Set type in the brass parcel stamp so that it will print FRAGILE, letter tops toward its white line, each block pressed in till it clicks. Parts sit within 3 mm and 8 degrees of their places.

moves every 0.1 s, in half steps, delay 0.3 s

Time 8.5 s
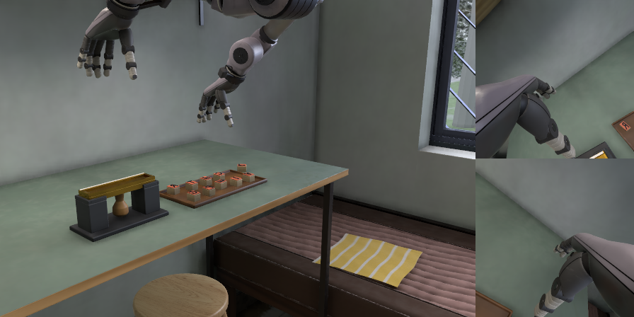C515 R482561582500600500426500567096t515488623i526605624m505606625r484606622l460602603e555454548 L432520504500600499574500432096t515512623i526395624m505394625r484394622l460398603e517483443

hold
Rm500498500
Rm500481499r501490501l500498501
Rm500456485r504458494l505476507
Rm500444462r505437467l511447495
Ri500499500m500458456r504448447l512439467
Rm500481468r501476456l507460453
Rr500495478l502488465
Ri500501500m500498493r500499493l499501484
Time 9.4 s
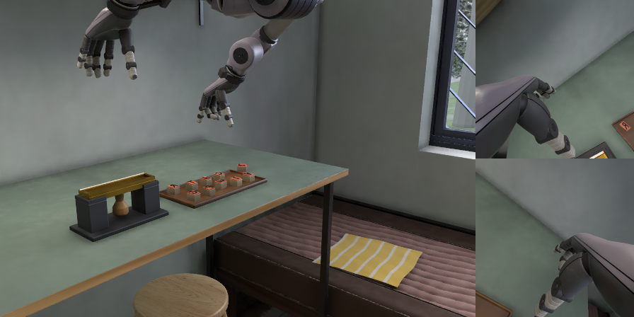C515 R482561582500600500426500567076t515488623i526605624m505553600r488551604l469562607e555454548 L432520504500600500574500432096t515512623i526395624m505394625r484394622l460398603e517483443

Rm500500495r500500495l500501494
hold
R501502504501500501500l500500498
R501504510506502506500
R504506516508504509500
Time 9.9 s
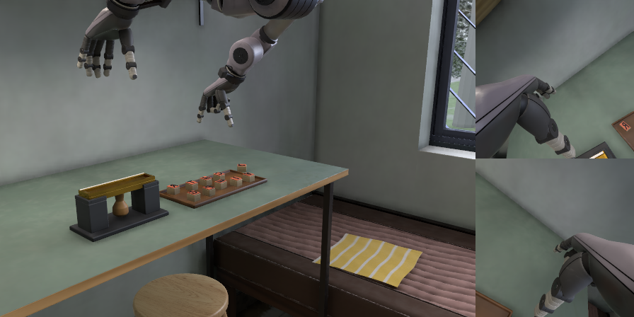C515 R482561582500600500426500567072t515488623i526605624m505543575r489539567l473537561e555454548 L432520504500600500574500432096t515512623i526395624m505394625r484394622l460398603e517483443

R502506520512504513500
R505508526515502516500
R506506527516502520500e533540482
R512504527516500523500e537542481
R512500524518498527500
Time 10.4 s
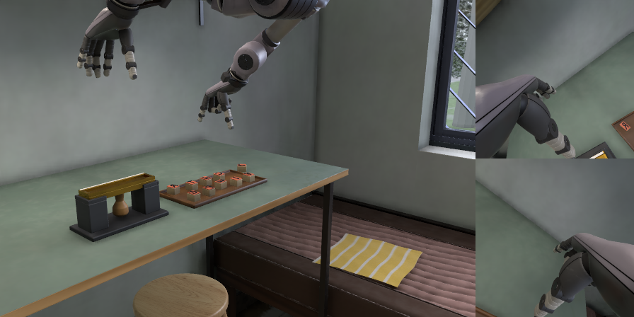C515 R482562586492599507428490568072t515488623i526605625m505544574r489540566l473538560e557457547 L432520504500600500574500432096t515512623i526395624m505394625r484394622l460398603e517483443

R519498520518494530500
R522496509515490530500
R528492501513484529500e563550462
R537490490509480527500e566548454
R546488479505476523500
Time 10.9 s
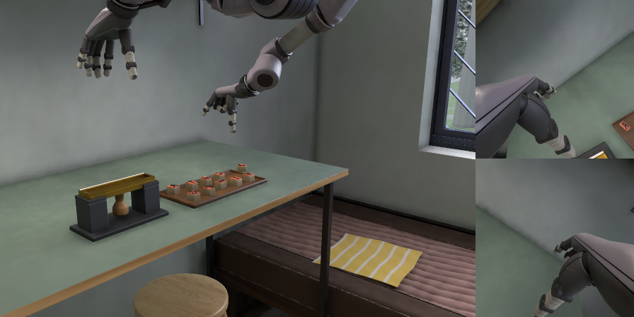C515 R485562592469593520431464563072t515488623i526605625m505544574r489540566l473538560e567468542 L432520503500600500574500432096t515512623i526395624m505394625r484394622l460398603e517483443

R557492468501472516500
R566492456497470508500
R576492450493470501500
R585494447489472494500
R593496450486474485500
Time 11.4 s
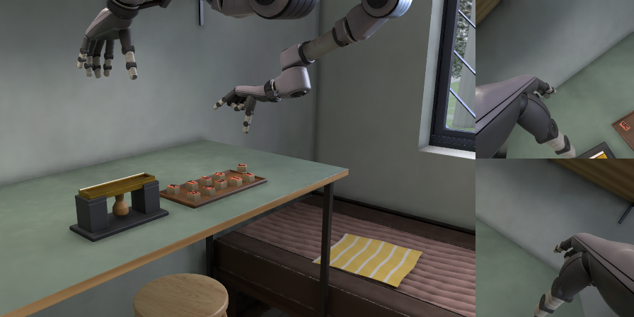C515 R495560587448584515428447546072t515488623i526605625m505544574r489540566l473538560e585480531 L432520504500600500574500432096t515512623i526395624m505394625r484394622l460398603e517483443

R602496453486480477500
R603492457488486473500
R607488462488492467500
R605482472490500466500
R602476477492506466500
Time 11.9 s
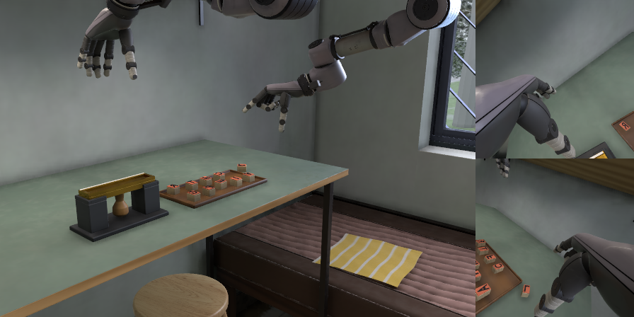C515 R520558573457590495414461533072t515488623i526605625m505544574r489540566l473538560e607486518 L432520504500600500574500432096t515512623i526395624m505394625r484394622l460398603e517483443

R599472483494510467500
R589468490497514470500
R579466494499516473500
R568466493502516476500
R558468497502516479500
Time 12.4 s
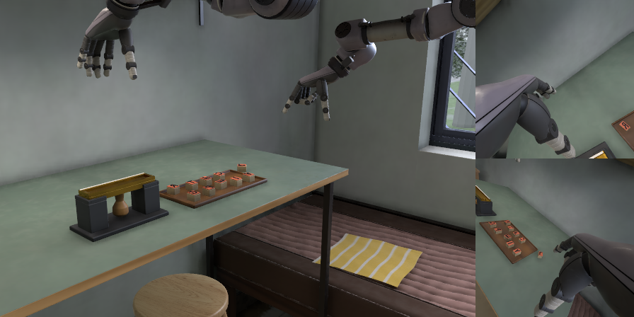C515 R548553567485598489408491538072t515488623i526605625m505544574r489540566l473538560e626485506 L433520504500600500574500432096t515512623i526395624m505394625r484394622l460398603e517483443

R547472500503514483500
R534480501503510489500
R521486499502508493500
R508492500
hold
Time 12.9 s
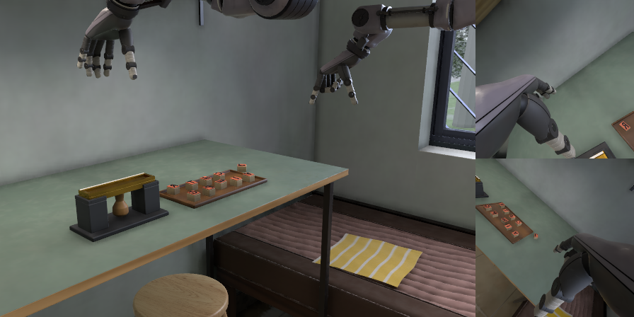C515 R565544566502600492414506550072t515488623i526605625m505544574r489540566l473538560e637482499 L433520504500600500574500432096t515512623i526395624m505394625r484394622l460398603e517483443

hold
hold
R501500499
R511502500501502499500
R537506504504508499500
R569510506507516499500
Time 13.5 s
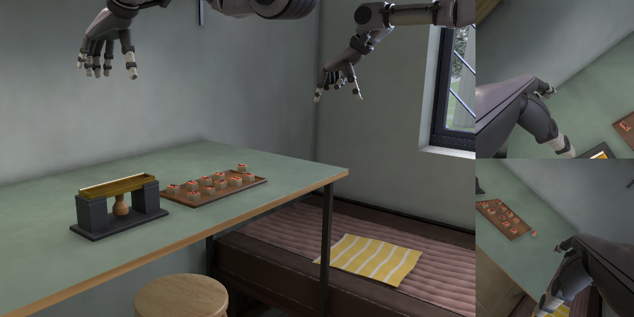C515 R567543566504600492415508553072t515488623i526605625m505544574r489540566l473538560e638481498 L432520504500600500574500432096t515512623i526395624m505394625r484394622l460398603e517483443

R595506504510520499500
R605500500511520503500
R605492494511516506500
R588486485507508507500
R566482482505504509500
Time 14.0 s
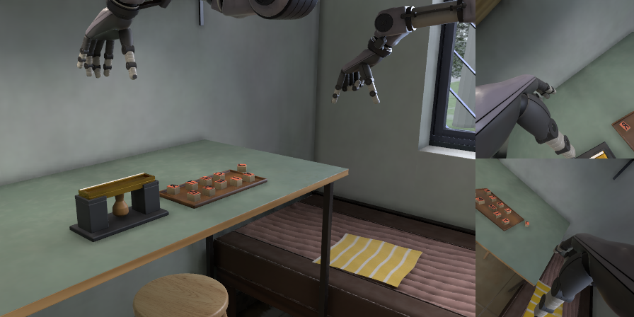C515 R582544567504600497422505563072t515488623i526605625m505544574r489540566l473538560e650475497 L432520504500600500574500432096t515512623i526395624m505394625r484394622l460398603e517483443

R546484481503502509500
R523490486500500506500
R507496493
hold
hold
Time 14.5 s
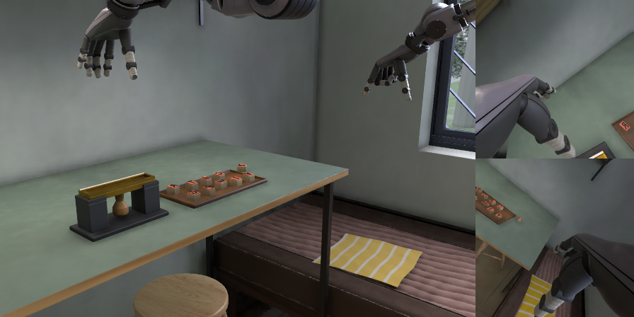C515 R601540564497600502426497567072t515488623i526605625m505544574r489540566l473538560e673457499 L433520504500600500574500432096t515512623i526395624m505394625r484394622l460398603e517483443

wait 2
B501500505
B502499513
B503498523
B504497532
B505497540
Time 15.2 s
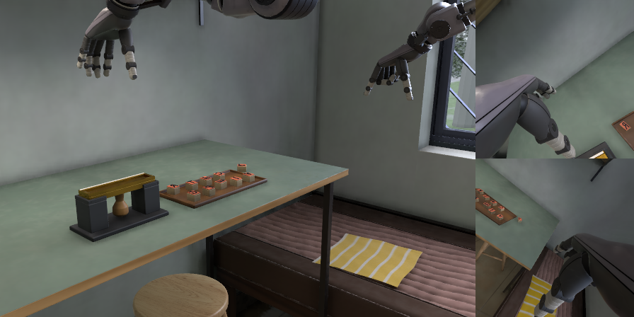C515 R600540564497600502426497567072t515488623i526605625m505544574r489540566l473538560e674456499 L432520503500600500574500433096t515512623i526395624m505394625r484394622l460398603e517483443

B506497548
B507496555
B508495562
B509495567
B510495573
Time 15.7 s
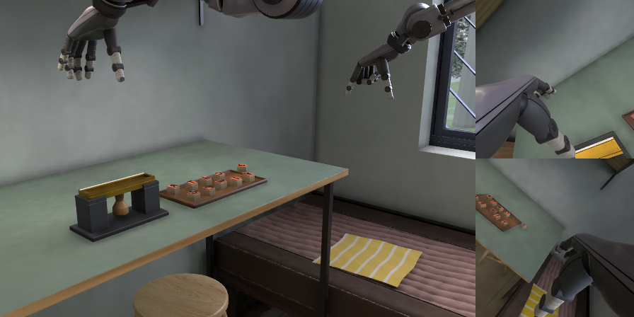C515 R587540568497600501418497557072t515488623i526605625m505544574r489540566l473538560e668456513 L427520487500600500582500442096t515512623i526395624m505394625r484394622l460398603e518483438

B511495579
B511494582
B511494585
B511494584
R500500500 B512494584
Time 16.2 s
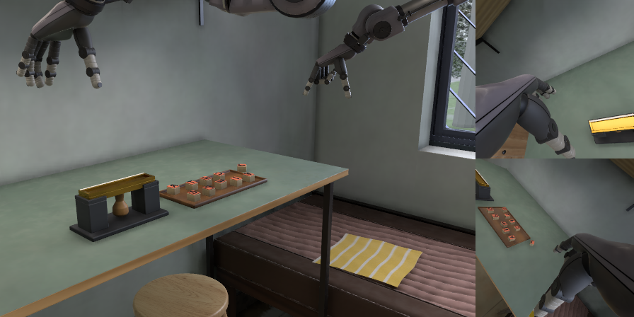C515 R557540571497600501406497535072t515488623i526605625m505544574r489540566l473538560e649456539 L423520454500600500593500465096t515512623i526395624m505394625r484394622l460398603e523483429

B512494584
B511494582
B510495579
B510495576
B510495571
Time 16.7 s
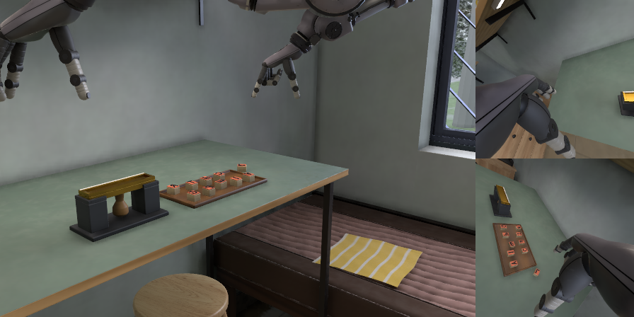C515 R521540566497600500400497505072t515488623i526605625m505544574r489540566l473538560e619456563 L429520412500600500600500495096t515512623i526395624m505394625r484394622l460398603e533483419

B509495568
B508496559
B507496552
B506496545
B504497537
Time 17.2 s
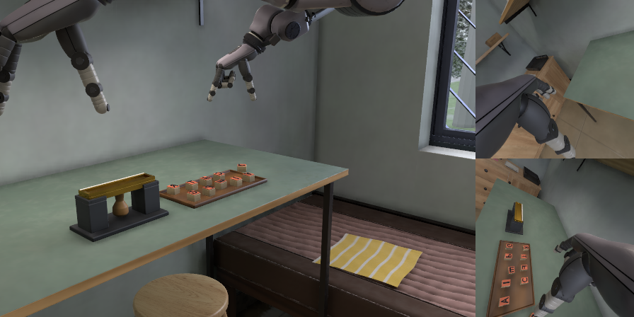C515 R492540551497600499403497477072t515488623i526605625m505544574r489540566l473538560e587456575 L445520379500600500597500522096t515512623i526395624m505394625r484394622l460398603e543483414

B503498528
B503499521
B502499511
hold
hold
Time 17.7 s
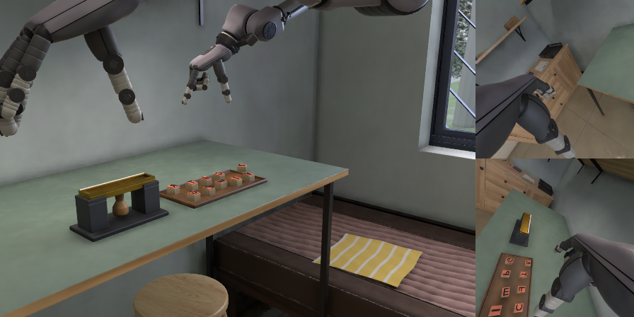C515 R478540540497600498407497463072t515488623i526605625m505544574r489540566l473538560e568456578 L458520363500600500593500537096t515512623i526395624m505394625r484394622l460398603e549483412

hold
hold
hold
R500504500 L500504500
R500514500e500516500 L500516500e500516500
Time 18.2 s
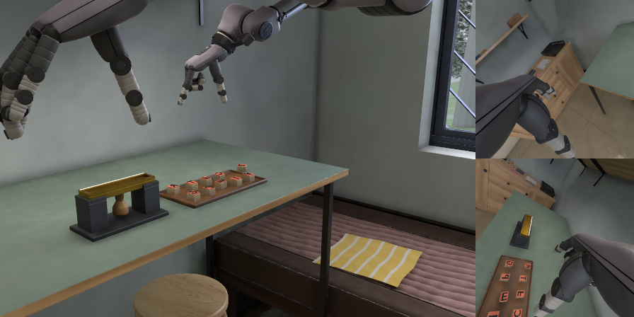C515 R476540539497600498408497461072t515488623i526605625m505544574r489540566l473538560e565456579 L460520361500600500592500539096t515512623i526395624m505394625r484394622l460398603e550483412

R500530500e499532501 L500532500e500532500
R500546500e501546499 L500546500e500544500
R500556500e500552492 L500554500e501544501
R500550500e500548494 L500550500e501544501
R500544500e501544499 L501544501e500542500
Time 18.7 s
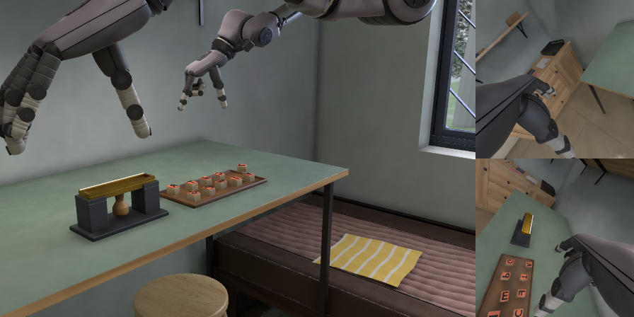C515 R476544539497600498408497461072t515488623i526605625m505544574r489540566l473538560e565459578 L460525361500600500592500539096t515512623i526395624m505394625r484394622l460398603e550486412

R500542500e500544500 L500542500e500542500
R500542500e500542500 L500542500e500542500
R500540500e500542500 L500542500e500542500
R500540500e500540500 L500540500e500542500
R500534500e500536506 L500532500e499542499
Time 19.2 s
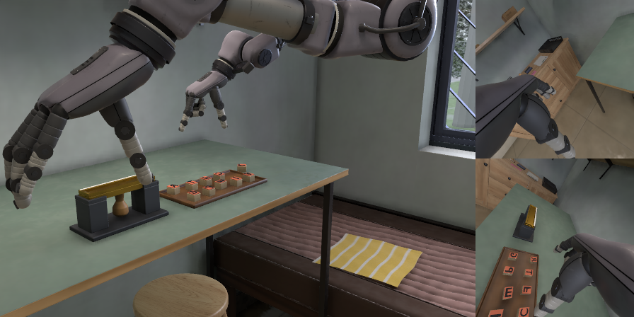C515 R476557539497600498408497461072t515488623i526605625m505544574r489540566l473538560e565471577 L460538361500600500592500539096t515512623i526395624m505394625r484394622l460398603e550498412

R500518500e498524510 L501518499e499532499
R500504500
hold
hold
hold
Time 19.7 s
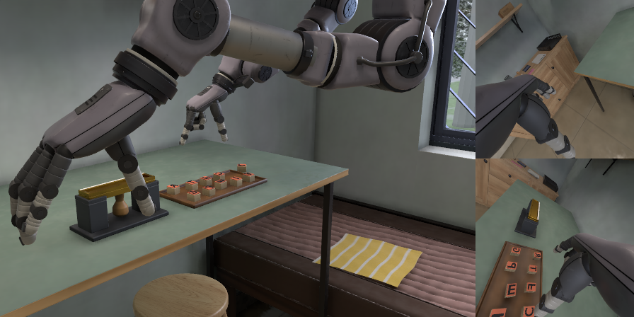C515 R476565539497600498408496461072t515488623i526605625m505544574r489540566l473538560e565481579 L460545361500600500592500539096t515512623i526395624m505394625r484394622l460398603e550508412

R500508500500514500500t500501500i500499500
R503516500500530500500t500504501i500496501
R506524497500550500500t500507501i499493501
R504528499500566500500t500509501i499491501 L500500500
R504530499500576500500t500510500i499490500
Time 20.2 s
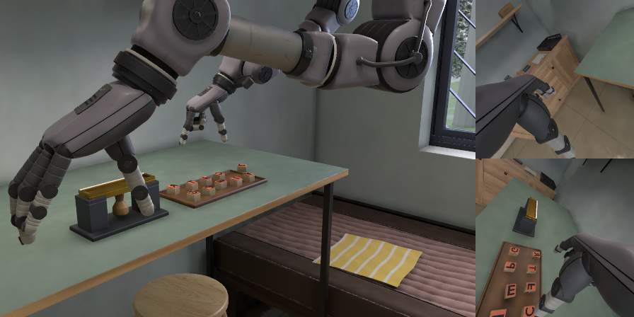C515 R476566539497600498406497467070t515489623i526604625m505544574r489540566l473538560e566481577 L460545361500600500592500539096t515512623i526395624m505394625r484394622l460398603e550508412

R504528499500578500500t500511500i499490500
R506528497501580501500t500511500i499490500
R504530496501580501500t500511500i499489500
R504530496500580500500t500511500i499489500
R503526497501574499500t500512500i499489500
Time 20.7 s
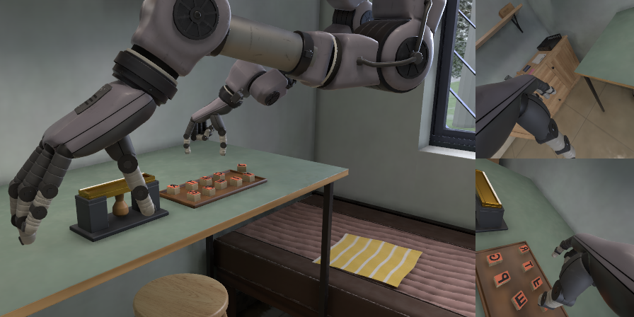C515 R477573539497600500404497527049t515503624i524590626m505544574r489540566l473538560e574492556 L460545361500600500592500539096t515512623i526395624m505394625r484394622l460398603e550508412

R503524500501558499500t500504500i500496500r500500499
R501522499501542499500t501517498i499484497m500500498r500500498l500500498
R501512501501522499500t500497500i500498500m500499500r500501500l500500499
R500504500t500499500i500499500m500500501r500500501l500500501
Rt499500500i500501500m500500501r500500501l500500501
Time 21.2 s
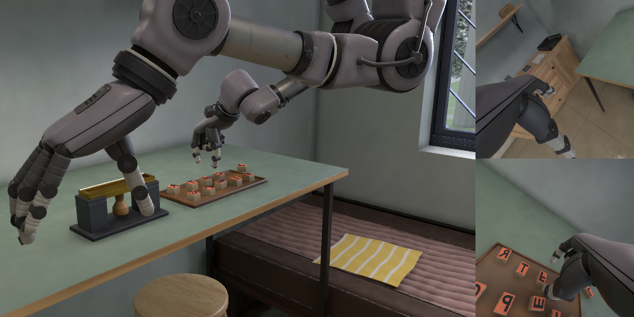C515 R478580538497600502438497579027t515517624i523575626m505544574r489540566l473538560e569501537 L460545360500600500592500539096t515512623i526395624m505394625r484394622l460398603e550508412

Rt499501500i500502500
Rt500501500
hold
hold
hold
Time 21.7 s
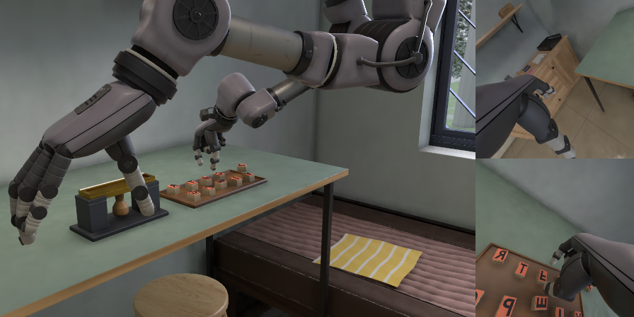C515 R478581538498600503443497582021t515521624i523571625m505543574r489540566l473538559e567502535 L460545361500600500592500539096t515512623i526395624m505394625r484394622l460398603e550508412

R497518503
R494534506
R494538506
R496534501t500501500i500499500
R500526500t500504500i500496500
R500516500
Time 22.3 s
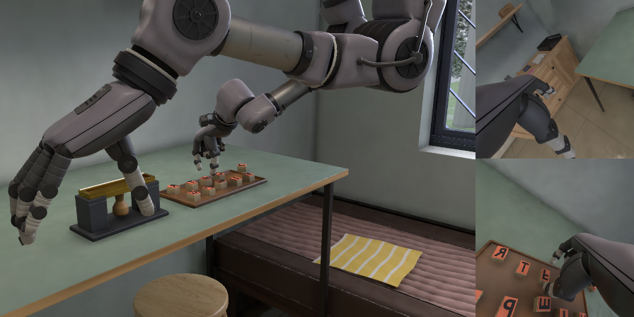C515 R478585539498600503443497582023t515520624i523573625m505544574r489540566l473538559e565503535 L460545361500600500592500539096t515512623i526395624m505394625r484394622l460398603e550508412

Rt500504500i500496500
Rt500503500i500496500
Rt500503500i500496500
Rt500503500i500496500
Rt500503500i500496500
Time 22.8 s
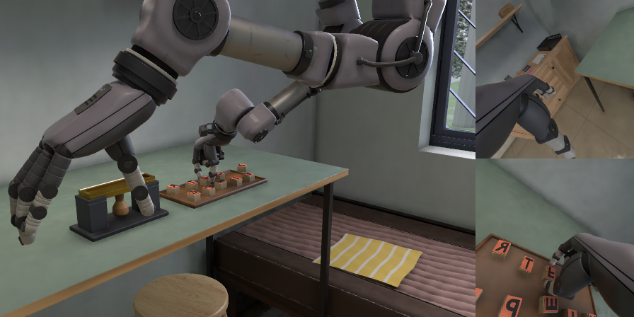C515 R478590539498600503443497582017t515524624i522568625m505544574r489540566l473538559e563504535 L460545361500600500592500539096t515512623i526395624m505394625r484394622l460398603e550508412

Rt500504500i500496500
Rt500503499i500496499
Rt501510497i499490496m500500497r500500497l500500498
R500498500t502517495i499484494
R500478500t502518495i499484494m500500497r500500497l500500497
R499456499499496501500m500500497r500500497
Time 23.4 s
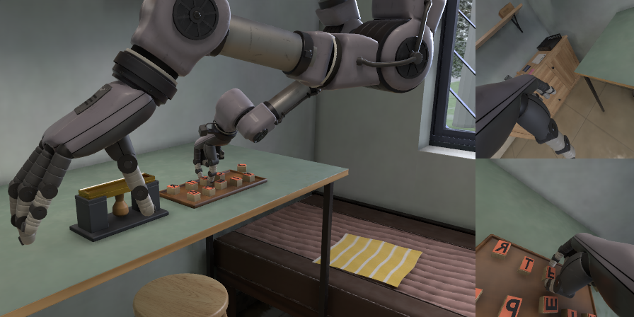C515 R478590539498600503443497582012t515527624i522564626m505544574r489540566l473538559e563504535 L460545361500600500592500539096t515512623i526395624m505394625r484394622l460398603e550508412

R496440493500476500500i499484494m500500497r500500497l500500498
R490434487500454500500m500500497r500500497l500500498
R482442478500436500500t504517495m500500497r500500497l500500498
R478462471500426500500
R474472464499422501500m500500497r500501497l500501498
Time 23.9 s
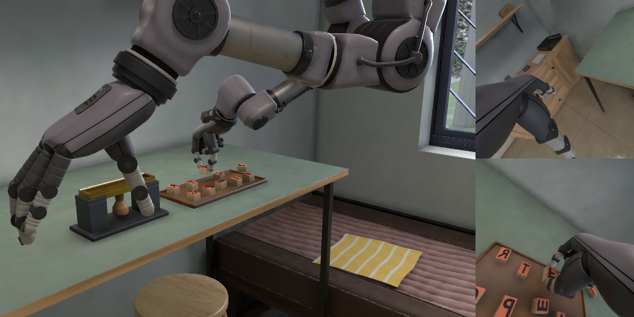C515 R477582538497600502438497578010t514528624i522563625m505544569r489540561l473538556e567502537 L460545361500600500592500539096t515512623i526395624m505394625r484394622l460398603e550508412

R473478463499422501500
R471482461499420501500m500500497l500501498
R471484458499418501500m500501498r500501499l500501498
R471484458499420501500
R470484460500422500500
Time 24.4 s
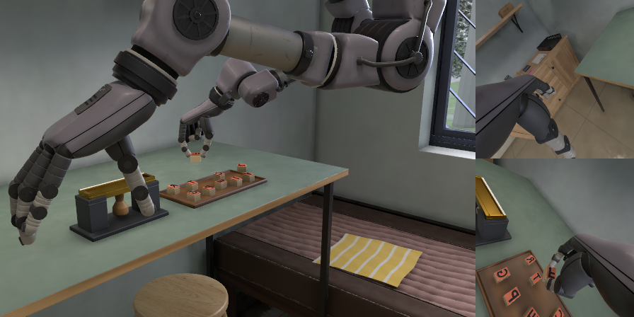C515 R471571529497600500402497519010t514528624i522563625m505544565r488541557l473538553e571498545 L460545361500600500592500539096t515512623i526395624m505394625r484394622l460398603e550508412

R469486458500420500500t504517495m500501499r500501499l500501499
R470486457499422499500
R471486455499420499500
R470486457499420499500
R469486455497420497500
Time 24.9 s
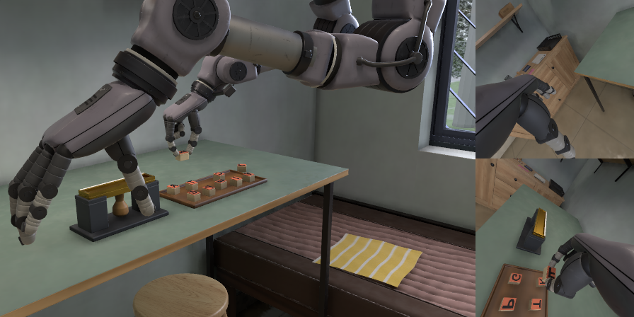C515 R463567518497600499414496449011t514528624i522563625m505545563r488542556l472540551e561499556 L460545361500600500592500539096t515512623i526395624m505394625r484394622l460398603e550508412

R470488457497422497500
R471490455499420499500
R471492455499422499500
R472496453500422497500
R470498451500420497500
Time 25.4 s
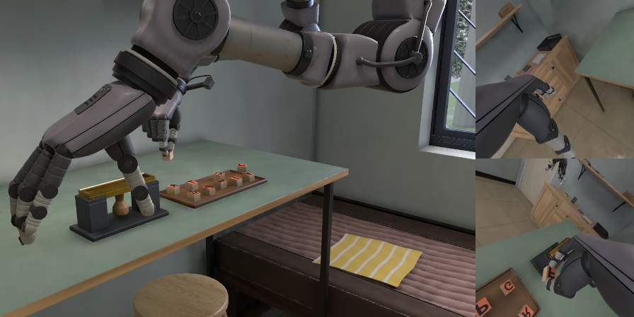C515 R456564507499600497468497405011t515528624i522563625m505545562r488543555l472540550e538502561 L460545361500600500592500539096t515512623i526395624m505394625r484394622l460398603e550508412

R472502453500422497500
R471502455500428497500
R473504457501446499500
R477502461501466499500
R487502474501482499500
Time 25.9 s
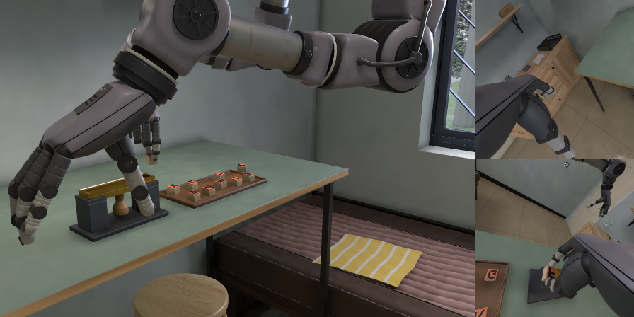C515 R449564495501600496537496407011t515528624i522563625m505545562r488543555l472540550e515508543 L460545361500600499592500539096t515512623i526395624m505394625r484394622l460398603e550508412

hold
hold
hold
hold
hold
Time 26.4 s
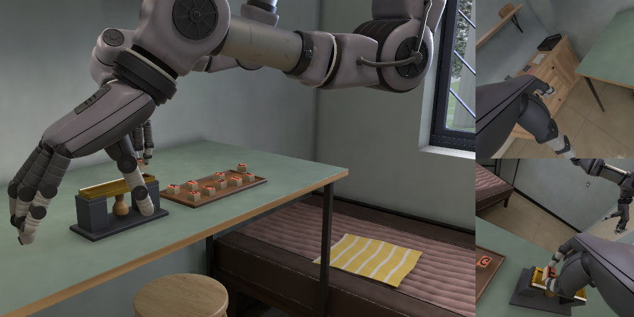C515 R445564489502600497557497418011t515528624i522563625m505545562r488543555l472540550e504508527 L460545361500600500592500539096t515512623i526395624m505394625r484394622l460398603e550508412

hold
R503502500500504500500
R504504502501506501500
R504506504501506501500
R501508501
R500512500
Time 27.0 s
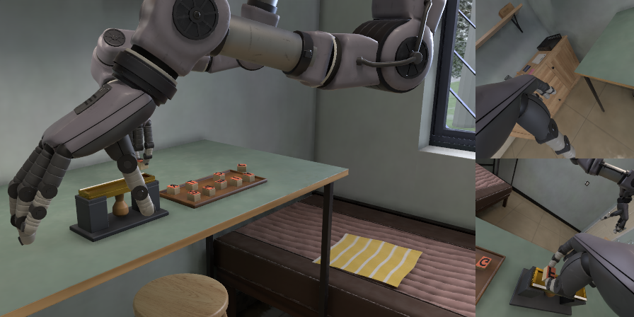C515 R446564489502600497555497417011t515528624i522563625m505545562r488543555l472540550e505508527 L460545361500600500592500539096t515512623i526395624m505394625r484394622l460398603e550508412

R499516499
R500518500
R500518500
R501516501t505517495
R501512501
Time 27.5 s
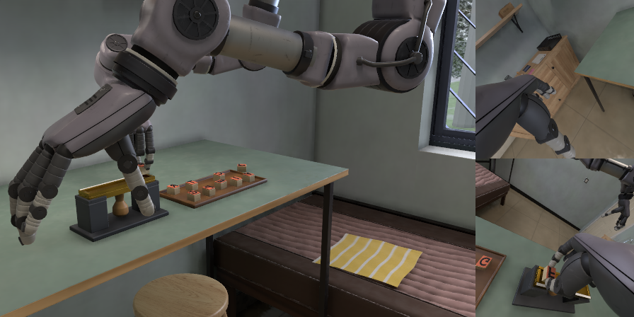C515 R446568489502600498554497416011t515528624i522563625m505545562r488543555l472540550e506508527 L460545361500600500592500539096t515512623i526395624m505394625r484394622l460398603e550508412

R501510501
R500510500
R501514499 L500500500
R501516499
R503516500
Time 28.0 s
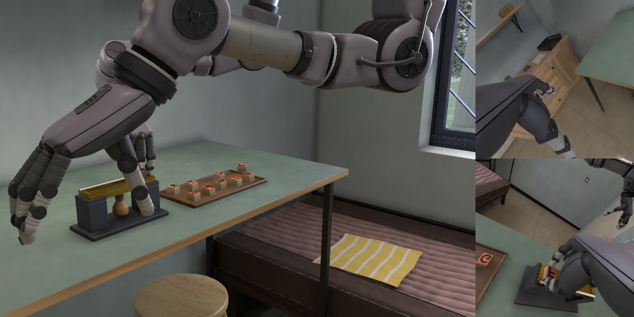C515 R446571489501600498554497416011t516528624i522563625m505545562r488543555l472540550e505508527 L460545361500600500592500539096t515512623i526395624m505394625r484394622l460398603e550508412

hold
hold
R503508500t501508498i499491498
R503504500t500499500i500499500
R503502500i500501500
R501500499
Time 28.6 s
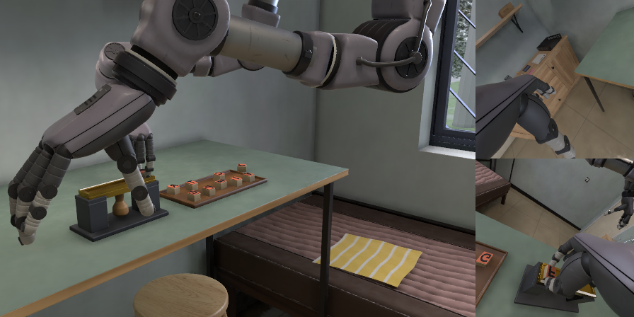C515 R446571489501600498554498416011t516529624i522564625m505545562r488543555l472540550e505508526 L460545361500600500592500539096t515512623i526395624m505394625r484394622l460398603e550508412

R500496500t501500500i500501500
R500492500t500499500i500501500
R500474500t500495500i500505500m500500501r500500501
R503458509500498500500t500494500i501506500m500499505r500498505l500499504
R513460548500494500500t499495500m500498507r500497506l501498506
R527474590499490499500m500498507r500497507l501498506
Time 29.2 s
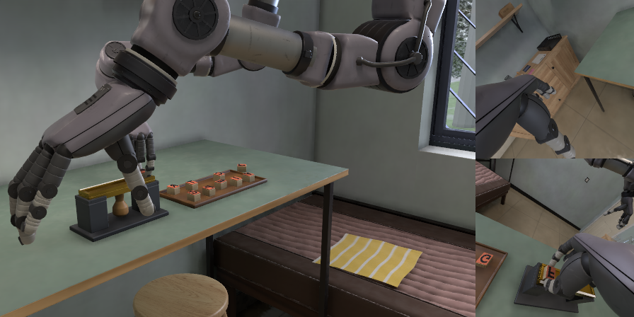C515 R446571489501600498554498416015t516526624i522566625m505545562r488543555l472540550e505508527 L460545361500600500592500539096t515512623i526395624m505394625r484394622l460398603e550508412

R538496618500488497500i500502500m500499507r500499506l500499505
R541518624500486497500
R533552604499484499500l500500502
R525578578499486499500
R513580540500490500500
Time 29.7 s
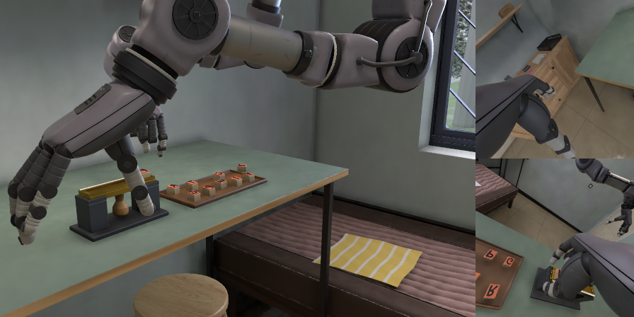C515 R451563505502600498559497419022t515520624i523572625m505543571r489539563l473538557e509507544 L460545361500600500592500539096t515512623i526395624m505394625r484394622l460398603e550508412

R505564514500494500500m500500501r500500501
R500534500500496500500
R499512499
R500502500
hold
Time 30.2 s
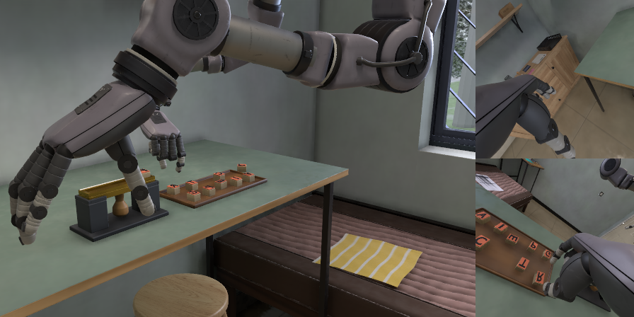C515 R456579522503600497567496426023t515520624i523573625m505543574r489540566l473538559e509505550 L460545361500600500592500539096t515512623i526395624m505394625r484394622l460398603e550508412

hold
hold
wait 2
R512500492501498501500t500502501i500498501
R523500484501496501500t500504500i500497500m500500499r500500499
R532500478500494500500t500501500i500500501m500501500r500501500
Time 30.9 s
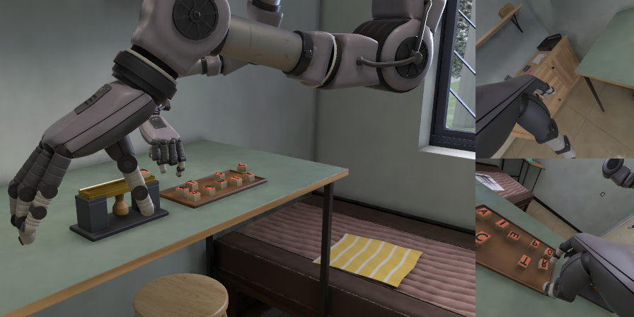C515 R456581522503600497567496426023t515520624i523573625m505543574r489540566l473538559e509505549 L460545361500600500592500539096t515512623i526395624m505394625r484394622l460398603e550508412

R527500479500494500500i500499500
R516500488t500499500
hold
hold
Rr500499500
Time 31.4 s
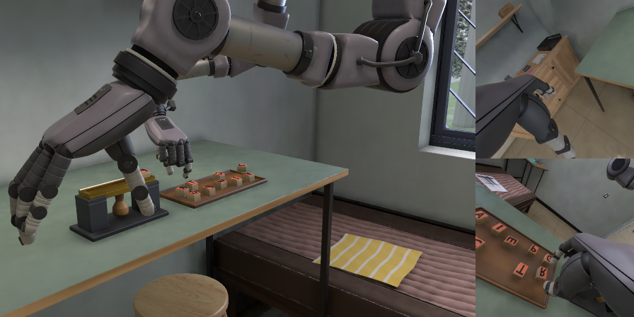C515 R461581518502600498570497429021t515522624i523572626m505544574r489540566l473538559e514507547 L460545361500600500592500539096t515512623i526395624m505394625r484394622l460398603e550508412

hold
hold
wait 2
R501512499
R504526499
R504530499
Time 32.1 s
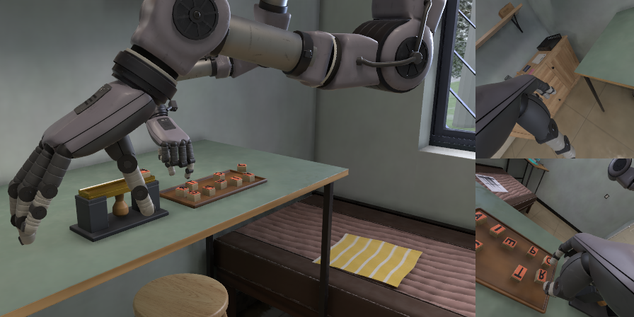C515 R462581517502600498570497429021t515521624i523571626m505544574r489540566l473538559e515507547 L460545361500600500592500539096t515512623i526395624m505394625r484394622l460398603e550508412

R501526499
R500520500501500499500
R500518500t500501500i500498500
R500514500500500500500t500505500i500495500
R500512500i500495500
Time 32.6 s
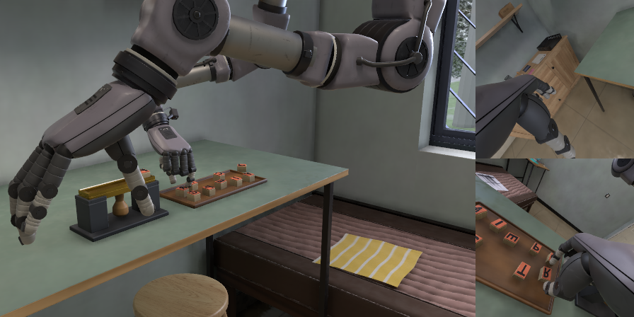C515 R463586517503600498570497429021t515521624i523571626m505544574r489540566l473538559e514507544 L460545361500600500592500539096t515512623i526395624m505394625r484394622l460398603e550508412

R501508499t500504500i500495500
R503504497t500504500i500495500
R504500499i500495500
Rt500502500i500497499
Rt501509498i499491497m500499498r500501498l500500499
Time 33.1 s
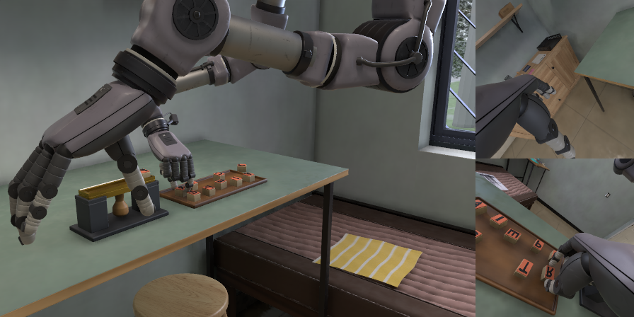C515 R463590517503600498570497429014t515526624i522565626m505544574r489540566l473538559e512508542 L460545361500600500592500539096t515512623i526395624m505394625r484394622l460398603e550508412

Rt502516495i499485494m500500497r500500497l500500497
Rt502519494i498483493m500500497r500500497
Rt502519494i498482493m500500497r500500497
R500496500t503518495m500500497r500500497l500500498
R500478500t504518495m500500497r500500497l500500498
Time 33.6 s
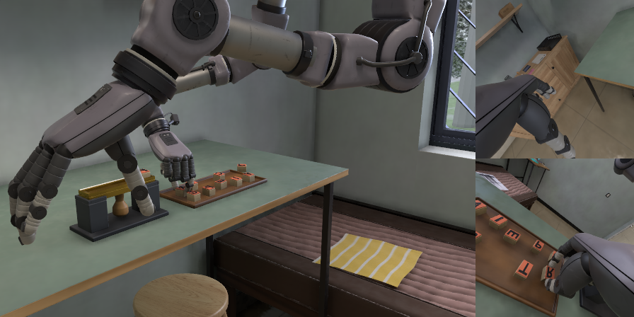C515 R463590517503600498570497429010t514528624i522563625m505544572r489540564l473538557e513508542 L460545361500600500592500539096t515512623i526395624m505394625r484394622l460398603e550508412

R500456500t505518495m500500497r500500497l500500498
R499426499500504500500m500500497r500501497l500501498
R495404491500506500500
R480402470499510499500m500500497r500501498l500501498
R460416444499512499500
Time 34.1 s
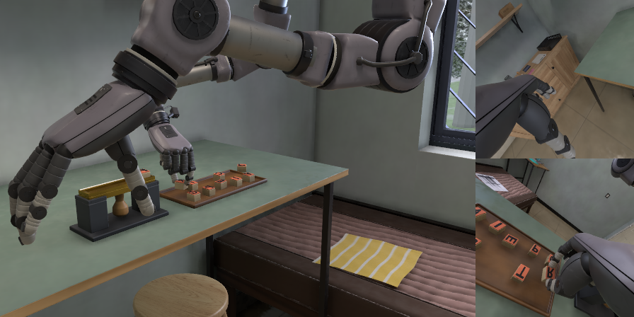C515 R463584517503600499570497429010t513528624i522562625m505544568r489540559l473538554e515508544 L460545361500600500592500539096t515512623i526395624m505394625r484394622l460398603e550508412

R443446419499514499500
R436474406499514499500m500501498r500501499l500501499
R436494401499512499500
R437502405500510500500
R451504425501508501500
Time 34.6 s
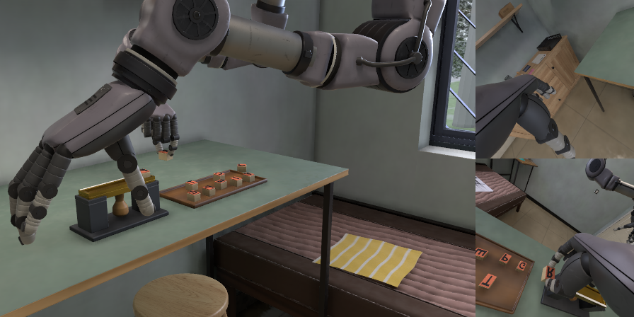C515 R455564504503600498563497422010t514528624i522562625m505544564r488541557l473539552e513507545 L460545361500600500592500539096t515512623i526395624m505394625r484394622l460398603e550508412

R467502451
R484502477
R493500490499502501500
hold
hold
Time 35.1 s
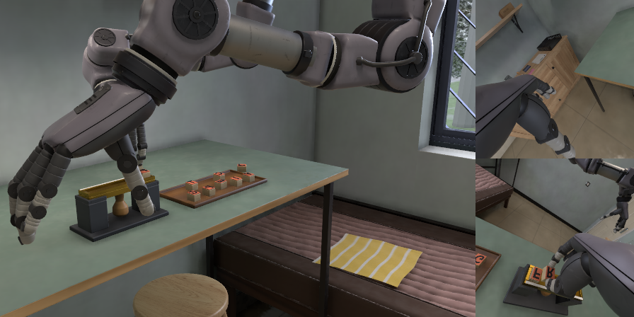C515 R442564485503600498557497418011t514528624i522562625m505545563r488542556l472540551e501507523 L460545361500600500592500539096t515512623i526395624m505394625r484394622l460398603e550508412

hold
hold
Rt505519495r500501499
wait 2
R500506500503504500500
R500512500503506500500
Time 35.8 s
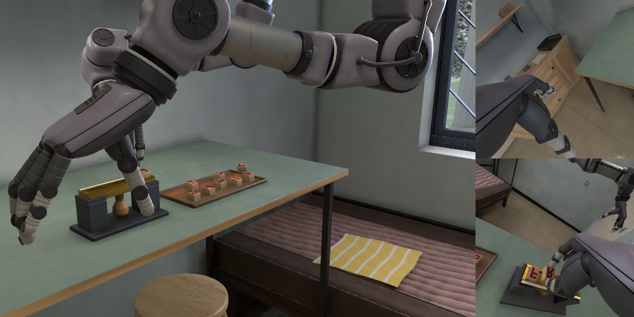C515 R442564484503600497557496418011t514528624i522562625m505545563r488542556l472540551e500507522 L460545361500600500592500539096t515512623i526395624m505394625r484394622l460398603e550508412

R501516501
R501518501500502500500
R501518501
R503518503
R501514501
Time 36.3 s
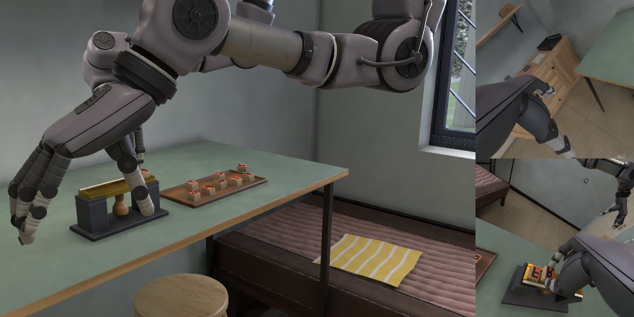C515 R442566485503600499554497416011t515528624i522562625m505545563r488543555l472540551e501507522 L460545361500600500592500539096t515512623i526395624m505394625r484394622l460398603e550508412

R501512501
R500512500
R500512500
R501514501
R503516500
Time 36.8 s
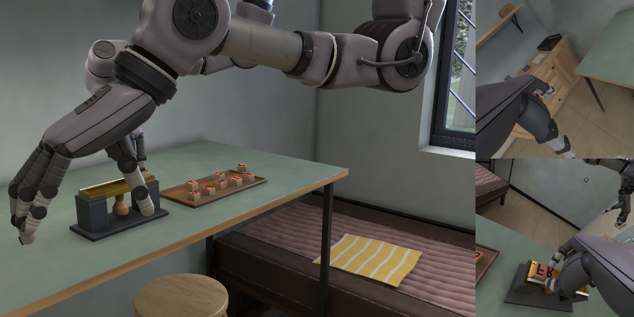C515 R442570485503600499554497416011t515528624i522562625m505545563r488543555l472540551e501507522 L460545361500600500592500539096t515512623i526395624m505394625r484394622l460398603e550508412

R503516500
R501514501
Rt502517495
hold
Rt501513496i499486495
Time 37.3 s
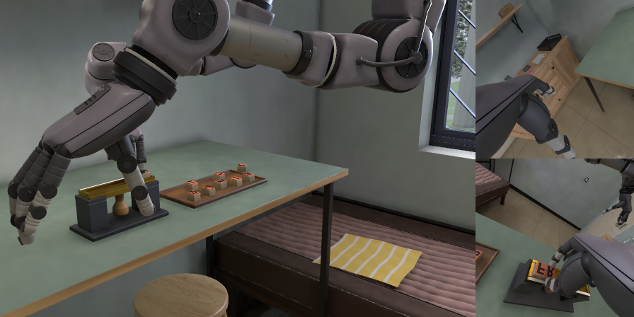C515 R442571485503600499554497416010t515528624i522563625m505545563r488543555l472540551e500507521 L460545361500600500592500539096t515512623i526395624m505394625r484394622l460398603e550508412

R501508501t501504499i500495499
R501504501t501500500i500501500
R501500501t501499500
Ri500501500
R500496500t500499500
R500492500t500497500i500502500
R500476500t501493500i501507500m500499503r500499503l500499502
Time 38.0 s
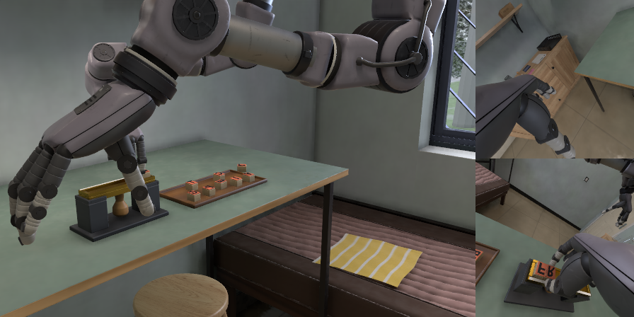C515 R442571485503600499554497416013t514527624i522565625m505545563r488543555l472540551e501507522 L460545361500600500592500539096t515512623i526395624m505394625r484394622l460398603e550508412

R503462503500504500500i501508500m500500506r500497506l500499504
R523460525500522500500t500496500i500505500m500500506r500498507l500499504
R548466551500542500500i500502500m500500506r500498506l500499505
R563482564500560500500m500499505r500500505l500499504
R559498557499572499500m500499505
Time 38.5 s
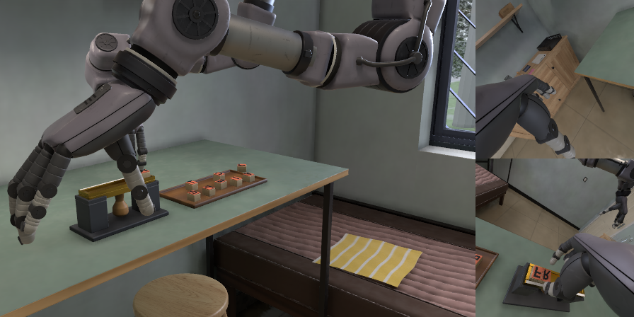C515 R443566485502600498552498414023t515520624i523572625m505544567r488541560l473539554e502507523 L460545361500600500592500539096t515512623i526395624m505394625r484394622l460398603e550508412

R555506552499578499500r500500502l500499502
R557508554499580501500
R557508554499580501500l500500501
R557510554499580501500
R555512552499580501500
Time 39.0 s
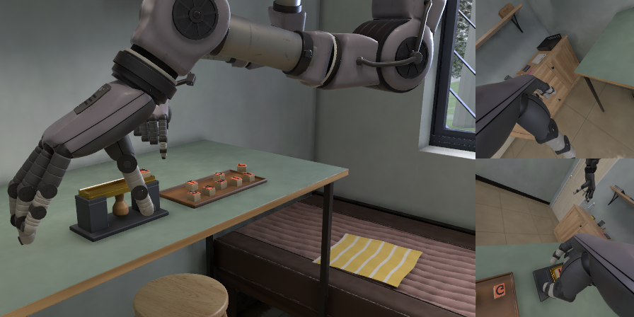C515 R457563500502600498495498400023t515520624i523573625m505543574r489540566l473537559e527507550 L460545361500600500592500539096t515512623i526395624m505394625r484394622l460398603e550508412

R557514554499582501500
R557514554501580501500
R557514554501580501500
R558514552501580501500
R559516551501580501500
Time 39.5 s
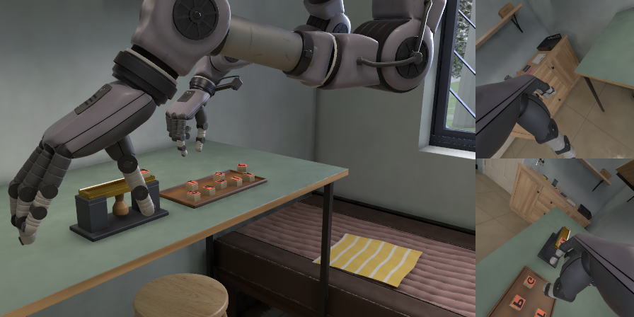C515 R471565514500600497430498429023t515520624i523573625m505543574r489540566l473538560e557497562 L460545361500600500592500539096t515512623i526395624m505394625r484394622l460398603e550508412

R558514550501580501500
R561516550503580500500
R558516550503580500500
R557516548503580500500
R557514548501580501500
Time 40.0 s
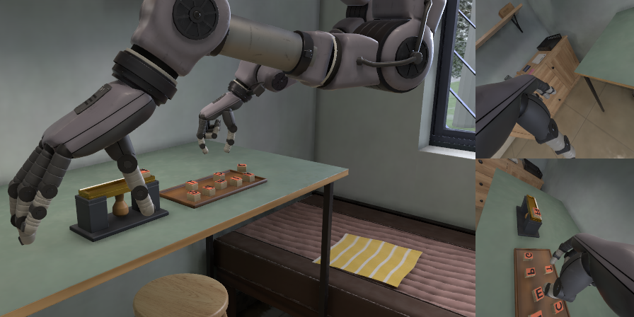C515 R486568528498600498400498493023t515520624i523573625m505543574r489540566l473538560e581489552 L460545361500600500592500539096t515512623i526395624m505394625r484394622l460398603e550508412

R557516548501580501500
R555522550503578500500
R551530545503572500500
R533540529503552500500
R518546513501530499500
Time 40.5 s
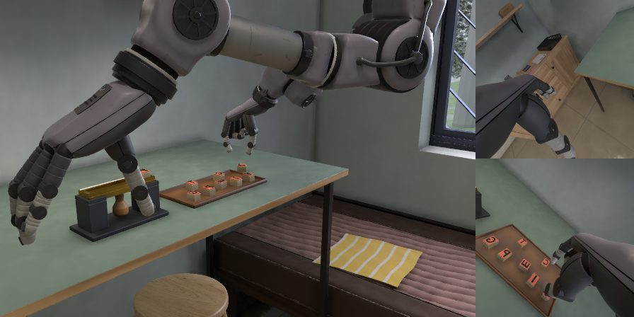C515 R501572541497600500420498560023t515520624i523573625m505543574r489540566l473538560e590484544 L460545361500600500592500539096t515512623i526395624m505394625r484394622l460398603e550508412

R506532503501512499500
hold
R501502501
hold
hold
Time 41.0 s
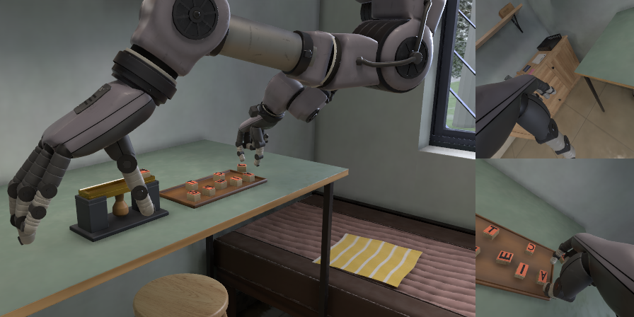C515 R507581546497600502444497583023t515520624i523573625m505543574r489540566l473538560e587487541 L460545361500600500592500539096t515512623i526395624m505394625r484394622l460398603e550508412

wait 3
R496518504
R493536507
R493540504
R499534501t500501500i500499500
R501524499t500505500i499496500
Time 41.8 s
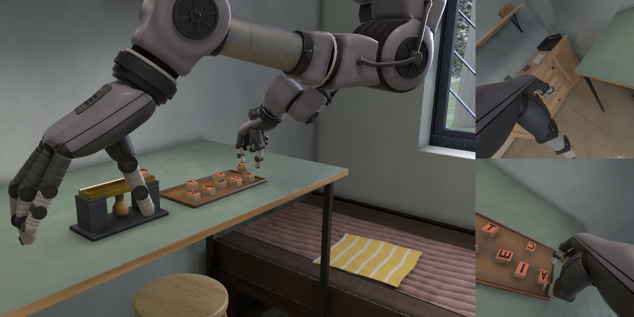C515 R506583547497600502444497582023t515520624i523573625m505543574r489540566l473538560e587488541 L460545361500600500592500539096t515512623i526395624m505394625r484394622l460398603e550508412

R500514500
R500506500i499496500
Rt500503500i499496500
Rt500503500i499496500
R500500500t500503500i499496500
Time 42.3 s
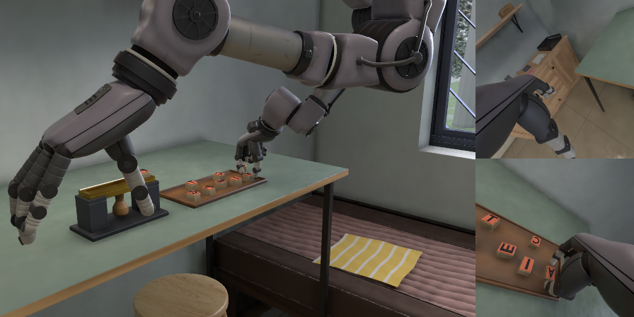C515 R506590547497600502444497582017t515524624i522569625m505543574r489540566l473538560e582492541 L460545361500600500592500539096t515512623i526395624m505394625r484394622l460398603e550508412

Rt500504500i499496500
Rt500504500i500498500
Rt501505499i500494498m500500499l500500499
Rt501512497i499488496m500500497r500500497l500500497
R500496500t502517494i498482493
R500478500m500500497r500500497
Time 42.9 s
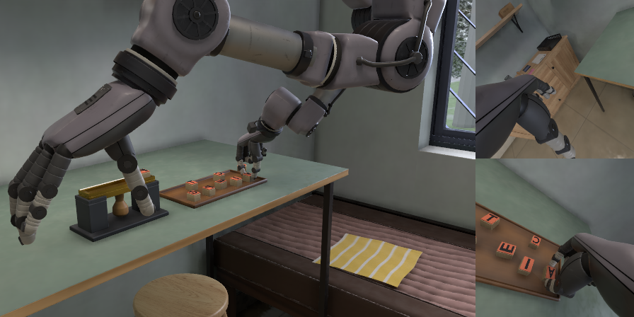C515 R506590547497600502443497582012t515527624i522565626m505543574r489540566l473538560e582492541 L460545361500600500592500539096t515512623i526395624m505394625r484394622l460398603e550508412

R497454497500496500500t503518495i498482494m500500497r500500497l500500498
R485434487500480500500m500500497l500500498
R470424474500458500500m500500497r500500497l500500498
R457440461500438500500m500500497r500500497l500500498
R449462455500426500500
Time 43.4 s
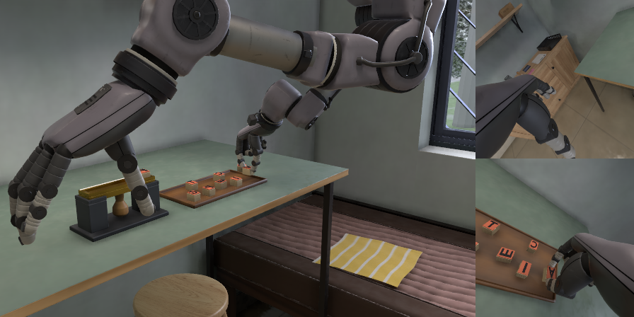C515 R505584547497600502441497581010t513529624i522563625m505544570r489540562l473538556e584490541 L460545361500600500592500539096t515512623i526395624m505394625r484394622l460398603e550508412

R443478449499422501500t505517495m500500497r500501497l500501498
R442484448499420501500
R442486448499420501500
R439484447499420501500m500501498r500501499l500501498
R436484445499418501500
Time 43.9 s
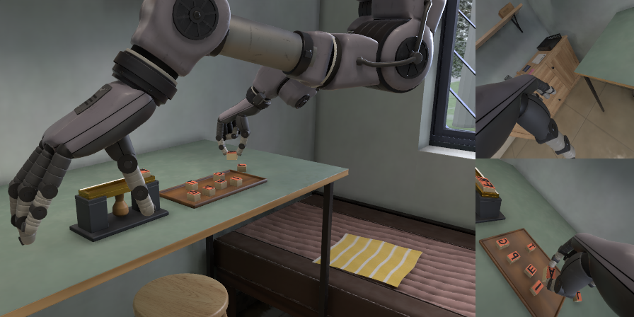C515 R493572535497600501406497534010t514529624i522563625m505544565r488541558l473538553e587486545 L460545361500600500592500539096t515512623i526395624m505394625r484394622l460398603e550508412

R441484446500420500500
R442484445500418500500
R441484443499418499500
R441484443499418499500
R441484443499418499500
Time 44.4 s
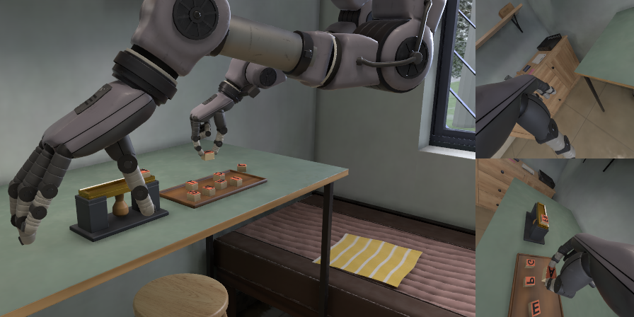C515 R478568521497600499407497463010t514528624i522563625m505545563r488542556l472539551e576492552 L460545361500600500592500539096t515512623i526395624m505394625r484394622l460398603e550508412

R441486443499418499500
R441490446499420499500
R441492443500418497500
R439494442500418497500
R439498442500418497500
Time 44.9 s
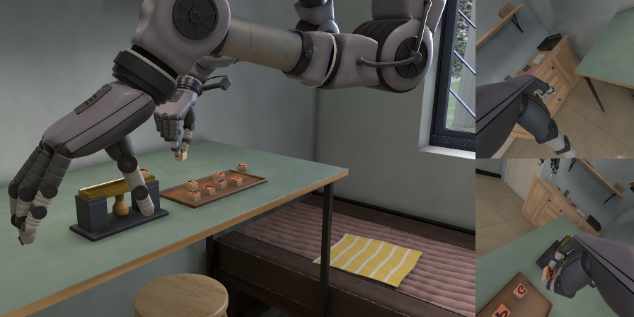C515 R465564507498600497450497414010t514528624i522563625m505545563r488542556l472539551e550501559 L460545361500600500592500539096t515512623i526395624m505394625r484394622l460398603e550508412

R442502445500420497500
R442504442501422499500
R441504440500426500500
R449504446501448499500
R460502458501472499500
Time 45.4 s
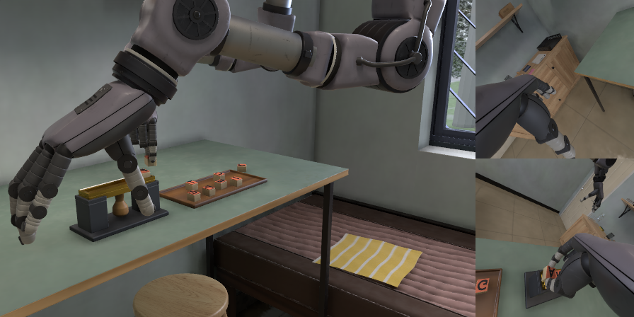C515 R448564491501600497527497404010t514528624i522563625m505545563r488542556l472539551e518509540 L460545361500600499592500539096t515512623i526395624m505394625r484394622l460398603e550508412

R478500477501488499500
hold
hold
hold
hold
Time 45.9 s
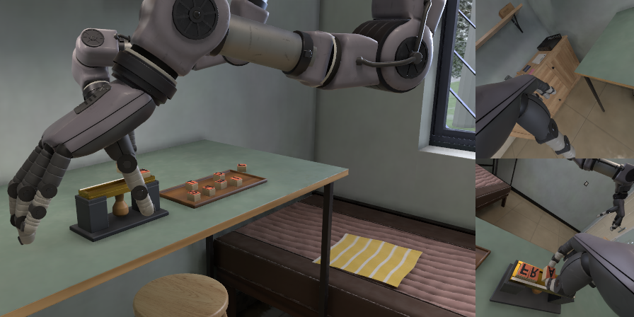C515 R438564481503600497557496418010t514528624i522563625m505545563r488542556l472539551e497505518 L460545361500600500592500539096t515512623i526395624m505394625r484394622l460398603e550508412

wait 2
R500502500500502500500
R501504501499502499500
R501506501
R500508500
R500514500
R501516501
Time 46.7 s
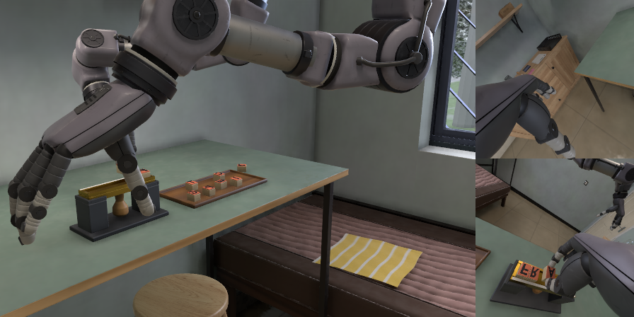C515 R438565481503600497556496417010t514528624i522563625m505545563r488542556l472539551e496505518 L460545361500600500592500539096t515512623i526395624m505394625r484394622l460398603e550508412

R503518503
R501516501
R501514501
R500512500
R500512500
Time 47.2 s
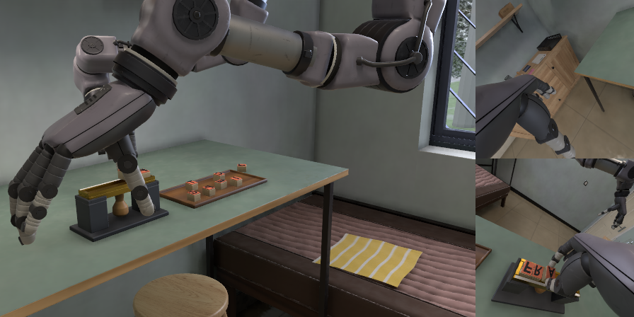C515 R439568481504600497556495417010t514528624i522563625m505545563r488542556l472539551e496505518 L460545361500600500592500539096t515512623i526395624m505394625r484394622l460398603e550508412

R500512500
R500514500
R501516501
R503516500
hold
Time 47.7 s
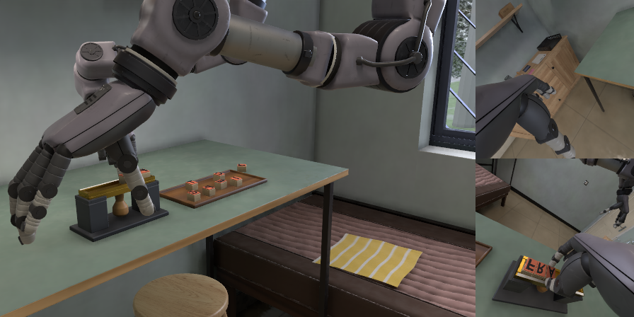C515 R439571481504600497556495417010t515529624i522563625m505545563r488542556l472539551e496505518 L460545361500600500592500539096t515512623i526395624m505394625r484394622l460398603e550508412

Rt502517495r500501499l500501500
hold
Rt501513496i499486495r500501500
R501508501t501504499i500495499r500500501
R501504501t501500500i500501500r500499501l500499500
R501502501t500499500
R500500500t500499500i500501500
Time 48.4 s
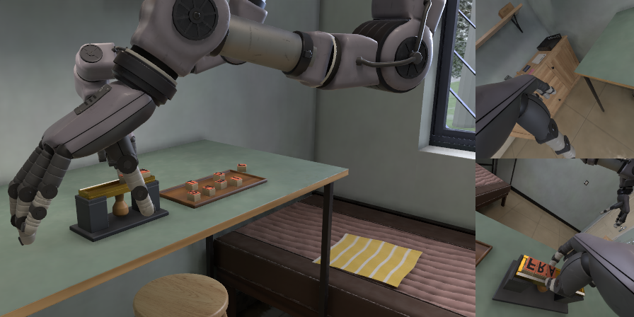C515 R439571481504600497556495417010t515529624i522563625m505545563r488543555l472540551e495504518 L460545361500600500592500539096t515512623i526395624m505394625r484394622l460398603e550508412

R500498500t500499500
R500492500t500497500i500502500
R500478500t501493500i501508500m500499503r500499503l500499502
R504462504m500500506r500499505l500499504
R529458528i500505500m500500506r500498506l500499506
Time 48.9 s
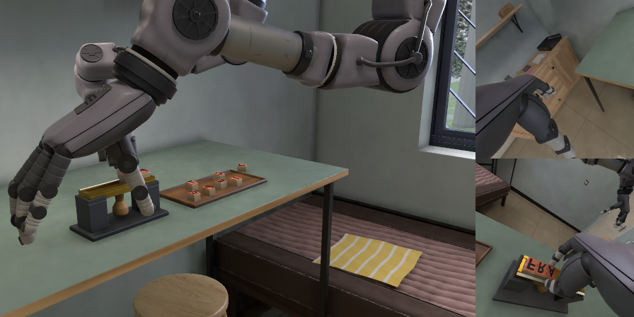C515 R439571481504600497556495417013t515527624i522566626m505545563r488542556l472539551e495505518 L460545361500600500592500539096t515512623i526395624m505394625r484394622l460398603e550508412

R559464554m500500506r500499506l500499505
R586484576m500499505l500499504
R594500585m500499504r500500503l500500503
R594514585500500500500l500500502
R591528582
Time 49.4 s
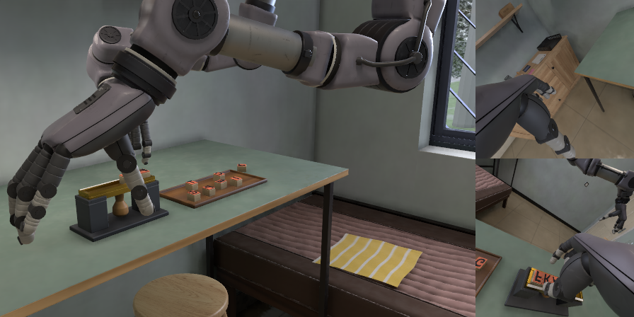C515 R447562489503600497556496417024t516520624i523573626m505544571r489540564l473538557e503508525 L460545361500600500592500539096t515512623i526395624m505394625r484394622l460398603e550508412

R572556564m500500501
R550578544
R524576519t499500501
R508560506
R500534500501498501500
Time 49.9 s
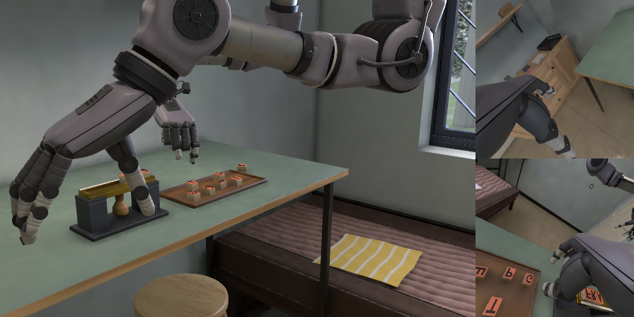C515 R468571508503600497556496417023t516520624i523573626m505543574r489540566l473538560e524507550 L460545361500600500592500539096t515512623i526395624m505394625r484394622l460398603e550508412

hold
hold
hold
hold
hold
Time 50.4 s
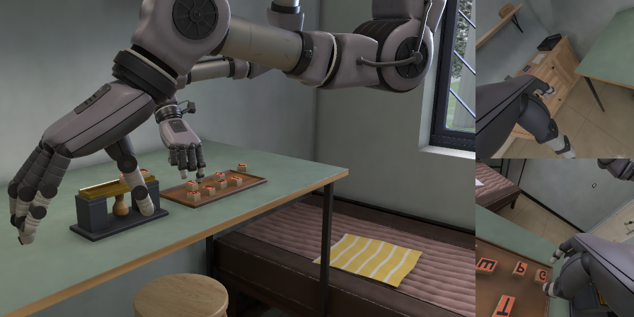C515 R470581510502600497557497418023t515520625i523573626m505543574r489540566l473538560e525508547 L460545361500600500592500539096t515512623i526395624m505394625r484394622l460398603e550508412

hold
R503516497
R507532496
R506538494
R503534497t501503500i500498500
R500524500t500506500i499495500
R500514500i499495500
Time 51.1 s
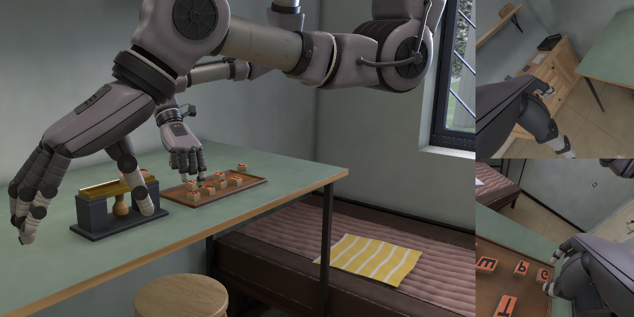C515 R471584509502600498557497418023t515520625i523573626m505543574r489540566l473538560e525509546 L460545361500600500592500539096t515512623i526395624m505394625r484394622l460398603e550508412

Rt500506500i500494500
R500502500t500505500i499494500
Rt500505500i499494500
Rt500503500i500499500
Rt501507498i500493498m500500499l500500499
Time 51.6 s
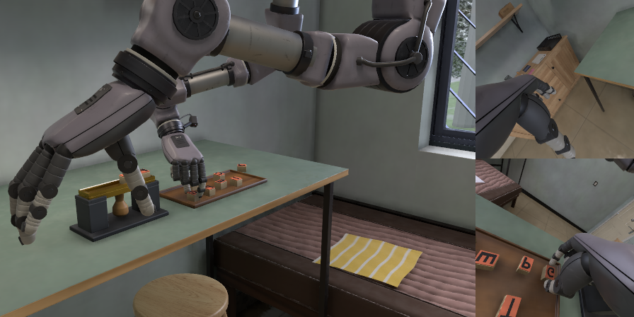C515 R471590509502600498557497418015t515526625i522568626m505543574r489540566l473538560e524509543 L460545361500600500592500539096t515512623i526395624m505394625r484394622l460398603e550508412

Rt502514496i499486495m500500497r500500497l500500497
Rt502519494i498481493
Rt502518494m500500497r500500497
R500496500t503519494i499481493m500500497r500500497l500500498
R500476500m500500497l500500498
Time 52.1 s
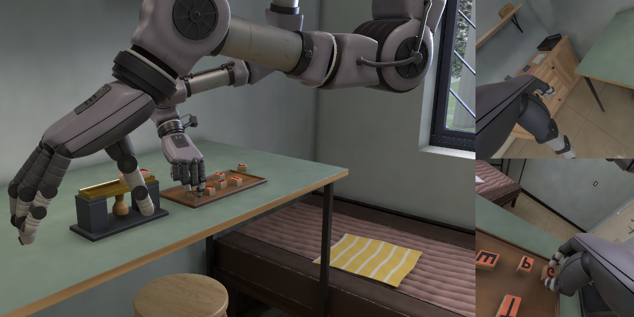C515 R471590509502600498557497418010t515529625i522565626m505543573r489540565l473538558e524509543 L460545361500600500592500539096t515512623i526395624m505394625r484394622l460398603e550508412

R499448499m500500497r500500497l500500498
R494412497m500500497r500501497l500500498
R485390490
R458398465t505518494m500500497r500501498l500501498
R427424437
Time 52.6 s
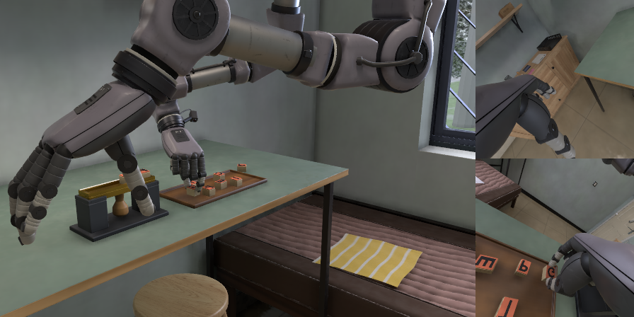C515 R471585509502600498557497418009t513530624i522564626m505543568r489540560l473538555e525509545 L460545361500600500592500539096t515512623i526395624m505394625r484394622l460398603e550508412

R405460414i498480493m500501497r500501498l500501498
R398486410
R396500408
R403502415500500500500m500501499r500501499l500501499
R420502430
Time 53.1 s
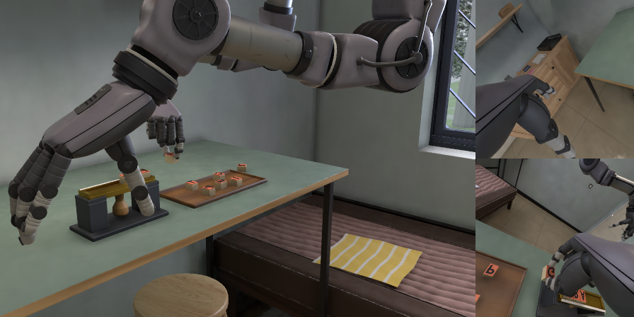C515 R458564498502600498557497418009t514530624i522564626m505543564r488541557l473539552e516509539 L460545361500600500592500539096t515512623i526395624m505394625r484394622l460398603e550508412

R443502449
R472502477
hold
hold
hold
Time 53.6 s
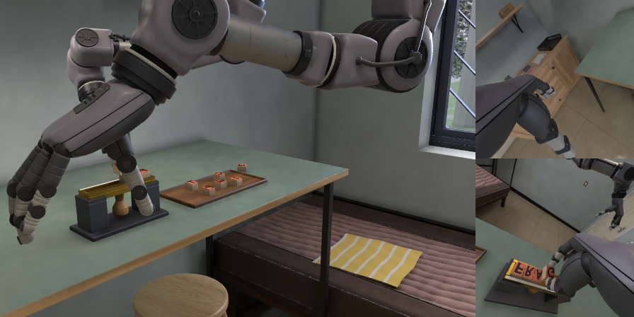C515 R436564478503600497557496418010t514529624i522564626m505545563r488543555l472540551e493503515 L460545360500600499592500539096t515512623i526395624m505394625r484394622l460398603e550508412

hold
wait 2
R500506500499504499500
R500510500499506499500
R501516501
R501518501
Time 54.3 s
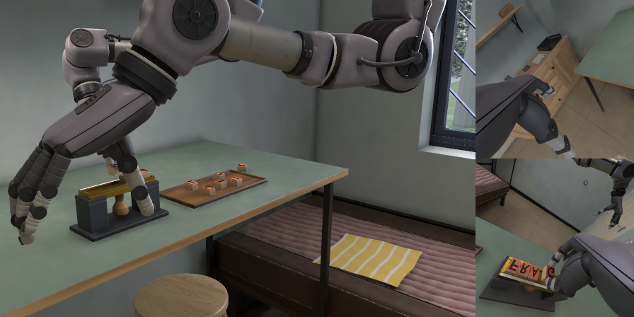C515 R435564477503600497557496418010t514529624i522564626m505545562r488543555l472540551e493503514 L460545361500600500592500539096t515512623i526395624m505394625r484394622l460398603e550508412

R501518501
R503516503
R501514501
R501512501
R500510500
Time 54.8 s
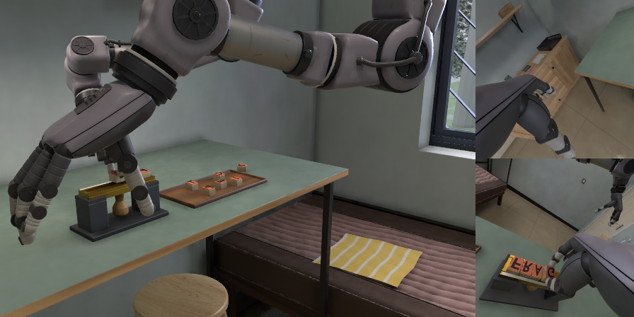C515 R435568477503600497554495416010t514529624i522564626m505545562r488543555l472540551e492503515 L460545361500600500592500539096t515512623i526395624m505394625r484394622l460398603e550508412

R500510500t505519494l500501500
R500514500
R500518500
R503516500
Rt502518495
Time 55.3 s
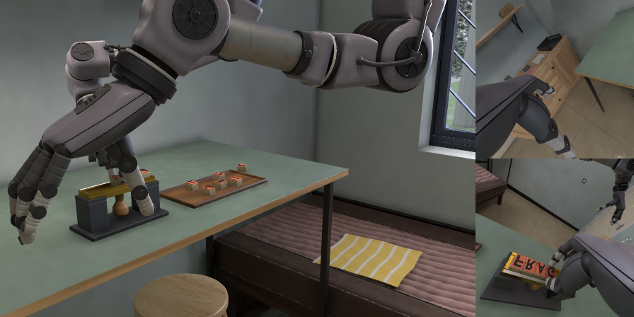C515 R435571477503600497554495416010t514530624i522564626m505545562r488543555l472540551e492503514 L460545361500600500592500539096t515512623i526395624m505394625r484394622l460398603e550508412

hold
hold
R503508500t501509498i499490497
R501504501t501500500i500500501
R501502501t501500500i500501500
R500500500t501500500i500501500
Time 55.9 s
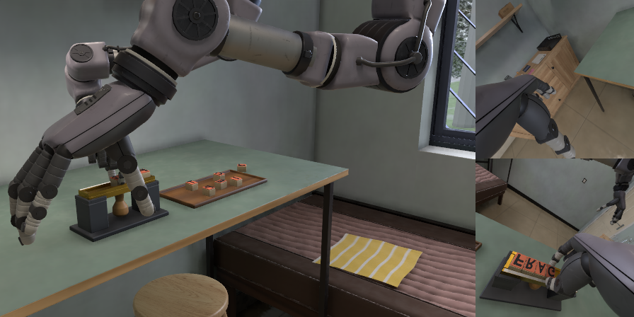C515 R435571477503600497555496416010t515530624i522564626m505545562r488543555l472541551e492502514 L460545361500600500592500539096t515512623i526395624m505394625r484394622l460398603e550508412

R501498499t500499500i500500499
R500492500i500501500
R500478500t500495500i500505500m500500501r500500501
R503464506t501491500i501507500m500499505r500498505l500498504
R526458528t500493500m500499506r500497506l500499504
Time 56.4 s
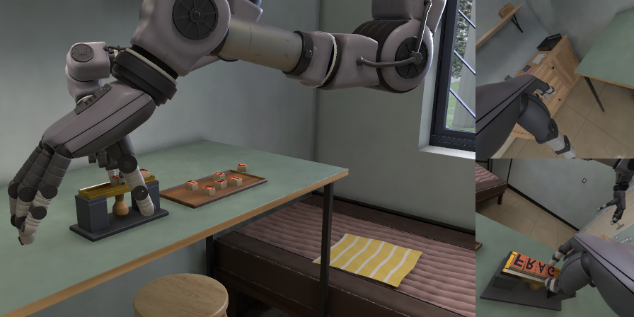C515 R435571477503600497554496416013t515528624i522567626m505545562r488543555l472541551e492503514 L460545361500600500592500539096t515512623i526395624m505394625r484394622l460398603e550508412

R554464554i500502500m500500506r500497507l500499504
R577482576m500500506r500499506l500499505
R587496586m500500505
R590508589m500499504l500499504
R590514589500498497500
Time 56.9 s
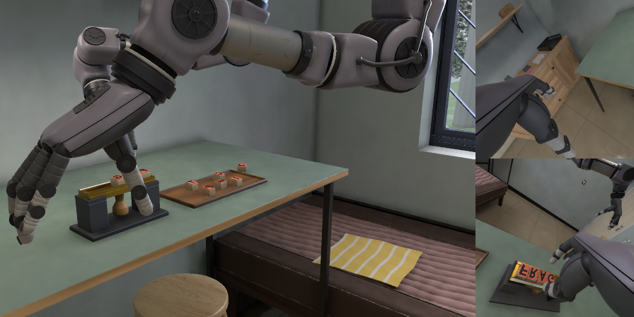C515 R440563483503600497554496416024t515520624i523573626m505544568r489540561l473539555e499506521 L460545361500600500592500539096t515512623i526395624m505394625r484394622l460398603e550508412

R590518589r500500501
R587520586500498500500
R587524586
R588526584
R587526586
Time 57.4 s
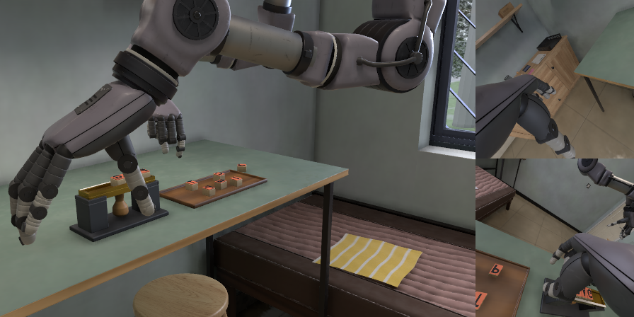C515 R462564505503600497555496417023t515520624i523573626m505543574r489540566l473538560e520507549 L460545361500600500592500539096t515512623i526395624m505394625r484394622l460398603e550508412

R587528586500498500500
R580534578
R572540570
R544546544
R518546519
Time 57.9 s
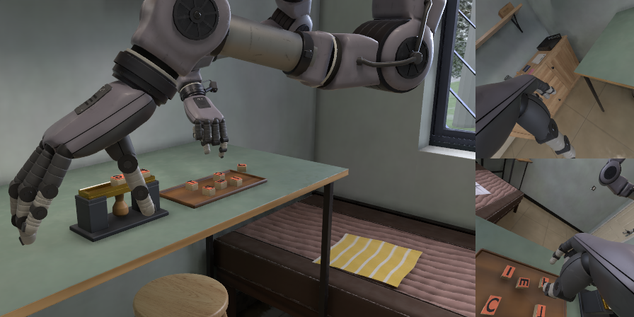C515 R485571528502600498556497417023t515520624i523573626m505543574r489540566l473538560e535493576 L460545361500600500592500539096t515512623i526395624m505394625r484394622l460398603e550508412

R503530500
hold
hold
hold
hold
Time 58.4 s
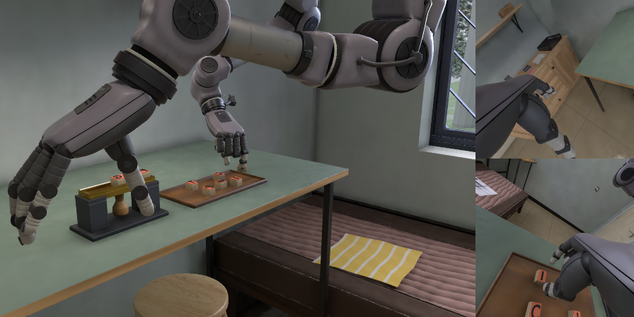C515 R495581537503600497556496417023t515520624i523573626m505543574r489540566l473538560e541490579 L460545360500600500592500539096t515512623i526395624m505394625r484394622l460398603e550508412

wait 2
R504516496
R507532493
R507538493
R501534499t501502500i500496499
R500524500t500505500i499493499
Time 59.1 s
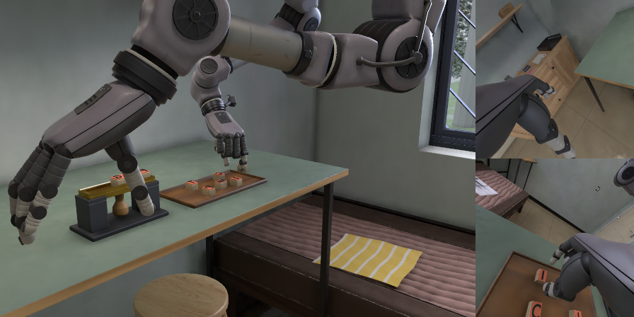C515 R495582538502600498556497417023t515520624i523573626m505543574r489540566l473538560e541491578 L460545361500600500592500539096t515512623i526395624m505394625r484394622l460398603e550508412

R500514500
R500506500t500505500
Rt500504500i500497500
Rt500504500i500497500
Rt500504500i500497500
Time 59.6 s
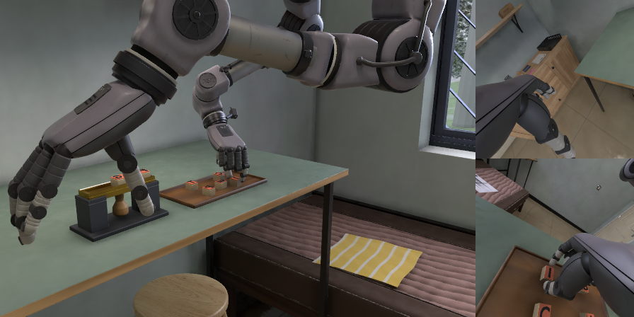C515 R496590537503600497556496417017t515523624i522567625m505543574r489540566l473538560e541496572 L460545361500600500592500539096t515512623i526395624m505394625r484394622l460398603e550508412

Rt500502500i500499500
Rt501509498i499492498m500500498r500500498l500500498
Rt502516495i499485495m500500497r500500497
Rt502518495i499483494m500500497l500500497
R500498500t502518494i498482493m500500497r500500497
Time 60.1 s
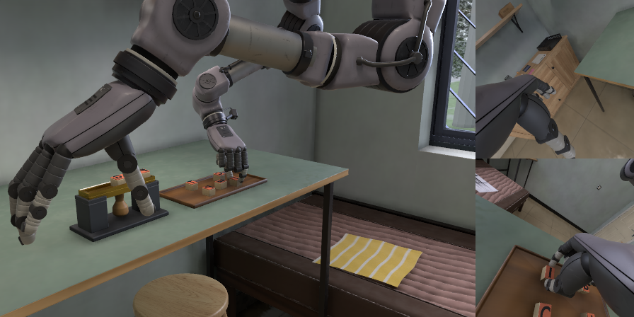C515 R496590537503600498556497417012t515527625i522565626m505543574r489540566l473538560e541496571 L460545361500600500592500539096t515512623i526395624m505394625r484394622l460398603e550508412

R500478500m500500497r500500497l500500498
R497454497t504518495m500500497l500500498
R483430485m500500497r500500497l500500498
R466418467
R439430442m500500497r500501497l500501498
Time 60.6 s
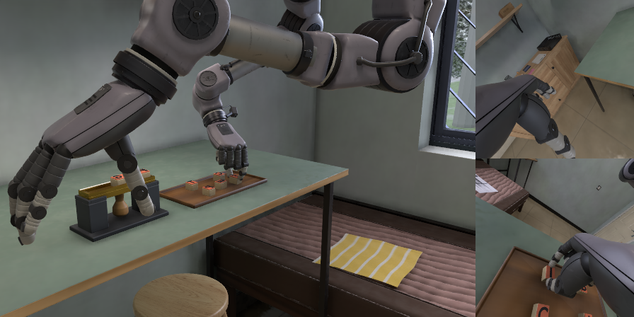C515 R496588537502600497556496417009t513529624i522563625m505543569r489540562l473538556e541495573 L460545360500600500592500539096t515512623i526395624m505394625r484394622l460398603e550508412

R419452423
R409466410
R409470410m500501498r500501498l500501498
R408472411
R409472413
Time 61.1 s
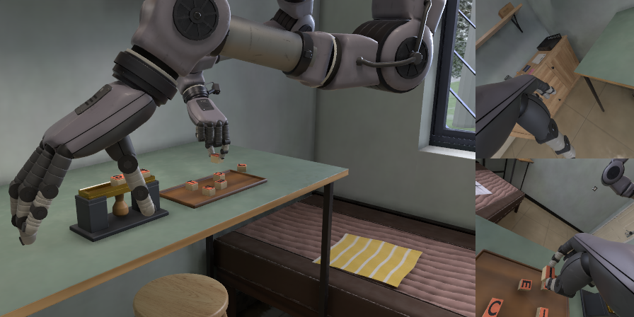C515 R482570523502600498556497417009t513529624i522563625m505543565r488541558l473539553e536495573 L460545361500600500592500539096t515512623i526395624m505394625r484394622l460398603e550508412

R406476410t505518495m500501499r500502499l500501499
R405484408
R408494411
R410500411
R412504413
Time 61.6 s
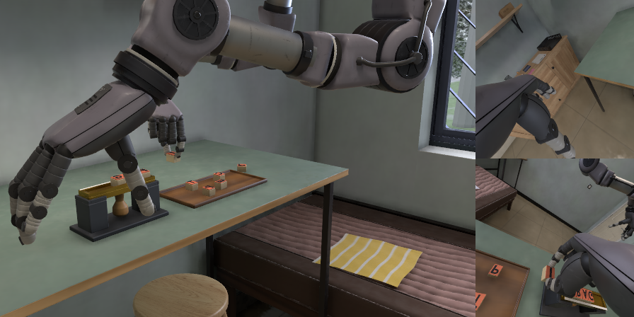C515 R458564500503600497556496417010t514529624i522563625m505545563r488543556l472540551e518508545 L460545361500600499592500539096t515512623i526395624m505394625r484394622l460398603e550508412

R414504416
R431502433
R452500455
R477502478
hold
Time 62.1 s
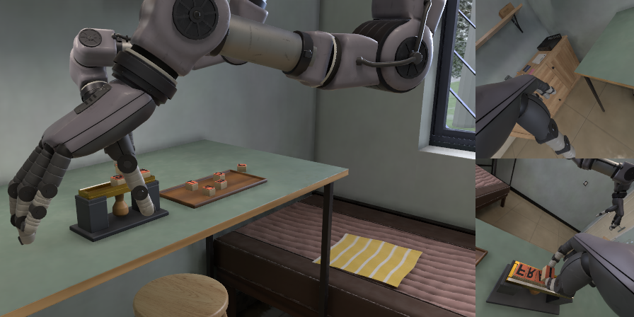C515 R436564477503600497556496418010t514529624i522563625m505545563r488543555l472540551e496505517 L460545361500600499592500539096t515512623i526395624m505394625r484394622l460398603e550508412

hold
hold
hold
hold
hold
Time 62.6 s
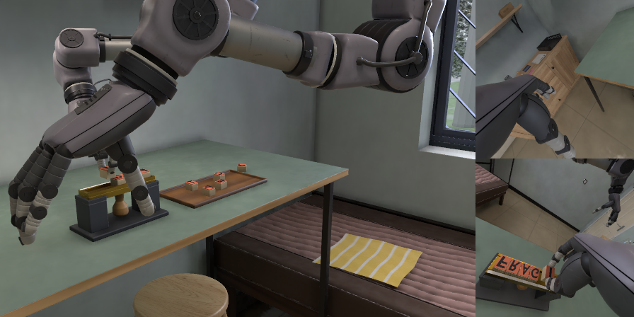C515 R431564473503600498556497417010t514529624i522563625m505545563r488543555l472540551e489500510 L460545361500600500592500539096t515512623i526395624m505394625r484394622l460398603e550508412

hold
R500504500
R497510500
R497514500
R500516500
R504518502
R503518503
R503514503
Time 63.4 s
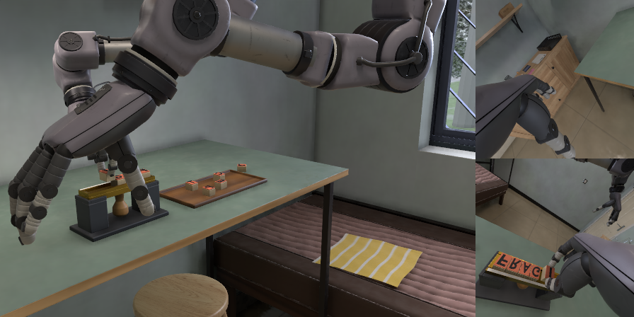C515 R431566473503600498556496417010t514529624i522563625m505545563r488543555l472540551e488500510 L460545361500600500592500539096t515512623i526395624m505394625r484394622l460398603e550508412

R501512501
R501512501
R500512500
R500514500
R501516501
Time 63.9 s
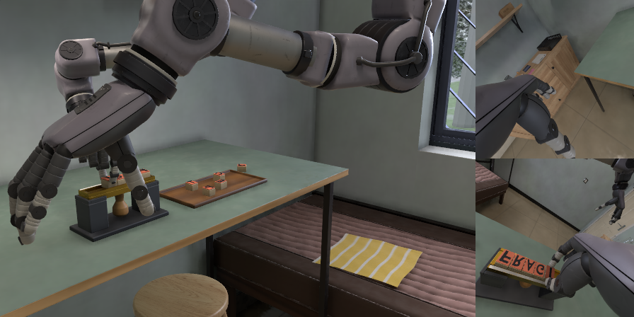C515 R432570473503600498556496417010t515529624i522563625m505545563r488543555l472540551e488500510 L460545361500600500592500539096t515512623i526395624m505394625r484394622l460398603e550508412

hold
R501514501500502500500
hold
hold
R501508501t503513497i499486496
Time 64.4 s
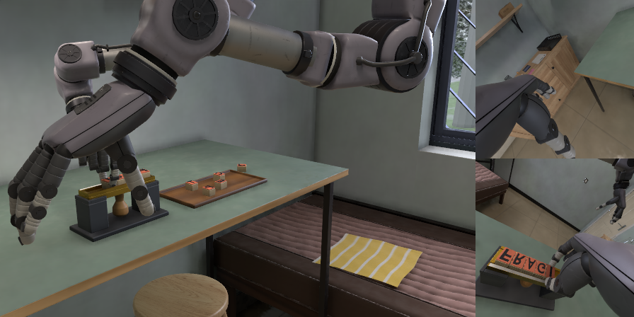C515 R431571473503600497556496418010t515529624i522564625m505545563r488543555l472540551e487499509 L460545361500600500592500539096t515512623i526395624m505394625r484394622l460398603e550508412

R501504501t501504499i500495499
R501502501t500499500i500501500
R501500501
R500498500t500499500
R500492500i500501500
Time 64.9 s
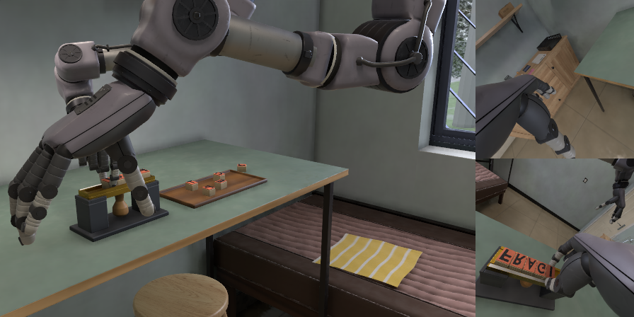C515 R431571473503600497556496417011t515528624i522564625m505545563r488543555l472540551e487500510 L460545361500600500592500539096t515512623i526395624m505394625r484394622l460398603e550508412

R500476500t500497500i500502500
R503460506500504500500t501492500i501507500m500499503r500499503l500499502
R519460532500524500500t500493500m500498507r500499505l501498505
R537466556500548500500i500504500m500498507r500499505l501497506
R548482565499568499500t500499500m500499507r500499505l500498505
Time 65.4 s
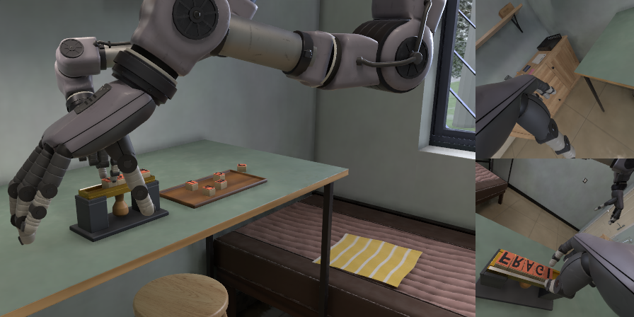C515 R431568473502600497555496417015t515526624i522567625m505545563r488543555l472540551e488500510 L460545361500600500592500539096t515512623i526395624m505394625r484394622l460398603e550508412

R541494558499580499500m500500505r500499505l500499504
R535502552499582499500r500499504
R537502553499584501500m500501502r500499503
R542502559499584501500i500501500r500499502
R545504562499582501500
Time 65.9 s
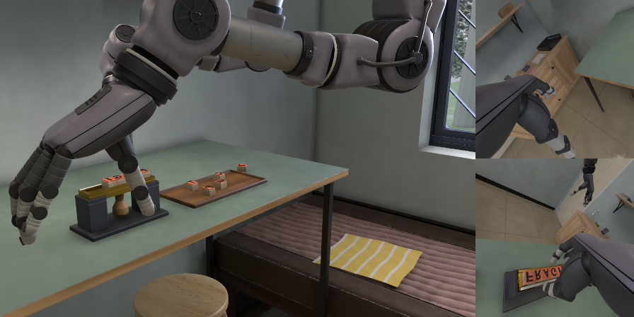C515 R440562486501600497507497400023t515520624i523572625m505543573r489541563l473537558e509509531 L460545361500600500592500539096t515512623i526395624m505394625r484394622l460398603e550508412

R549506569500584500500
R555508575500582500500
R562510582500582500500
R568514592501582501500
R577516601501578501500
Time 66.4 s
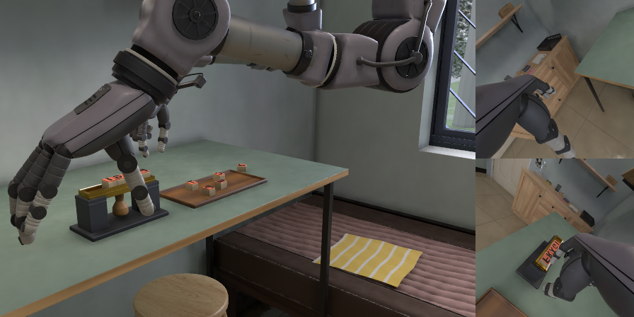C515 R450562501499600497442497418023t515520624i523573625m505544574r489540566l473537559e539507548 L460545361500600500592500539096t515512623i526395624m505394625r484394622l460398603e550508412

R581520608501572501500
R581522611501562501500
R582524610501554501500
R581522608501546501500
R583522611503540500500
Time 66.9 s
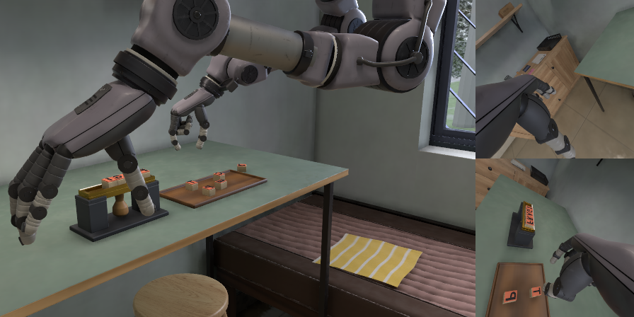C515 R470566528497600498402497481024t515520624i523573625m505544574r489540566l473537559e566496557 L460545361500600500592500539096t515512623i526395624m505394625r484394622l460398603e550508412

R579522610503532500500
R579524607500526500500
R578528605500522500500
R568534595500518500500
R545544562
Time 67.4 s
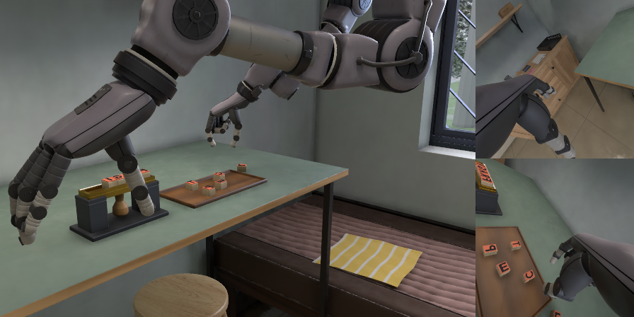C515 R488571554496600500401496515024t515520624i523573625m505544574r489540566l473537559e575476576 L460545361500600500592500539096t515512623i526395624m505394625r484394622l460398603e550508412

R519546526497504500500
R504532504
hold
hold
R500500500
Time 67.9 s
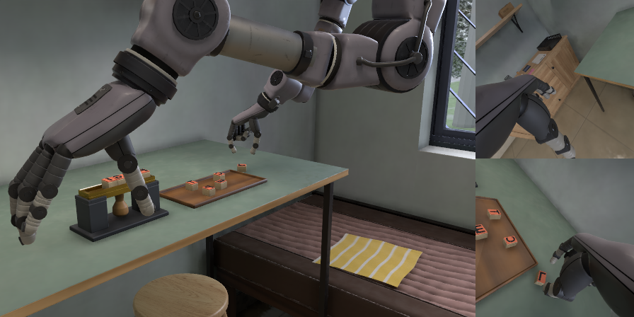C515 R502581574496600500404496527024t515520624i523573625m505544574r489540566l473537559e570468586 L460545361500600500592500539096t515512623i526395624m505394625r484394622l460398603e550508412

hold
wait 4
R494516500
R489532500
R490538498
R497532500t500502500
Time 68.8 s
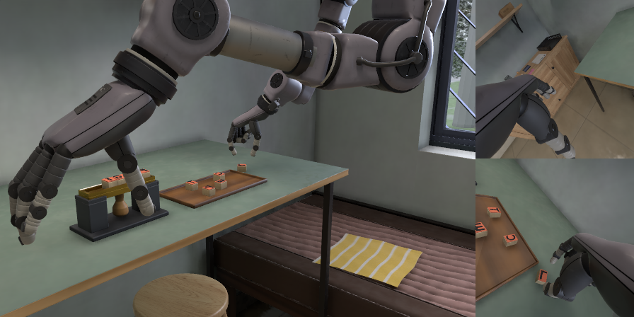C515 R502582574496600500404496527024t515520624i523573625m505544574r489540566l473537559e570469585 L460545361500600500592500539096t515512623i526395624m505394625r484394622l460398603e550508412

R501524501t500505500i500496500
R501516501
Rt500504500
Rt500504500i500496500
Rt500504500
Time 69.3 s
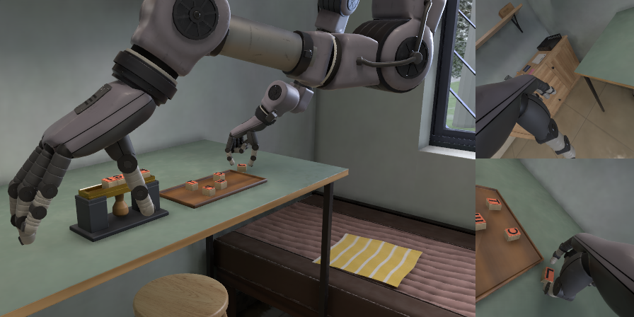C515 R501590574496600500404496527021t515522624i523573625m505544574r489540566l473537559e568476581 L460545361500600500592500539096t515512623i526395624m505394625r484394622l460398603e550508412

Rt500504500i500496500
Rt500504500i500496500
Rt500499500i500501500
Rt501506498i500494498m500500499r500500499
Rt501513496i499488496m500500497r500500497l500500498
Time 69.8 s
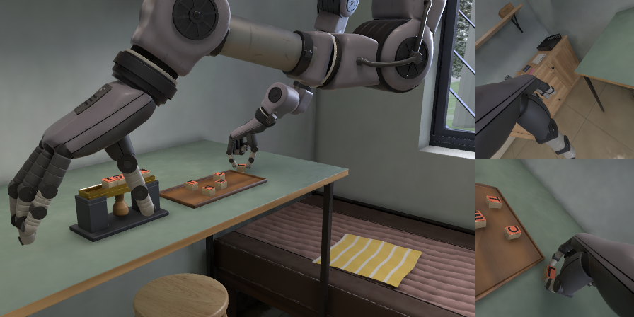C515 R501591574496600500404496527012t515528625i522566625m505544574r489540566l473537559e567477581 L460545361500600500592500539096t515512623i526395624m505394625r484394622l460398603e550508412

R500496500t502518494i499483494
R499476501m500500497r500500497l500500497
R497452497m500500497r500500497
R484430480500494500500m500500497l500500498
R467422454500484500500m500500497r500500497l500500498
R445438425501470501500i499484495m500500497r500501497l500500498
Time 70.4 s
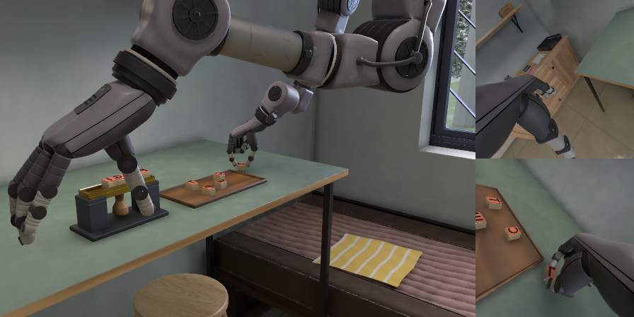C515 R501589574496600500404496527009t514530623i522565625m505544571r489540563l473537557e568475582 L460545361500600500592500539096t515512623i526395624m505394625r484394622l460398603e550508412

R432460408501460501500
R432476408501456501500m500500497r500501497l500501498
R437480416500458500500
R443484425501460501500
R443484422501456501500t504515496m500501498r500501499l500501498
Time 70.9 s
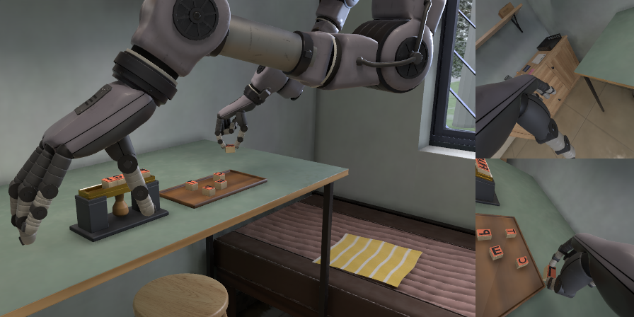C515 R491573560497600500400497509009t514531623i522565625m505544566r488541558l473537554e570471583 L460545361500600500592500539096t515512623i526395624m505394625r484394622l460398603e550508412

R443484419500452500500
R437482413501446499500
R429480402501436499500
R424478393500428500500r500501500l500501500
R422478392500422500500
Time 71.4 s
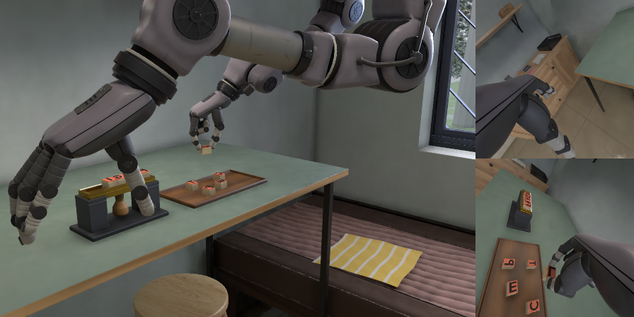C515 R476569539497600498405496470010t514530624i522565625m505545563r488542556l473539551e567485573 L460545361500600500592500539096t515512623i526395624m505394625r484394622l460398603e550508412

R422482395500418500500
R425488398500416497500
R429492405500418497500
R433498409500418497500
R437502413501418499500
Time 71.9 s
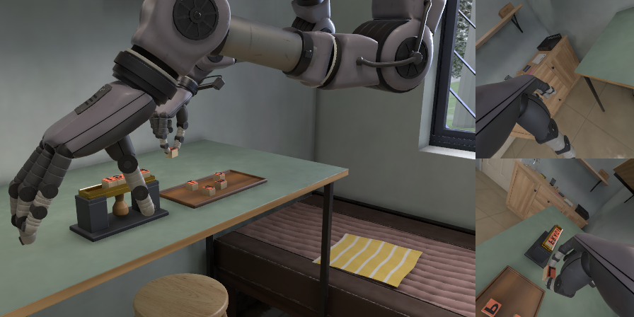C515 R457564511498600497442497419010t515530624i522565625m505545563r488543556l472540551e544501562 L460545361500600499592500539096t515512623i526395624m505394625r484394622l460398603e550508412

R440504416500418500500
R441504418500418500500
R443504419501422499500
R447502424501436499500
R456500434501460499500
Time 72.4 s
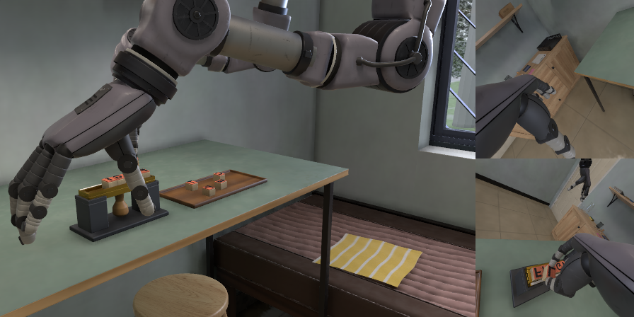C515 R440564487500600497513497401010t515530624i522565625m505545563r488543556l472540551e510509533 L460545361500600499592500539096t515512623i526395624m505394625r484394622l460398603e550508412

R473500460503482500500
R488502481
hold
hold
R501500501
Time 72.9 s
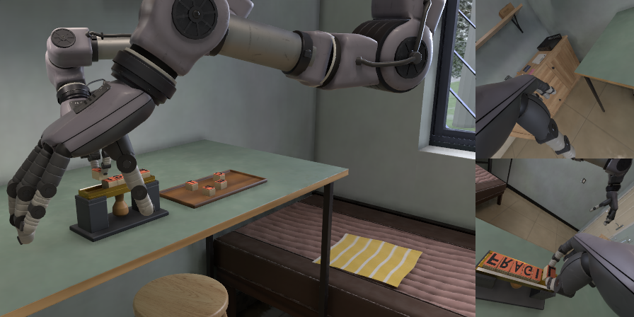C515 R428564469503600498556496418010t515530624i522565625m505545563r488543556l472540551e485498507 L460545361500600499592500539096t515512623i526395624m505394625r484394622l460398603e550508412

hold
hold
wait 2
R500502503497502500500
R501504504497504500500
R503506506499504499500
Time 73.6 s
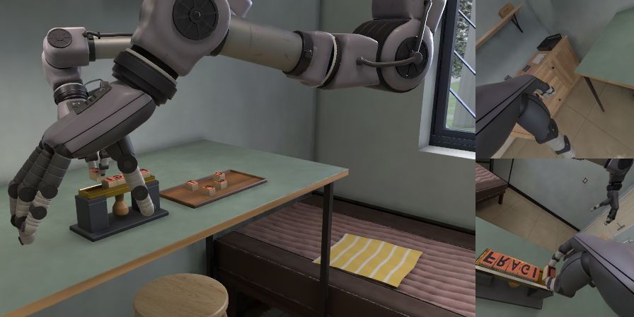C515 R428564469502600498557497418010t515530624i522565625m505545563r488543556l472540551e484497506 L460545361500600500592500539096t515512623i526395624m505394625r484394622l460398603e550508412

R500508503
R499514501
R500516500
R503518503
R503516503
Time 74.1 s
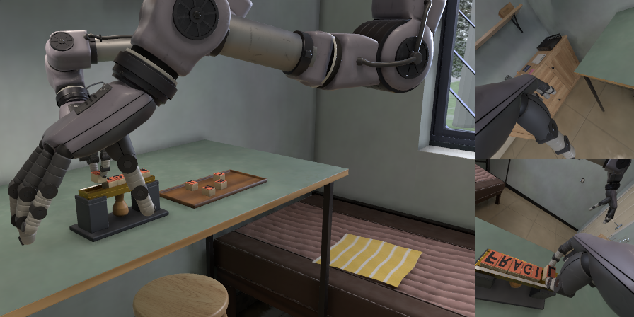C515 R428566470503600497555496416010t515530624i522565625m505545563r488543556l472540551e485498508 L460545361500600500592500539096t515512623i526395624m505394625r484394622l460398603e550508412

R501516501
R500512500
R501512501
R500510500
R501514501
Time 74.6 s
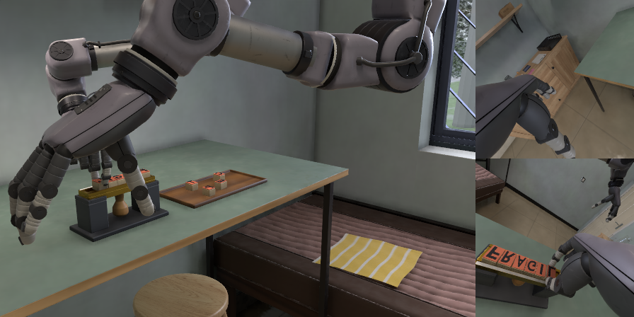C515 R428570470503600497555496416010t515530624i522565625m505545563r488543556l472540551e484497507 L460545361500600500592500539096t515512623i526395624m505394625r484394622l460398603e550508412

R501516501
R501516501
hold
hold
R504510502
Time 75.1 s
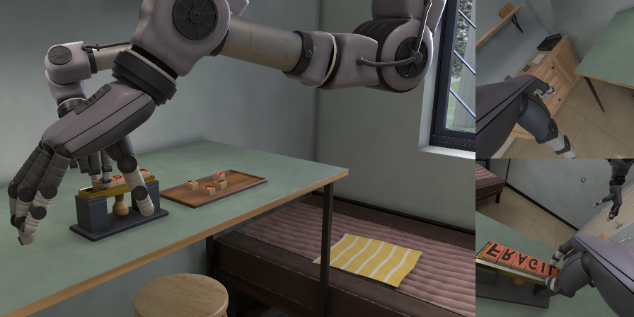C515 R428572470503600497555495416009t515530624i522565625m505545563r488543556l472540551e483496507 L460545361500600500592500539096t515512623i526395624m505394625r484394622l460398603e550508412

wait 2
R504512502t504520493i498479492
R504514502t505532486i497468484m500500501r500499501
R504516502t506537483i497464481r500499500
R504518502t505538482m500500499
Rm500500499r500500499
hold
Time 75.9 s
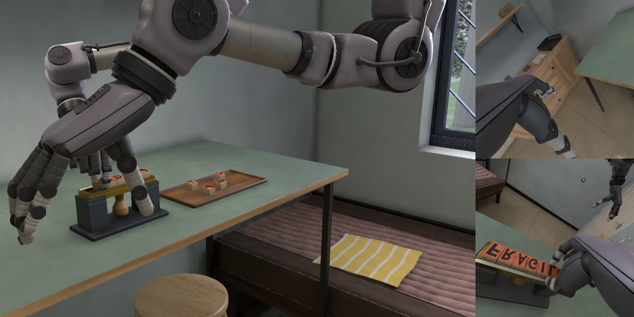C515 R428572470503600497555495416009t515531624i522565625m505545563r488543556l472540551e482496507 L460545361500600500592500539096t515512623i526395624m505394625r484394622l460398603e550508412

hold
R504512502t503520493i499480493
R504508502t501500500i500499500
R504504502t500499500i500501500
hold
R503500500t500499500i500501500
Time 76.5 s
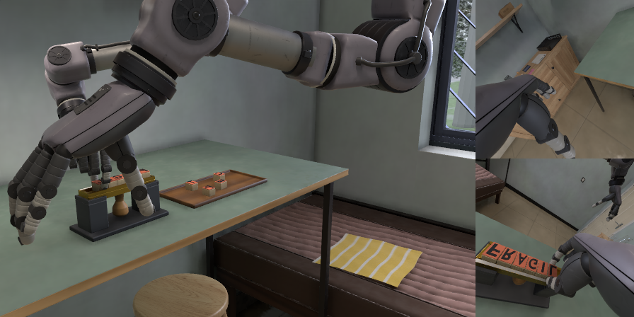C515 R428572470503600497555495416008t514531623i522565625m505545562r488543556l472540551e482496507 L460545361500600500592500539096t515512623i526395624m505394625r484394622l460398603e550508412

R503498500t502504500i500497500m500499512r500497510l501498508
R500494500t503517496i499485496m500499509r500498508l501498506
R500492500t505529489i498474489m500499504r500499504l500499503
R500494500t505532486i498471486m500500497r500500497l500500498
Rt505532486i497470486r500500497
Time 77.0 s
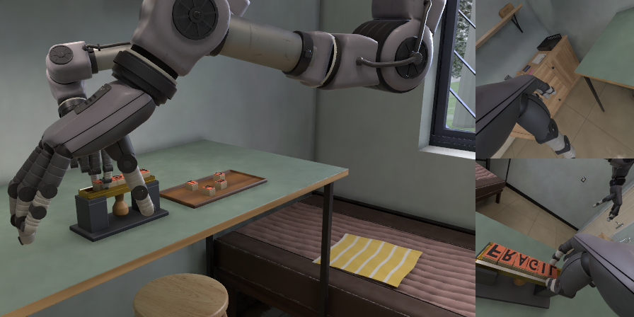C515 R428571470503600497555496416012t513529624i522567625m505544565r488542557l472539552e483497507 L460545361500600500592500539096t515512623i526395624m505394625r484394622l460398603e550508412

Rt507531487m500500497r500500497l500500498
Rm500500497r500501497l500501498
R500504500t510530487m500500497l500501498
R500508500
R500512500m500501498r500501498l500501498
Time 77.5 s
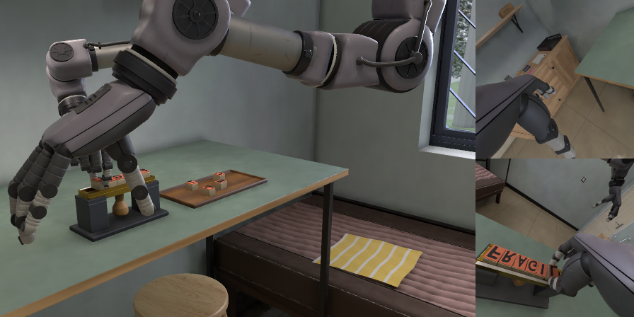C515 R428570470503600497555496416006t510533623i522565625m505544568r489540560l473538555e484497507 L460545361500600500592500539096t515512623i526395624m505394625r484394622l460398603e550508412

R501516501
hold
R503514500
hold
hold
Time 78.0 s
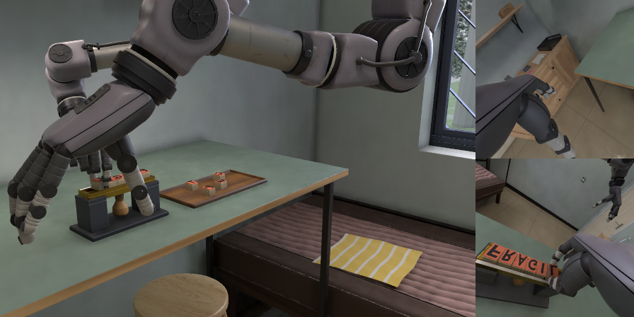C515 R428571470503600497555495417007t511533623i522565625m505544564r488542556l472539552e483496507 L460545361500600500592500539096t515512623i526395624m505394625r484394622l460398603e550508412

R503506500t507526489i498474489m500501499r500501500l500501499
R503500500t507523491i498477491
R503500500t506521492i498479492
Rt507520493i499480493
Rt507519494i499481494
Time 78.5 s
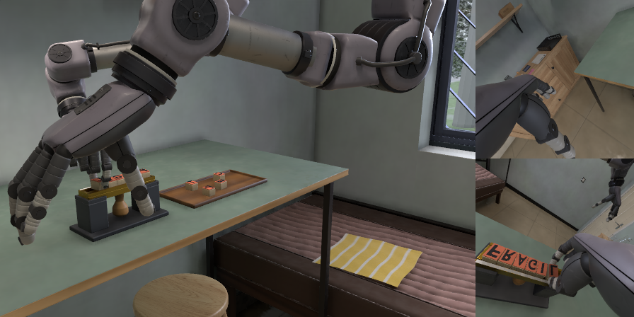C515 R428571470503600497555495417007t511533623i522565625m505545563r488542556l472540551e483496507 L460545361500600500592500539096t515512623i526395624m505394625r484394622l460398603e550508412

Ri499482494
Rt506518494
Ri498483494
Rt505518494
hold
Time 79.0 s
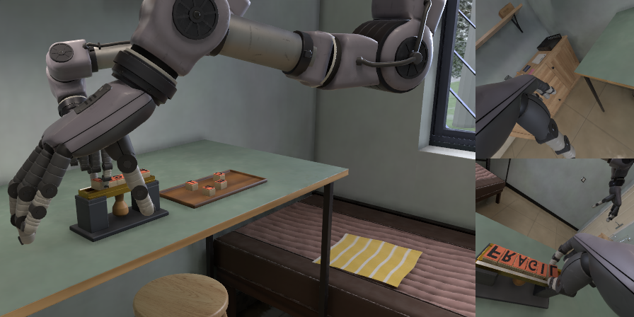C515 R428571470503600497555496416008t511532623i522565625m505546563r488543556l472541550e484497507 L460545361500600500592500539096t515512623i526395624m505394625r484394622l460398603e550508412

Rt505517495i499484495
R500500500504506496500
R500500500507510493500
R499502499509510492500
R497504500507508493500
R499504499504506496500
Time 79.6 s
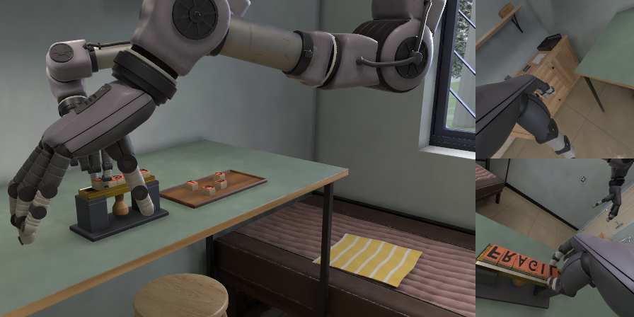C515 R428571470504600498553496416009t511532624i522565625m505546563r488543556l472541550e483497507 L460545361500600500592500539096t515512623i526395624m505394625r484394622l460398603e550508412

R500504500t503513496i499488496
Rt501504499i500496499
Rt500499500i500501500
hold
Rt500499500
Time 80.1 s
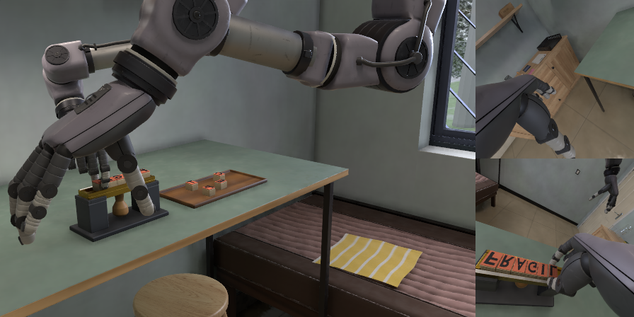C515 R428571470509600502548498412009t512532624i522566625m505546563r488543556l472541550e481495506 L460545361500600500592500539096t515512623i526395624m505394625r484394622l460398603e550508412

Rt500499500i500501500
Rt500497500i500503500
Rt502491500i501507500m500499503r500499503l500499503
Rt503491500m500498507r500499505l500499504
Ri500503500m500498507r500499505l500499504
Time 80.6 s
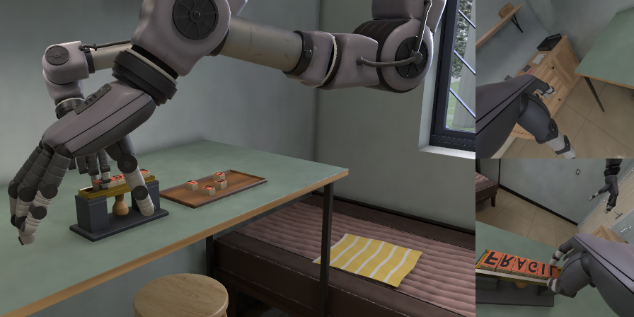C515 R428571470509600502548498412012t511529624i522568625m505546563r488543556l472541550e481495506 L460545361500600500592500539096t515512623i526395624m505394625r484394622l460398603e550508412

Rm500499507r500499506l500499505
R500494500t501499500i500499500m500500505r500499505
R500486500499498501500i500499500r500499504l500499504
R500476497493488507500l500499503
R500474494490480512500m500500501r500499501
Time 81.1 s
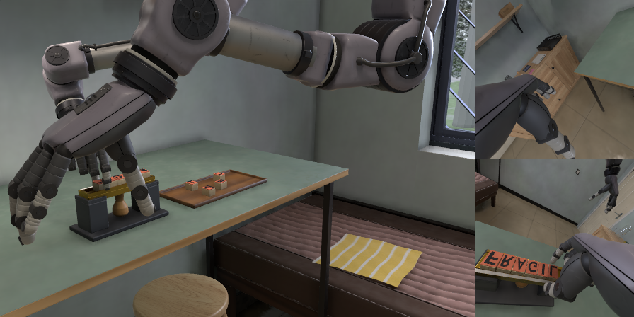C515 R428571470509600502548498412023t514520624i523574625m505543570r488541561l473539555e481495506 L460545361500600500592500539096t515512623i526395624m505394625r484394622l460398603e550508412

R499482496493486510500
R500494497497494503500
hold
hold
Rt501501500i500499500
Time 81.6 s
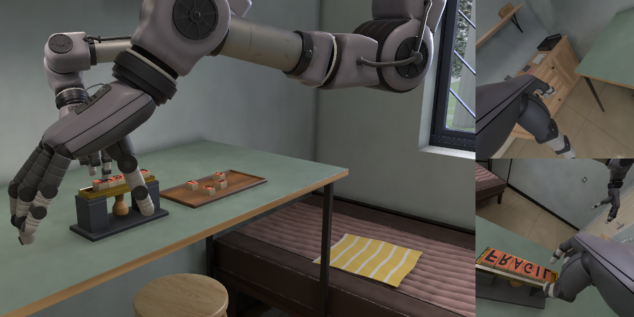C515 R428566469502600498556497417023t515520624i523573625m505543574r489540566l473538560e484497507 L460545361500600500592500539096t515512623i526395624m505394625r484394622l460398603e550508412

Rt501504500i500496500
hold
Ri500496500
Rt500503500i500496500
Ri500496500
Rt500503500i500496500
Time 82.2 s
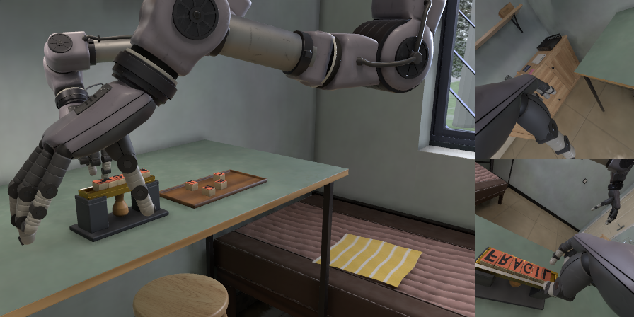C515 R428566469503600498557496418019t515523624i523570625m505543574r489540566l473538560e484497507 L460545361500600500592500539096t515512623i526395624m505394625r484394622l460398603e550508412

Rt500503500i500496500
Ri500496500
Rt500503500i500496500
Rt500503500i500496500
Rt500503500i500496500
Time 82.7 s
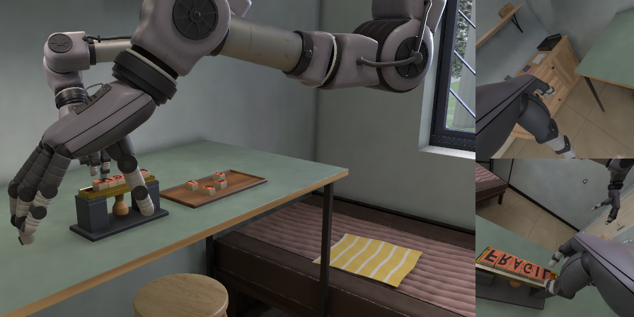C515 R428566469503600498557496418012t516526624i522564625m505543574r489540566l473538560e484497507 L460545361500600500592500539096t515512623i526395624m505394625r484394622l460398603e550508412

Rt500503500i500495500
Rt499503500i499495500
Rt499503500i499495500
Rt500503500i500495500
Rt500504501i499495500
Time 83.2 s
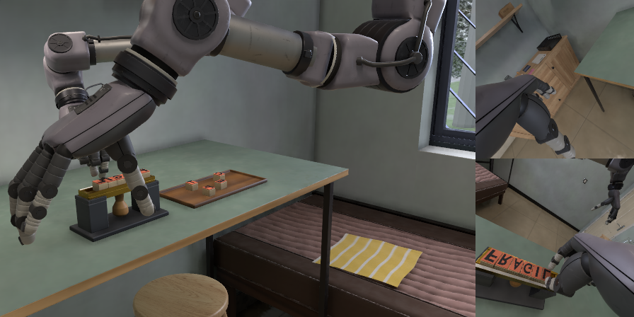C515 R428566469503600498557497418005t516530624i521558626m505543574r489540566l473538560e484497507 L460545361500600500592500539096t515512623i526395624m505394625r484394622l460398603e550508412

hold
Rt500504500
Rt500506500
Rt500507500
R500506500t500506500
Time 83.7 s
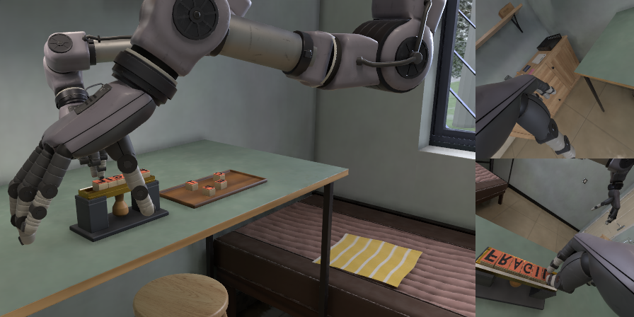C515 R428566469503600498557497418000t515535625i521551626m505543574r489540566l473538560e484497507 L460545361500600500592500539096t515512623i526395624m505394625r484394622l460398603e550508412

R500512500t501505498i500495498l500500499
R500514500i500495498m500500498r500500498l500500498
R500512500
R503514500t501511496i499489495m500500497r500500497l500500498
R503518500t502517493i499482492m500500497r500500497l500500498
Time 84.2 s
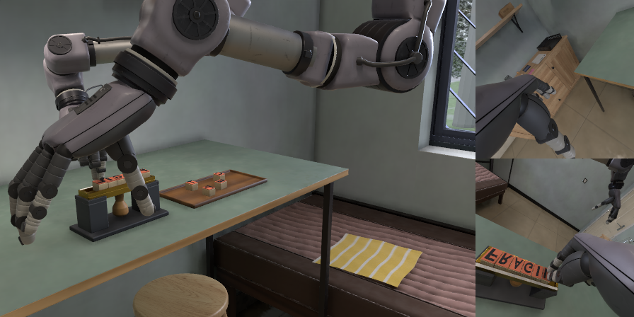C515 R428567469503600498557497418000t515541625i521551626m505543574r489540566l473538560e484497506 L460545361500600500592500539096t515512623i526395624m505394625r484394622l460398603e550508412

Rt502518493i498481491m500500497r500500497l500500498
R504516499m500500497r500500497l500500498
Rm500500497r500500497l500500498
Rm500500497l500500498
Rr500501498
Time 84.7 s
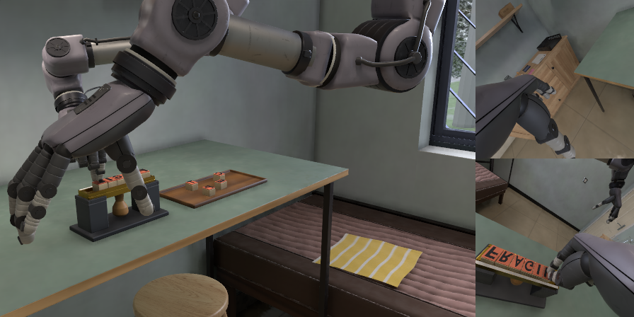C515 R427568469503600498557497418000t515542624i521549625m505543570r489540562l473538556e483496506 L460545361500600500592500539096t515512623i526395624m505394625r484394622l460398603e550508412

R503504500t501508497i499491496m500500501r500500501l500501500
R503492500t501491500i501510500m500500505r500500505l500500503
R500476500t501479501i502522501m500500506r500499506l500499505
R501462504500502500500t501479501i502524501m500500506r500500506l500499505
R523462530500512500500i501516500
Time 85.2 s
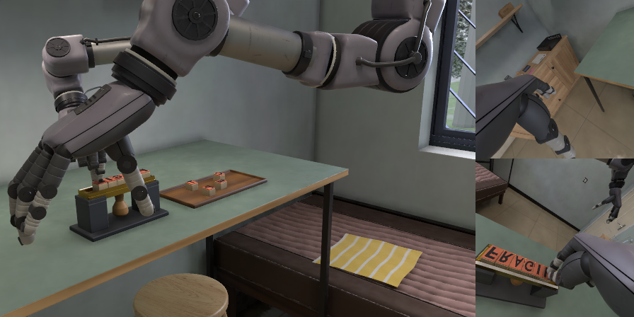C515 R428568470503600498557497418000t514542624i521549625m505543567r489540558l473538554e483496506 L460545361500600500592500539096t515512623i526395624m505394625r484394622l460398603e550508412

R554468559500524500500
R580488584500540500500
R587504591499554499500
R591514596499562499500
R589514594499562499500
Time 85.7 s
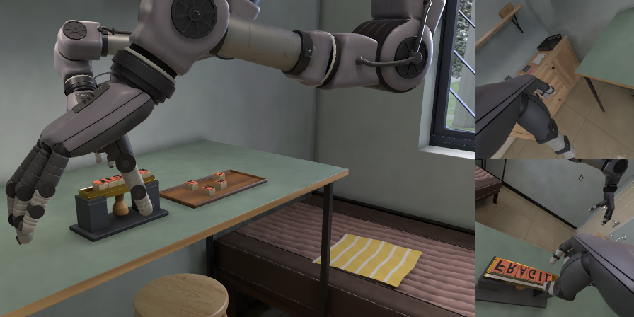C515 R430561473502600498552497415022t515521625i523572626m505543574r489540566l473537560e493503515 L460545360500600500592500539096t515512623i526395624m505394625r484394622l460398603e550508412

R590518591499562499500
R590520591499564499500
R588524590497562500500
R587530591499562501500
R587532591499562501500
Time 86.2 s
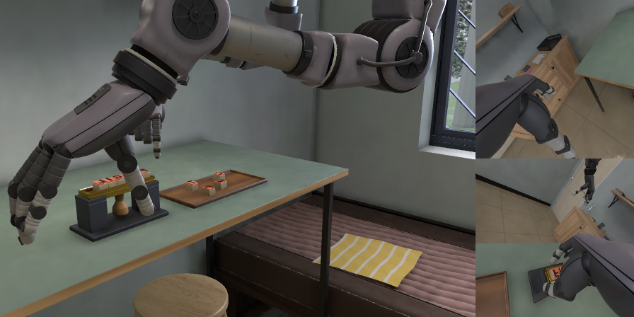C515 R455563499501600497499497400023t515520624i523573625m505543574r489540566l473537560e527507551 L460545361500600500592500539096t515512623i526395624m505394625r484394622l460398603e550508412

R587534589500562500500
R581540583500558500500
R574548576501552501500
R546550545501534501500
R521550519501518501500
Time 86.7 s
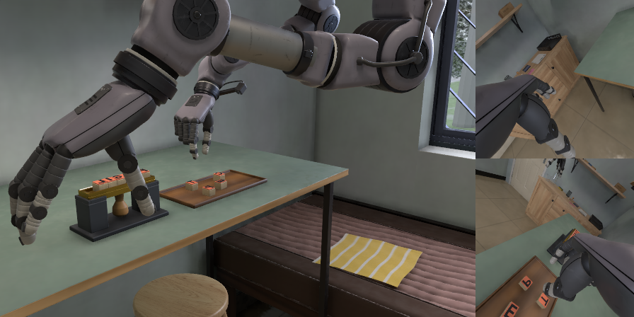C515 R477570523499600496446497416023t515520624i523573625m505543574r489540566l473537560e555489576 L460545361500600500592500539096t515512623i526395624m505394625r484394622l460398603e550508412

R503532503
hold
R500502503
hold
hold
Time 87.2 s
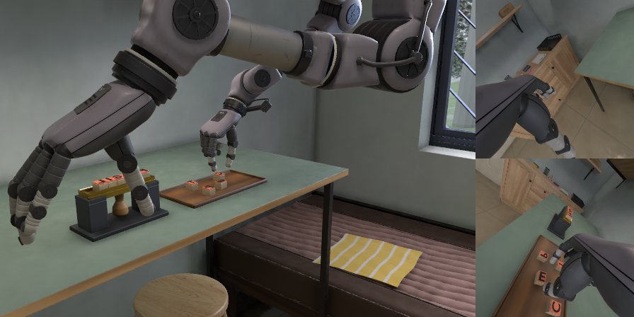C515 R487581533498600497426496433023t515520624i523573625m505543574r489540566l473537560e567485573 L460545360500600500592500539096t515512623i526395624m505394625r484394622l460398603e550508412

hold
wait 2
R497516494
R496532493
R496538493
R499534499t500503500i500499500
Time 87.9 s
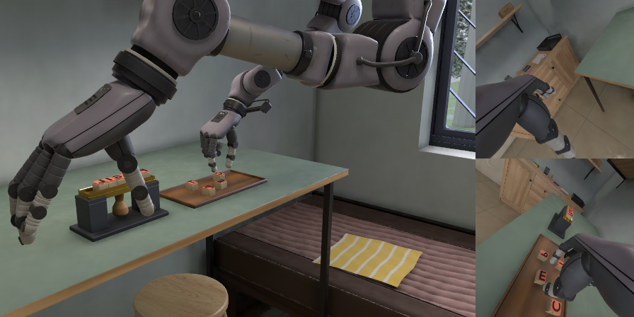C515 R487581533498600497426497433023t515520624i523573625m505543574r489540566l473537560e567486572 L460545361500600500592500539096t515512623i526395624m505394625r484394622l460398603e550508412

R500524500t500506500i499496500
R500516500
Rt500505500i499496500
Rt500505500i499496500
Ri499496500
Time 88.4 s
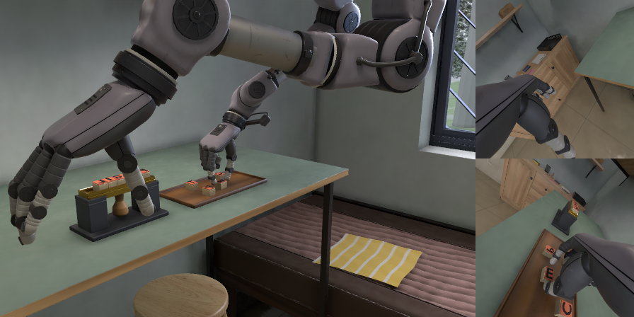C515 R486589532498600497426496433018t515524625i523571625m505543574r489540566l473537560e565491567 L460545361500600500592500539096t515512623i526395624m505394625r484394622l460398603e550508412

Rt500505500i499496500
Rt500501500i500499500
Rt501507498i499493498m500500499r500500499l500500499
Rt502514495i499486495m500500497r500500497l500500497
Rt502518494i498483494
R500498500m500500497r500500497
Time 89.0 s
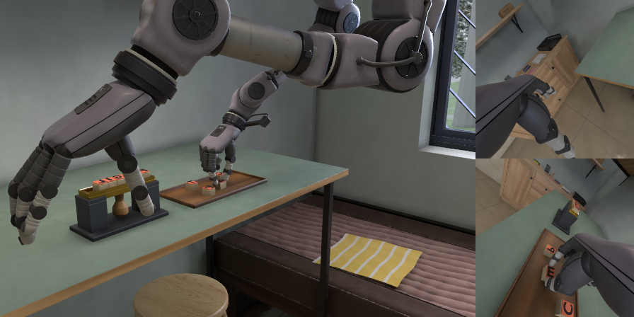C515 R486590532498600497426497433011t515529625i522566626m505543574r489540566l473537560e564491567 L460545361500600500592500539096t515512623i526395624m505394625r484394622l460398603e550508412

R500478500t503517495i499483495m500500497r500500497l500500498
R497454497500498500500i499483494m500500497l500500498
R485428484500488500500t504517495m500500497r500500497l500500498
R464416465500476500500m500500497r500501497l500500498
R441424440500458500500
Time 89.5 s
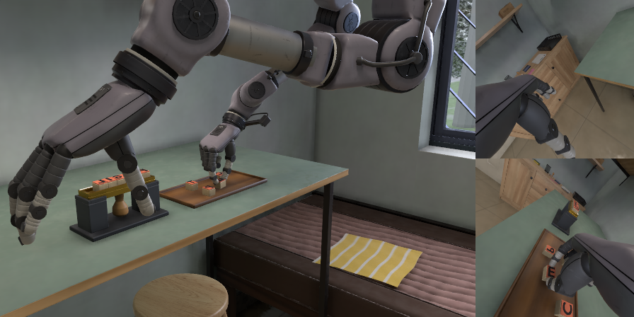C515 R486588532498600497426497433009t513531624i522565625m505543570r489540562l473537557e565490568 L460545361500600500592500539096t515512623i526395624m505394625r484394622l460398603e550508412

R421444420500446500500m500500497r500501497l500501498
R413456409499440499500
R409462404499438499500
R409468404499436499500m500501498r500501499l500501499
R411476406499438499500
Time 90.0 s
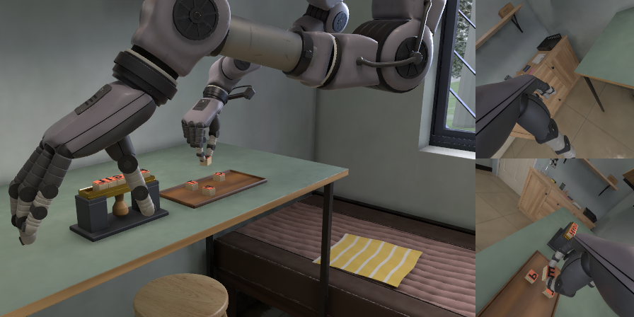C515 R476571521498600498446497416009t513530624i522564625m505543566r488541558l473538554e556491572 L460545361500600500592500539096t515512623i526395624m505394625r484394622l460398603e550508412

R408486406499438499500
R408494403500440500500t505518494m500501499r500501500l500501499
R406498399500438500500
R409502401500438500500
R415502407500444500500
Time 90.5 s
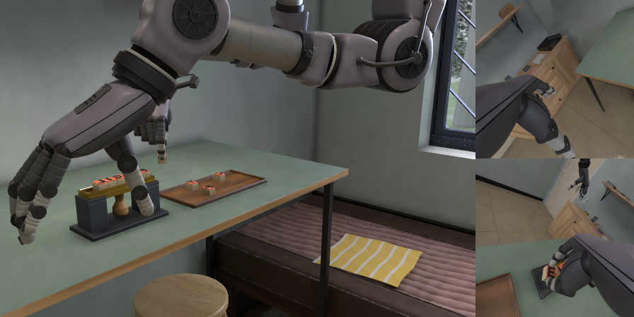C515 R453564497501600497499497400009t513530624i522564625m505544563r488542556l473539552e525508548 L460545361500600499592500539096t515512623i526395624m505394625r484394622l460398603e550508412

R423500416500450500500
R439500433500466500500
R453500451501482501500
R475502474501494501500
hold
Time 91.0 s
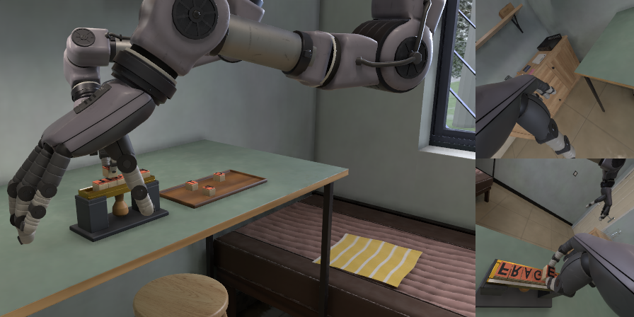C515 R431564472503600497549496413010t514530624i522565625m505545562r488543556l472540551e490501512 L460545361500600499592500539096t515512623i526395624m505394625r484394622l460398603e550508412

hold
hold
R499500499
hold
R500500500
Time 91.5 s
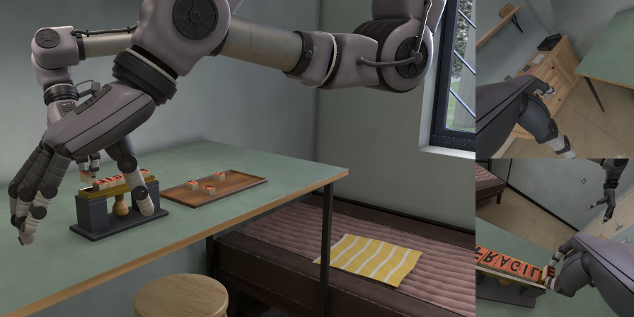C515 R424564465503600497556496418010t514530624i522565625m505545562r488543556l472540551e480493503 L460545361500600500592500539096t515512623i526395624m505394625r484394622l460398603e550508412

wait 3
R499502501
R500504503
R500506503499500499500
R501508501
R501508501
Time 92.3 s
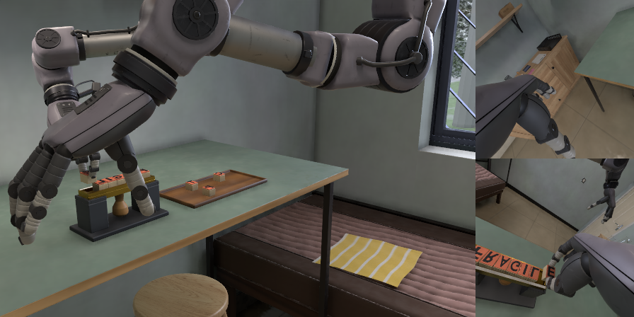C515 R424564465502600497556496417010t514530624i522565625m505545562r488543556l472540551e480493503 L460545361500600500592500539096t515512623i526395624m505394625r484394622l460398603e550508412

R503510503
R504512504
R504512504
R503512503
R503514503
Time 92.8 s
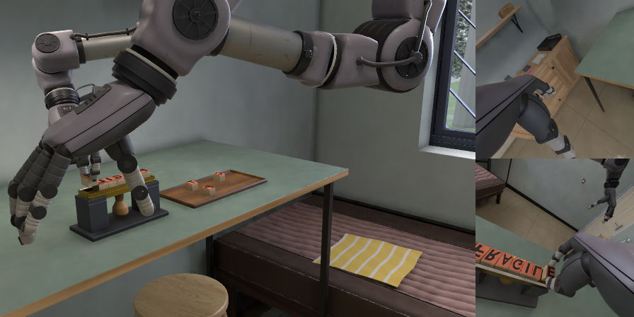C515 R424566466503600497556496417010t514530624i522565625m505545562r488543556l472540551e479493503 L460545361500600500592500539096t515512623i526395624m505394625r484394622l460398603e550508412

R501514501
R500514500
R500512500
R500510500
R503514500
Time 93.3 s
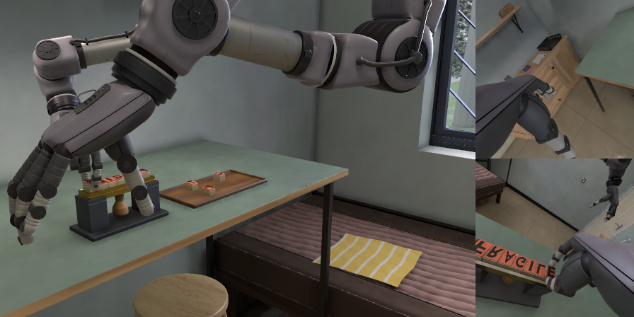C515 R425569466503600496556495417010t514530624i522565625m505545562r488543556l472540551e478492503 L460545361500600500592500539096t515512623i526395624m505394625r484394622l460398603e550508412

R503516500t504516495
R504516502
hold
Rt502516495
hold
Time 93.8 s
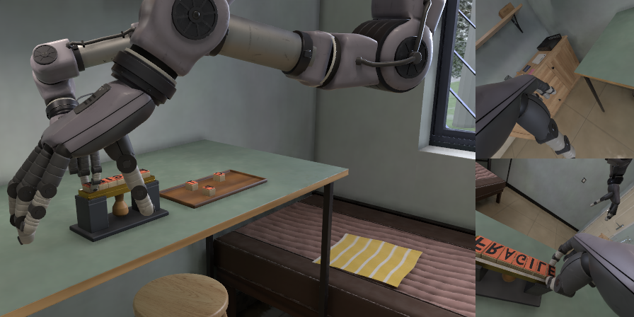C515 R424571466503600497556495417009t515531623i522566625m505545562r488543556l472540551e476490502 L460545361500600500592500539096t515512623i526395624m505394625r484394622l460398603e550508412

Rt501512496i499487496
R504508502t501504499i500495499
R504504502t500499500i500500501
R503500500i500501500
R503498500t501499500
R503496500t501499500i500501499
R501492499t501497500i500502500
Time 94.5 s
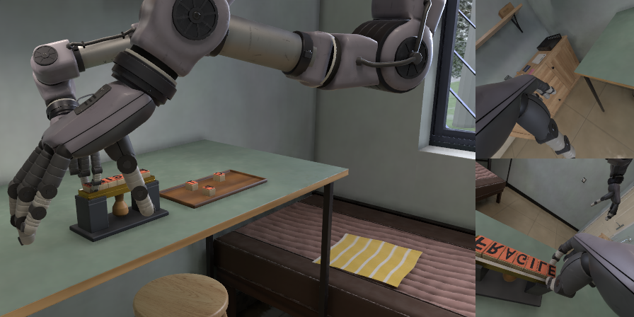C515 R424571466503600497556496417010t514531623i522567625m505545562r488543556l472540551e476490502 L460545361500600500592500539096t515512623i526395624m505394625r484394622l460398603e550508412

R499478499t501491500i501507500m500499503r500499503l500499502
R499460496t501485501i501510501m500498507r500499505l500499504
R512438483t500485501i501512501m500499508r500499505l500499504
R530420471t499487500i501512500m500499507r500499505l500499505
R548412457i501507500m500500505r500499505l500499504
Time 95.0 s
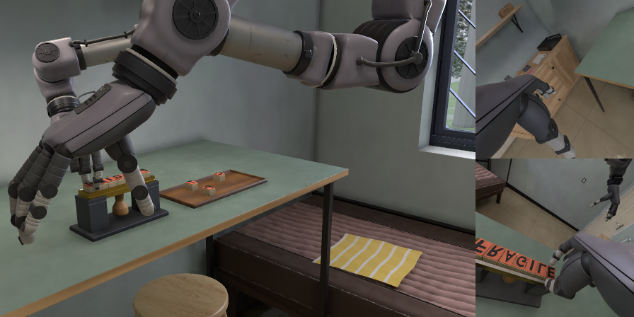C515 R425569466503600497556496417017t515526624i523570625m505545563r488543557l472540551e478492503 L460545361500600500592500539096t515512623i526395624m505394625r484394622l460398603e550508412

R554420455501500499500t500496500r500499504l500499504
R546436459m500500502
R530458471501500499500r500499501
R516478485
hold
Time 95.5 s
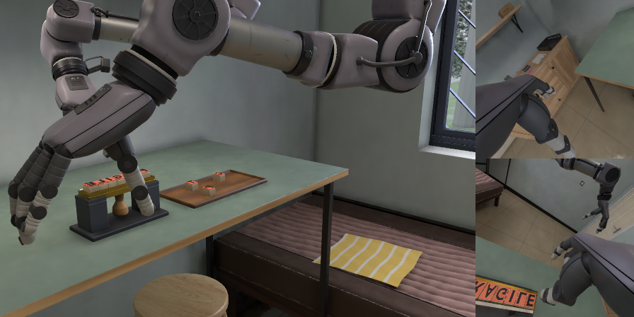C515 R433549458502600497556496417040t515509624i524585626m505543573r489541565l473538558e491500501 L460545361500600500592500539096t515512623i526395624m505394625r484394622l460398603e550508412

hold
hold
hold
hold
hold
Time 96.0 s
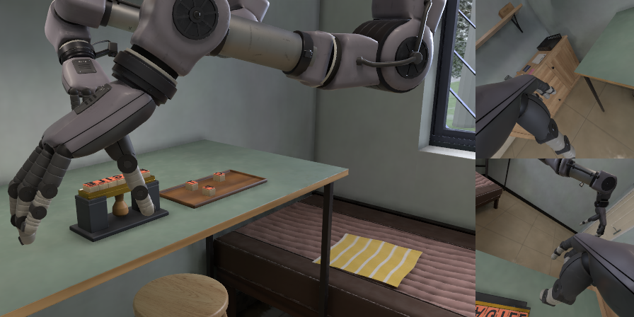C515 R437544454503600498556497417041t515508624i524585626m505543574r489540566l473538560e495500497 L460545361500600500592500539096t515512623i526395624m505394625r484394622l460398603e550508412

hold
hold
hold
hold
hold
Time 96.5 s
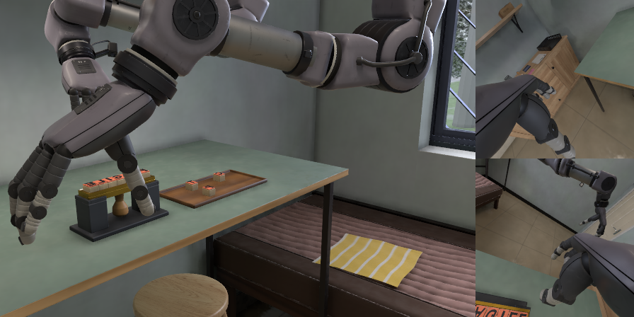C515 R437544454503600498556496417041t515508624i524585626m505543574r489540566l473538560e495500497 L460545361500600500592500539096t515512623i526395624m505394625r484394622l460398603e550508412

hold
hold
hold
hold
hold
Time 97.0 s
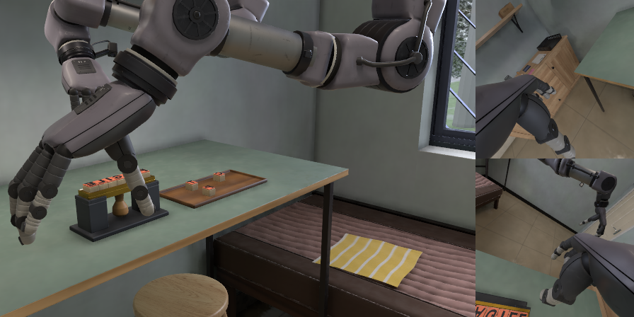C515 R437544454503600498556496417041t515508624i524585626m505543574r489540566l473538560e495500497 L460545361500600500592500539096t515512623i526395624m505394625r484394622l460398603e550508412

done
